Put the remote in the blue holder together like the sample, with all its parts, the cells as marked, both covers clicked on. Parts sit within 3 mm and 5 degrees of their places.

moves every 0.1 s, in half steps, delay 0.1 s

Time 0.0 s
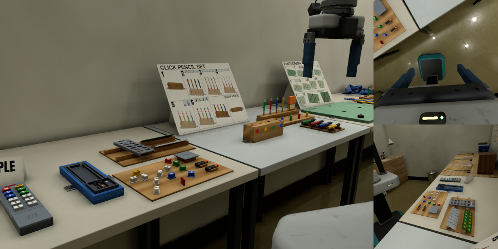C514 R582515426500600501596500529110e584415343

hold
B503500500
B512500500
B523500500
B533500500
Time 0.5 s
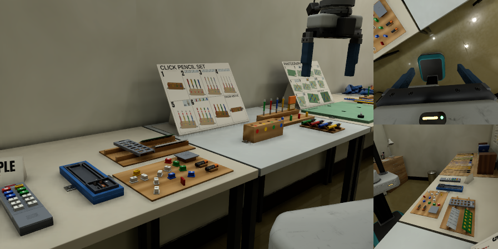C514 R581515429500600501596500529110e583415345

B540500500
B545500500
B546500500
B544500500
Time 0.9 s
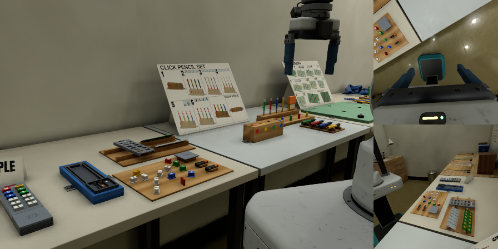C514 R575515448500600501596500529110e577415365

B538500500
B529500500
B517500500
hold
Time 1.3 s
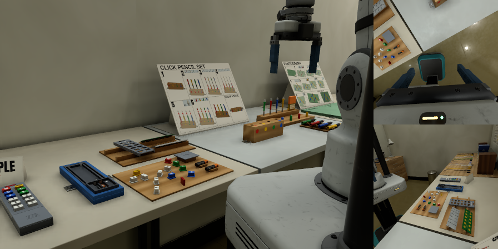C514 R571516460500600500596500529110e574415376

hold
hold
hold
hold
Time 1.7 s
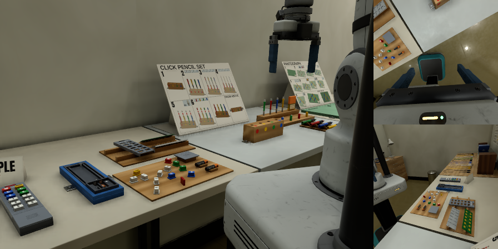C514 R571515460500600501596500529110e574415377

hold
R484500494500498500500
R462500487500494500500
R426498473500488500500
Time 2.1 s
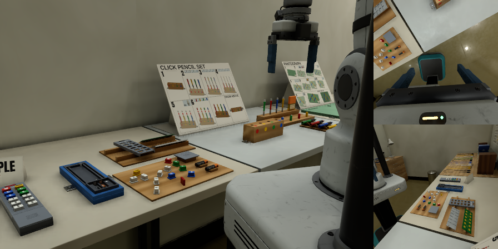C514 R568515458500600501595500531110e573415376

R396500463500484500500
R375510457500482500500
R369520454500482500500
R369536454499480502500
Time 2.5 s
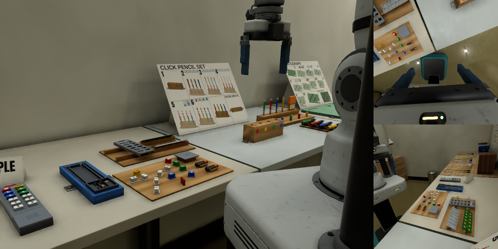C514 R544517450501600501591499542110e571415373

R369552451499480502500
R369566451499480502500
R368572453499482502500
R369576454499482502500
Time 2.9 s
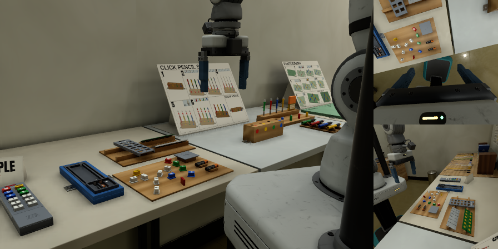C514 R517530440501600500584499554110e562416381

R371574456500480503500
R384568459500482503500
R406560464499486502500
R434546476499490502500
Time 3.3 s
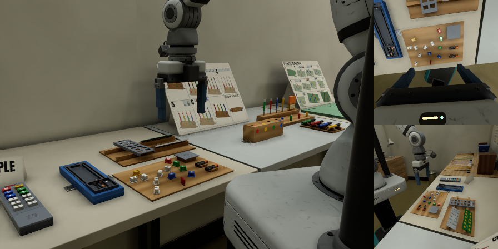C514 R493544431501600500577499564110e545422388

R459530487500494503500
R479514493
hold
hold
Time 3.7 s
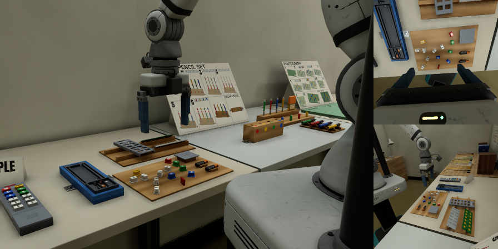C514 R488548429500600500575499566110e540424390

hold
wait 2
R500500503
hold
hold
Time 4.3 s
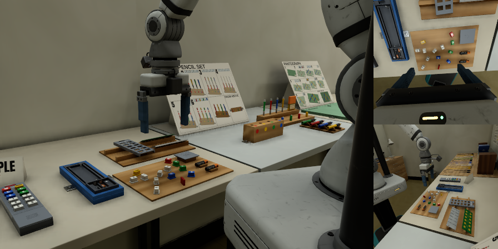C514 R488548430500600500575500566110e540424390

hold
R501494498500500500460
R500488500500500500460
R500484500500498500460
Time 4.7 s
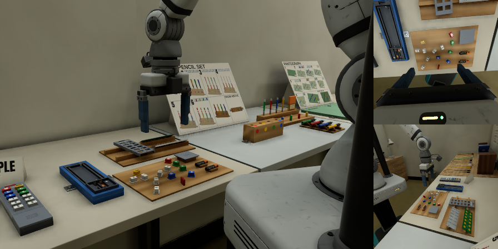C514 R488547430500600500575500566100e541424390

R500486500500498500460
R505492504500490500460
R512496510499476502460
R525500523497454500460
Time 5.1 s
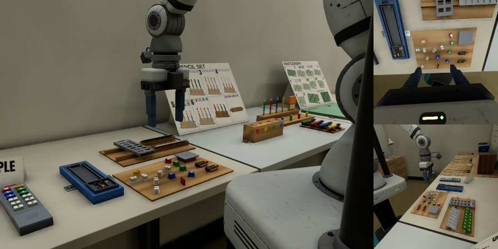C514 R488545430500600500571500570070e542423389

R536502532500434500460
R542512537500422500460
R545522537500418500460
R543542538500418500467
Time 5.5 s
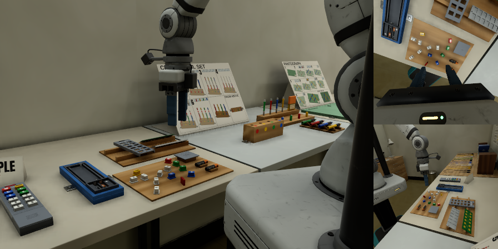C514 R497547438500600499524501597042e544423393

R543558538500418500500
R545572537500418500500
R545576537502418501500
R539572532502426501500
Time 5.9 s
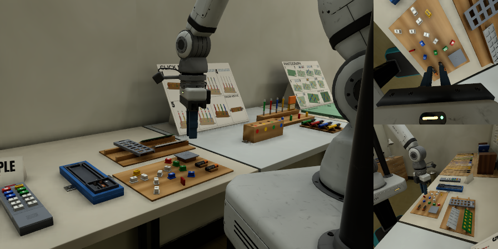C514 R506561446500600499465501594018e541428404

R532564527500440500500
R522550518500458500500
R514534511502474501500
R506516505502488501500
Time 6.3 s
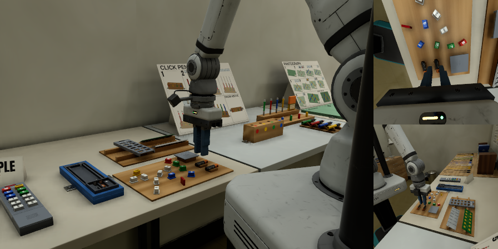C514 R511572450500600499437500577018e539434412

hold
R500500500
hold
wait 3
R500506500
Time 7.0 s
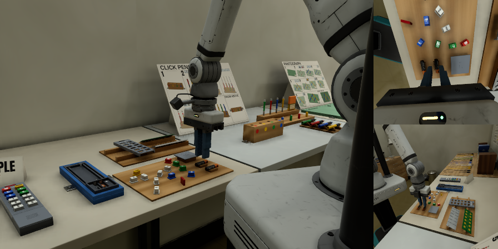C514 R511573450499600500436500576018e539434413

R500512503501498498500
R499516504
R499516504500498500500
R499516504
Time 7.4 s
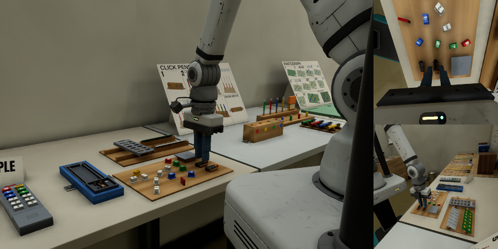C514 R511576451500600500435500576018e537436415

R500514503
R500510500
R500506500
hold
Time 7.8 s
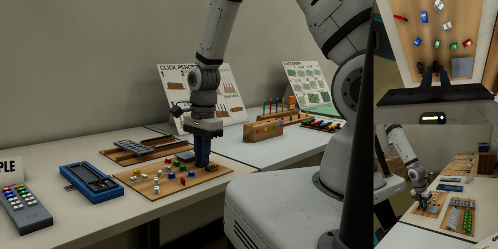C514 R511578451500600500435500576018e536438416

hold
R500500500500500500491
hold
hold
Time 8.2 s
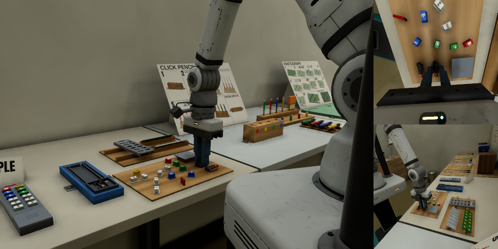C514 R511578452500600500435500576011e536438417

hold
hold
R500500500500500500497
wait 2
R500490500
R500480500
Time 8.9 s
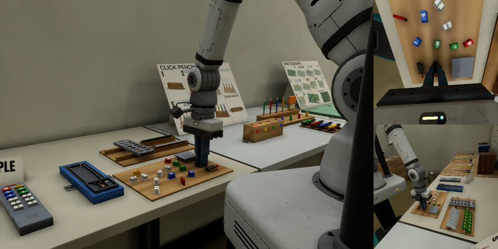C514 R511578452500600500435500576009e536438417

R500468500
R497462497500498500500
R486466489500488500500
R471474476501476498500
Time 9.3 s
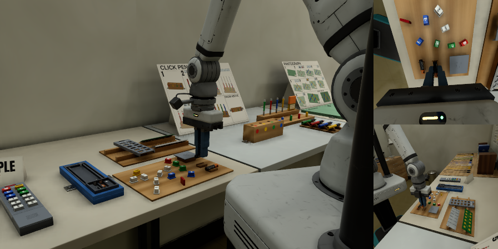C514 R510571451500600500432500573009e539434412

R442486457501454498500
R418494440501434498500
R402500427501422498500
R397500423503418500500
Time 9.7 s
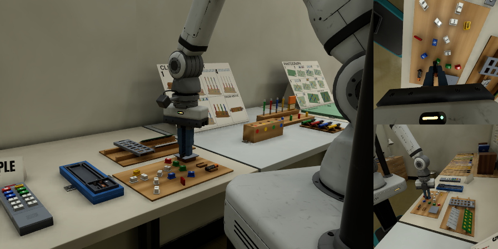C514 R497569441501600501411500545009e534433406

R396500422503416500500
R395500423503416503500
R395500423503418503500
R397502423503420503500
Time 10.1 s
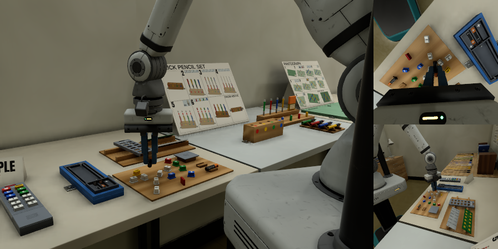C514 R473569423499600505402500480009e520435394

R408506432502428501500
R425512443500438503500
R447514461500456503500
R466514475500474503500
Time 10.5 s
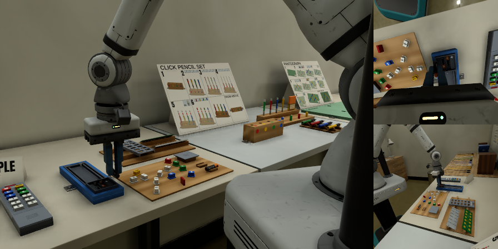C514 R457571411496600505421500439009e512439388

R483508489499488502500
hold
hold
hold
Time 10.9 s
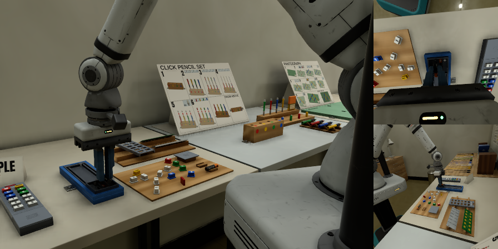C514 R455572410496600505424500435009e510441387

hold
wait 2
R499504502
R497506500
R497506500
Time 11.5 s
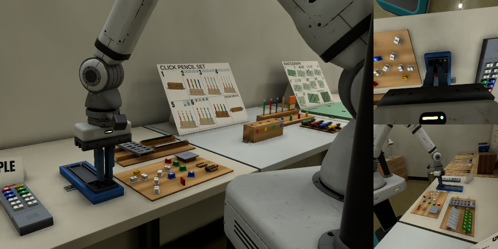C514 R455573410496600505424500435009e510441388

R498504499503500500500
R501504498
R505504497
R504504498497500497500
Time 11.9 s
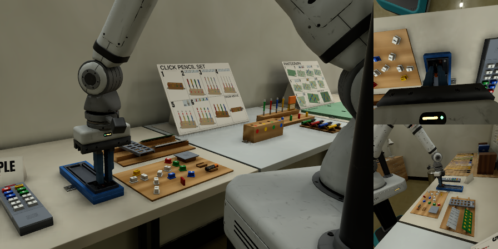C514 R455574409496600506424501435009e509441387

R500506500494500495500
R497508500492500494500
R499508502492500494500
hold
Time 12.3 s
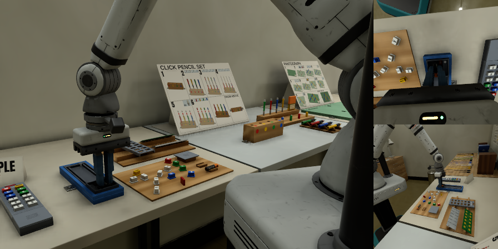C514 R455575409500600501424501435009e508444389

R500502500
hold
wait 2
R500500500500500500504
hold
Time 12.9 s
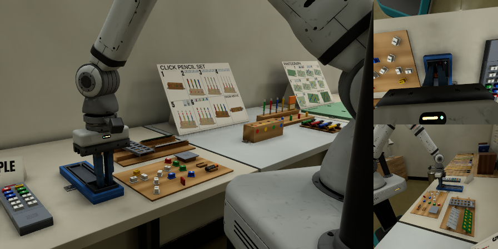C514 R455576409500600500424500435009e507444389

hold
hold
hold
hold
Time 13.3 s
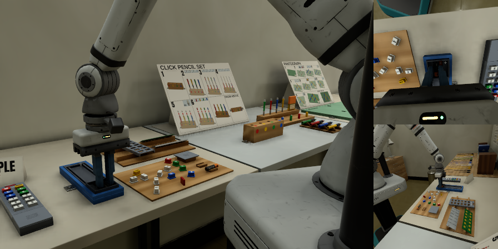C514 R455576409500600500424500435013e507444389

hold
R500486500
R503472503500502500500
R515464507500510500500
R533468517500524500504
R564480535500546500500
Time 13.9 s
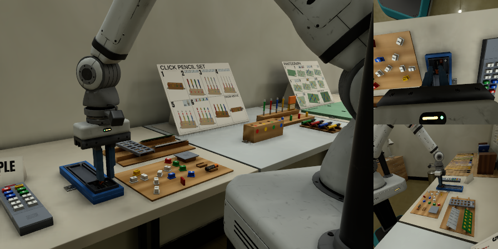C514 R457570410500600500421500439013e512440389

R594492552500566500500
R611498560500578500500
R615500561500582500500
R618500561501582498500
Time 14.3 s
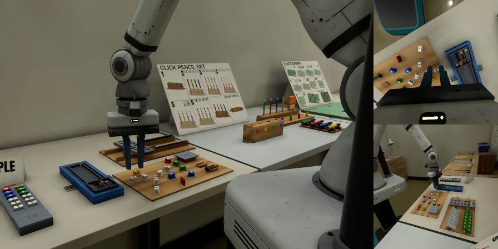C514 R476569421500600500402500483017e524434395

R620500562501582498500
R617498563501582498500
R615500561500580497500
R602508556500572497500
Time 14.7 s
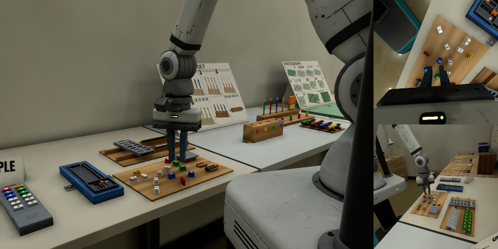C514 R501569434500600500409500541017e536430403

R585518547501560498500
R559522533501542498500
R537522521501526498500
R516514508501512498500
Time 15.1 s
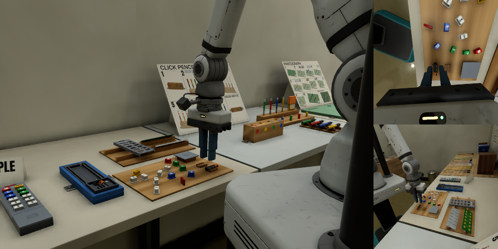C514 R516572442500600499429500571017e541431408

R506506502
hold
hold
hold
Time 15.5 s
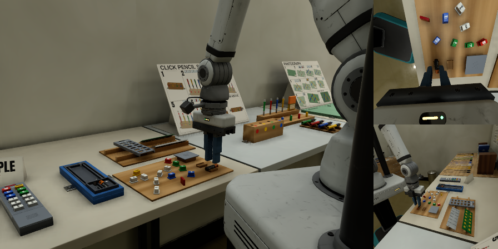C514 R518574443500600500433500574017e541432410

R499506502
R500514503500502500500
R499518504
R500518503500502500500
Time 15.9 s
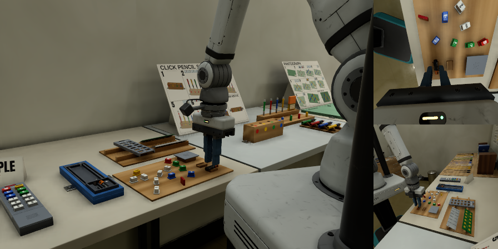C514 R518576444500600500434500575017e540433412

R502514501
R502510501
R500506500
hold
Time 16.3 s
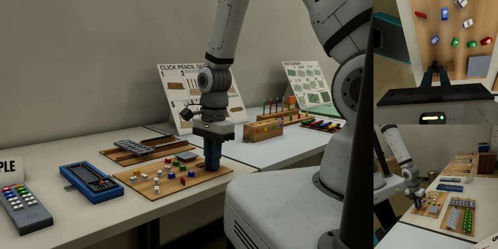C514 R518578444500600500434500575017e539435414

hold
R500498500500500500491
hold
hold
hold
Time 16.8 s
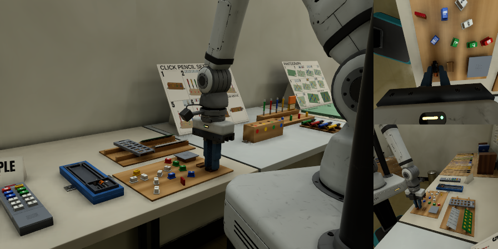C514 R518578444500600500434500575010e539435414

hold
hold
R500490500500500500497
R500480500
R500468500
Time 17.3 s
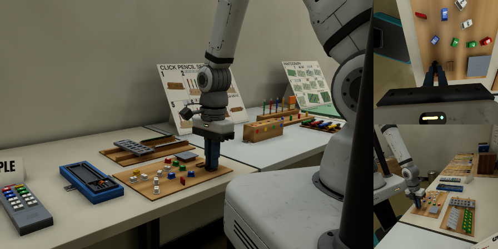C514 R518577444500600500434500575009e539435413

R498462499500502500500
R486466491502510501500
R465474479503524500500
R430486463506548499500
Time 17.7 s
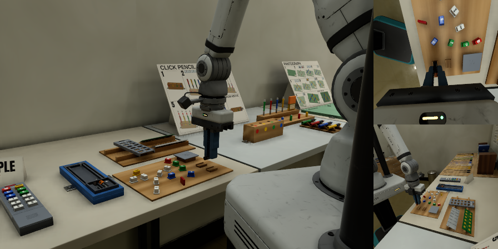C514 R515570442500600501441499580009e541430407

R400494448507568501500
R386500437508578499500
R383500434507580498500
R381500433507582498500
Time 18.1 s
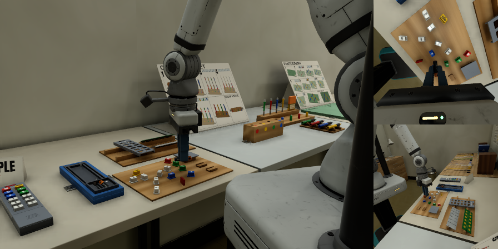C514 R495569432502600506482495598009e533431400

R380502432508584496500
R380502429507586495500
R381502430507586495500
R393506438504576495500
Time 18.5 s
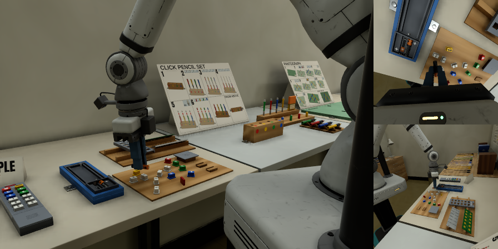C514 R467569416510599508547488587009e514438389

R410512446503564497500
R437514463501546498500
R459514477501528498500
R482510490500514500500
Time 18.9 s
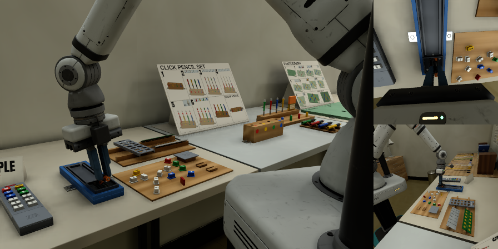C514 R454571408515599505573486567009e506445386

R494504495
hold
hold
hold
R502504501
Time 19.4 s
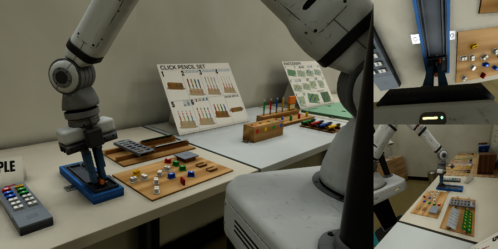C514 R452572407515599504575486564009e504447386

R503506500
R503508500
R501506498
R499504502
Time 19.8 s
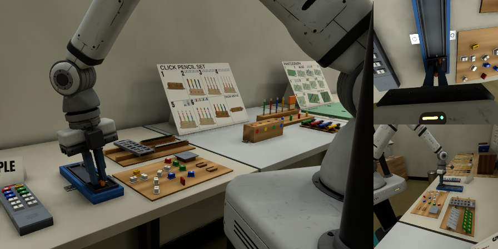C514 R453573407515599504575486564009e503447386

R496502505
R497504503502500501500
R500506500505500504500
R501506498508498506500
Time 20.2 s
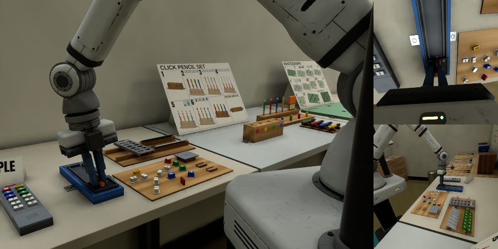C514 R452574407514599505575486564009e503447386

R501502498508498506500
R501502498
hold
hold
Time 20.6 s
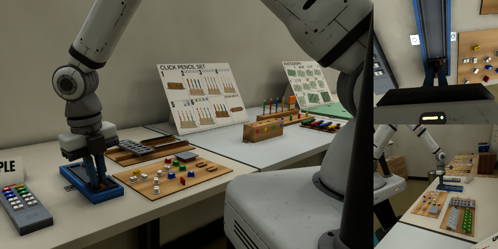C514 R452575407511599509575486564009e503447385

hold
R500500500500500500504
hold
hold
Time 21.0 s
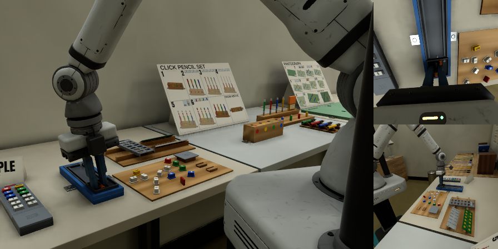C514 R452575407511599509575486564013e503447385

hold
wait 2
R500486500
R502474501500502500500
R510468513499510502500
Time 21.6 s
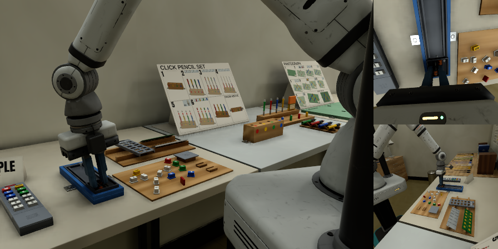C514 R452573407511599509576486564013e505445385

R525470529499524502540
R551482560499546504540
R573492584498566506540
R586500600498578506540
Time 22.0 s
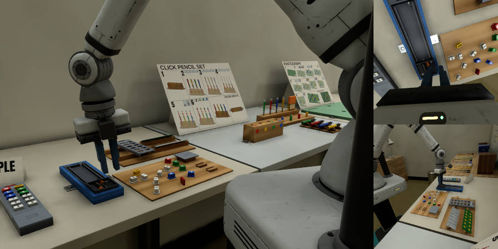C514 R460569416510599506589488544020e509442388

R588500604498582506539
R588500604501582506500
R588498607502582507500
R588498607503582505500
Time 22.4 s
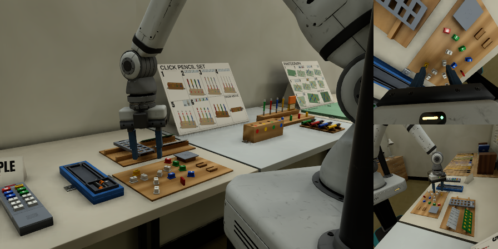C514 R478569437506600499599493487056e520439402

R587502605503580505500
R577510592505572504500
R564518576505560504500
R544520554503542503500
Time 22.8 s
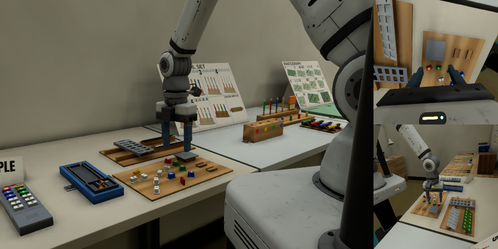C514 R495570458501600498578498437064e531439414

R527520533503526500500
R513512516503512500500
hold
hold
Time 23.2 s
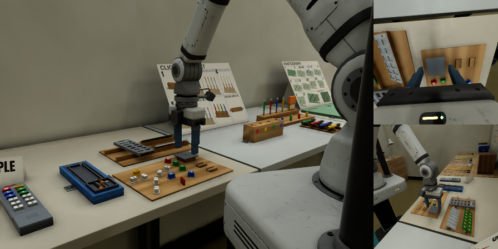C514 R500573464500600500566500425064e533441419

R498500499
hold
hold
hold
R502486501500500500540
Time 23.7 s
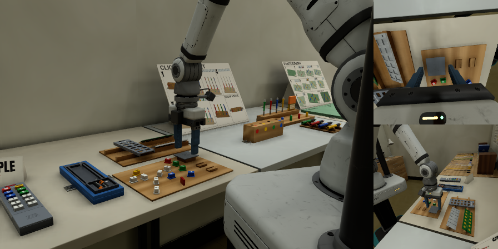C514 R500573464500600500566500425064e533441419

R503472503500500500540
R506454505500500500540
R506442508500500500540
R508434509500500500536
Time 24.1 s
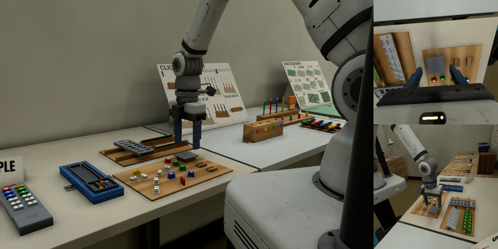C514 R501567465500600500566500425079e537437416

R508434506
R505448504
R503464503
R502482501
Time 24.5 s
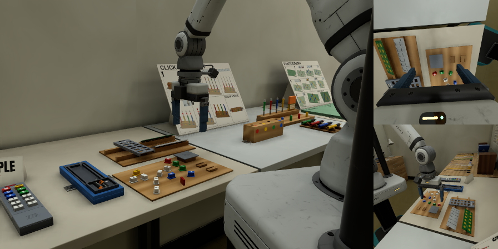C514 R502554466500600500566500425110e541432411

hold
hold
hold
R500494500500500500460
R500488500500500500460
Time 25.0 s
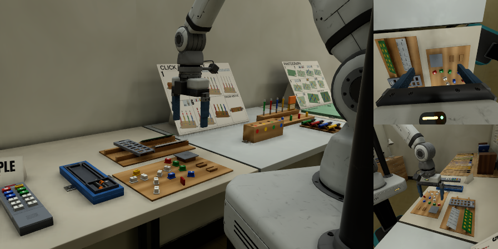C514 R502553466500600500566500425110e541432411

R500484500500500500460
R500486500500498500463
R500492500500488500500
R498496499500476500500
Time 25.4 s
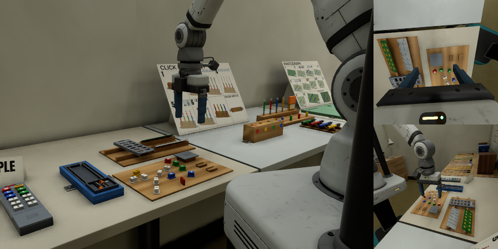C514 R502550466500600500567500426079e542431409

R497500497500454500500
R497502495500432500500
R497510495500420500500
R497520495499418502500
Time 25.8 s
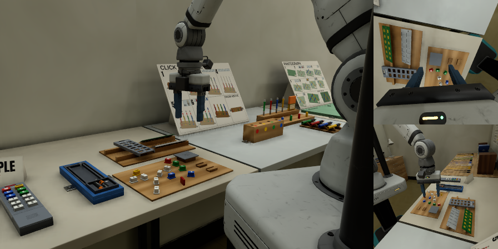C514 R502550466500600500590500456064e542431409

R497536495499416502500
R497548495500416500500
R497558495500416500500
R495562496500418500500
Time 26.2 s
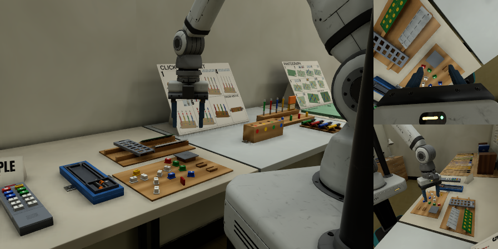C514 R501557465500600500600500508064e540433412

R495560496500426500500
R497554495500438500500
R498542496500456500500
R500528497500474500500
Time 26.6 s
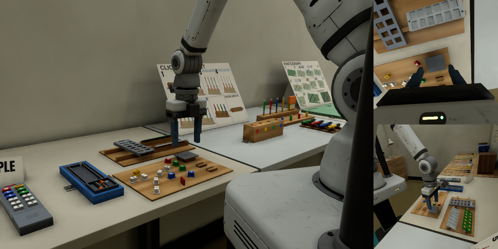C514 R500571464501600500580500561064e534440418

R500512500502488501500
hold
hold
R500500500
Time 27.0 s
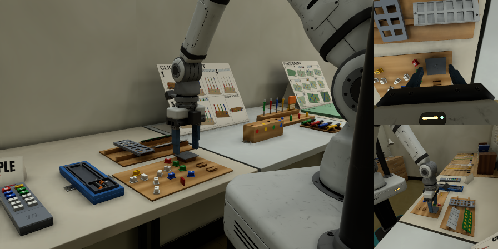C514 R500573464500600501574500567064e533441419

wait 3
R500506500
R500512500
R502514501
R502512501497500500500
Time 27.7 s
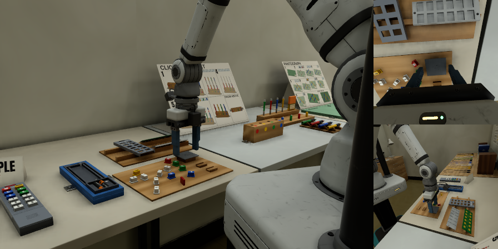C514 R500575464500600501574500567064e533442419

R500512500
R500510500500500500500
hold
hold
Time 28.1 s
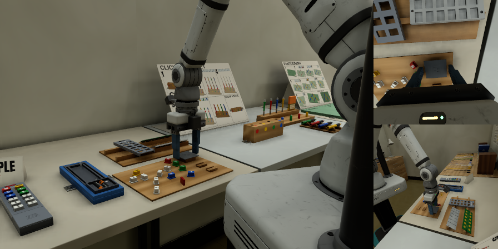C514 R500577464500600500574500567064e532443421

hold
R500500500500500500482
hold
hold
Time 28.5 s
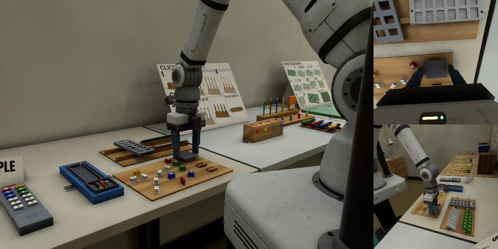C514 R500577464500600500574500567057e532443421

hold
hold
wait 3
R500482500
R498466499
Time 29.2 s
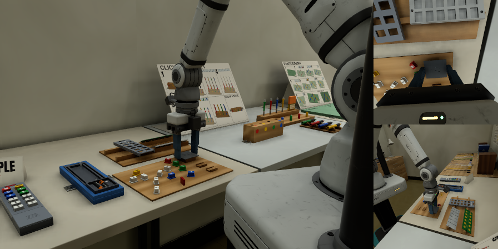C514 R500577464500600500574500567055e532443420

R490458487
R476462470
R450476441500502500500
R429490416
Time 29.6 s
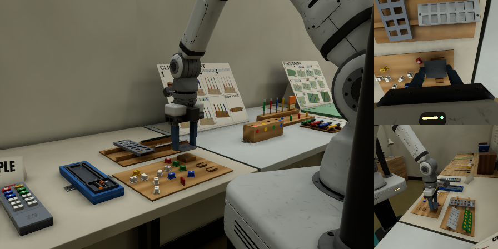C514 R497569460500600500575500567055e532438414

R418500401
R415500399
R415500396
R413500395499502502500
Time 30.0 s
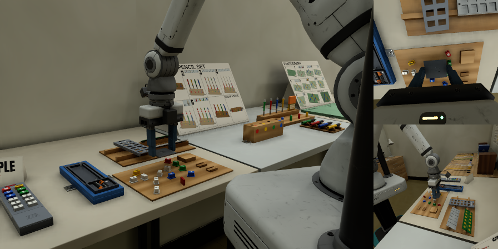C514 R480569440500600501575500566055e523437402

R413500395
R415500399
R425506409500502500500
R437514425
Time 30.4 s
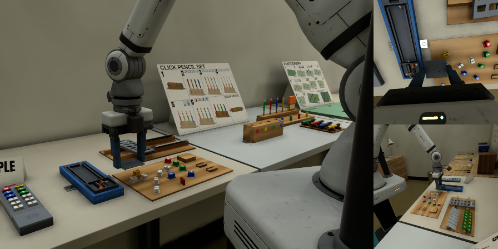C514 R462569418500600501576500565055e514439391

R455518447
R473518467
R489510485
hold
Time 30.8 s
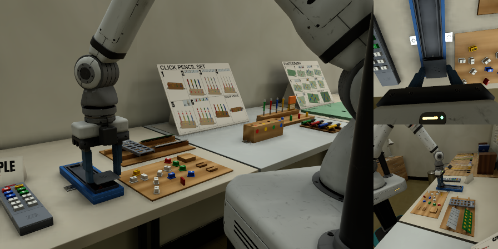C514 R454572409500600501576500565055e509442388

R500500500
hold
hold
hold
R502502501
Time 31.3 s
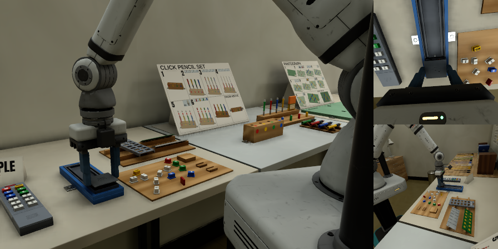C514 R453573408500600500576500565055e509442388

R500506500
R500508500
R500506500
R500504500
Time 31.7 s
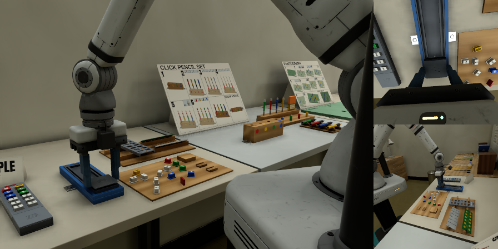C514 R453574408500600500576500565055e508443388

R500504500
hold
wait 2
R500500500500500500510
R500500500500500500505
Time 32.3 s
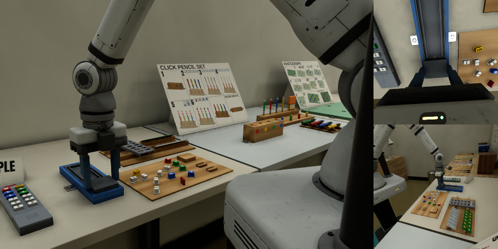C514 R453574408500600500576500565055e508443388

hold
hold
hold
hold
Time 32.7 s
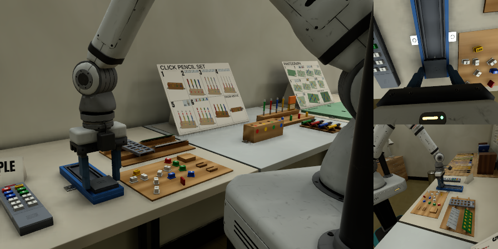C514 R453574408500600500576500565060e508443388

hold
R500492500
R500486500500500500484
R500488500
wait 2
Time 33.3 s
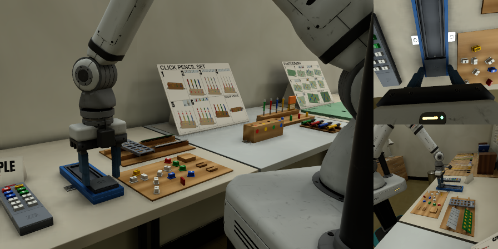C514 R453573408500600500576500565060e509442388

hold
hold
hold
R500504500
R501508498
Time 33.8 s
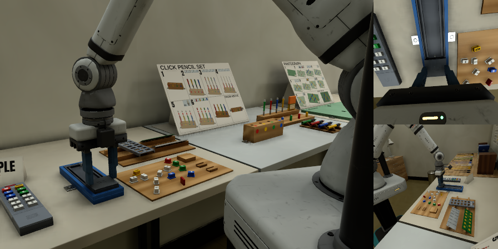C514 R453573408500600500576500565044e508443388

R500512500
R500512500
R500514500
R500516500
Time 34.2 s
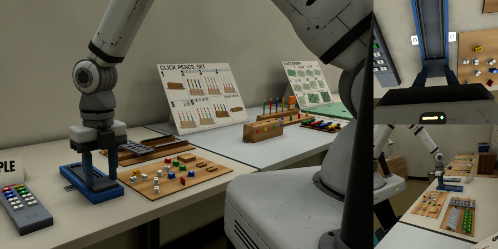C514 R453574408500600500576500565044e508443388

R500516500
hold
R500512500
R500508500
R500506500
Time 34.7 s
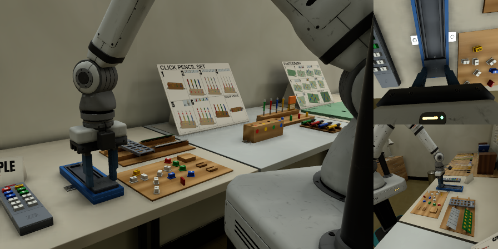C514 R453574408500600500576500565044e508443388

R500504500
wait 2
R500492500
R500482500
R500474500
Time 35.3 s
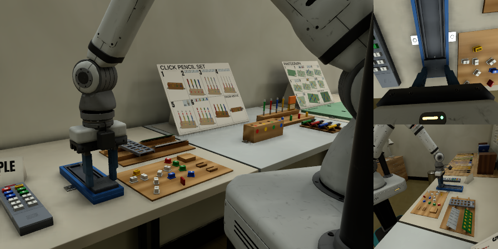C514 R453573408500600500576500565044e508443388

R504474501500500500470
R517482504500504500500
R539492512500508500500
R576498524500516500500
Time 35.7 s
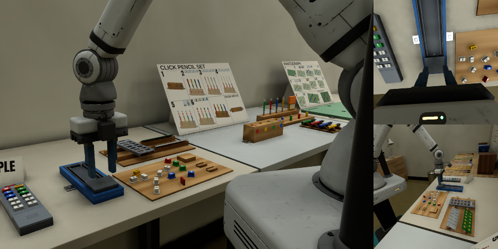C514 R456569409500600500577500563028e513439388

R609498531498522499500
R630498537500526500500
R633500537500528500500
R620508534500526500500
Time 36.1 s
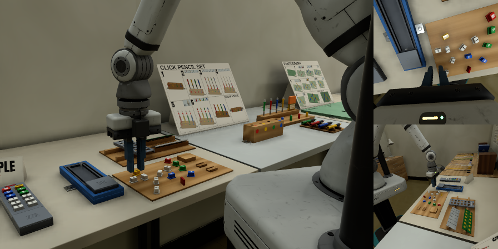C514 R479569415499600500587501550014e525432392

R599516527500520497500
R569522520500514497500
R542520512501508498500
R521512507
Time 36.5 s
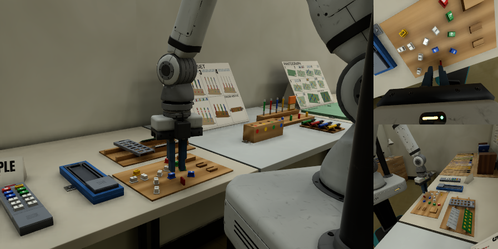C514 R496571420500600499592500539014e530430396

hold
R500500500
hold
hold
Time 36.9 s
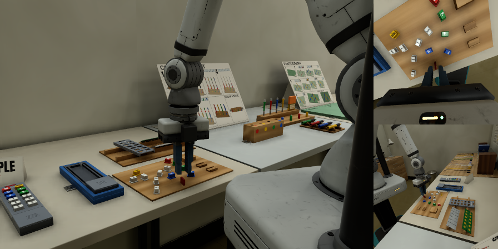C514 R499573421500600500593500537014e530431397

hold
R501508498
R501514496
R501518496
R500516497
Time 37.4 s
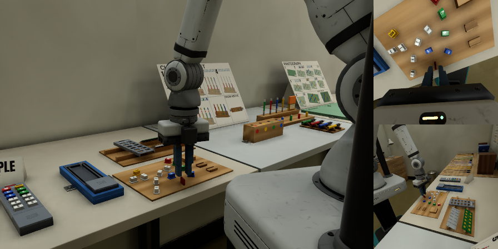C514 R499575421500600500593500538014e529432398

R501514498
R501510498
hold
hold
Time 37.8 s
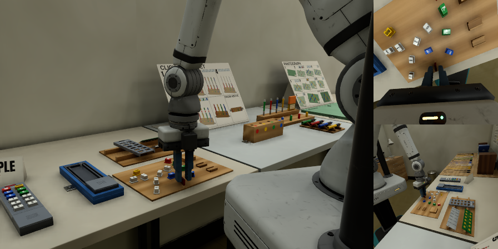C514 R499577420500600500593500538014e527433399

R500500500500500500486
hold
hold
hold
hold
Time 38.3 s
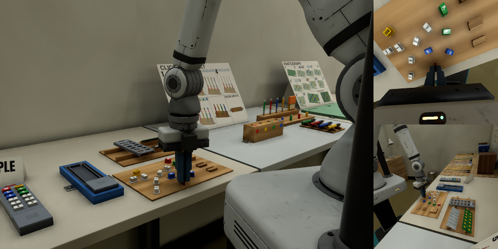C514 R499578420500600500593500538004e527433399

hold
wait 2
R500488500
R500476500
R500462500
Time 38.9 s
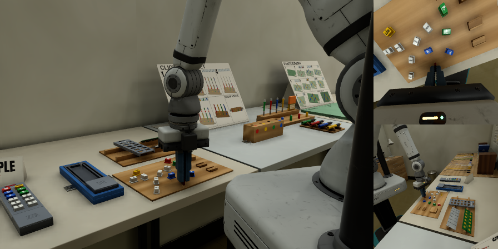C514 R499576420500600500593500538004e529432398

R497454500
R483456504500508500500
R461468509498518499500
R423484522496536499500
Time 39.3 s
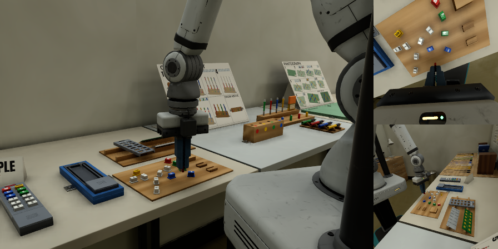C514 R497567421500600500594500534004e533428394

R389496530496554499500
R371502534497564500500
R365502534497566500500
R364500536496566502500
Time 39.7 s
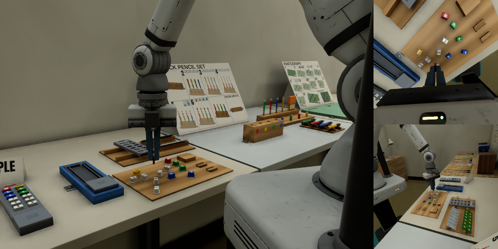C514 R474566427501600497600499496004e520437398

R363502537495566503500
R361506536496566505500
R364512536497566503500
R380520533497560503500
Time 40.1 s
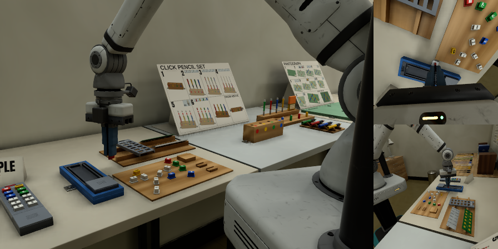C514 R449567434498600494589499455004e510447402

R400524527499550504500
R432520519499534504500
R459516512500520503500
R481508508
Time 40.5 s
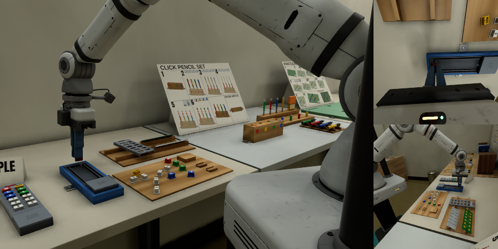C514 R427571439494600494567499426004e498463406

R493502502502504501500
hold
hold
hold
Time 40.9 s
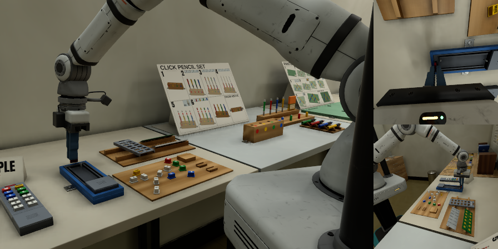C514 R425572440493600495564500424004e498464406

R500506500
R502510501
R502510501
R503508500
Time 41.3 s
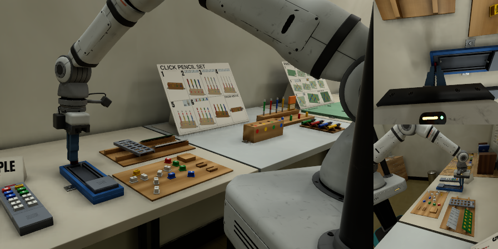C514 R425573440493600495565500424004e498465406

R504504498
R507502498
R507504498501500498500
R504506498501500496500
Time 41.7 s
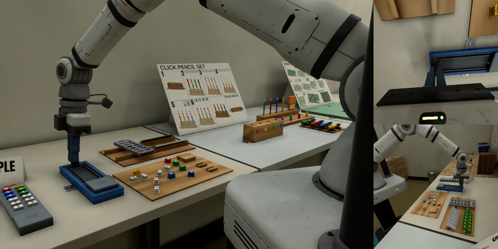C514 R426574440493600495565501424004e498464406

R502508501504500493500
R502510501508502491500
R502508501508500491500
R502506501505500494500
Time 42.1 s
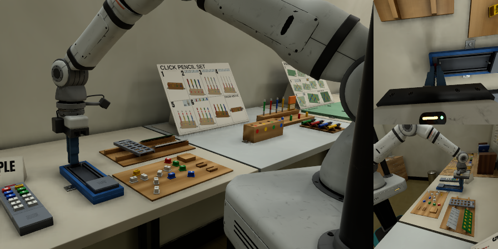C514 R426575440498600499564501423004e496466404

R502506501501500496500
hold
R502506501501500498500
hold
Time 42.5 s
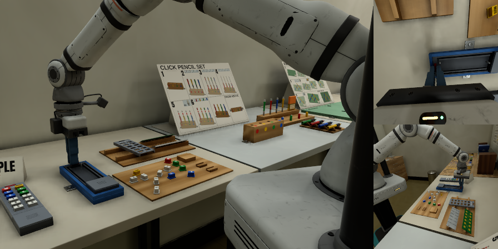C514 R426575440500600500564500423004e495467404

R502504501
R502498501
R502492501500500500500
R499488502495500506500
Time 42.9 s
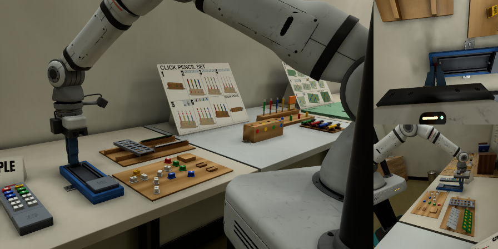C514 R426574440500600500564500423004e496466404

R497486503490500512500
R497492503491500511500
hold
hold
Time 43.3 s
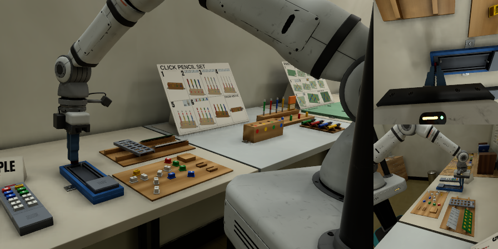C514 R425573440493600495564500423004e498465406

hold
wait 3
R500502500
R500506500
R500508500
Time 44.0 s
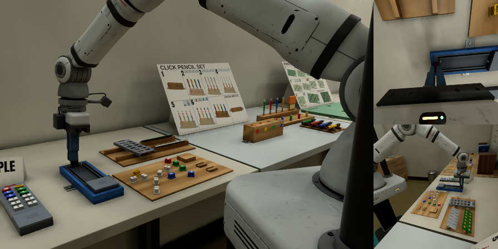C514 R425573440494600495564500423004e497465406

R500506500
R506506499
R510508498
hold
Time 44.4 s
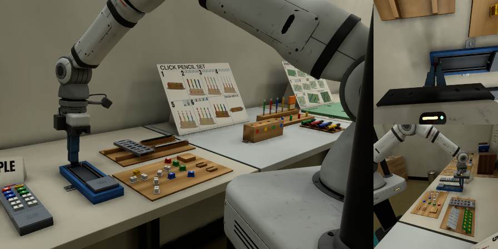C514 R426573440493600495564501423004e498465406

R507510498501500496500
R504512498505500491500
R503514500506500489500
R502516501505500491500
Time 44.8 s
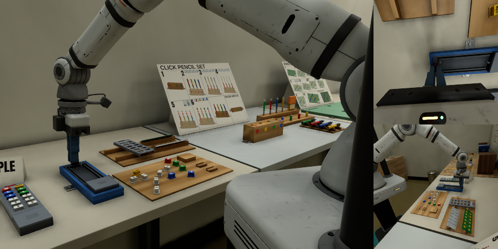C514 R426574440496600498564501424004e497465405

R502516501504500493500
hold
hold
hold
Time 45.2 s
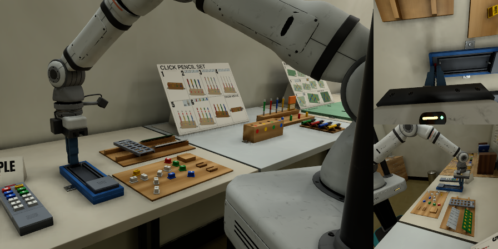C514 R426575440499600500564500424004e495467404

R502502501
R502494501500500500500
R500488503495500506500
R499484504490500512500
R497490503491500511500
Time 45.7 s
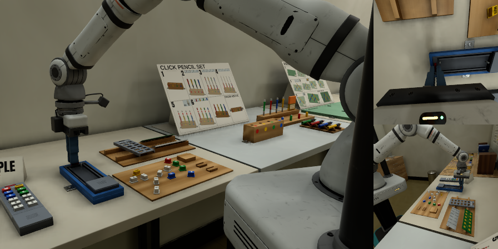C514 R426573440496600497564500424004e496466405

hold
hold
hold
hold
hold
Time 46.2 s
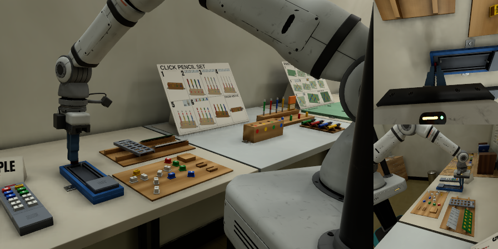C514 R425573440493600494565500424004e498465406

hold
R500502500
R499506502
R497508500
R500506500
R507506498
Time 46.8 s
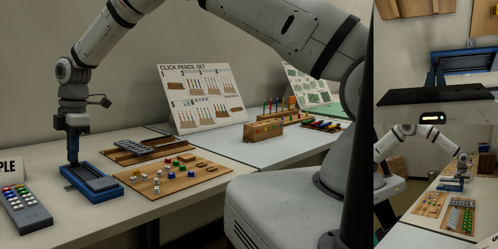C514 R425574440493600495565500424004e497465406

R511506496
R511508496500500497500
R507510498502500494500
R506512499505500491500
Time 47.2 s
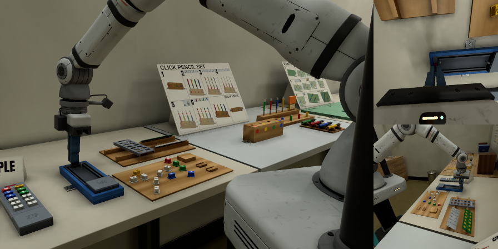C514 R426574440493600496565501424004e497465406

R502510501506502489500
R500508503508500491500
R500508503505500494500
R500508503503500497500
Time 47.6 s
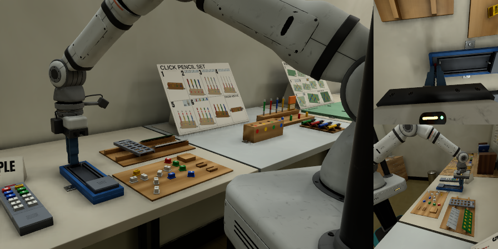C514 R426575440499600500564500423004e496467404

hold
hold
R502502501
R502494501500500500500
R500488503495500506500
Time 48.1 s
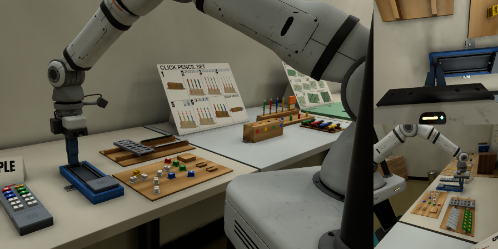C514 R426575440499600500564500423004e495467404

R499486504490500512500
R497490503491500511500
hold
hold
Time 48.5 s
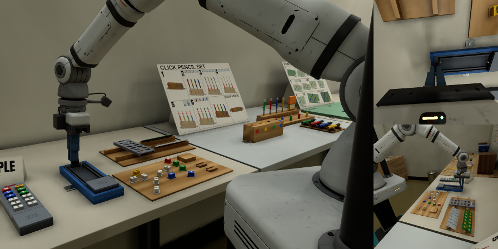C514 R425573440493600495564500424004e498465406

hold
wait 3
R501502498
hold
R500502500
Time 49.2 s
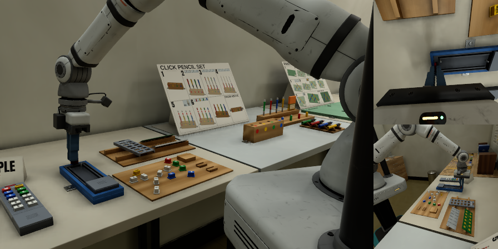C514 R425573440493600495564500424004e498465406

R500502500
R506502499
R508502499
R506502499501500498500
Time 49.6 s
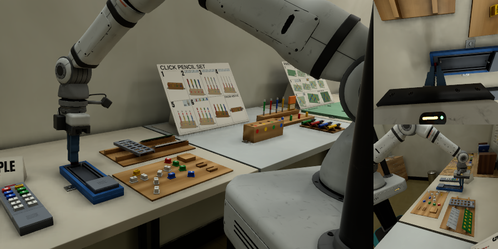C514 R426573440493600495564500424004e498465406

R504504501503500497500
R502506501505500494500
R502508501508500491500
R502508501508500491500
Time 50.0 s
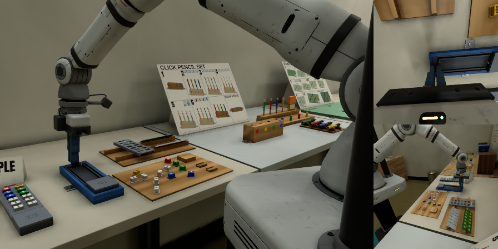C514 R426574440494600496564501424004e497465405

R502506501506500492500
hold
hold
hold
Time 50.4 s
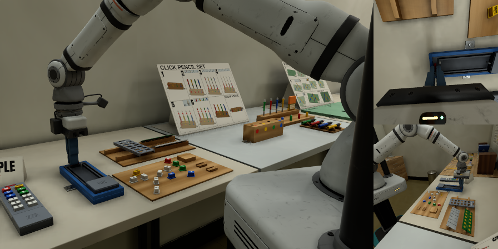C514 R426575440499600500565501424004e496467404

R502502501500500500510
R502502501500500500506
hold
R499498502
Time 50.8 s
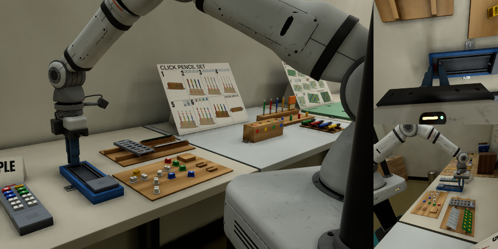C514 R426575440499600500565500424014e496467404

hold
hold
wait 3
R500488500
R502476501500498500500
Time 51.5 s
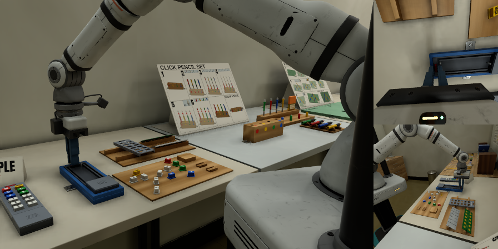C514 R426575440499600500565500424010e496467404

R508468509500488500500
R516472521498470499540
R531482544498440499540
R544492563500414500540
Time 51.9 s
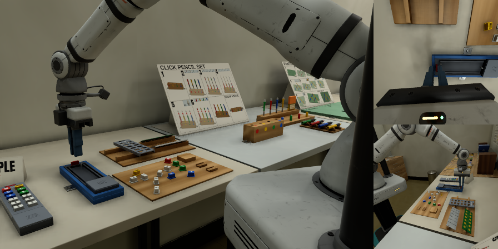C514 R429569445500600500580500440019e499463406

R554498573500400500540
R557500576500396500534
R556500577500394500500
R556500577500392500500
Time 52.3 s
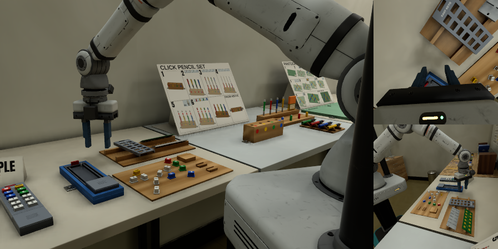C514 R441569460500600500600500510055e505462414

R556500577500392500500
R556500577500392500500
R557500578500392500500
R557500578500392500500
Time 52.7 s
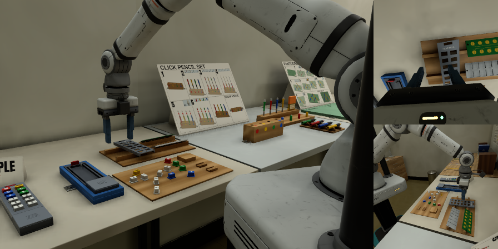C514 R451569475500600500571500570062e509463420

R556500577500392500500
R556498577500392500500
R556500577500394500500
R557502576500396500500
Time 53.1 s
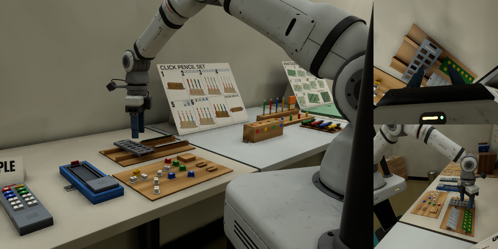C514 R464569493500600500492500600062e517466431

R549504566500406500500
R541506554502422501500
R528510539502444501500
R518508525500466500500
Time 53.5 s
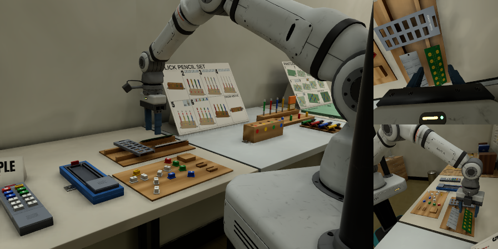C514 R473570505500600500440500580062e521470437

R510506510500484500500
R503502503
hold
hold
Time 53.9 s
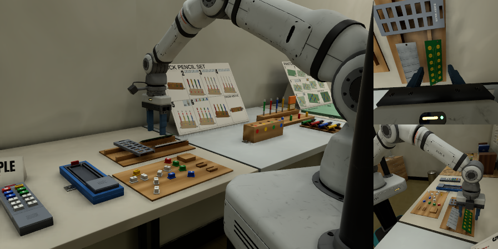C514 R474571506500600500434500575062e522472438

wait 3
R498500499497500497478
R497502500492500494500
R495504503486502489500
R495506503483502483500
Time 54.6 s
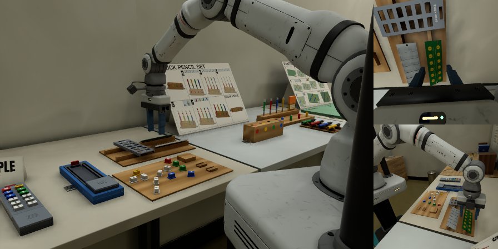C514 R473571506502600497434503575050e521474439

R495504503483502483500
R496504502483502486500
R497504503488500490500
R499504502492500494500
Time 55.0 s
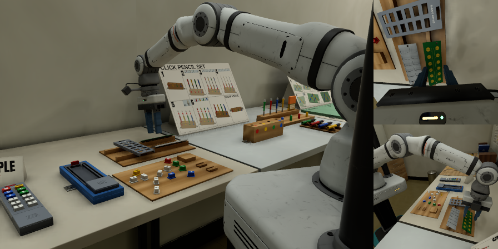C514 R472572507512598485437519575040e517489443

R498502499
R501502498498500499500
hold
R500504500
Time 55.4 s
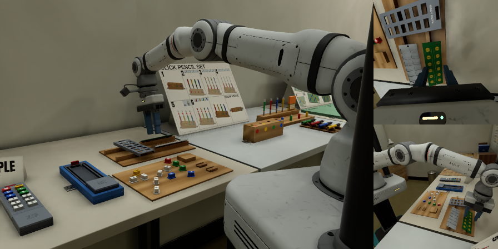C514 R472573507516597481437524574040e516497444

R500510500
R501518498
R500518500
R500514500
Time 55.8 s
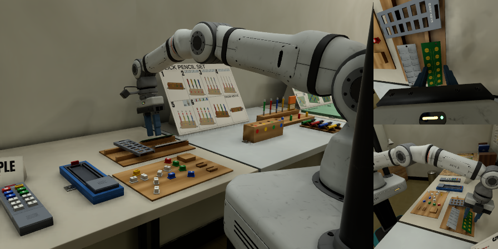C514 R472575507516597481437524574040e516498444

R500510500
R500506500
R501504498
R503504497
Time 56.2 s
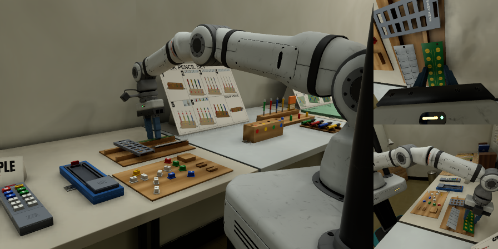C514 R472577507516597481437524574040e516499445

R505504494
R508504491
R508504491
R506506492
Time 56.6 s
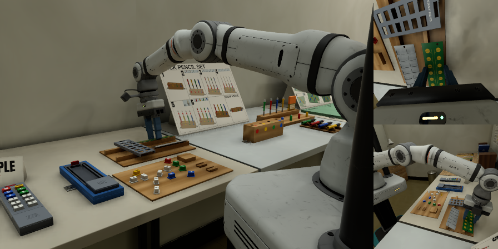C514 R473577506515597482437524574040e516495444

R506506492
R505506494
R504506495
R503504497
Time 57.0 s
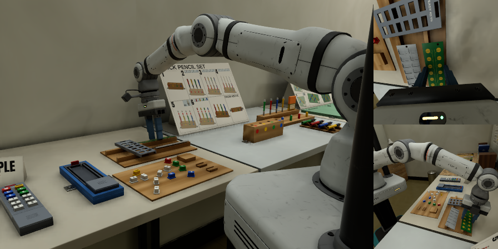C514 R474577505515597482437524574040e517493444

R501502498
R500500500502500501500
R500496500506500505500
R501490498514500511521
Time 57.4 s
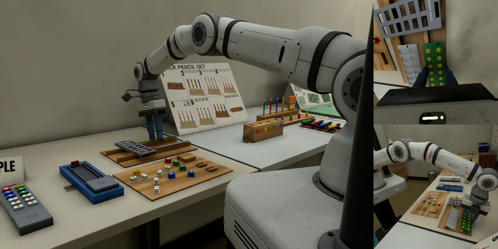C514 R474577505515597482437524574040e517492444

R503486497517500514500
R504484495519500515500
R503486497517500514500
R503486497515500513500
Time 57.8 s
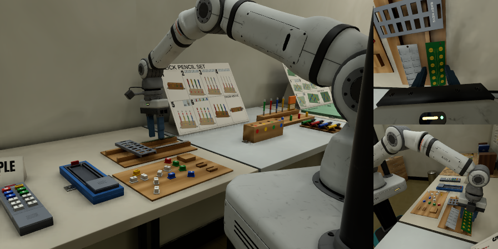C514 R474574504505600494436508576055e520475439

R501490498511500509500
hold
hold
hold
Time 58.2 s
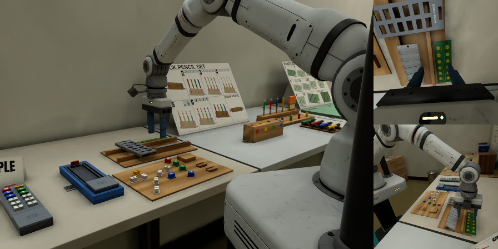C514 R475573504500600500435500576061e522470437

hold
R490500500500500500491
R480500499
R467502499
R459502500500498500500
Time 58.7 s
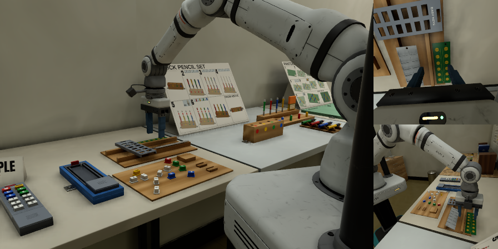C514 R472573504500600500435500576055e520472437

R452506499
R453508500
R463508501
R474510500499498502500
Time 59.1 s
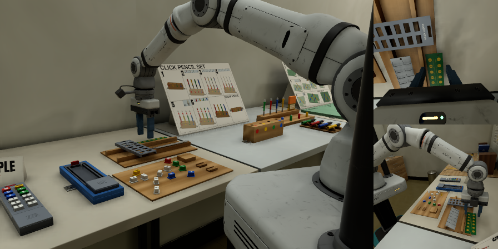C514 R462574504500600500435500576052e515480437

R486516499
R494520501500500500500
R500518500
R500514500
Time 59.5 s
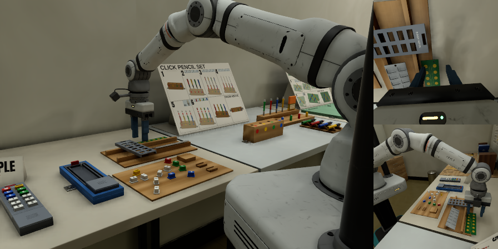C514 R460578504500600500434500575052e514483438

R500510500
R500506500
R501504498
hold
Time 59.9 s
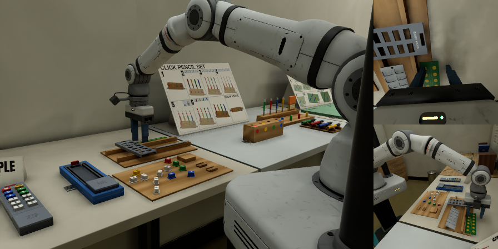C514 R460579504500600500434500575052e513484438

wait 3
R500502503500502500500
R499502504500506500500
R498502506500510500500
R498502506500512500500
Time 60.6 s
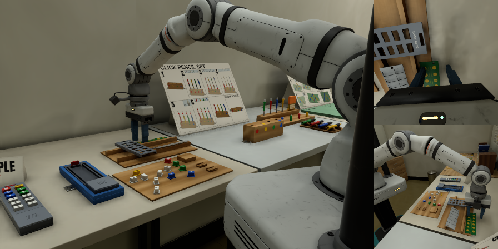C514 R460579504500600500436500577052e513485438

R496502507502514501500
R496502507502514501500
R496502507500512500500
R496502505500508500500
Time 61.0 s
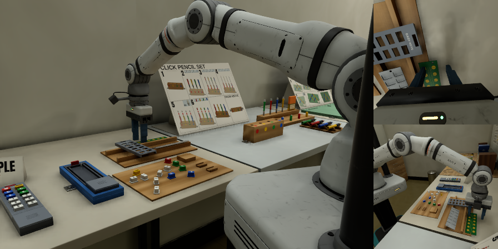C514 R459579506500600500444500583052e513487439

hold
hold
R500500500
R500496500
R500492500
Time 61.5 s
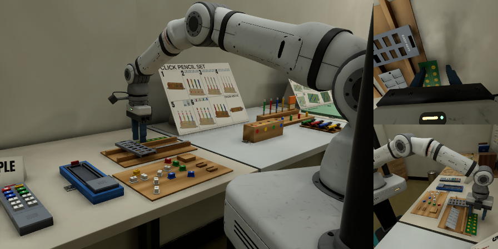C514 R459579506500600500446500584052e513488439

R500488500
R510488498
R518488494
R524486493
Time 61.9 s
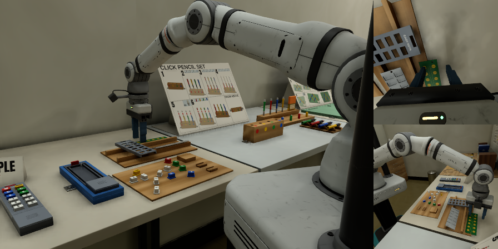C514 R460577506500600500446500584052e514484439

R521488494
R513494497
R504498498
hold
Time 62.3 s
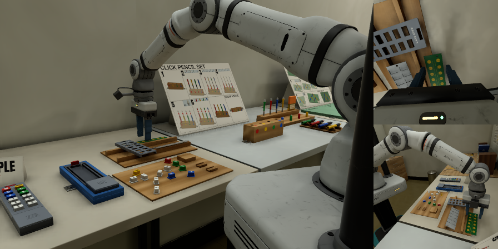C514 R463576505500600500446500584052e516480438

hold
hold
R495500496498494499500
R491502492498488499500
R490504490498488499500
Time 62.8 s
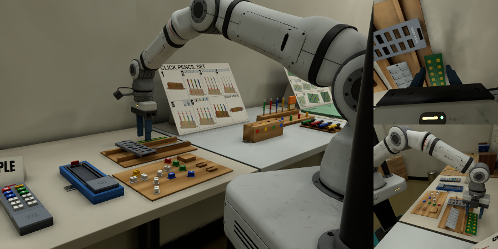C514 R463576505500600499444501583052e515481438

R492502491498490499500
hold
R498502499
R500506500
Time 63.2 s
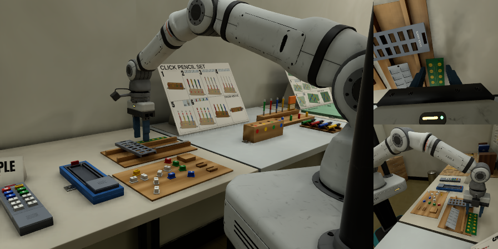C514 R461576503501600499439502579052e514481438

R500510500
R500512500
R500512500
R500510500
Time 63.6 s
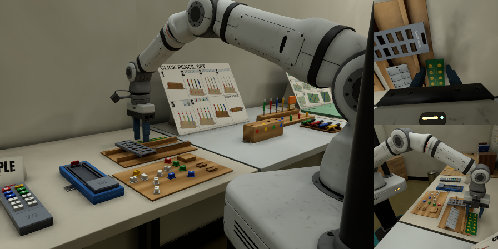C514 R461578503501600498439502579052e514483438

R500508500
hold
R501502498
hold
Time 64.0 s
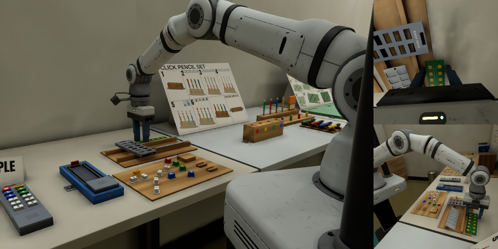C514 R461580503501600498439502579052e514483438

hold
R500502500500500500491
hold
hold
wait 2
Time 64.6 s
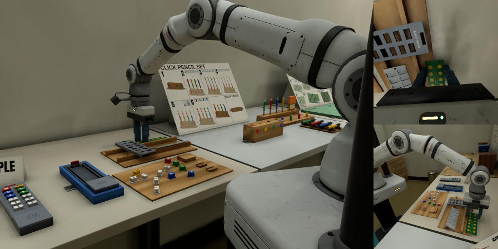C514 R461580503501600498439502579043e514484438

hold
R500500500
R500496500500500500509
R500494500
hold
R503496500500498500500
hold
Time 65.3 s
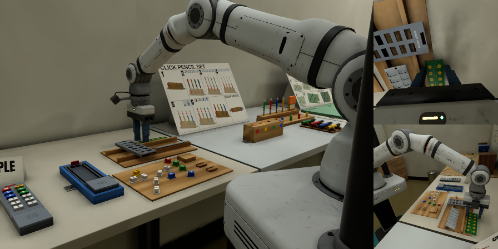C514 R461579503501600498439502579052e514483438

hold
hold
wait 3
R495500493
R492500488
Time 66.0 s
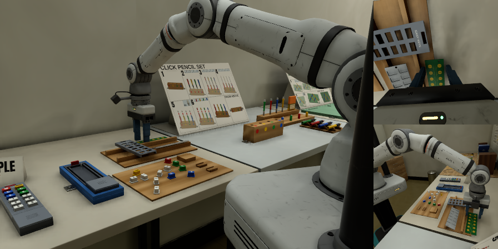C514 R461579503501600498438502579052e514483438

R492500491
hold
R498504499
R500504497
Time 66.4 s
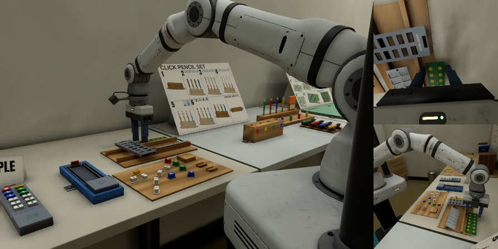C514 R460579502501600498438502579052e513483437

R501504498
R500504500
hold
hold
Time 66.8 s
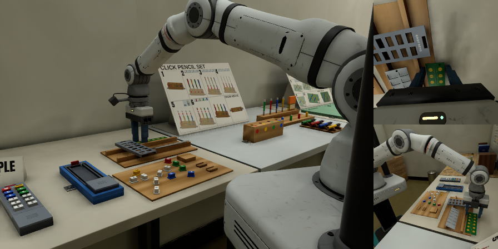C514 R460580502501600498438502579052e513483437

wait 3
R500500500502498501491
hold
R500500500500500500500
hold
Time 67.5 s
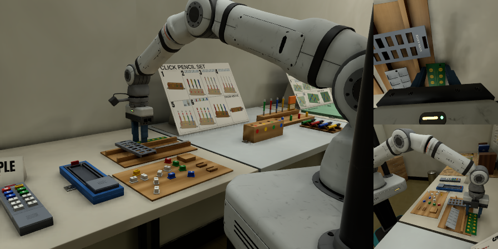C514 R460580501501600499438502578048e513483437

hold
R501500498500500500494
hold
hold
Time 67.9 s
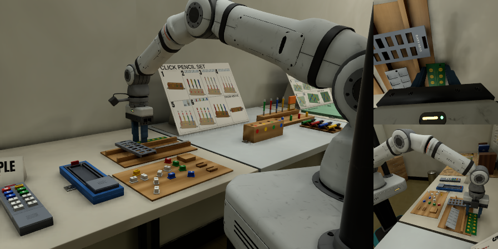C514 R460580501501600498438502578047e513483437

hold
R500490500
R500476500
R502460501
R498454499500502500500
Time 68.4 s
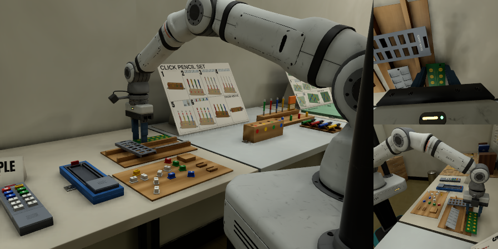C514 R460576501501600498438502578047e514480437

R493458486500510500500
R484468466500522500500
R469482430500546500500
R455494401500566500500
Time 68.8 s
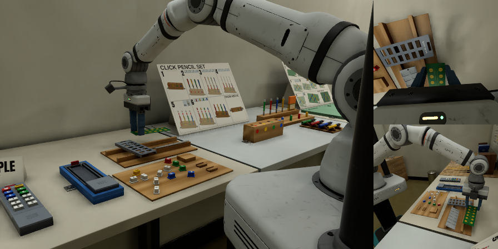C514 R457569494500600498453502588047e513473432

R446498383501576498500
R444498379501580498500
R446498377500582500500
R446500377500582500500
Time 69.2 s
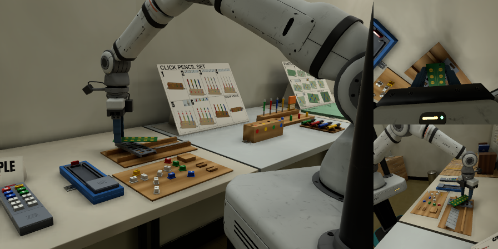C514 R445569469500600499508501600047e507464419

R446500377500582500500
R446500380501582498500
R453506394501572498500
R460514413500560500500
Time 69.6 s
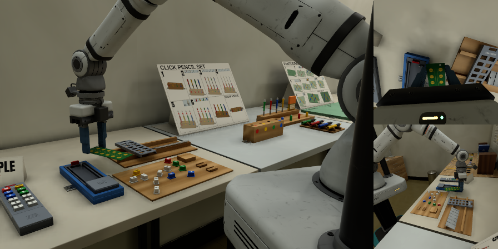C514 R436569447500600500555500583047e503460409

R473520439500542500500
R484518463500526500500
R493510484499512502500
R497504495499504502500
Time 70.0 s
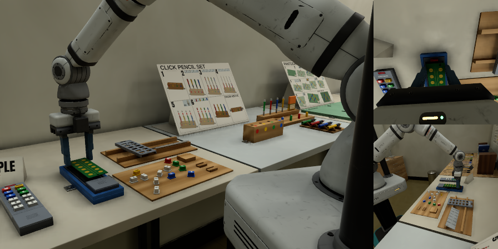C514 R430573436500600500576500565047e498461402

hold
hold
R500502500
R500504500
R501506498
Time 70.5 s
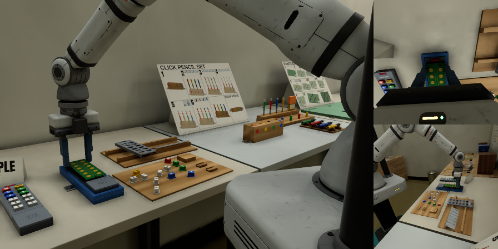C514 R430574436500600500576500565047e498462402

R501506498
R501508498
R500508500
R500506500
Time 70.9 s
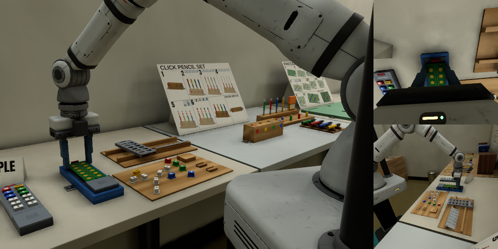C514 R430575436500600500576500565047e497462402

R500504500
hold
hold
hold
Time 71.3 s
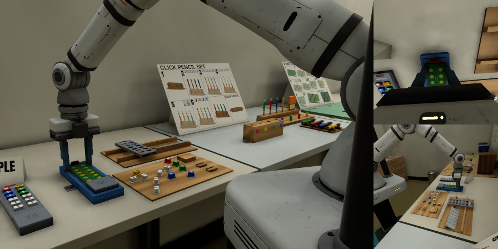C514 R430576436500600500576500565047e497463402

R500500500500502500510
R500500500500502500508
hold
hold
hold
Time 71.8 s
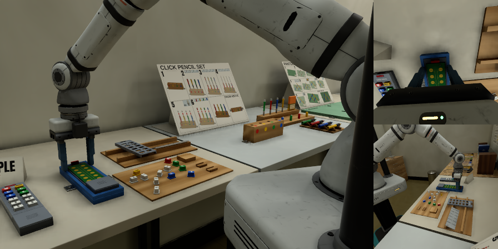C514 R430576436500600500577500564055e497463402

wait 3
R500486500
R503472503
R511462512500508500500
R525466523500520500506
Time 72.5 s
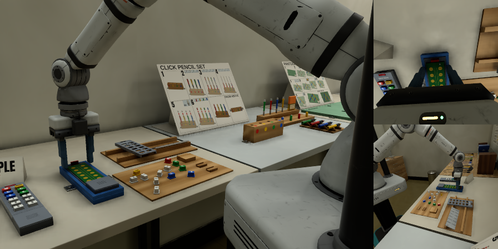C514 R431572436500600500577500564055e499460402

R549478548500540500500
R569492570500556500500
R582498583500566500500
R585500586501570498500
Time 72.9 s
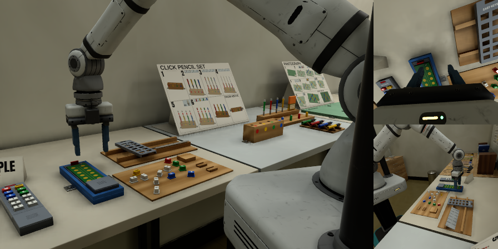C514 R442569447499600500593501537061e506455409

R586498587501570498500
R586500587500570500500
R586500587500570500500
R586500587501570498500
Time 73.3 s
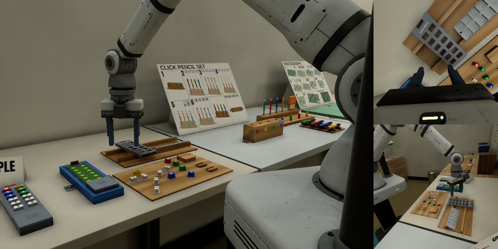C514 R460569465499600500599501486061e516453418

R585498586501570498500
R583498584500568500500
R575500575500560500500
R563502562501550498500
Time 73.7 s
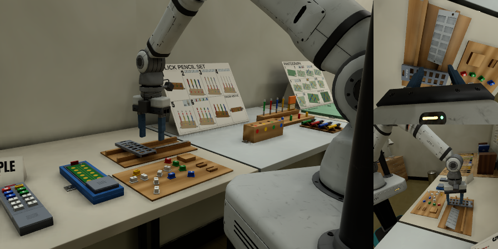C514 R477568483499600500580500440061e525454427

R542506543501534498500
R525508526501522498500
R513508513
hold
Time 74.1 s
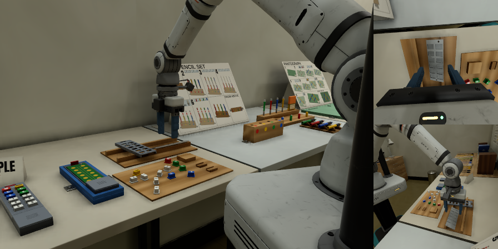C514 R486570491500600500564500423061e528456431

R500500500500500500500
hold
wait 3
R500508497
R501516496
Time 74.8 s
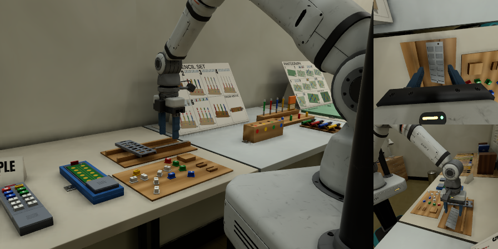C514 R486570492500600500564500423061e528456431

R502522494
R502522494
R502524494
R502522494
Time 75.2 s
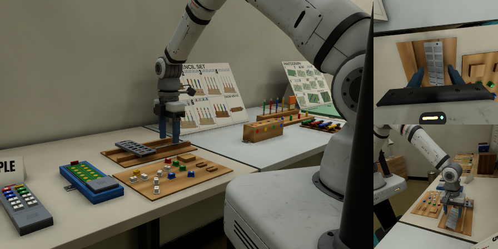C514 R486574491500600500564500423061e527457432

R503520497
R500516500
R500514500
R500510500
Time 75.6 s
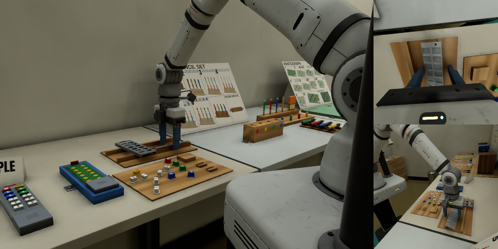C514 R486578490500600500564500423061e526459433

R503504497
R504500495
R505498494
R505500494
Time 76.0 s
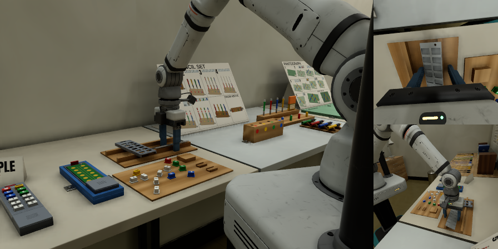C514 R487580490500600500564500423061e526459433

R505500494
R504500495
R503498497
hold
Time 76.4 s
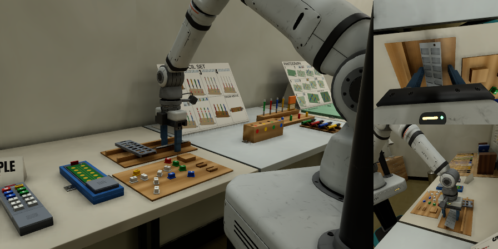C514 R488580489500600500564500423061e526459432

R500498500
R497496503
R497488503
R497478503
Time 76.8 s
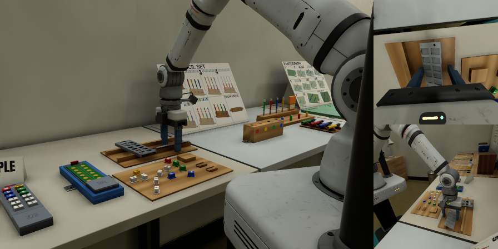C514 R487579489500600500564500423061e526458432

R499472502
R499474502
R497484503494500495500
R495492506486500489483
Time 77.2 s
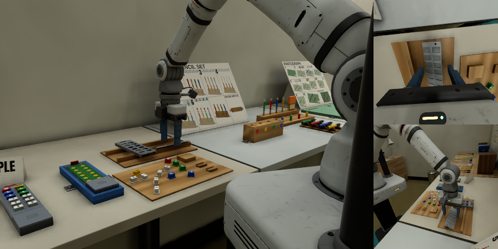C514 R487575489500600500564500423061e527456431

R495500506481500485500
R496500505481500485500
R496500505483500486500
R496500505485500487500
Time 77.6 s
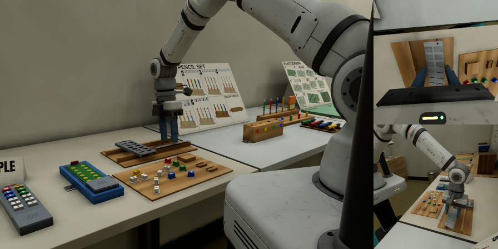C514 R486574490511599487563483424044e524465436

R497508503489500491500
R500514500
R501512498
R500508500
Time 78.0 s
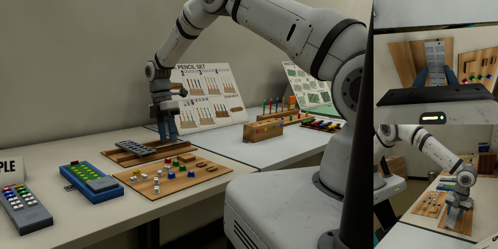C514 R486575491516597481562475426044e522470437

R500506500
R500504500
R500502500
hold
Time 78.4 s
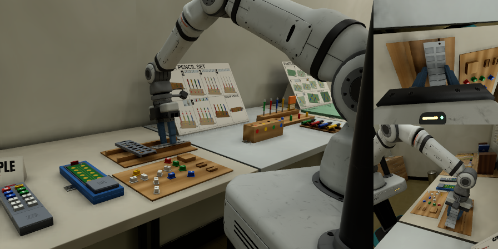C514 R486577491516597481562476426044e522471438

R501500498
R504500495
R505500494
R506500492
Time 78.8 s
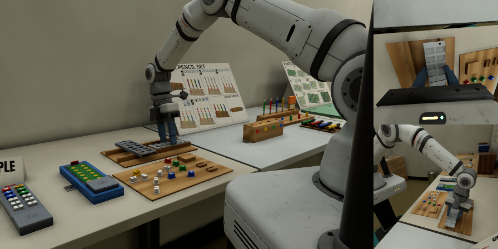C514 R486577490516597481562476426044e522470438

R508500491
R508500491
R508498491
R508498491
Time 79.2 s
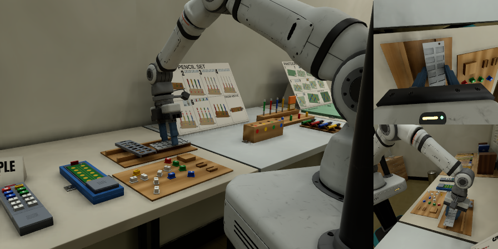C514 R487577489516597481562476426044e522469437

R505498494
R504500495
hold
R501500498
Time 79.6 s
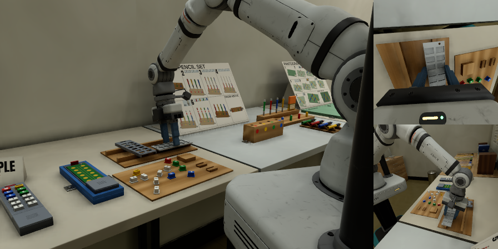C514 R488577487516597481562476426044e523467436

hold
hold
hold
R499496502
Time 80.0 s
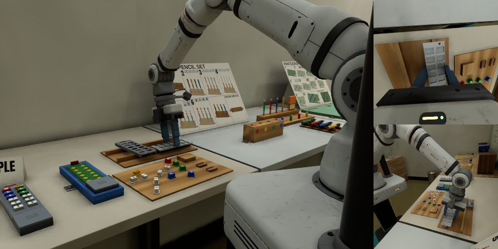C514 R489577487516597481562476426044e523467436

R497496503500500500516
hold
hold
hold
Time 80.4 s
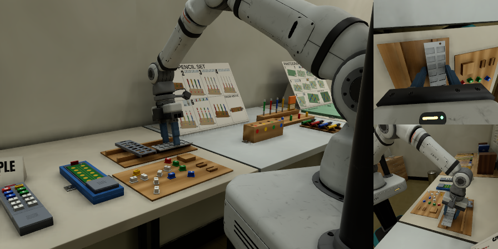C514 R488576488516597481562476426057e523467436

R500498500502500501500
R501498498511500509500
R503498497520500517500
R504496495526500522500
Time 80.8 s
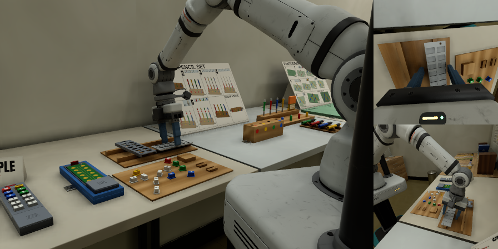C514 R488577488513598484563479425060e524465435

R503498497525500520500
R503500497515500513500
R501502498
hold
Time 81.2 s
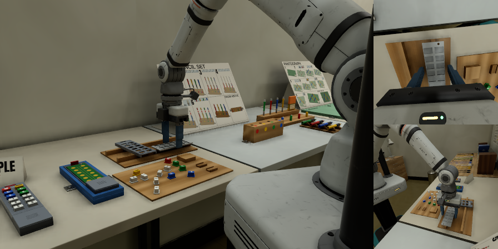C514 R489576487500600500564499423060e528456431

hold
hold
R500498500500500500478
hold
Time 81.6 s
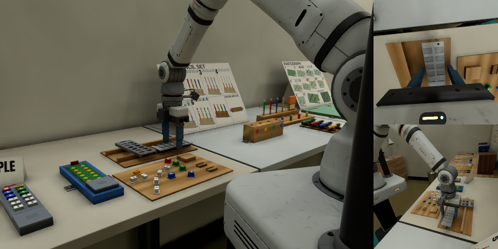C514 R489576487500600500564500423058e528456431

hold
R500500500
hold
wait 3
R500486500
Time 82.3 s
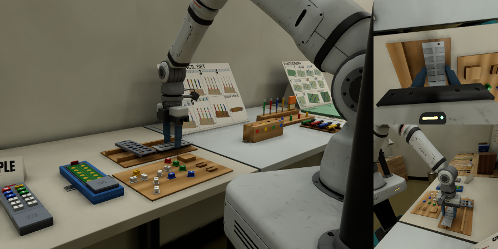C514 R489576487500600500564500423047e528456431

R500472500
R500462500
R500466497500498500500
R492478488500490500500
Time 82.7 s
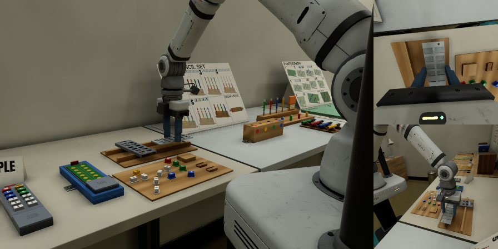C514 R489570487500600500565500424047e529452429

R479492472500480500500
R456500446500462500500
R436500424500444500500
R425498409500434500500
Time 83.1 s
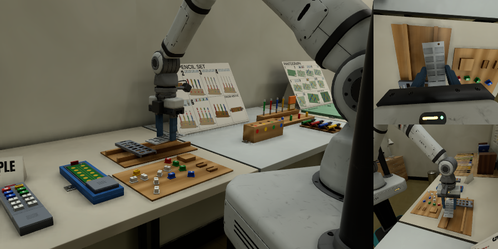C514 R480569477500600500582500443047e525450423

R423500405499432502500
R423500405499430502500
R423500405499430502500
R423498405500430500500
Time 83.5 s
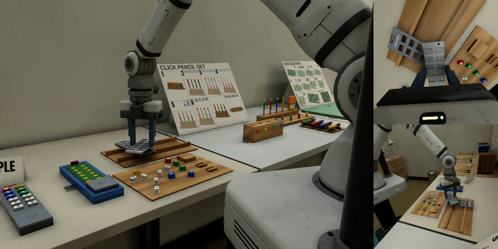C514 R464569457500600500599500490047e516448413

R423500405500430500500
R420500405499430502500
R423500408497432500500
R433506418498440499500
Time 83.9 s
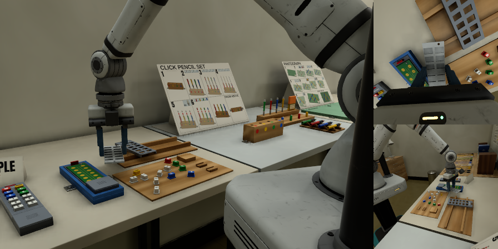C514 R448569437500600500592500540047e508450402

R445514431500450500500
R460516451499464502500
R476514470499478502500
R490508487
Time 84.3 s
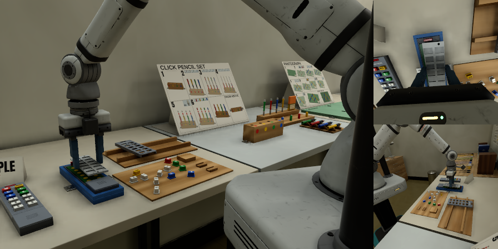C514 R439572426500600500577500564047e502453397

hold
R500500500
R500500500500500500500
hold
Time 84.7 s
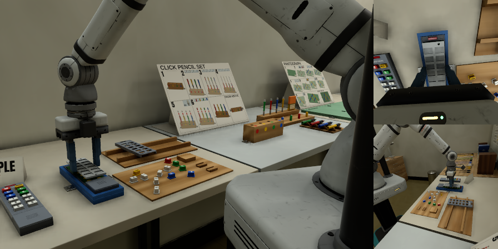C514 R438573426500600500577500564047e502453397

R500502500
R500506500
R500508500
R500508500
R500508500
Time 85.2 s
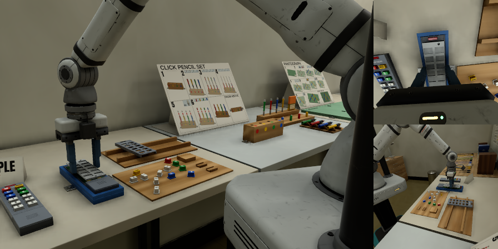C514 R438574426500600500577500564047e501454397

R500508500
R502506501
R501504498
R501502498
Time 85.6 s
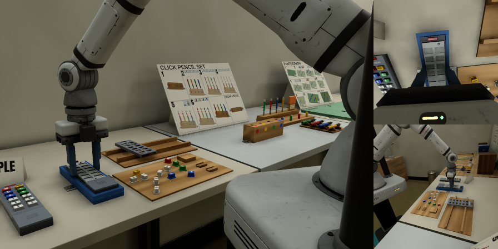C514 R438575426500600500577500564047e501455397

R500502500
hold
hold
R500500500
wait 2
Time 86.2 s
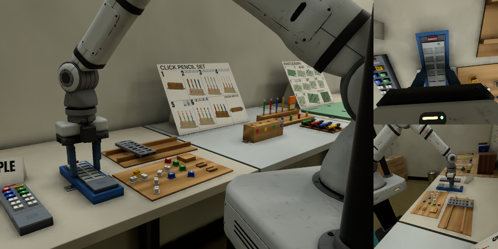C514 R438575426500600500577500564047e501455397

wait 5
R500500500500500500510
R500500500500500500508
hold
hold
hold
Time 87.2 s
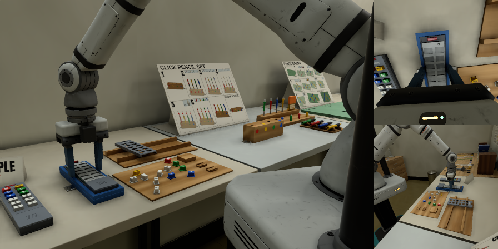C514 R438576426500600500577500564057e501455397

hold
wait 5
R501500498
hold
hold
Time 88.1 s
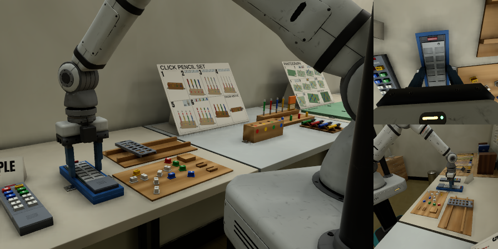C514 R438576426500600500577500564055e501455397

R498496499
R500486500
R498474499
R497468495500512500500
R490468484500528500461
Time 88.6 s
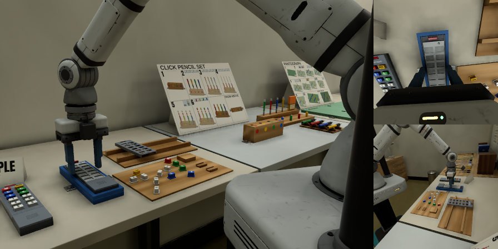C514 R438573426500600500577500564055e502453397

R480480468500554500500
R472492456500576500500
R467500449500590500500
R464500447500594500500
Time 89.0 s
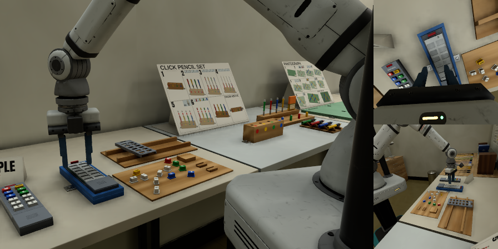C514 R435569420500600500594500533038e501452393

R465500445500596500500
R465500445500594500500
R469500453500584500500
R475500461500570500500
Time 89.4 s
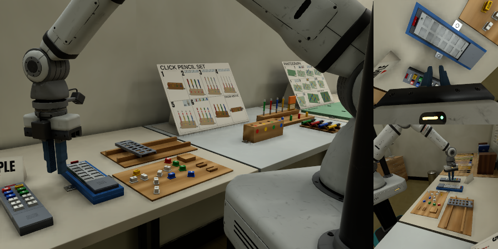C514 R427569409500600500594500467016e498454387

R483504473500550500500
R488506483500532500500
R494506492
R497502497500504500500
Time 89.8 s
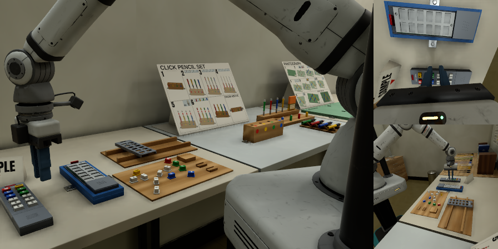C514 R423570402500600500573500432016e495456384

hold
hold
hold
R502494501
R500488500
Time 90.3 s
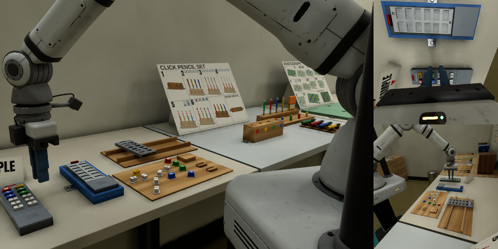C514 R423570402500600500573500432016e495456384

R500484500
R503486500500498500500
R516490508500488500500
R535496521500472500500
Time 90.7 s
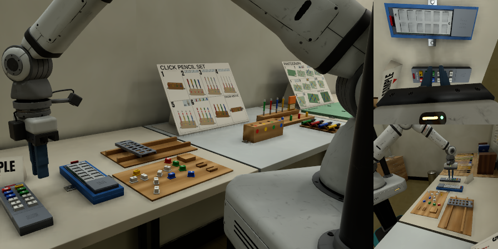C514 R423567402500600500574500432016e496455384

R567498542499446502500
R595498561499424502500
R616498570500410500500
R621500574500404500500
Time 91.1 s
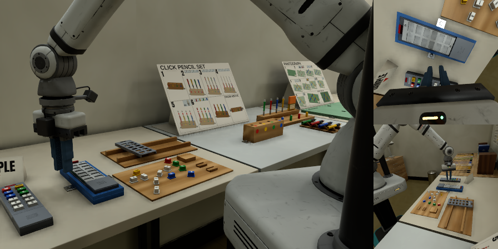C514 R439567412499600500595501470016e506446390

R621500574500402500500
R621500574500402500500
R622506572501402498500
R619514572501404498500
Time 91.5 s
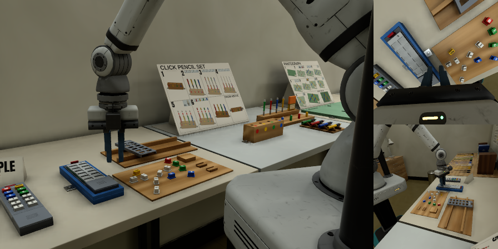C514 R464567427499600500592501539016e519438398

R606522564500414497500
R588528554500428500500
R560526537500450500500
R538520523501470498500
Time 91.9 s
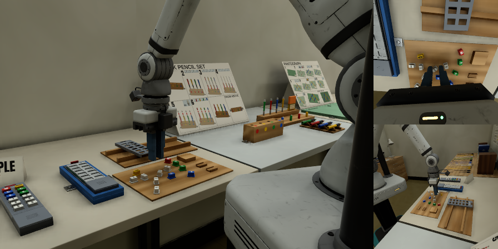C514 R483571439499600500560501580016e525437405

R518510510501486498500
hold
hold
hold
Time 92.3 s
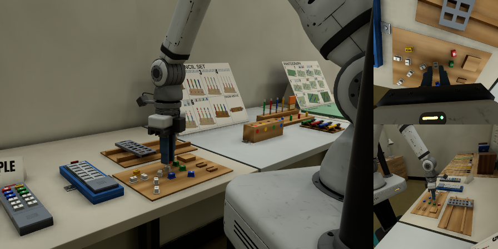C514 R488574442499600500549501587016e526438408

hold
hold
R500506500
R499514502500498500500
R499518502
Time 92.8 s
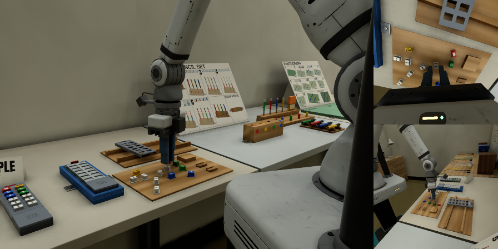C514 R488575442500600500549500587016e525439408

R498516499
R500512497
R500508500
hold
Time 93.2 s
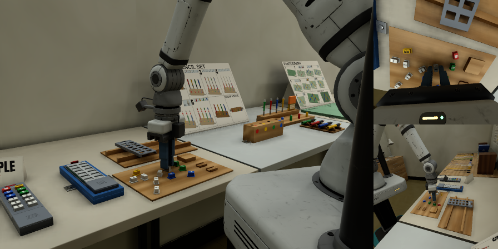C514 R488578442500600500548500588016e524440409

hold
R501500498500500500492
hold
hold
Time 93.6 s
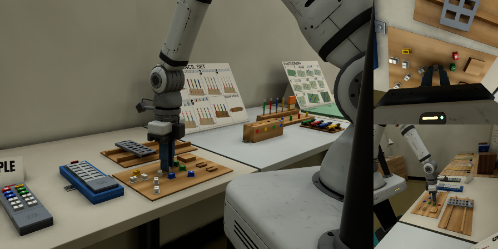C514 R488578442500600500548500588013e524441409

hold
hold
R500500500500500500497
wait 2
R500488500
R500476500
R500460500
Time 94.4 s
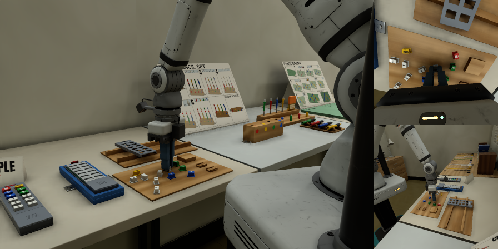C514 R488577442500600500548500588009e525439408

R498454499500498500500
R486458491500490500500
R470468483499478502500
R443482466496456505500
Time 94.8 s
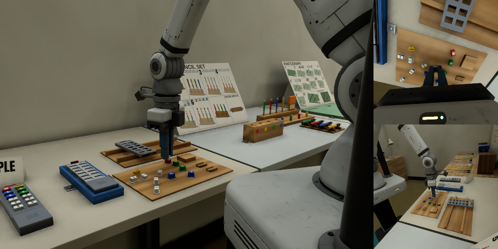C514 R486568441499600500544500590009e528435404

R417494450495436506500
R403500438492426506500
R400502436491422505500
R402500437491420505500
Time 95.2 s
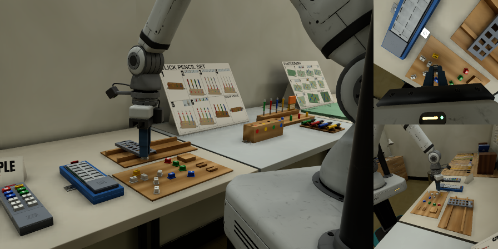C514 R471567432497600496506504600009e522437400

R403500438491422505500
R414500444490430502500
R429502454492442501500
R450508466494460501500
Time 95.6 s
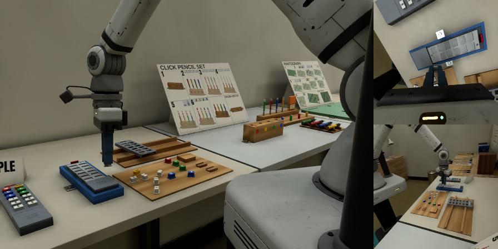C514 R452567419499599488453510587009e511444396

R471516479496476502500
R486520491
R496520499
R500512500
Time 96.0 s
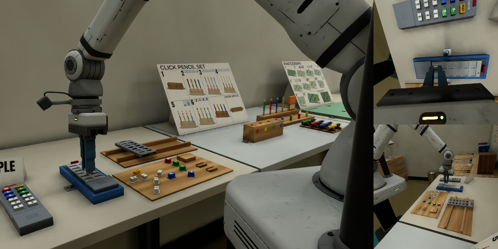C514 R444570414502599485436512576009e505449395

hold
hold
hold
R500500500500498500500
hold
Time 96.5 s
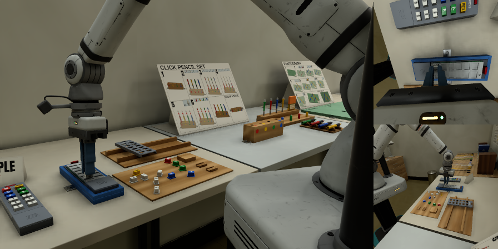C514 R444571414502599485436512576009e504449395

hold
R500502500
R499506502
R499508502
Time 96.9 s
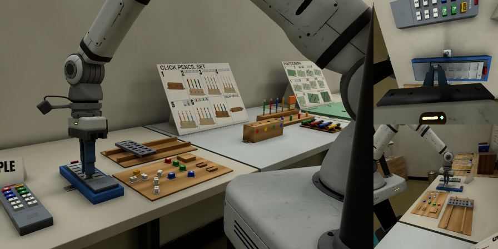C514 R444572414502599485435512575009e504450395

R500506500
R500502503
R502500507
R501502506504500501500
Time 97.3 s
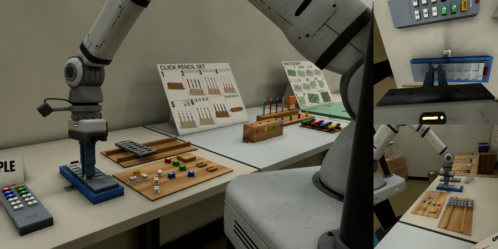C514 R444573414502599485435512575009e504450396

R500502500507500501500
R500502497507500501500
R500502497504500498500
hold
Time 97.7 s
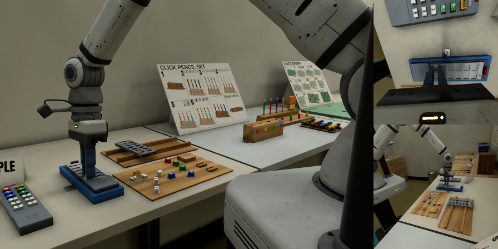C514 R444573415501599489435509576009e504450395

hold
R500502500
hold
R500502500500500500504
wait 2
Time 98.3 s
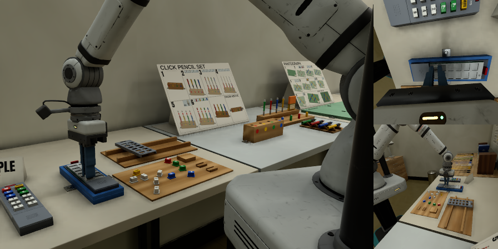C514 R444573415502599490435509576013e503450395

hold
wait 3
R500490500
R500480500
R500476500
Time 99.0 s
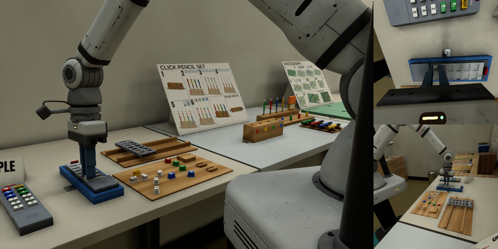C514 R444572415502599490435509576013e504449394

R501480498500504500503
R507488501500514500500
R520494504503532500500
R539498509503562500500
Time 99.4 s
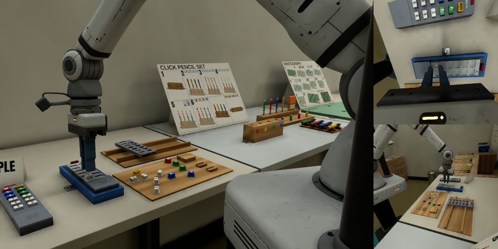C514 R445569415502599490438509578016e506447394

R556500510506590499500
R565498512506606499500
R569498513505610497500
R571500515504612495500
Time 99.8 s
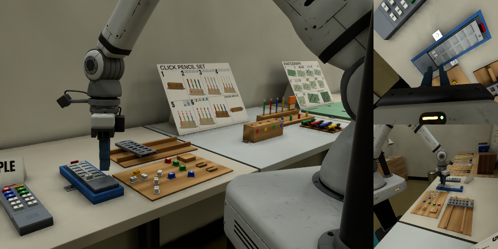C514 R455569417497600493491506599016e512441394

R572500513504612495500
R572500513502612494500
R571500512502610494500
R564510511501600493500
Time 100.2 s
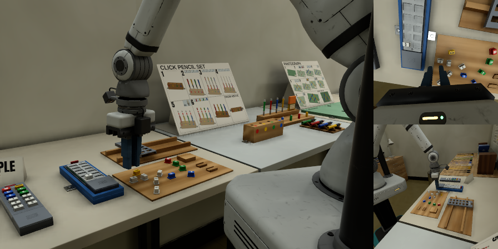C514 R470569420496600498566504575016e520436394

R553518508501582493500
R536524506501558496500
R523522503501536498500
R510514500500516500500
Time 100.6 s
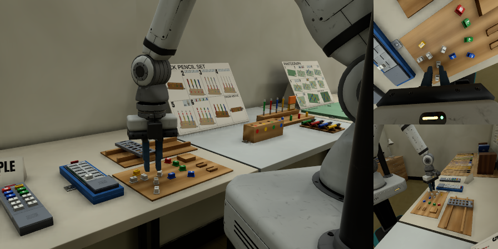C514 R482573422500600500598500521016e522435396

hold
R500500500500500500500
hold
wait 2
R500506500
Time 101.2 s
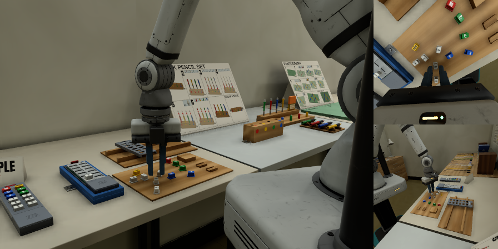C514 R483574422500600500599500517016e522435397

R501512498500498500500
R501516498
R501516498500498500500
R501514498
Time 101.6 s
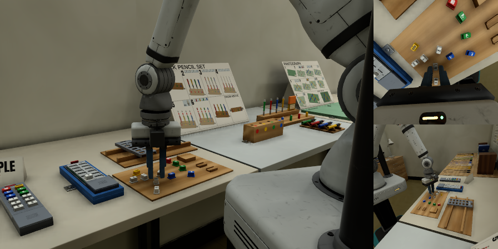C514 R483577421500600500598500518016e520437398

R500510500
hold
hold
R500500500500500500492
hold
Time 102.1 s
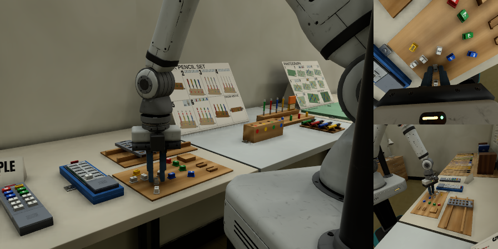C514 R483578421500600500598500519016e519438398

hold
hold
hold
R500498500500500500497
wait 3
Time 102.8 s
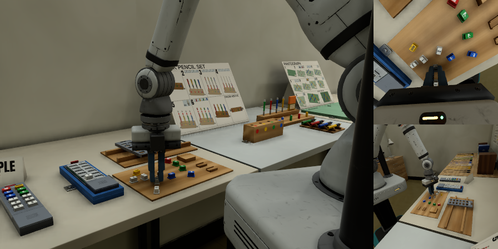C514 R483578421500600500598500519009e519438398

R500488500
R500476500
R500460500
R500454500500498500500
R493458499500486500500
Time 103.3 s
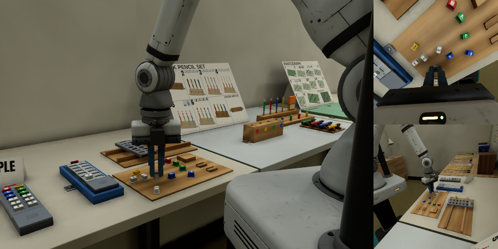C514 R483574421500600500598500519009e522435397

R483468499502468501500
R463482498500438503500
R447494498499410507500
R439502496498396509500
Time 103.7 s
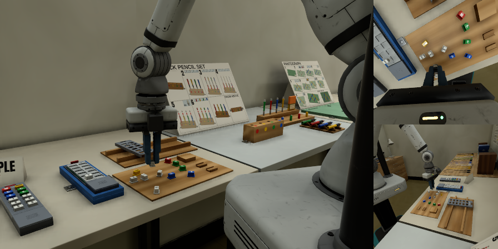C514 R479567421498600501591501541009e525432394

R437502495496390507500
R435500493496388507500
R437500495495388506500
R440500494493388505500
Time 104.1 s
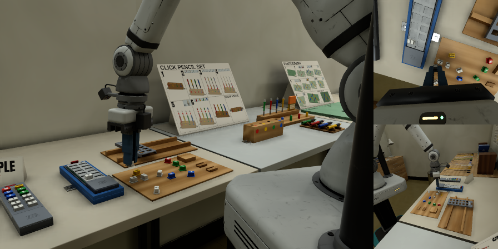C514 R464567420494600495526506596009e518438395

R441500493493390505500
R448500494492402504500
R457500496493418502500
R470508499496442502500
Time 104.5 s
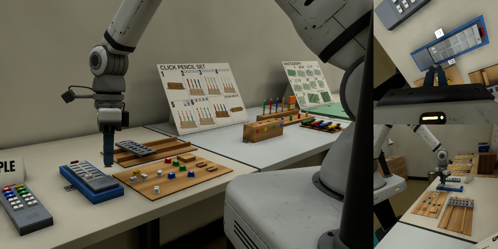C514 R452567419499599487454511588009e510444396

R483516499499466502500
R493522499499484502500
R497520500
R500512500
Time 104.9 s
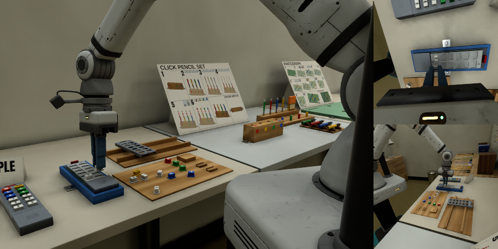C514 R449570419501599486435512575009e507448398

hold
R500500500
R500500500
hold
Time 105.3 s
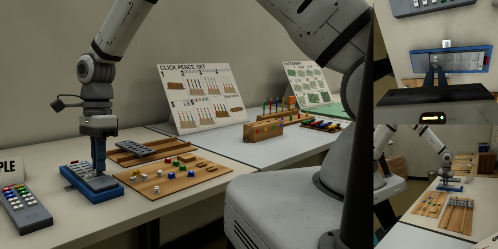C514 R449571419501599486435512575009e507448398

R500502500
R500504500
R500506500
R500506500
R500504503
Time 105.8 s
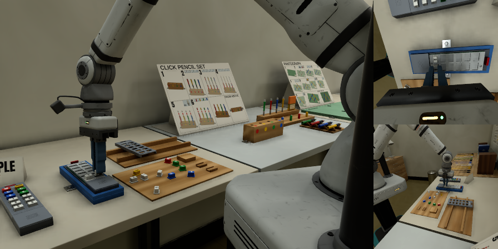C514 R449572419501599486435512575009e507449398

R502502507
R501502506503500500500
R500502500506500499500
R500502500507500498500
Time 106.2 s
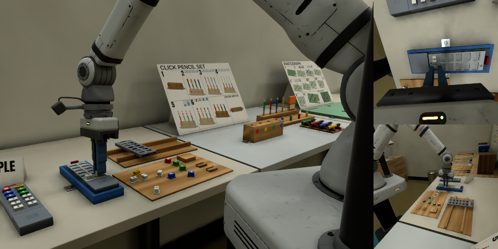C514 R449573419501599487435511575009e506449398

R500502497506500499500
hold
hold
hold
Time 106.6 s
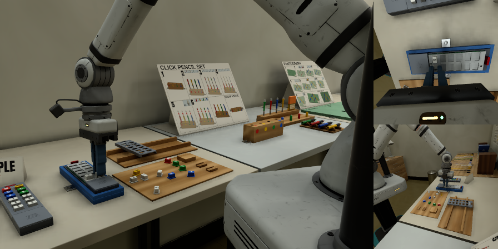C514 R449573419502599490435509576009e506449397

R500500500500500500504
hold
hold
hold
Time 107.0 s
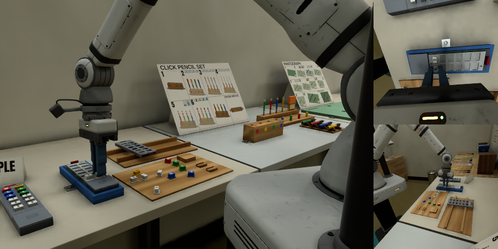C514 R449573419502599490435509576013e506449397

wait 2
R500492500
R500482500
R500476500
R503480500500498500503
R513488497501490498500
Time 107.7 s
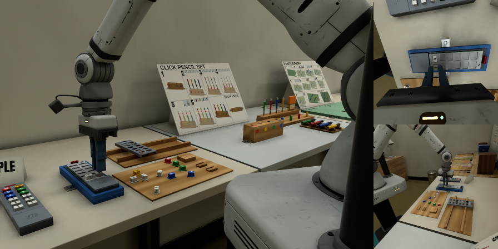C514 R449570419502599490435509576013e507447396

R532496493503478500500
R561498483504456501500
R587498476505436504500
R601498472506424505500
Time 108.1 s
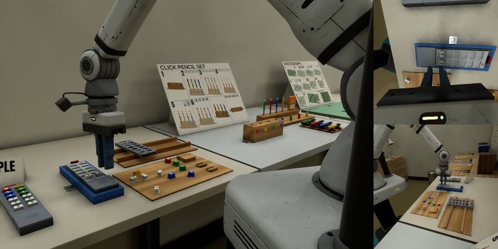C514 R456569417503600492423507564016e511443395

R604500472508422506500
R593508473506428505500
R577518478503440505500
R553524486500458503500
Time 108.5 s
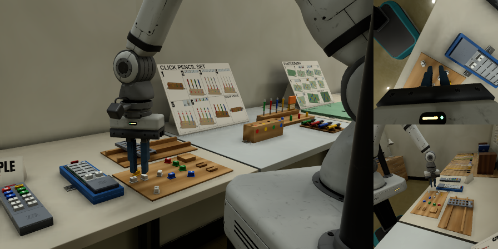C514 R476570412501600499401501516016e521434390

R533522491502476501500
R515514494500488500500
R505506497500496500500
hold
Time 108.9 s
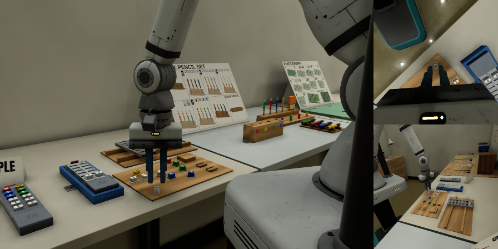C514 R484574409500600500400500494016e522433390

hold
hold
R499506502500498500500
R499512502
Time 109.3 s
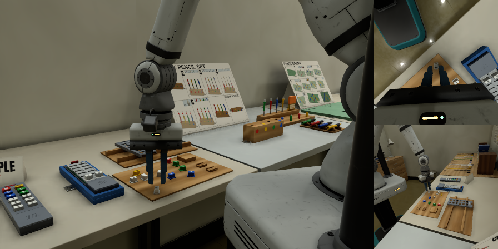C514 R484574409500600500400500493016e522433391

R499516502500498500500
R499516502500496500500
R499514502
R500510500
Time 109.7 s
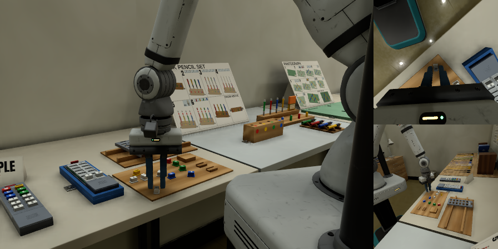C514 R484577410500600500400500491016e520435392

hold
hold
R500500500500500500492
hold
hold
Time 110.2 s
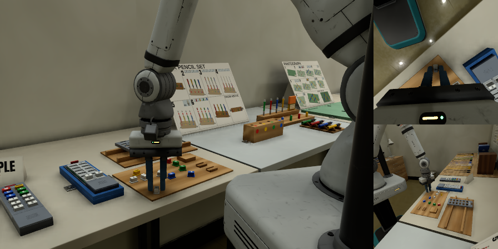C514 R484578410500600500400500491016e519436392

hold
hold
hold
R500488500500500500497
R500474500
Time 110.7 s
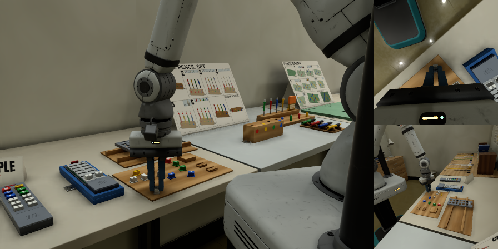C514 R484578410500600500400500491009e519436392

R500460500
R499454502500502500500
R485458506500512497500
R467468512498524496500
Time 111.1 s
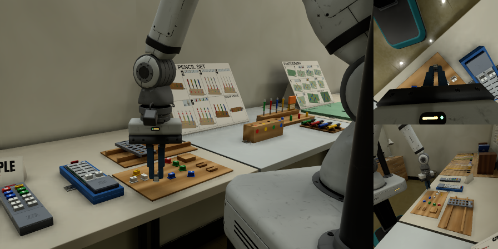C514 R483569410500600500400500494009e525431389

R435484522495546493500
R409496531494566492500
R390502536492578491500
R387502536491580492500
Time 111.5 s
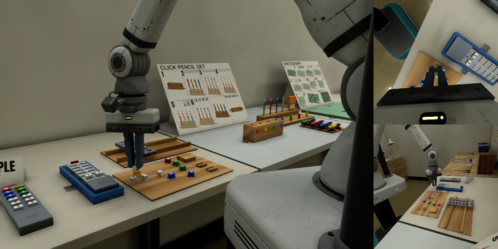C514 R469567415504600495405505529009e520435391

R398500532491572495500
R417502528491560498500
R442508520494542501500
R464516512497526500500
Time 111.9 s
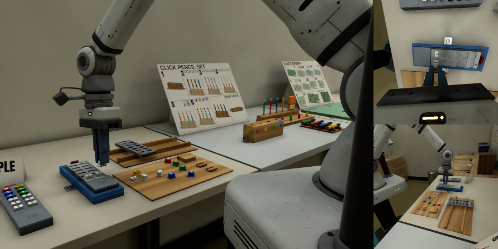C514 R448568422503599486431512572009e507448398

R483520504
R494520501
R500514500
hold
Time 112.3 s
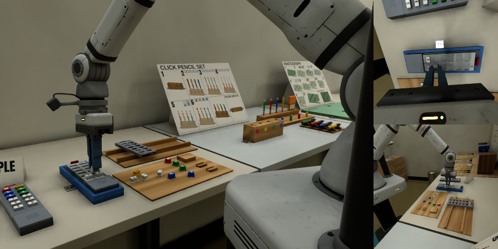C514 R446571422502599486435512575009e505451399

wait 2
R500502500
R500504500500502500500
R500506500
R500506500
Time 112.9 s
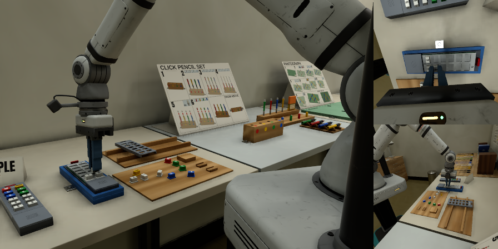C514 R446572422502599486435512575009e505451400

R502504504
R502502507
R501502506503500500500
R500502500506500502500
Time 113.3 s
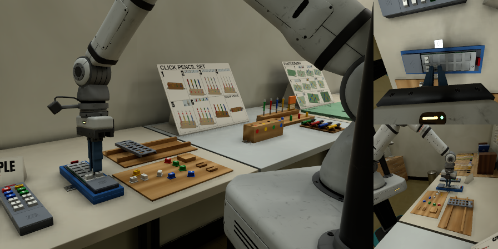C514 R446573423502599486435512575009e505452400

R500502500507500501500
R500502500506500499500
R500502500
hold
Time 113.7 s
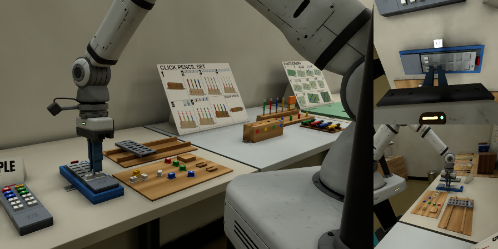C514 R446573423502599490436509576009e505451399

hold
R500502500500500500504
hold
hold
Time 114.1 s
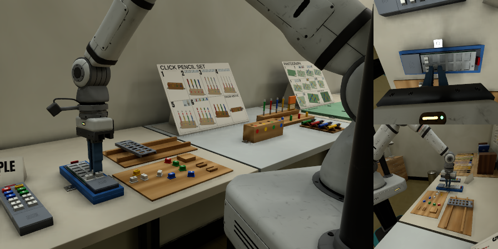C514 R446574423502599490436509576013e504451399

hold
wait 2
R500490500
R500480500
R500474500
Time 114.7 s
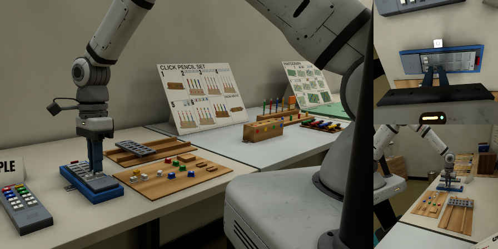C514 R446572423502599490436509576013e505450399

R501478498501500498503
R511486499
R528494500504500501500
R558498502507500504500
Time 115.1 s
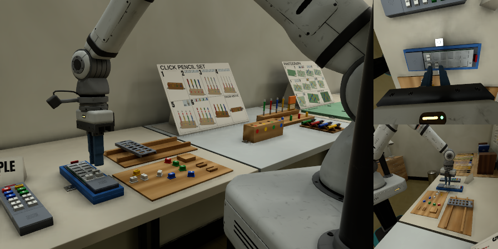C514 R447569423502600491436509576016e507449398

R580502501510500503500
R582508501510500500500
R572518500510500500500
R551524501
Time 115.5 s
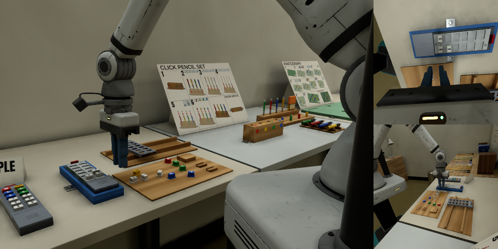C514 R464571423500600498436501576016e515440396

R531522500503500500500
R514514501
hold
hold
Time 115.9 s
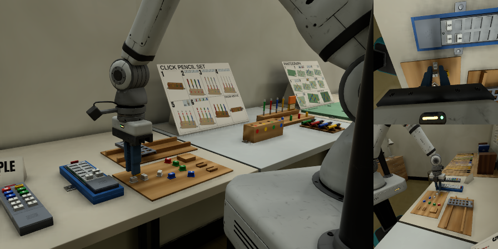C514 R468574423500600500436500576016e515440397

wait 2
R501506498
R501514498502498501500
R501518498
R501516498500498500500
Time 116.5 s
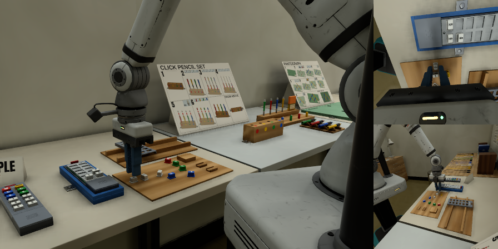C514 R469576423500600500435500576016e514441397

R500512500
R500508500
R500504500
hold
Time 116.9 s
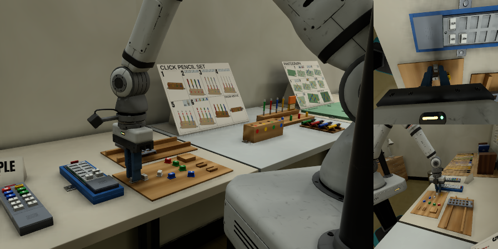C514 R469578423500600500435500576016e513442398

R500500500500500500492
hold
hold
hold
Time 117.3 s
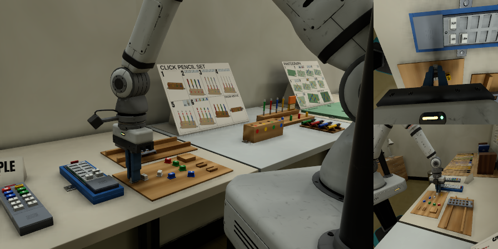C514 R469578423500600500434500576009e513443398

hold
R500500500500500500497
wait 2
R500488500
R500476500
R500460500
R500454500500502500500
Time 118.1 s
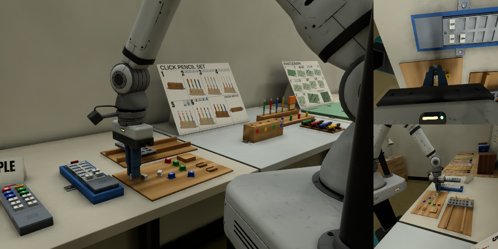C514 R469575423500600500434500576009e514441397

R496458499500512500500
R490468500502530501500
R481482498503560500500
R474494497504584498500
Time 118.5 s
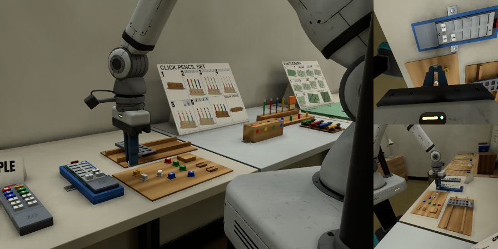C514 R467567423500600501447499585009e518437395

R470500496505598497500
R467500496505604497500
R468500497505608497500
R468502495504608498500
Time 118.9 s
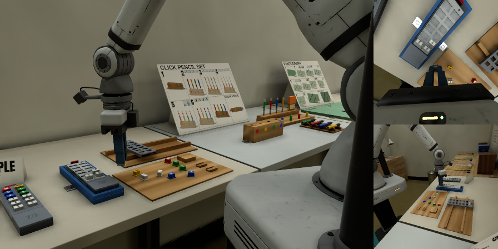C514 R460567422504600503525496597009e514440393

R469500493503606497500
R469500493501606496500
R468500495501608496500
R468500492499608494500
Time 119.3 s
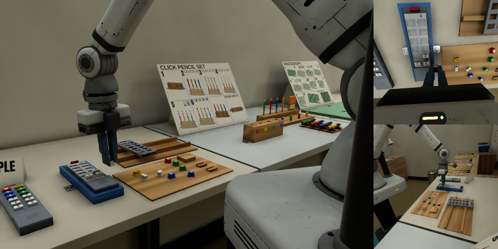C514 R454567421507600500580494560009e510443393

R468498492499606494500
R468500492498606496500
R467500493498606496500
R467500493497604497500
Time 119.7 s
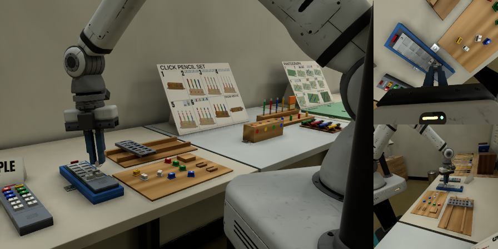C514 R447567419508599492597490478009e506448395

R469500493497594497500
R474502494497578497500
R483508496497554500500
R488516498499534502500
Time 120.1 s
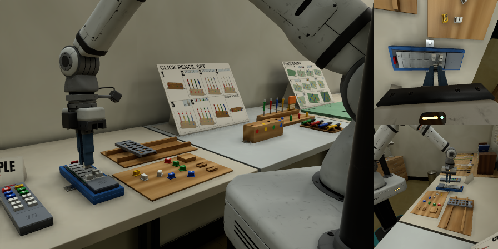C514 R441568418503599486570488430009e504450396

R496520499
R498520499500504500500
hold
R500504500
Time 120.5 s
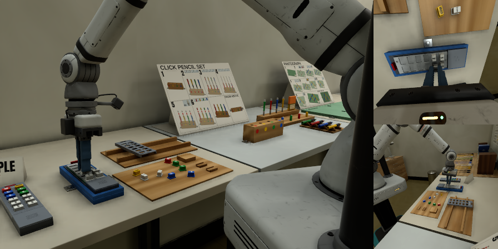C514 R441571418502599486565488425009e503452397

R500500500
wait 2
R500502500
R500506500
R502506501
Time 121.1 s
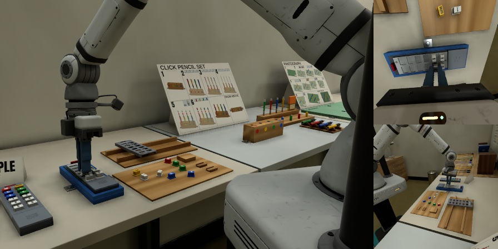C514 R441572418502599486565488425009e502452397

R502504501
R502502504
R499502507
R501502506504502501500
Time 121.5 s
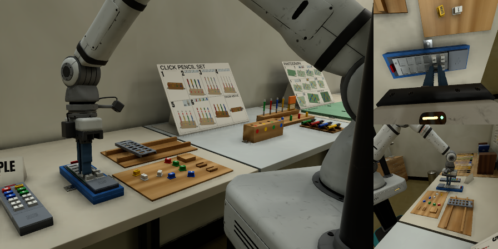C514 R441573418502599486565488425009e502453398

R500502500507502501500
R501502498506500499500
R500504497504500498500
hold
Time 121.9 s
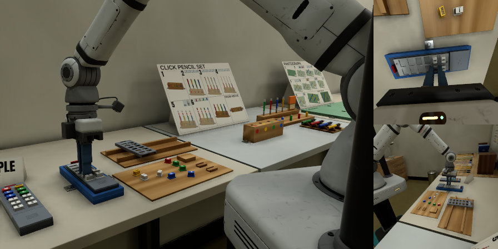C514 R441573419502599489565490425009e502453397

hold
hold
R500502500500500500504
hold
hold
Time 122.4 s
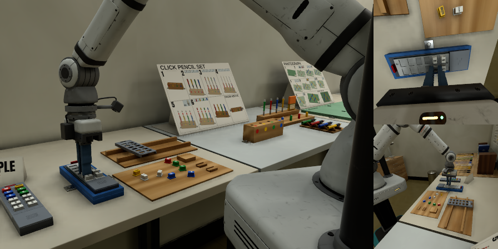C514 R441573418502599490565491424009e502453396

hold
hold
hold
hold
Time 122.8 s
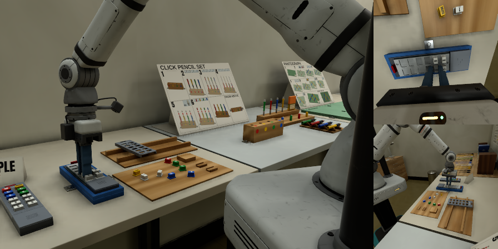C514 R441574418502599490565491424013e502453396

hold
hold
R500490500
R500480500
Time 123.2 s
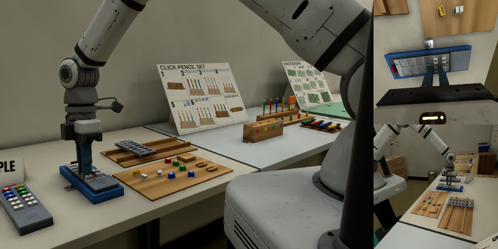C514 R441574418502599490565491424013e502453396

R501476498
R503478500500496500503
R510486503500486500500
R523494506503470500500
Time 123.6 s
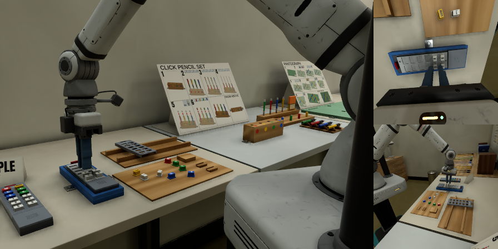C514 R442569419502599490568491427016e504450396

R545500511504440501500
R563500515503412503500
R574498520503396505500
R579498521503392505500
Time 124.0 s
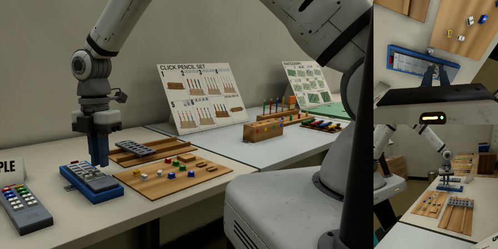C514 R453569422504600495596495474016e509445396

R579498521503390505500
R574502520503392505500
R566510518501404506500
R555518512499420504500
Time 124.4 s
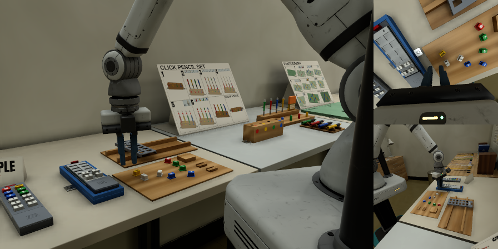C514 R467569425502600500591498540016e516439396

R539524509500442503500
R525522505499464502500
R512514502500484500500
hold
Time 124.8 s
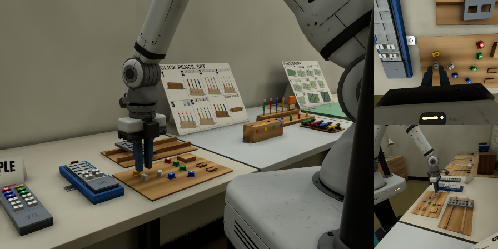C514 R474574427500600500571500571016e519439399

hold
R500500500500500500500
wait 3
R500506500500498500500
R500512500
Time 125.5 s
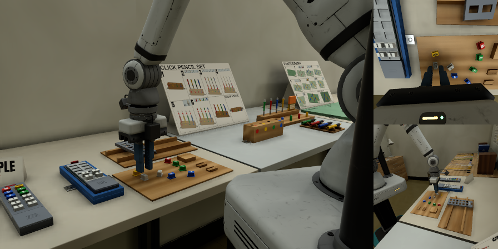C514 R475574427500600500570500571016e518439399

R500516500500496500500
R500514500
R500512500
R500510500
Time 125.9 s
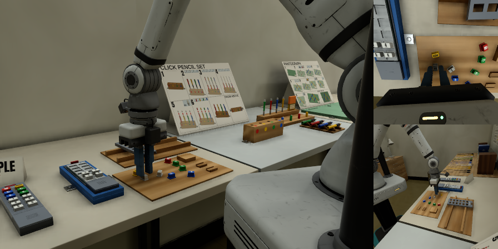C514 R475577427500600500568500573016e517440400

hold
hold
R500498500500500500492
hold
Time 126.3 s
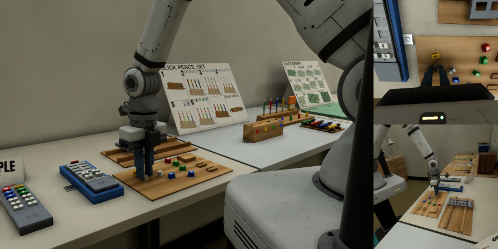C514 R475578427500600500568500573016e516441401

hold
hold
hold
R501500498500500500497
hold
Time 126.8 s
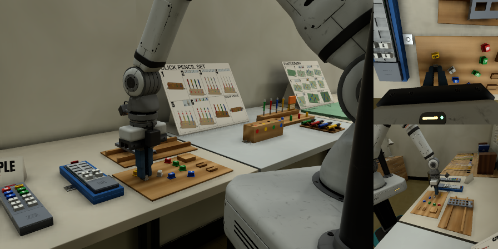C514 R475578427500600500568500573009e516441401

hold
hold
R500488500
R500476500
R500462500
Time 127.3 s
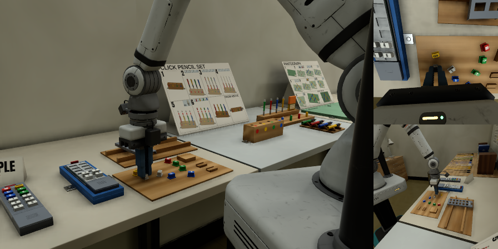C514 R475576427500600500568500573009e518440400

R497454500500502500500
R488456498501514498500
R477468497500530497500
R453484495499560494500
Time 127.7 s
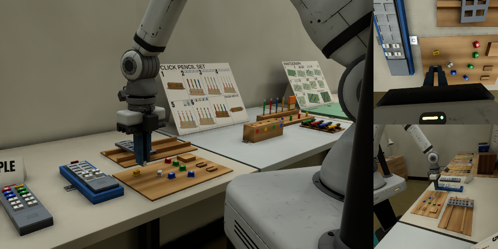C514 R472567427501600500576499565009e521436397

R434496492499590492500
R421500489498606490500
R418500487498610490500
R415500487496612492500
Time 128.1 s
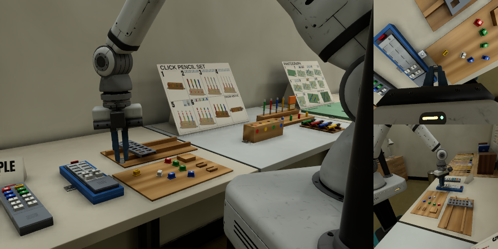C514 R457567425506600496600494501009e512443396

R416502485494610495500
R425500487493598496500
R438500490494580498500
R455508494496556499500
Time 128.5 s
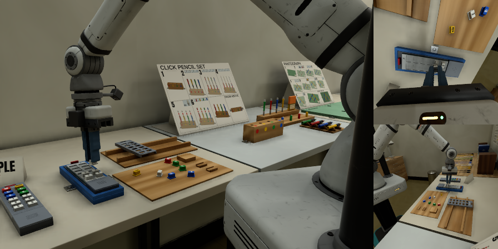C514 R441567422504599488577489437009e504451398

R473518496497536500500
R488522498
R496518499500506500500
R500512500
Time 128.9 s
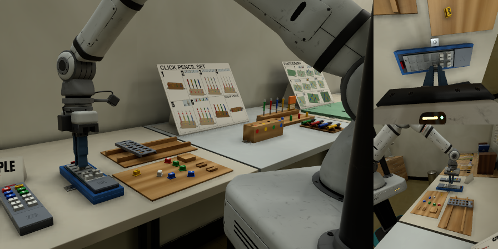C514 R438570422502599486565488425009e502454399

hold
hold
hold
R500502500
R500506500
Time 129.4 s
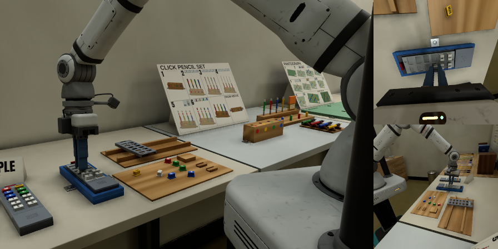C514 R438571422502599486565488425009e501455399

R500506500
R500504500
R502502504
R502502507
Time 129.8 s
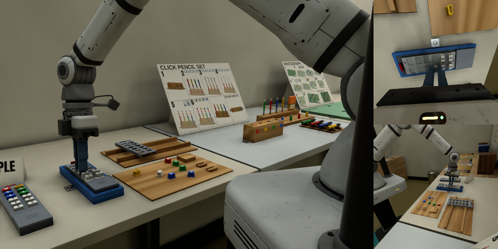C514 R438572422503599486565488425009e501456399

R501502506503500503500
R500502500506500502500
R500502497507500501500
R500502497506500499500
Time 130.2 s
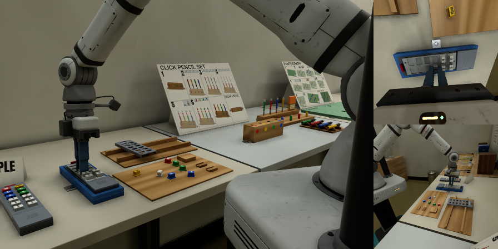C514 R438573422501599488565490425009e501455399

hold
R500502500501500498500
hold
hold
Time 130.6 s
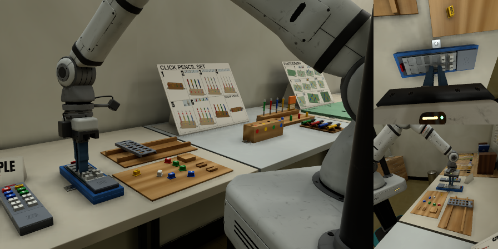C514 R438573422502600490565491424009e501455398

R500502500500500500504
hold
hold
hold
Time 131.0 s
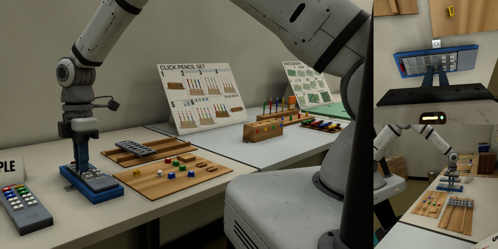C514 R438573422502600490565491424013e500455398

hold
hold
hold
R500486500
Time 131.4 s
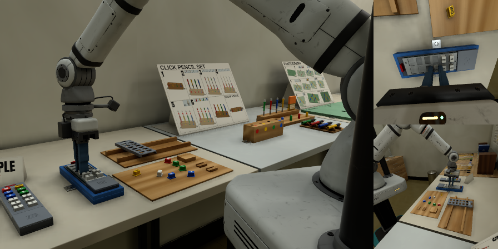C514 R438573422502600490565491424013e500456398

R503470500500498500500
R514452501500486500500
R535440505500470500540
R569432510503442503540
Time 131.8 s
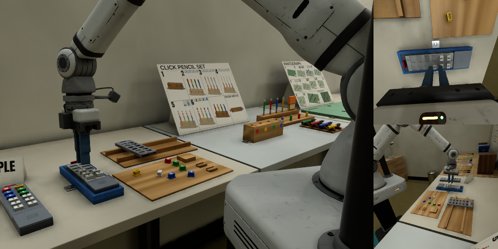C514 R440566423503600491570491429013e503452397

R599432515505416504540
R615444517505402504540
R618462517505396504540
R620482518502394504540
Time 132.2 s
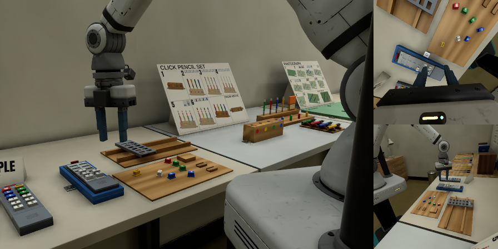C514 R463553426503600497599496490052e522434393

R618492517502396504540
R605498514502408504540
R588500510501424506540
R560500508500446503500
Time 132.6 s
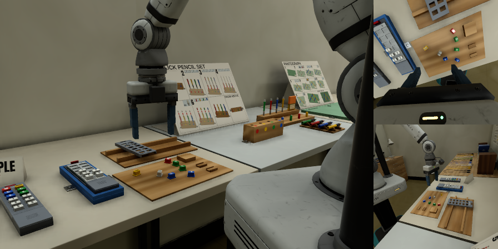C514 R485552429500600500584500554088e536426392

R537500505500466500500
R516500503500484500500
hold
hold
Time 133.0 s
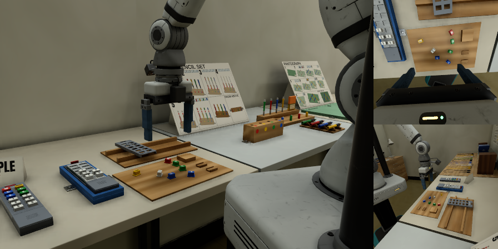C514 R490552430499600500575501566110e539425392

R500500500
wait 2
R500494500500500500460
R500488500500500500460
R500484500500500500460
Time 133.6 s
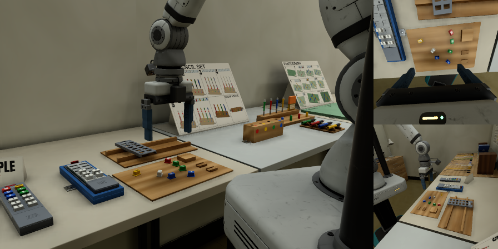C514 R490552430499600500575500566104e539424391

R500486500500502500460
R499492502500506500460
R496498502500514500460
R492510504500530500460
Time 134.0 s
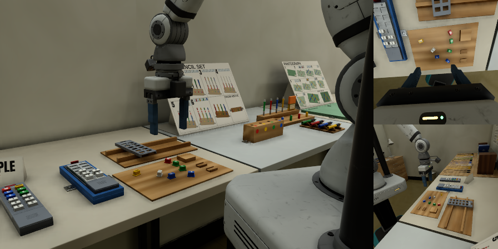C514 R490550430499600500577500564068e540424391

R489522507500546500460
R487538510500552500461
R485550509500554500500
R485562509500556500500
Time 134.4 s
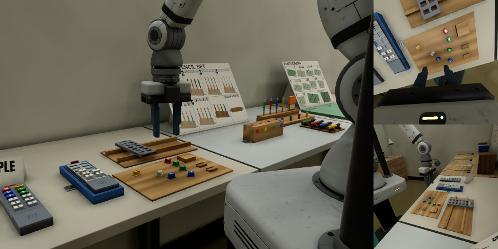C514 R487555431500600500593500536032e534428395

R485566509500554500500
R488564508500548500500
R491556505500540500500
R493542502500528500500
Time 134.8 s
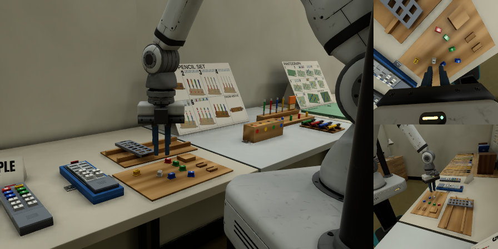C514 R485567433500600500600500503016e527433400

R496530502500516500500
R499514502500508500500
R500504500
hold
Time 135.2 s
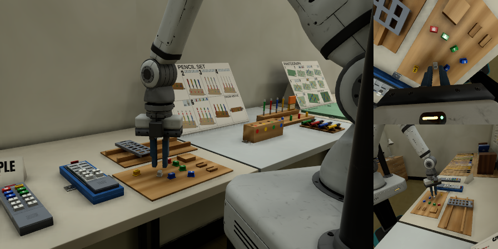C514 R484574434500600499599500489016e523438403

hold
hold
R500506500500502500500
R501512498
R500516497500504500500
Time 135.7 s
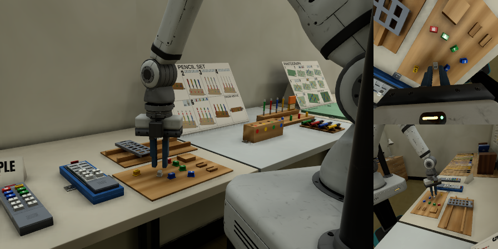C514 R484575433500600500599500487016e523438404

R500516497
R500514500
R500510500
hold
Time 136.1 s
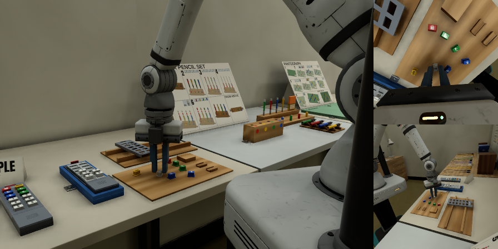C514 R484578433500600500599500486016e521440405

hold
R500500500500500500492
hold
hold
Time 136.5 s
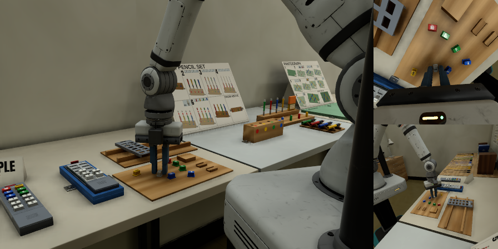C514 R484578433500600500599500486014e521440405

hold
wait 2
R500488500
R500474500
R500460500
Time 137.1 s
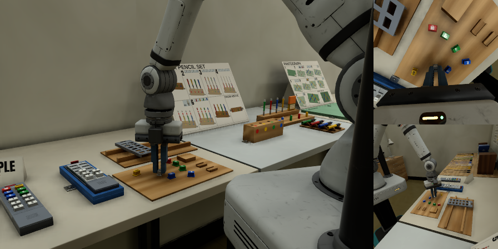C514 R483577433500600500599500486009e521440404

R500454500
R493458499502488501500
R481470498502470501500
R463484495503440503500
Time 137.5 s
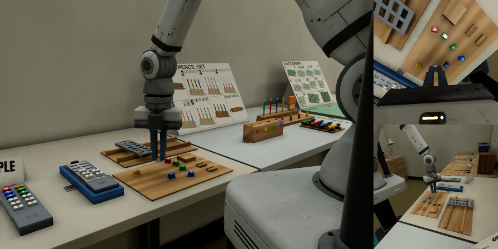C514 R482568433499600500600501496009e526434400

R447494492502412504500
R438500490501398506500
R435500491499394507500
R435500491499392507500
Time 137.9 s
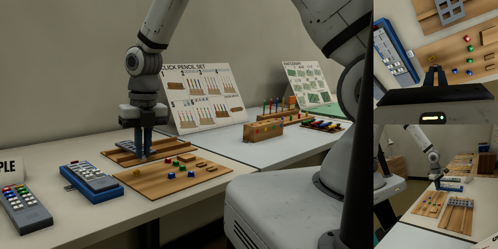C514 R470567431495600500580504560009e521437399

R436500489496390507500
R436500489495390506500
R436500489495390506500
R438500487495392506500
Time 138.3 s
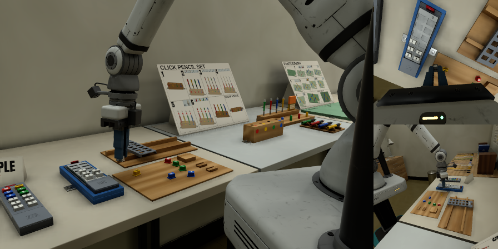C514 R458567429494600494523508597009e517440400

R441500487493394505500
R446500489493404502500
R455502491496420502500
R471508494496444502500
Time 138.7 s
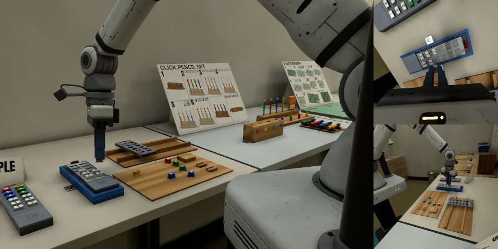C514 R446567427499599487453511587009e509448401

R484516497497466500500
R493522499
R497520497500496500500
R500512500
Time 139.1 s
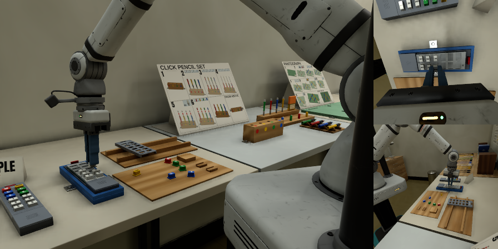C514 R443571426502599485435513575009e504453401

hold
hold
hold
R498502499
R498504499
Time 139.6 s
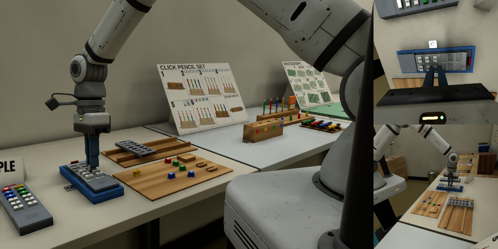C514 R443572426502599485435512575009e504454402

R500506500
R502506501
R502504504
R501502506502500501500
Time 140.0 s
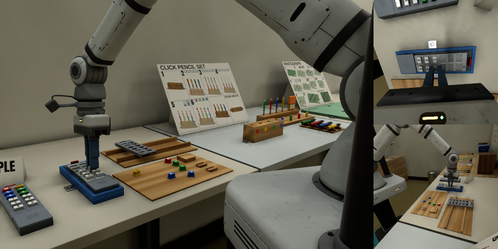C514 R443573426502599485435512575009e503454402

R501502506504500501500
R500502500507500501500
R501502498506500499500
R501502498504500498500
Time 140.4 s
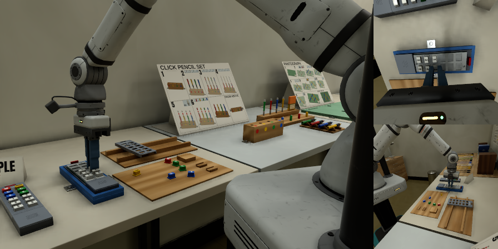C514 R443573427501599489435509576009e503454401

hold
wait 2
R500502500500500500503
hold
hold
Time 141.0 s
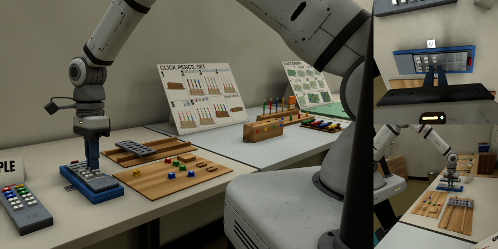C514 R443573427502599490435509576009e503454401

hold
hold
hold
hold
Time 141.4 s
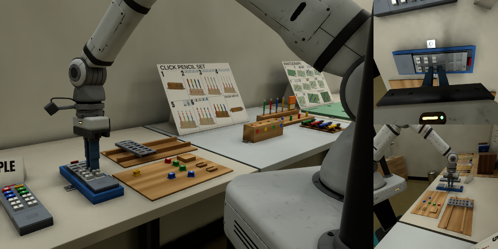C514 R443574427502599490435509576012e503454401

hold
R500490500
R500480500
R500476500
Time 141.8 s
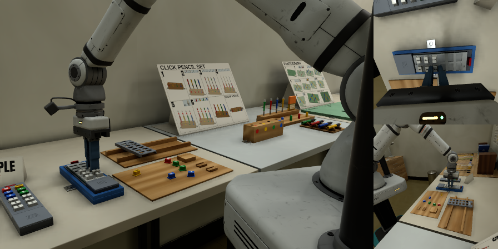C514 R443572427502599490435509576012e504453401

R503478500500500500504
R517486504500502500500
R538494511503506500500
R570498522504514501500
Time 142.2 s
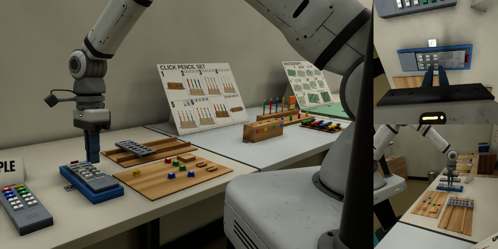C514 R445569427502599490436509576016e507450400

R601498529506518502500
R621498535507522501500
R626498536506524499500
R626500536506524499500
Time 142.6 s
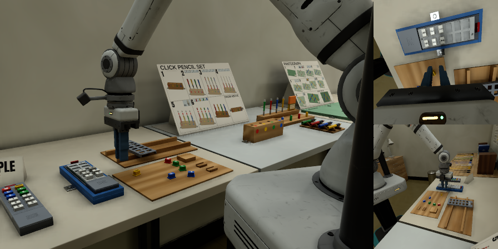C514 R466569434500600494447505585016e519440403

R626502536507522498500
R612508530507520498500
R593518525506518499500
R566524518504512498500
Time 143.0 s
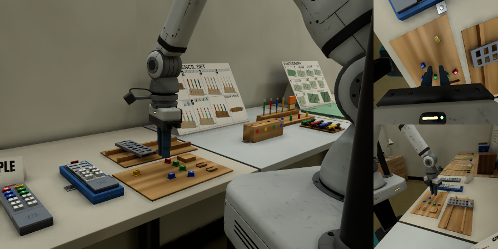C514 R488569440499600498460502591016e528435405

R539522512
R516514506501502498500
R506506502
hold
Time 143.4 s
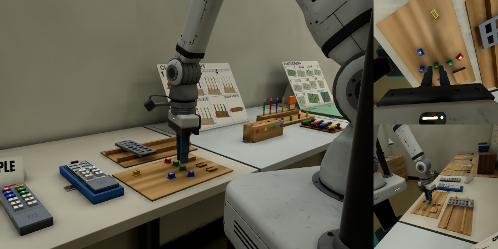C514 R498574443500600500465500594016e531436409

hold
hold
R500506500500502500500
R502512501500504500500
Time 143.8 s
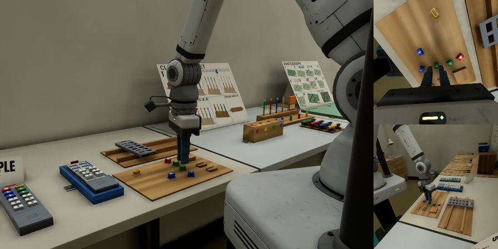C514 R498574443500600500465500594016e531436409

R500516503500504500500
R500516503
R499512502500502500500
R500508500
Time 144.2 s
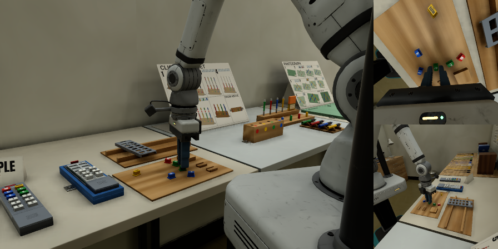C514 R498578443500600500468500595016e529438411

hold
hold
R500500500500500500492
hold
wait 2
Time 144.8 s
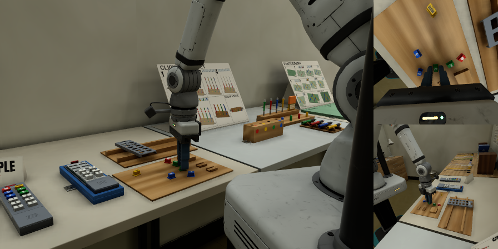C514 R498578443500600500468500595016e529438411

hold
hold
R500500500500500500497
hold
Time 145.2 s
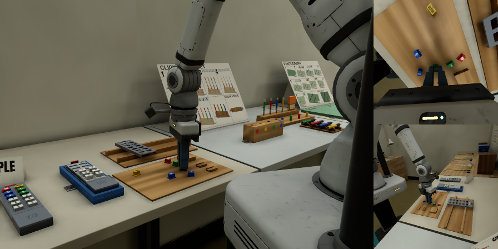C514 R498578443500600500468500595009e529438411

hold
R500488500
R500476500
R501460498
R498454499
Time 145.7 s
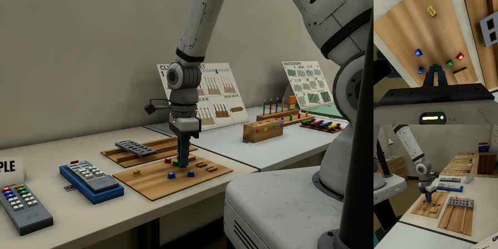C514 R498575443500600500468500595009e530437410

R483458496500496500500
R460468493497492500500
R422482485494486501500
R391494478492480501500
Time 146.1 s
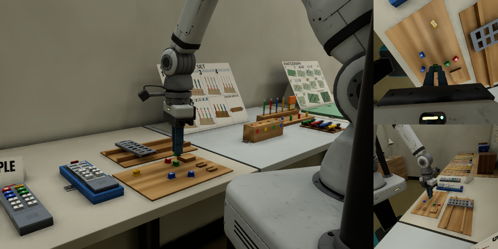C514 R493567442500600499464501593009e532433405

R371500471490476502500
R365502469490476502500
R365500469490476502500
R366502470492474501500
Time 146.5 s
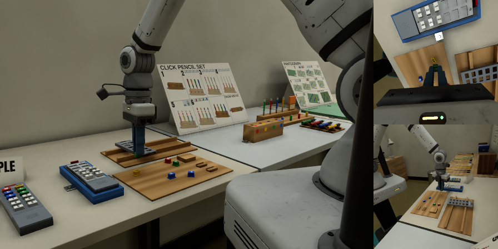C514 R463567435500600491447507585009e516443404

R382502473492478501500
R403502477492482501500
R432508485494488501500
R458516491497492500500
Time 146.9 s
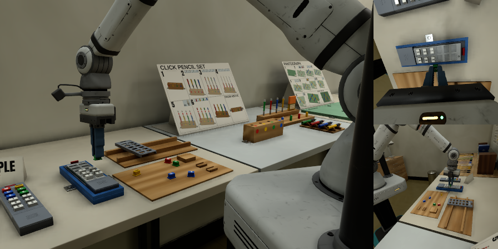C514 R442567430502599486436512576009e505453403

R481522498499496502500
R493520499
R500512500
hold
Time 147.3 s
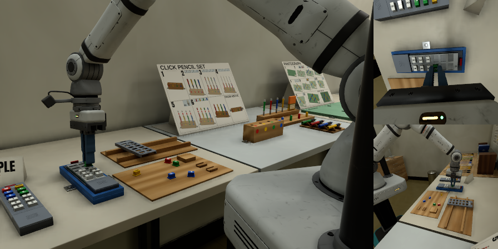C514 R439571430502599486435512575009e502456403

hold
hold
R500504500
R500506500
R500506500
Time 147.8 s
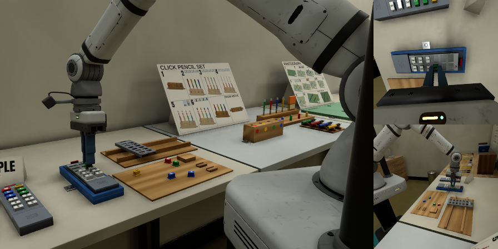C514 R439572430502599486435512575009e502457403

R500504500
R502504504
R502502507
R501502506503500500500
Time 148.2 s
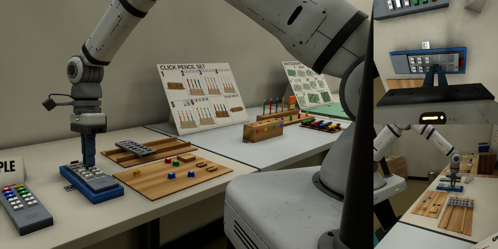C514 R439573431502599486435512575009e502457404

R500502500507500501500
R500504497
R500502497504500498500
hold
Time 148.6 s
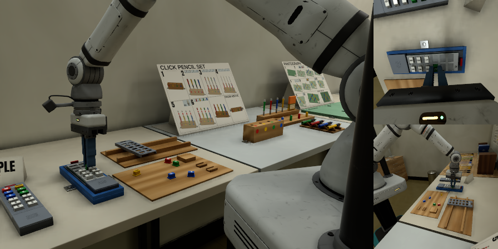C514 R439573431502599489435509575009e502457403

hold
R500502500
hold
R500502500500500500503
hold
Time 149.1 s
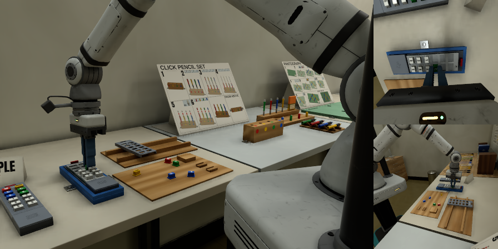C514 R439573431502599490435509575009e502457403

hold
hold
hold
hold
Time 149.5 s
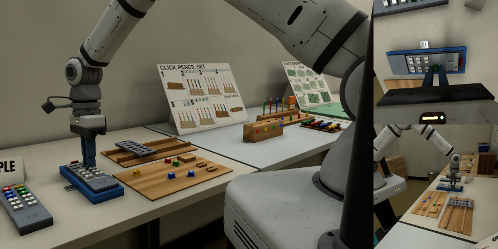C514 R439573431502599490435509575012e501457403

R500490500
R500482500
R500476500
R503478500500502500504
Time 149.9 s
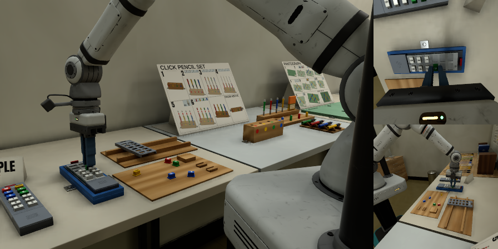C514 R439571431502599490435509575012e502456402

R516486500502506501500
R533496501502512501500
R567500504503522500500
R596498504504532498500
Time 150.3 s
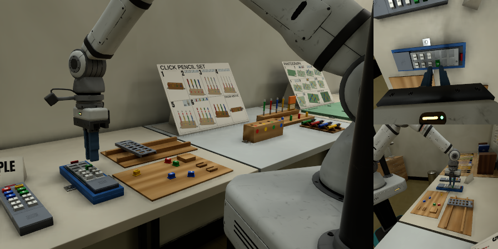C514 R443569431501600490438508578016e505452402

R616496505506540499500
R618498504506542499500
R620500506506542499500
R620500506506540499500
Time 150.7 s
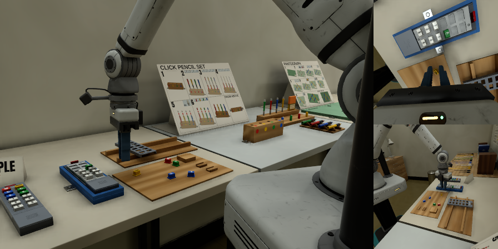C514 R468569432499600494464505593016e520439402

R620498506505540497500
R617500506505540497500
R604508503505536497500
R587518502503530497500
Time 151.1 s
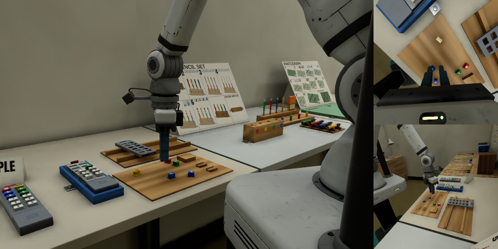C514 R489569433498600498490502599016e529433402

R560524503503520497500
R537524502501512498500
R517514501501506498500
hold
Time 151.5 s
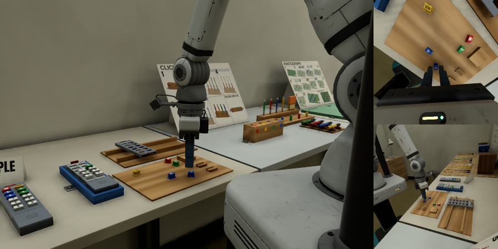C514 R504574433499600500506500600016e533432404

R500500500
hold
hold
R500506500
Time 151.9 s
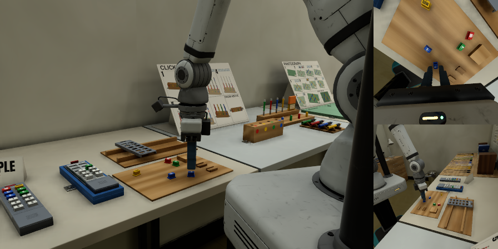C514 R504574433500600500507500600016e533432404

R500512500
R500516500
R500516500
R500512500
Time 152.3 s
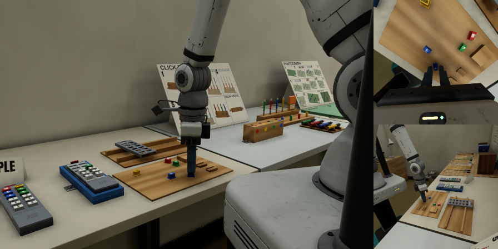C514 R504577433500600500507500600016e532434406

R500510500
hold
hold
hold
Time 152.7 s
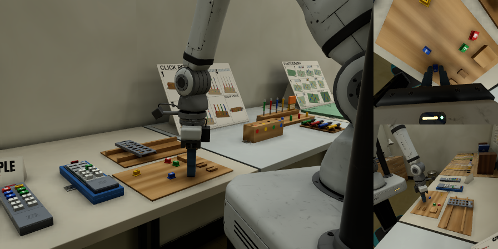C514 R504578433500600500507500600016e531435407

R500498500500498500492
R500500500
R500500500500500500500
hold
hold
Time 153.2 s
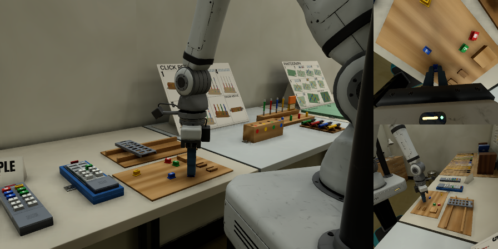C514 R504578433500600500506500600009e531435407

R500500500500500500497
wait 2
R500488500
R500476500
R500462500
R498454499500502500500
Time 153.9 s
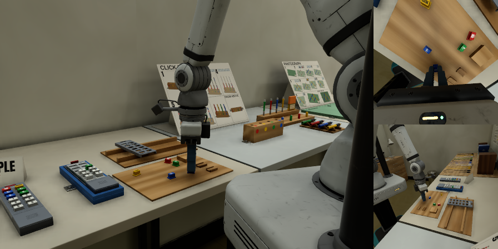C514 R504575433500600500506500600009e532434406

R487456500500514500500
R470468499501530498500
R440484494503558497500
R414494491504584495500
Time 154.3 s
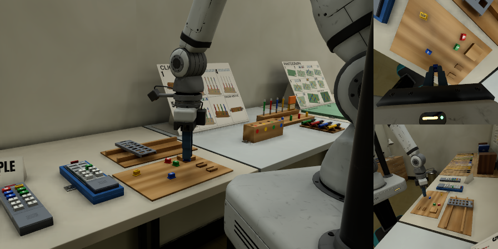C514 R498567433501600501529499596009e534430400

R400500490502600494500
R394502490502604494500
R392500489502606494500
R394500487501608493500
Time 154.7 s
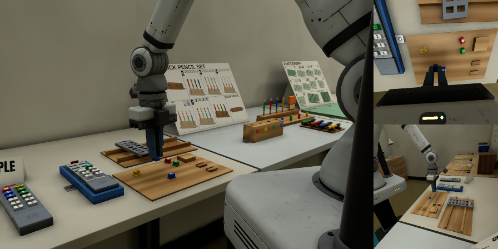C514 R479567431505600501580495560009e524435399

R394500487499608494500
R392502486498606496500
R391500485495606496500
R393500485495604496500
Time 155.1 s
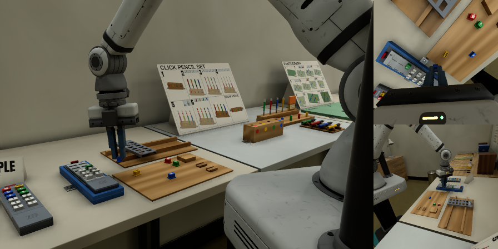C514 R456567428508599494599491487009e512444399

R405500489496594499500
R421502489497578500500
R445508494497554500500
R466516498497534500500
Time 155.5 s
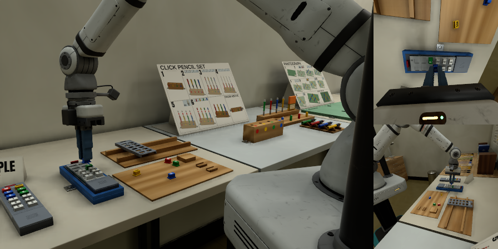C514 R436567426504599487570488430009e502455400

R484522497499516502500
R496520499
R500512500
hold
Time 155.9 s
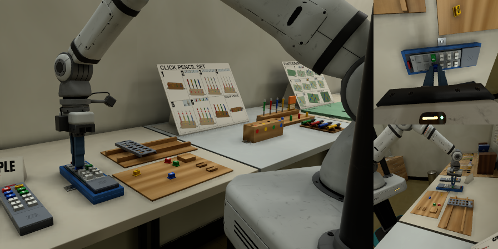C514 R434571425502599486565488425009e500458401

hold
hold
R500502500
R500506500
R501508498
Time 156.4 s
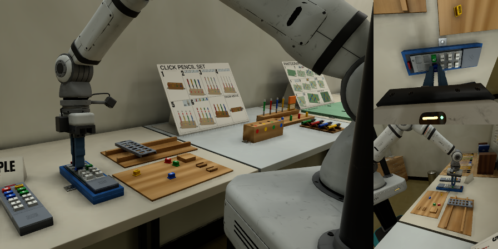C514 R434572426502599486565488425009e500458401

R500506500
R500502503
R502502507
R501504506503500500500
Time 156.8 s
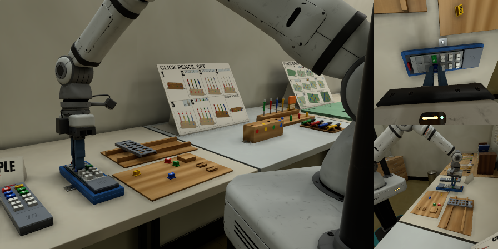C514 R434573426502599486565488425009e499459401

R500502500507500501500
R501502498
R501502498504500498500
hold
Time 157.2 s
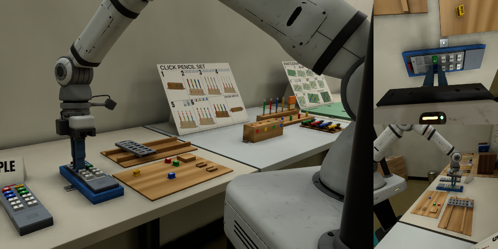C514 R434573426502599489565491425009e499458400

hold
hold
R501502498500500500504
hold
hold
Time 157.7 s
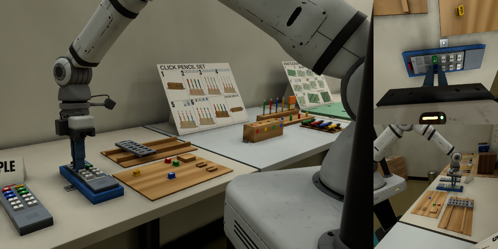C514 R434573426502599490565491425013e499459400

hold
hold
R500500500
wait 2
R500492500
R500482500
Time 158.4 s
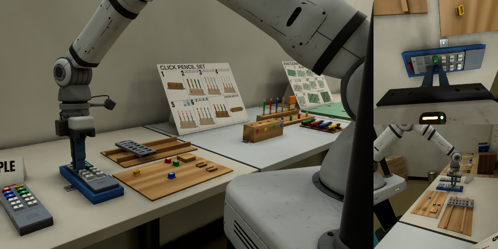C514 R434573426503599490565491425013e499458400

R500476500
R503478500500500500503
R516488500
R537496502503500500500
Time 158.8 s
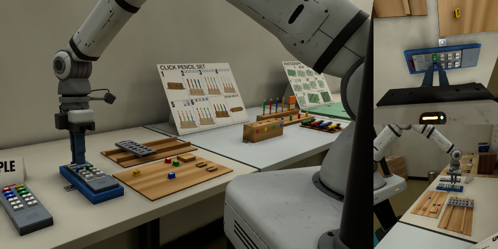C514 R436569426503599490565491425016e501456399

R573498506504500501500
R606498507506500502500
R626498508506498502500
R630498509507498501500
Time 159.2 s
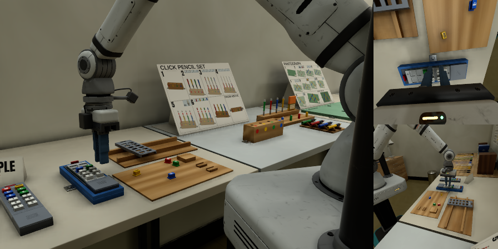C514 R452569427501600493565494425016e508448399

R630498509507498501500
R629500508507498501500
R614508506
R594518505503498500500
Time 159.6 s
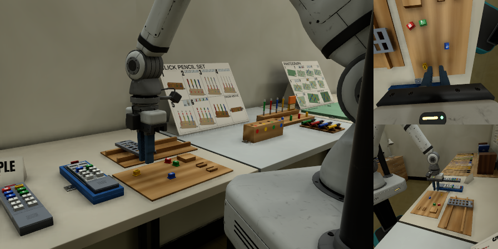C514 R479569429500600498567499425016e522437399

R566524505503500500500
R541522503503500500500
R517514501
hold
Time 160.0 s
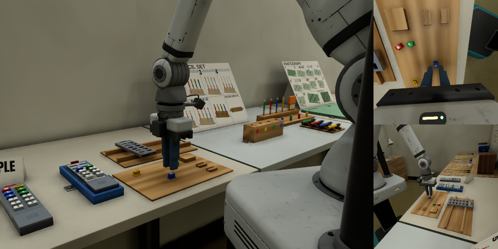C514 R491574430500600500567500426016e527434402

hold
R500500500
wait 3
R500506500
R500512500500502500500
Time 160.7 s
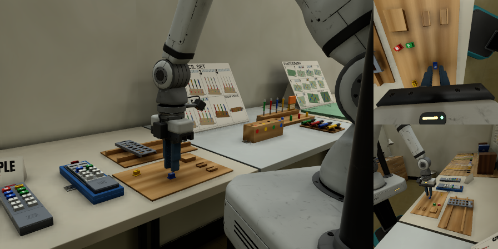C514 R491574430500600500567500426016e526435402

R499516502
R499516502500502500500
R500512500500502500500
R500508500
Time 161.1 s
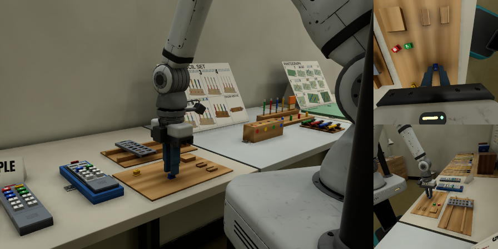C514 R491578430500600500566500425016e524437404

R500504500
hold
hold
R501500498500500500492
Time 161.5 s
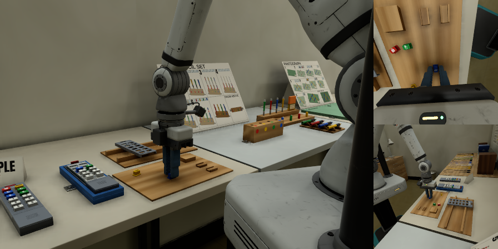C514 R491578430500600500566500425016e524437404

hold
hold
hold
hold
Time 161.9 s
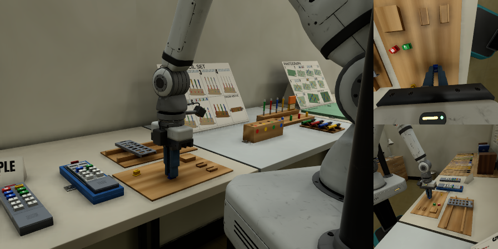C514 R491578430500600500566500425009e524437404

hold
R500498500500500500497
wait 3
R500488500
R500476500
R500462500
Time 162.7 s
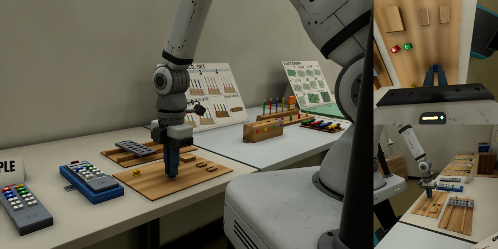C514 R491576430500600500566500425009e526436403

R497454500
R482456500
R462468499498500499500
R423484499494500498500
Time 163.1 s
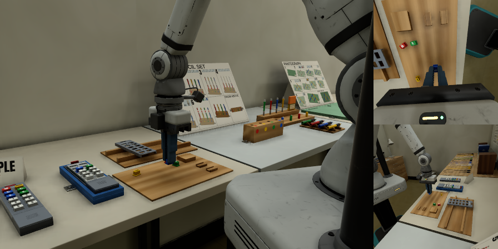C514 R487567430500600500566500424009e528432399

R389496499491500498500
R369502498490500500500
R362502498490500500500
R362500498492500501500
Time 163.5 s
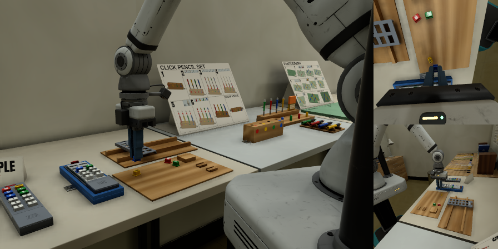C514 R462567430502600493565494425009e516442400

R365500497492500501500
R379500499492502501500
R399502500493502499500
R430510500494500501500
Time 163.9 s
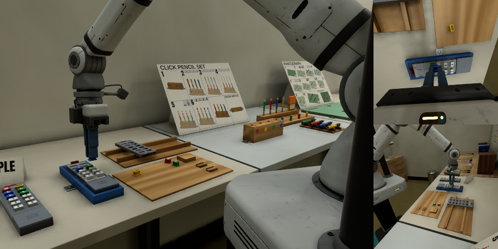C514 R437567429502599487565489425009e502455402

R457516498
R482520500
R494520501
R500514500
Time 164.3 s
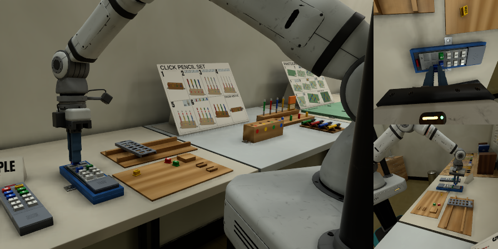C514 R431571429502599486565488425009e498461403

hold
hold
R500502500
R500504500
R500506500
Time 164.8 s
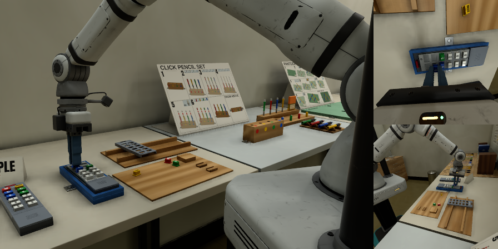C514 R431571429502599486565488425009e498461403

R502506501
R502504504
R501502508
R501502506503500500500
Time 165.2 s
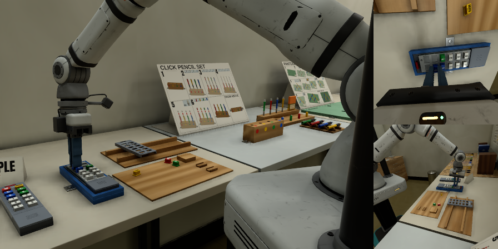C514 R431573430502599486565488425009e498462403

R500502500506500499500
R500502497507500501500
R500502497506500499500
hold
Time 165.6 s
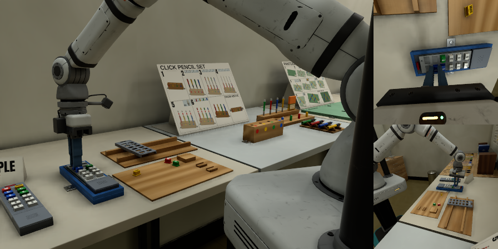C514 R431573430502599489565490425009e498462402

hold
hold
R500500500500500500504
hold
hold
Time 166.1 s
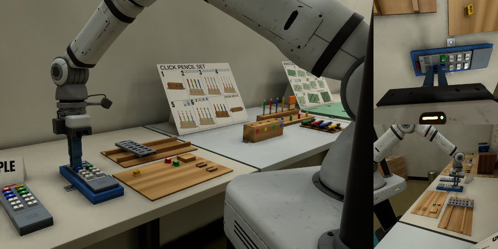C514 R431573430502600490565491425011e498462402

hold
hold
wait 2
R501490498
R501482498
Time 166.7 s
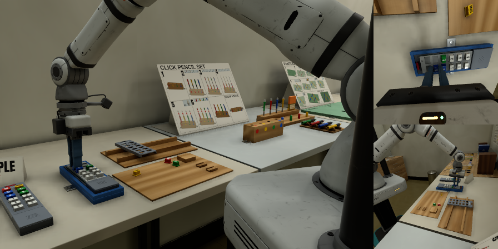C514 R431573430502599490565491425013e498461402

R500476500
R502478501500498500503
R515486504500488500500
R534496510500474500500
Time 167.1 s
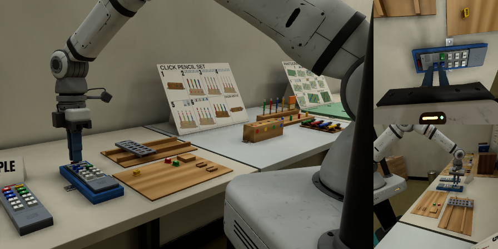C514 R432569430502600490566491426015e499459401

R566500524502450501500
R593498535503426503500
R612498540505412504500
R615498540505408504500
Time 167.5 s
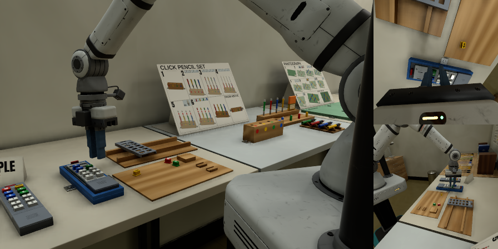C514 R450569436504600495594494466016e508450404

R615500540503408503500
R615498540502408504500
R615498540502406504500
R613500539501408506500
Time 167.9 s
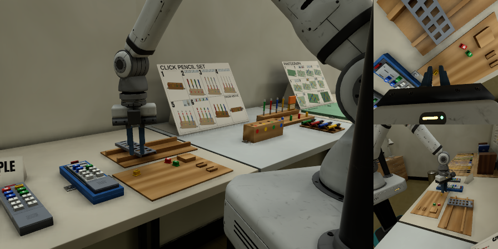C514 R474569445503600499595498531016e520441407

R600510533499418504500
R584520528500432503500
R557524519502452501500
R535522511500470500500
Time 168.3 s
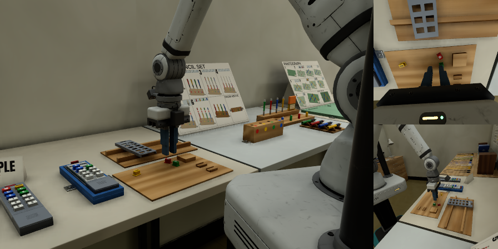C514 R490572450500600500571500571016e528438410

R516514506500486500500
hold
hold
hold
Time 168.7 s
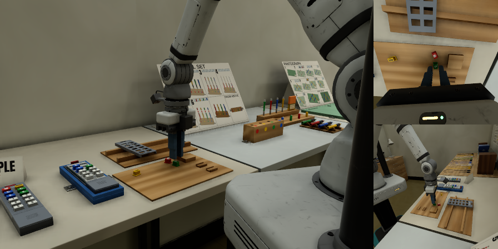C514 R493574451500600500564500577016e529439413

hold
R500506500
R500512500
R501516498
R501516498500502500500
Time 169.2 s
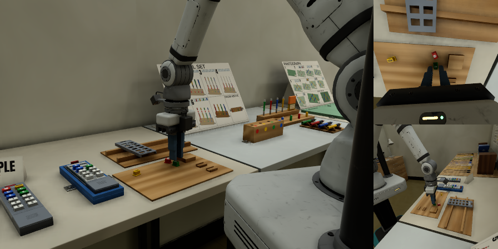C514 R493576452500600500564500577016e528440414

R501514498
R500510500
hold
hold
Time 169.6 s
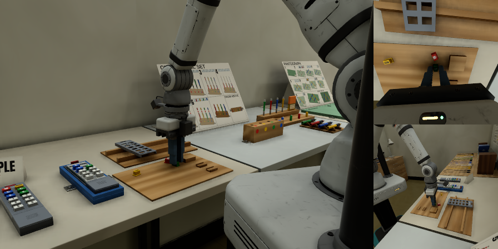C514 R493578451500600500565500576016e527442415

R500500500500500500492
hold
hold
R500498500
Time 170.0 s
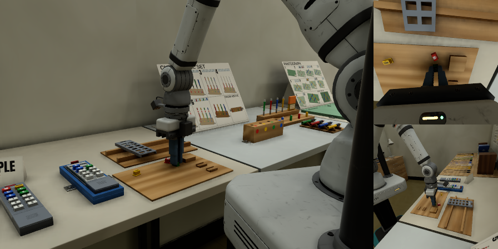C514 R493578451500600500565500576010e527442415

hold
R500500500500500500497
R500500500
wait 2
R500488500
R500476500
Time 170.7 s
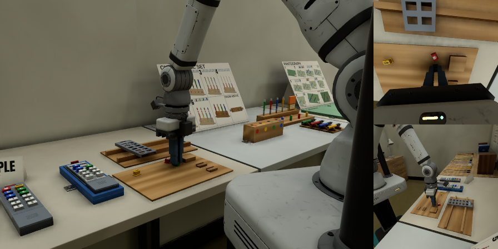C514 R493578451500600500565500576009e528441414

R501462498
R498456499500498500500
R483458496499488502500
R462468489499474502500
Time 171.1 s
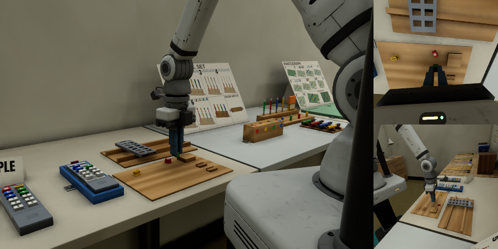C514 R493570451500600500564500577009e530438411

R425482477497448503500
R392494468495424506500
R373502462494412508500
R367502460491408508500
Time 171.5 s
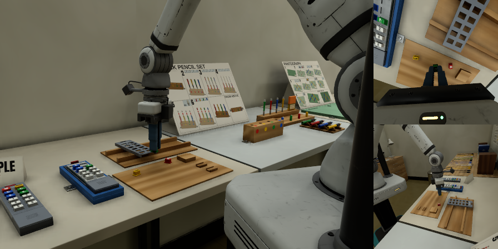C514 R472567445497600496519504598009e522440407

R367500457492406506500
R371500458491408505500
R387500464492418504500
R406502472492432504500
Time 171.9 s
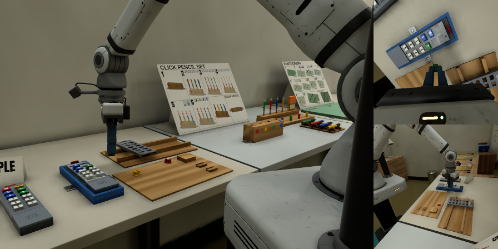C514 R446567437499599489456510589009e508451405

R434508479493454502500
R459518487496472502500
R482522493499486502500
R496520499
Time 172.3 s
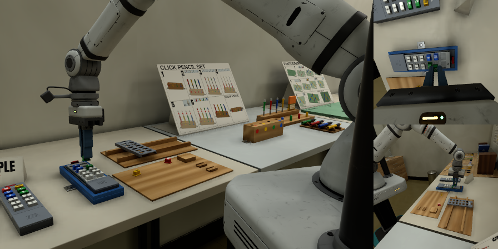C514 R436570434502599486435512575009e501459405

R499510502
R502504501
hold
hold
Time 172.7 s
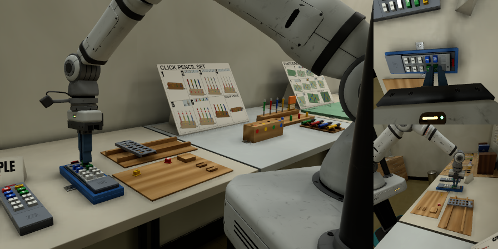C514 R436571434501599486435512575009e501460405

R500502500
R500506500
R500506500
R500506500
R499504504
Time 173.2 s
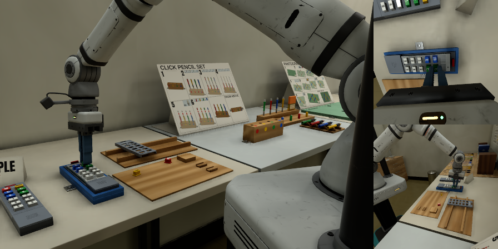C514 R436572434501599486435512575009e501460405

R499502507
R501502506503500500500
R502502501506500499500
R500502497507500501500
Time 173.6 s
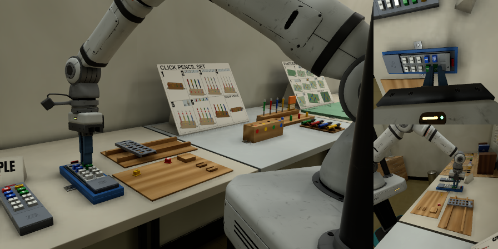C514 R436573435502599487435511575009e500460405

R500502497506500499500
hold
R500502500501500498500
hold
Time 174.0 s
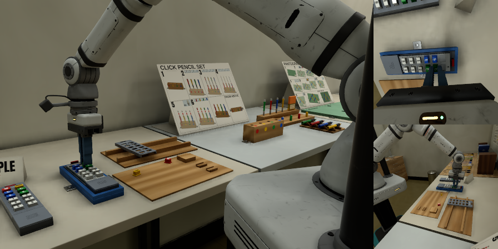C514 R436573434502599490435509575009e500460405

hold
R501502498500500500504
hold
hold
R500500500
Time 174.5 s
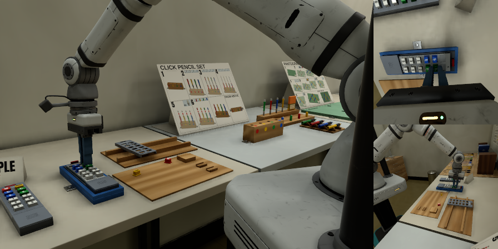C514 R436574434502600490435509576013e500460404

hold
hold
hold
hold
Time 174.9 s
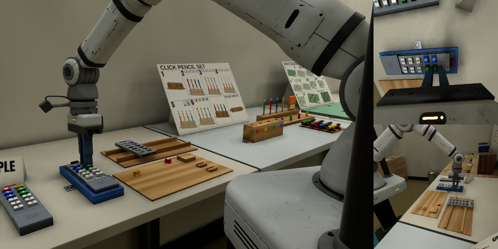C514 R436574434502599490435509576013e500460404

hold
R500490500
R500480500
R500476500
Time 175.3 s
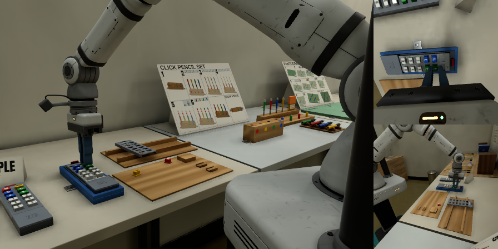C514 R436572434502599490435509576013e500460404

R503478500500502500503
R513486506500510500500
R533494514502520501500
R565500531503540500500
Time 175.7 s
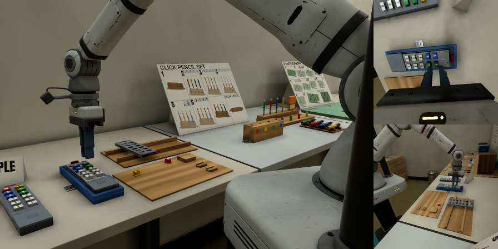C514 R439569436501600490441508580016e503456404

R595498542506558499500
R613498549507568498500
R617498550507570498500
R617500550507572498500
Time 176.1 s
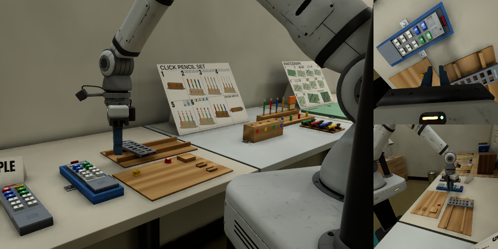C514 R461569445498600495482505598016e515446408

R616500551507570495500
R604508544505562494500
R586518537504552495500
R559524526503536497500
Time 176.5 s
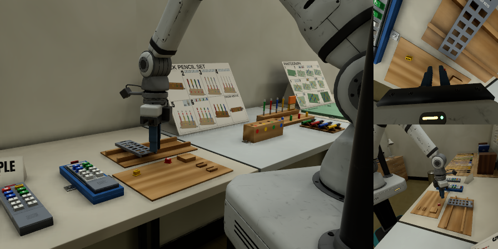C514 R483571455499600499528501596016e525442413

R537522515503522497500
R516514506501510498500
R506506502
hold
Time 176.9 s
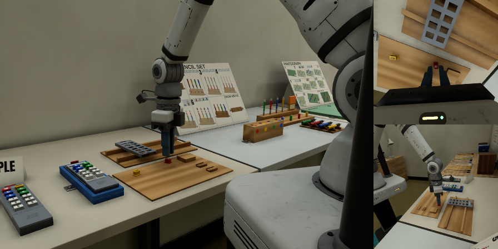C514 R487574457499600500538500593016e527442415

R500500500
hold
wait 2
R500506500
R500512500
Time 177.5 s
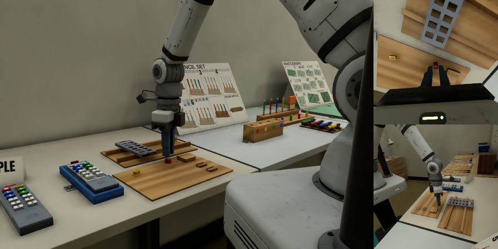C514 R487574457500600500537500593016e526443415

R499516502500498500500
R499516502
R499512502
R500508500
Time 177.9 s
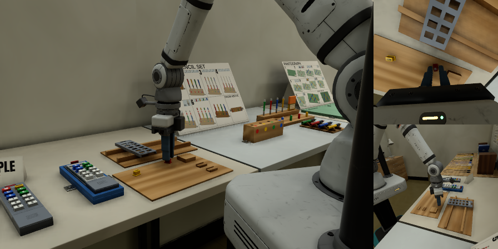C514 R487578457500600500536500593016e525445417

R500504500
hold
hold
R500500500500500500492
hold
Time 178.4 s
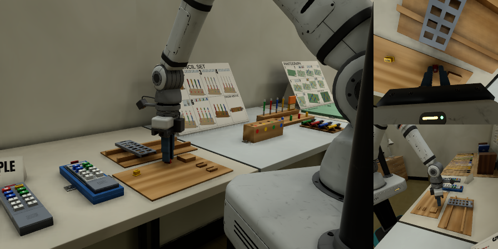C514 R487578457500600500536500593016e525445417

hold
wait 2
R501500498500500500497
hold
hold
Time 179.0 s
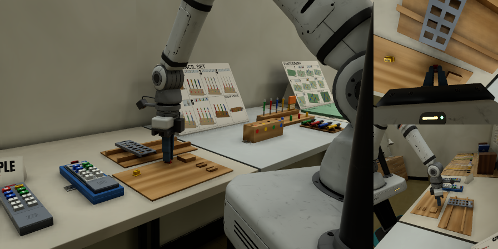C514 R487578457500600500536500593009e525445417

hold
R500488500
R500476500
R500460500
R497454500
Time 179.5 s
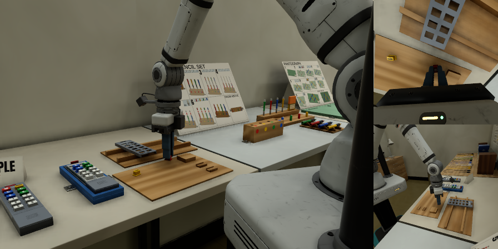C514 R487574457500600500536500593009e527442415

R485458496501512498500
R468468489503532497500
R439484476501562496500
R414494466502588494500
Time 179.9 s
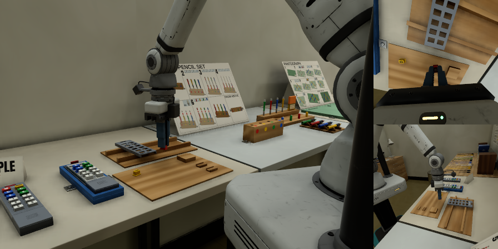C514 R481567454501600501557499582009e525440411

R398500460502602491500
R394500456501608493500
R392502455498612493500
R392500455498612493500
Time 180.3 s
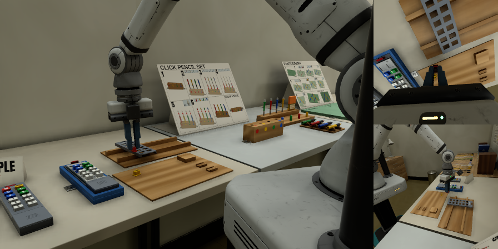C514 R459567446507600498598494520009e512448407

R390500454495612493500
R392500455495608496500
R403502461494596498500
R420502468496580499500
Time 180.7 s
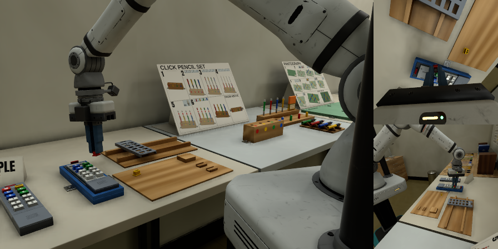C514 R439567437506599490588490454009e504456405

R444508477497558500500
R466516485497536500500
R484522494499516502500
R496520499499506502500
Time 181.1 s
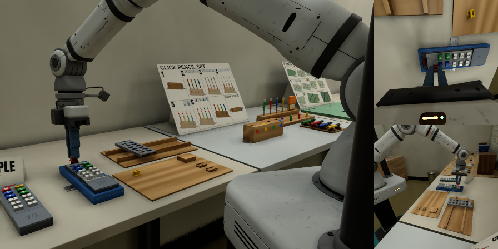C514 R429569433503599486566487426009e498463404

R500512500
hold
hold
hold
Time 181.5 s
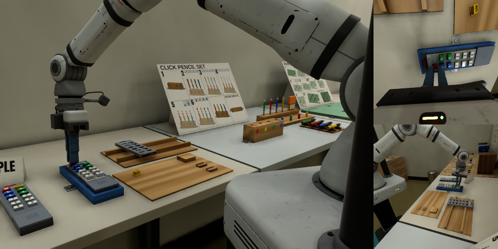C514 R428571433502599485565488425009e497465405

R500502500
R500504500
R500506500
R502506501
R502504504
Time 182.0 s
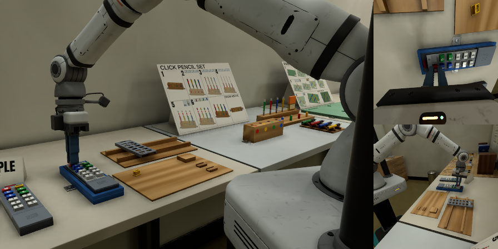C514 R428572433502599486565488425009e497465405

R502502507
R501502506504500501500
R500504500507500501500
R501502498507500498500
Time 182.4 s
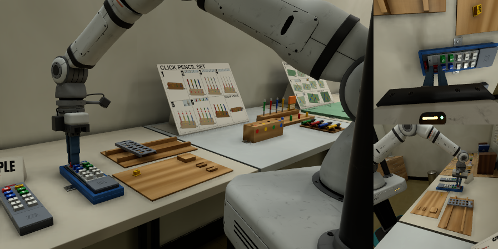C514 R428573434501599487565489425009e497466405

R501502498504500498500
hold
hold
R501502498500500500504
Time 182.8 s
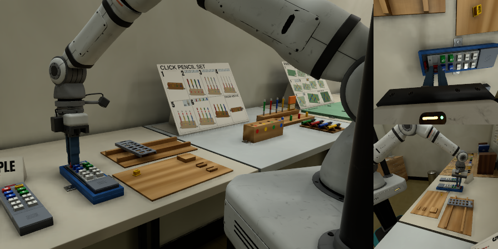C514 R428573434502599490565491425009e496465404

hold
hold
hold
hold
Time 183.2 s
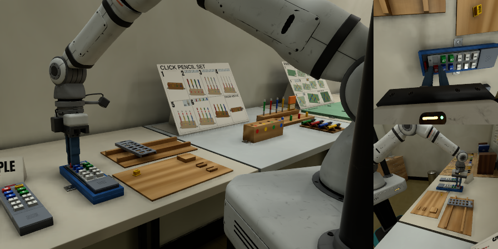C514 R428573434502599490565491424013e496465404

hold
R501492498
R501484498
R498476499
R500478500501500498503
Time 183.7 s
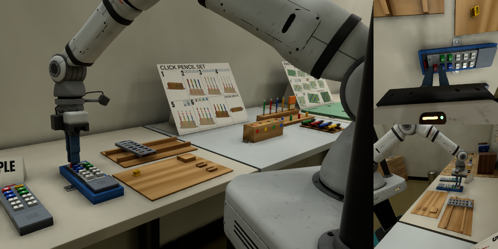C514 R429571434502599490565491425013e497464404

R514484501503498500500
R536494501502494501500
R570498500504486501500
R598498501506480502500
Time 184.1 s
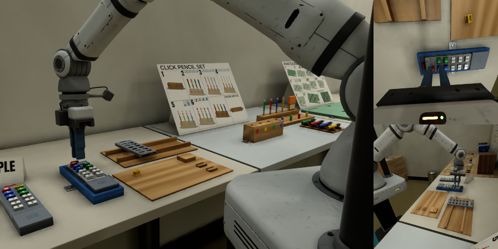C514 R433569434502600491567492426016e499460403

R615498499507478504500
R619500500507478504500
R607508500509480502500
R588518500507482501500
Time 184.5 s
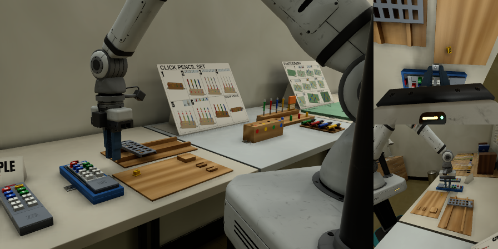C514 R459570434500600498579499439016e513444401

R560524500504488501500
R538522501503492500500
R518514500
hold
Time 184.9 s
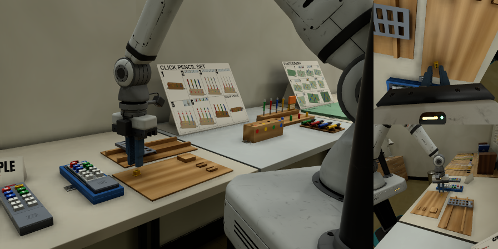C514 R468574434500600501583500444016e516442402

hold
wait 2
R500506500
R500512500
R500516500
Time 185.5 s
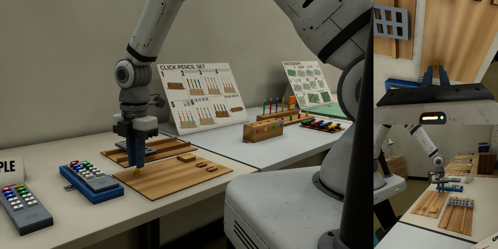C514 R469574434500600501583500444016e516443402

R500516500
R500512500
R500508500
R500504500
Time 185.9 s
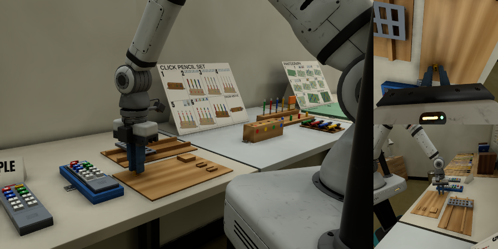C514 R469578434500600501583500444016e514445403

hold
R500500500500500500492
hold
hold
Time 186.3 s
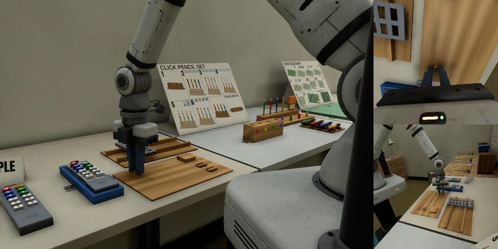C514 R469578434500600501583500444011e514445404

hold
hold
R500500500500500500497
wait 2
R500488500
R500476500
R500460500
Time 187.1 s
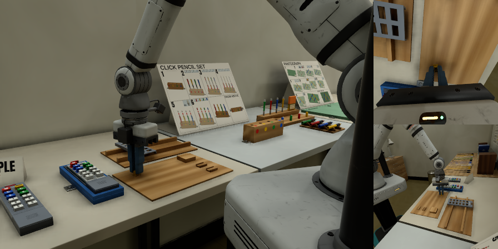C514 R468578434500600501583500444009e514444403

R498454499500498500500
R494458501500486500500
R486468501500468500500
R472482506502438501500
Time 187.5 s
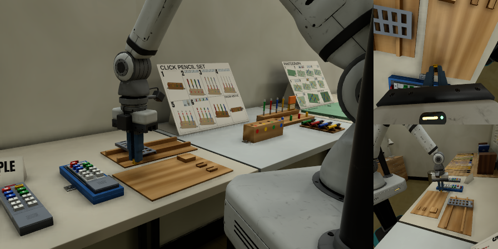C514 R468569434500600501585500447009e518440401

R459494505502412504500
R454500506502396504500
R451500506503392505500
R451500506502390507500
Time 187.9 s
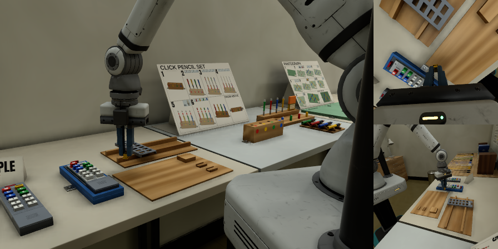C514 R459567435497600502599503512009e515442400

R451500506499388507500
R452502505498388506500
R452500505498390506500
R453500503498390506500
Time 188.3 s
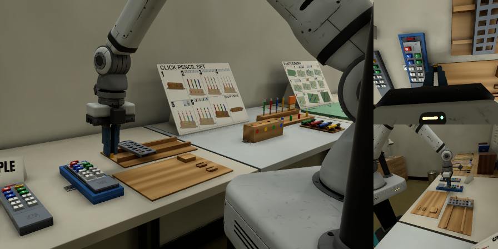C514 R450567436493600498568506573009e512445402

R453500503496388505500
R453500503495388503500
R455500504495392503500
R461500504495404503500
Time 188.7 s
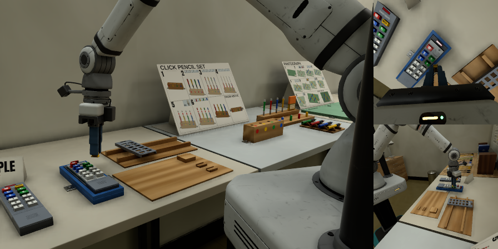C514 R439567437496599489485510598009e505455405

R469502503495420503500
R477508502496442502500
R486516501499464502500
R494522501500484500500
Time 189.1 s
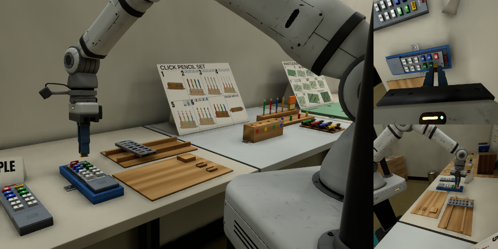C514 R434567437501599486441512580009e501460406

R500520500
R500512500
hold
hold
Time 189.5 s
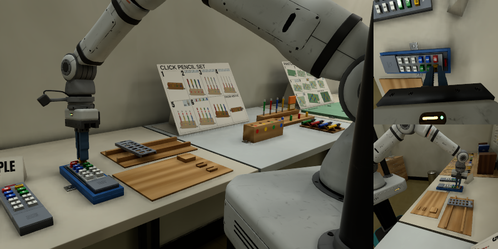C514 R433571437502599486435512575009e499463407

hold
R500502500
R500506500
R501506498
R500504500
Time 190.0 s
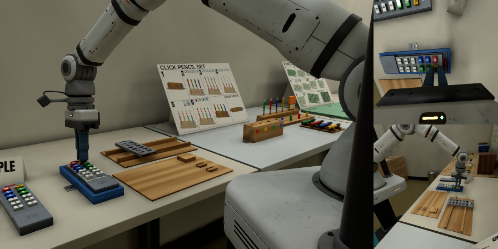C514 R433572437502599486435512575009e499464407

R502502504
R501502508
R501502506503498500500
R500502500507500501500
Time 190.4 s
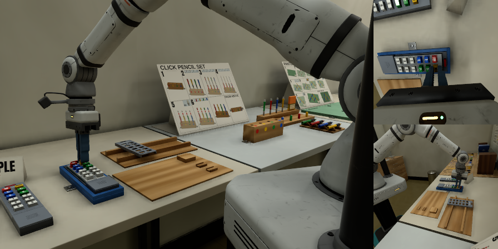C514 R433573438502599486435512575009e499464408

R501504498507500501500
R501504498504500498500
hold
hold
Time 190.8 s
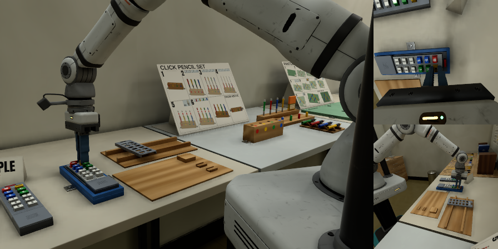C514 R433573438502599490435509575009e499464406

R501502498500500500504
hold
hold
hold
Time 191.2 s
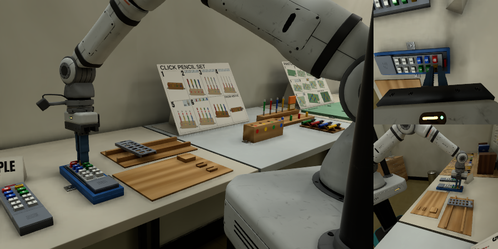C514 R433573438502599490435509575013e499463406

hold
R500500500
hold
hold
R500490500
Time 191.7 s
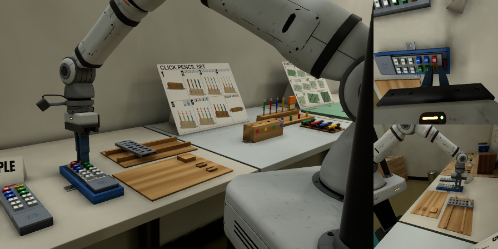C514 R433573438502599490435509575013e499464406

R500480500
R500474500
R502478501500502500540
R508486509502512501540
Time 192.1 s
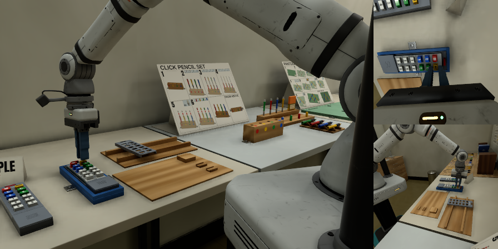C514 R433570438502599490435509576013e500461406

R516494524503528500540
R535498549503556500540
R549500572506580499540
R561500584507596498535
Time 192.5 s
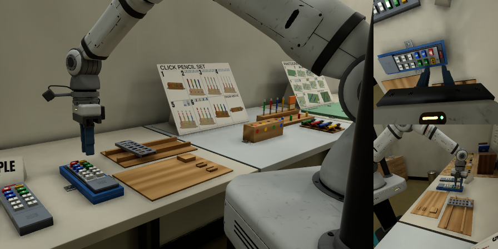C514 R436568443500600491452508588035e502460408

R562500585507600498500
R564500586507600495500
R565500585505598494500
R556504577505588494500
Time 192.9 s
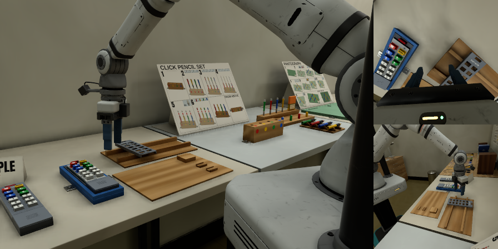C514 R451569463498600497530504595070e512457417

R547510562504572495500
R532512542503550497500
R520510527503532497500
R510506513501516498500
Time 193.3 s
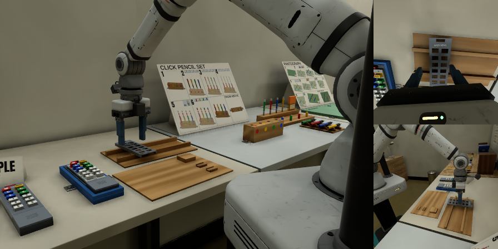C514 R459570474499600499568501574070e514458422

hold
hold
hold
hold
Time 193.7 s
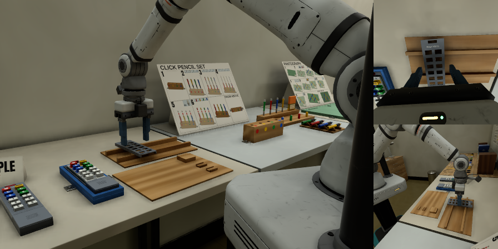C514 R461571476500600500573500569070e514459423

hold
R500506497500500500495
R498514496
R498520496
R498518499
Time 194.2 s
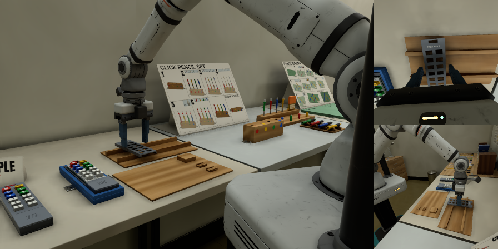C514 R460573476500600500573500569065e514460423

R500514500
R500510500
hold
R500502500500502500500
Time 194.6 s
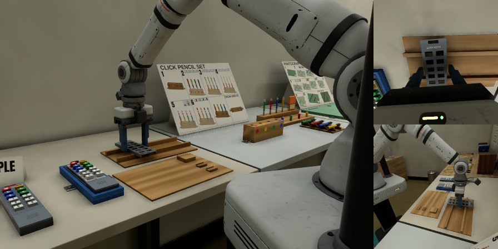C514 R460576475500600500573500569065e513462424

R500500500500502500482
hold
hold
hold
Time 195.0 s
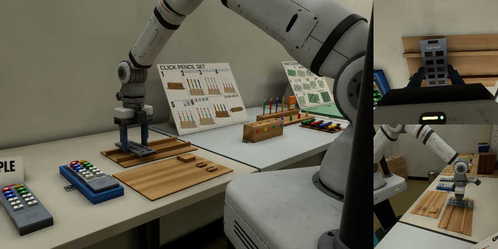C514 R460576475500600500573500568056e513462424

hold
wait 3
R500486500
R500472497
R494464485
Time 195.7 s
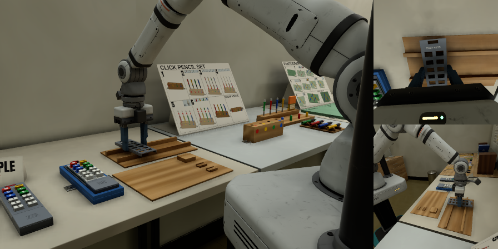C514 R460574475500600500573500568055e514460423

R486468467
R471482437
R459492412500502500500
R450498394500504500500
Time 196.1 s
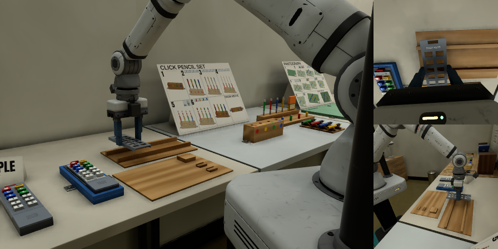C514 R455569463500600500574500568055e512455416

R447498391500504500500
R448500390
R450500391500502500500
R455498403500504500500
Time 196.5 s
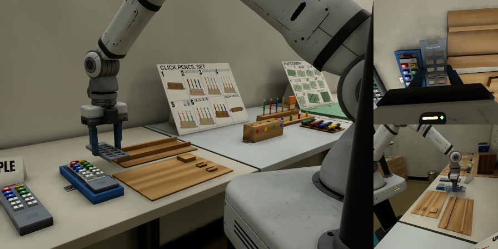C514 R444569441500600501575500566055e506453404

R464500421
R475508446
R484514466
R493516484
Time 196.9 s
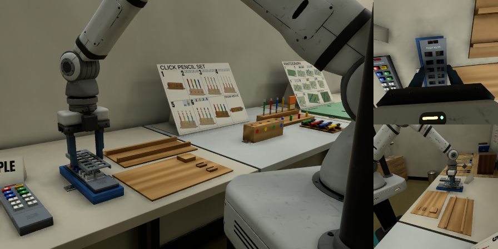C514 R438571428500600500576499565055e502453398

R498514496
R500508500
hold
hold
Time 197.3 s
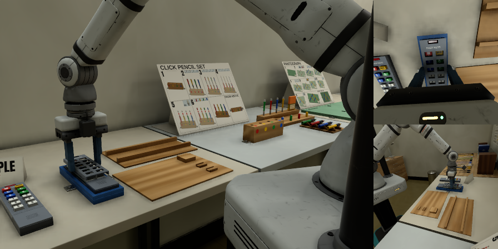C514 R438573427500600500576500565055e501454398

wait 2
R500502500
R500504500
R500504500
R500504500
R500504500
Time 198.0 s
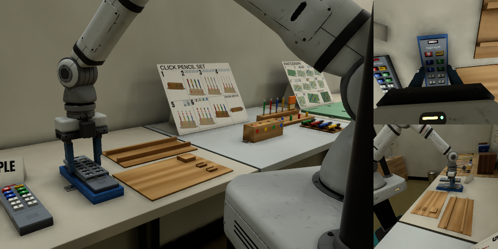C514 R438573427500600500576500565055e501454398

R500504500
R500502500
R500502500
hold
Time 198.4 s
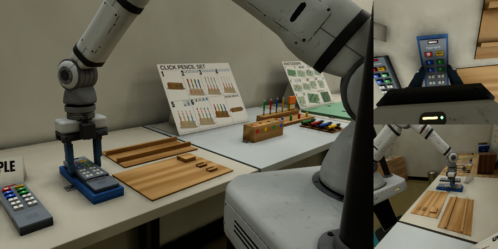C514 R438574427500600500576500565055e501455398

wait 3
R500500500
R500502500
R500504500
R501504498
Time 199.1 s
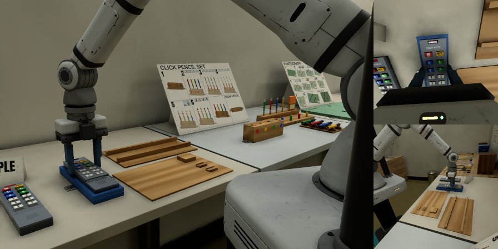C514 R438575427500600500576500565055e501455398

R501504498
R501504498
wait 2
R500502500500500500510
R500502500500500500506
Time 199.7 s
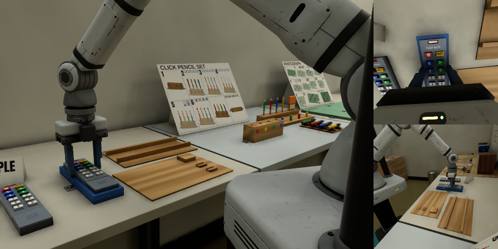C514 R437575427500600500576500565055e500456398

hold
hold
R501494498
R501486498
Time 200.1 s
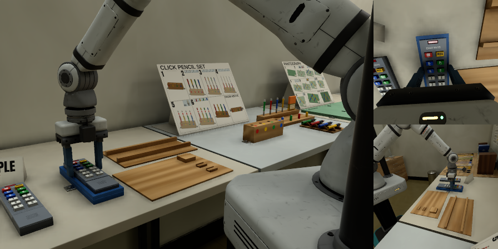C514 R438576427500600500576500565061e500456398

R500484500
R500486500
R500492500
hold
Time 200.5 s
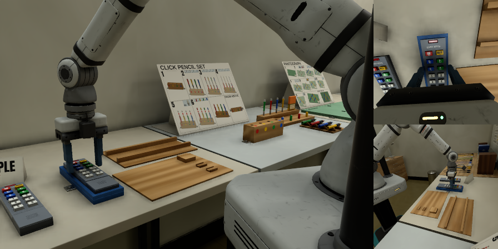C514 R438573427500600500576500565061e501454398

hold
R500500500500500500483
hold
hold
hold
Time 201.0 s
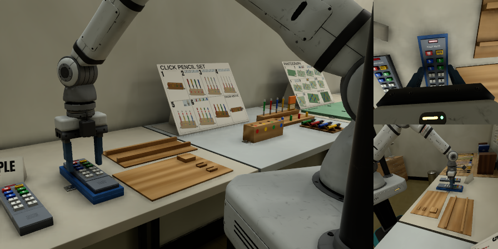C514 R438573427500600500576500565053e501454398

hold
hold
R500502500
R500506500
R500512500
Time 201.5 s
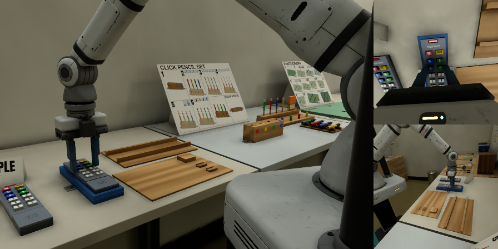C514 R438573427500600500576500565044e501454398

R500516500
R500522500
R501528498
R501530498
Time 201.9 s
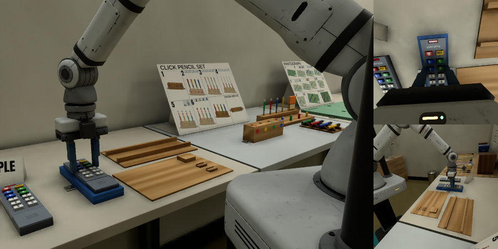C514 R438574427499600501576500565044e501455398

hold
R502526501
R502520501
R503514500
R503510500
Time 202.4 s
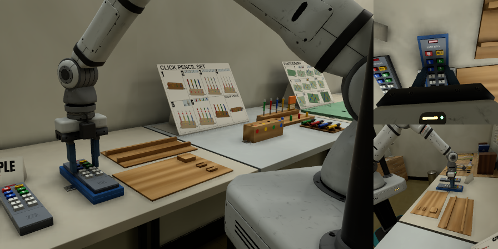C514 R437574427499600500576500565044e501455398

R503508500
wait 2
R500498500500500500536
R500488500
R500470500
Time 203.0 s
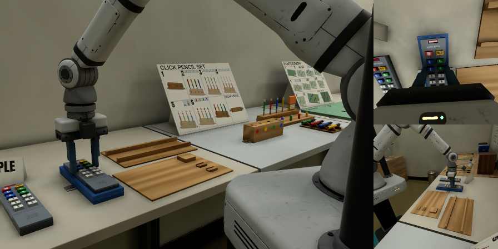C514 R437573427499600500576500565047e502454398

R503454500
R500444500
R500442500
R500444500
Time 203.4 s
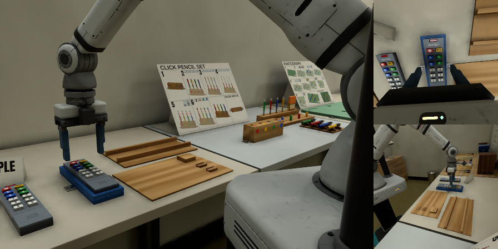C514 R438562427499600500576500565080e505449396

R500450500
R500462500
R500474500
R500486500
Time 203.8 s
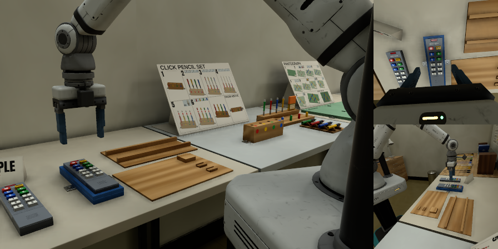C514 R438554427499600500576500565080e509445394

hold
hold
hold
hold
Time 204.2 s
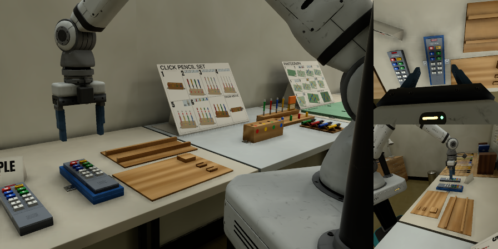C514 R438553427499600500576500565080e509445394

hold
hold
hold
hold
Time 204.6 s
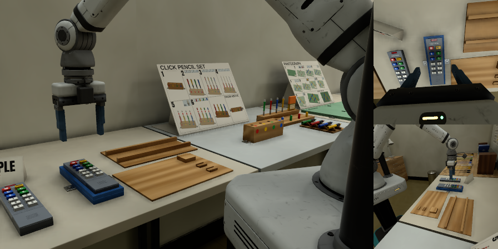C514 R438553427499600500576500565080e509445394

hold
hold
hold
hold
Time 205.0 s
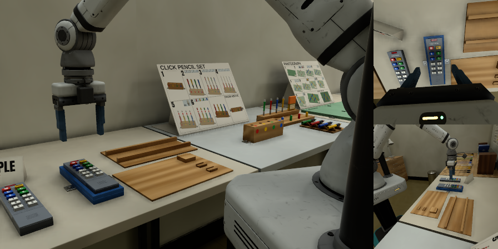C514 R438553427499600500576500565080e509445394

done
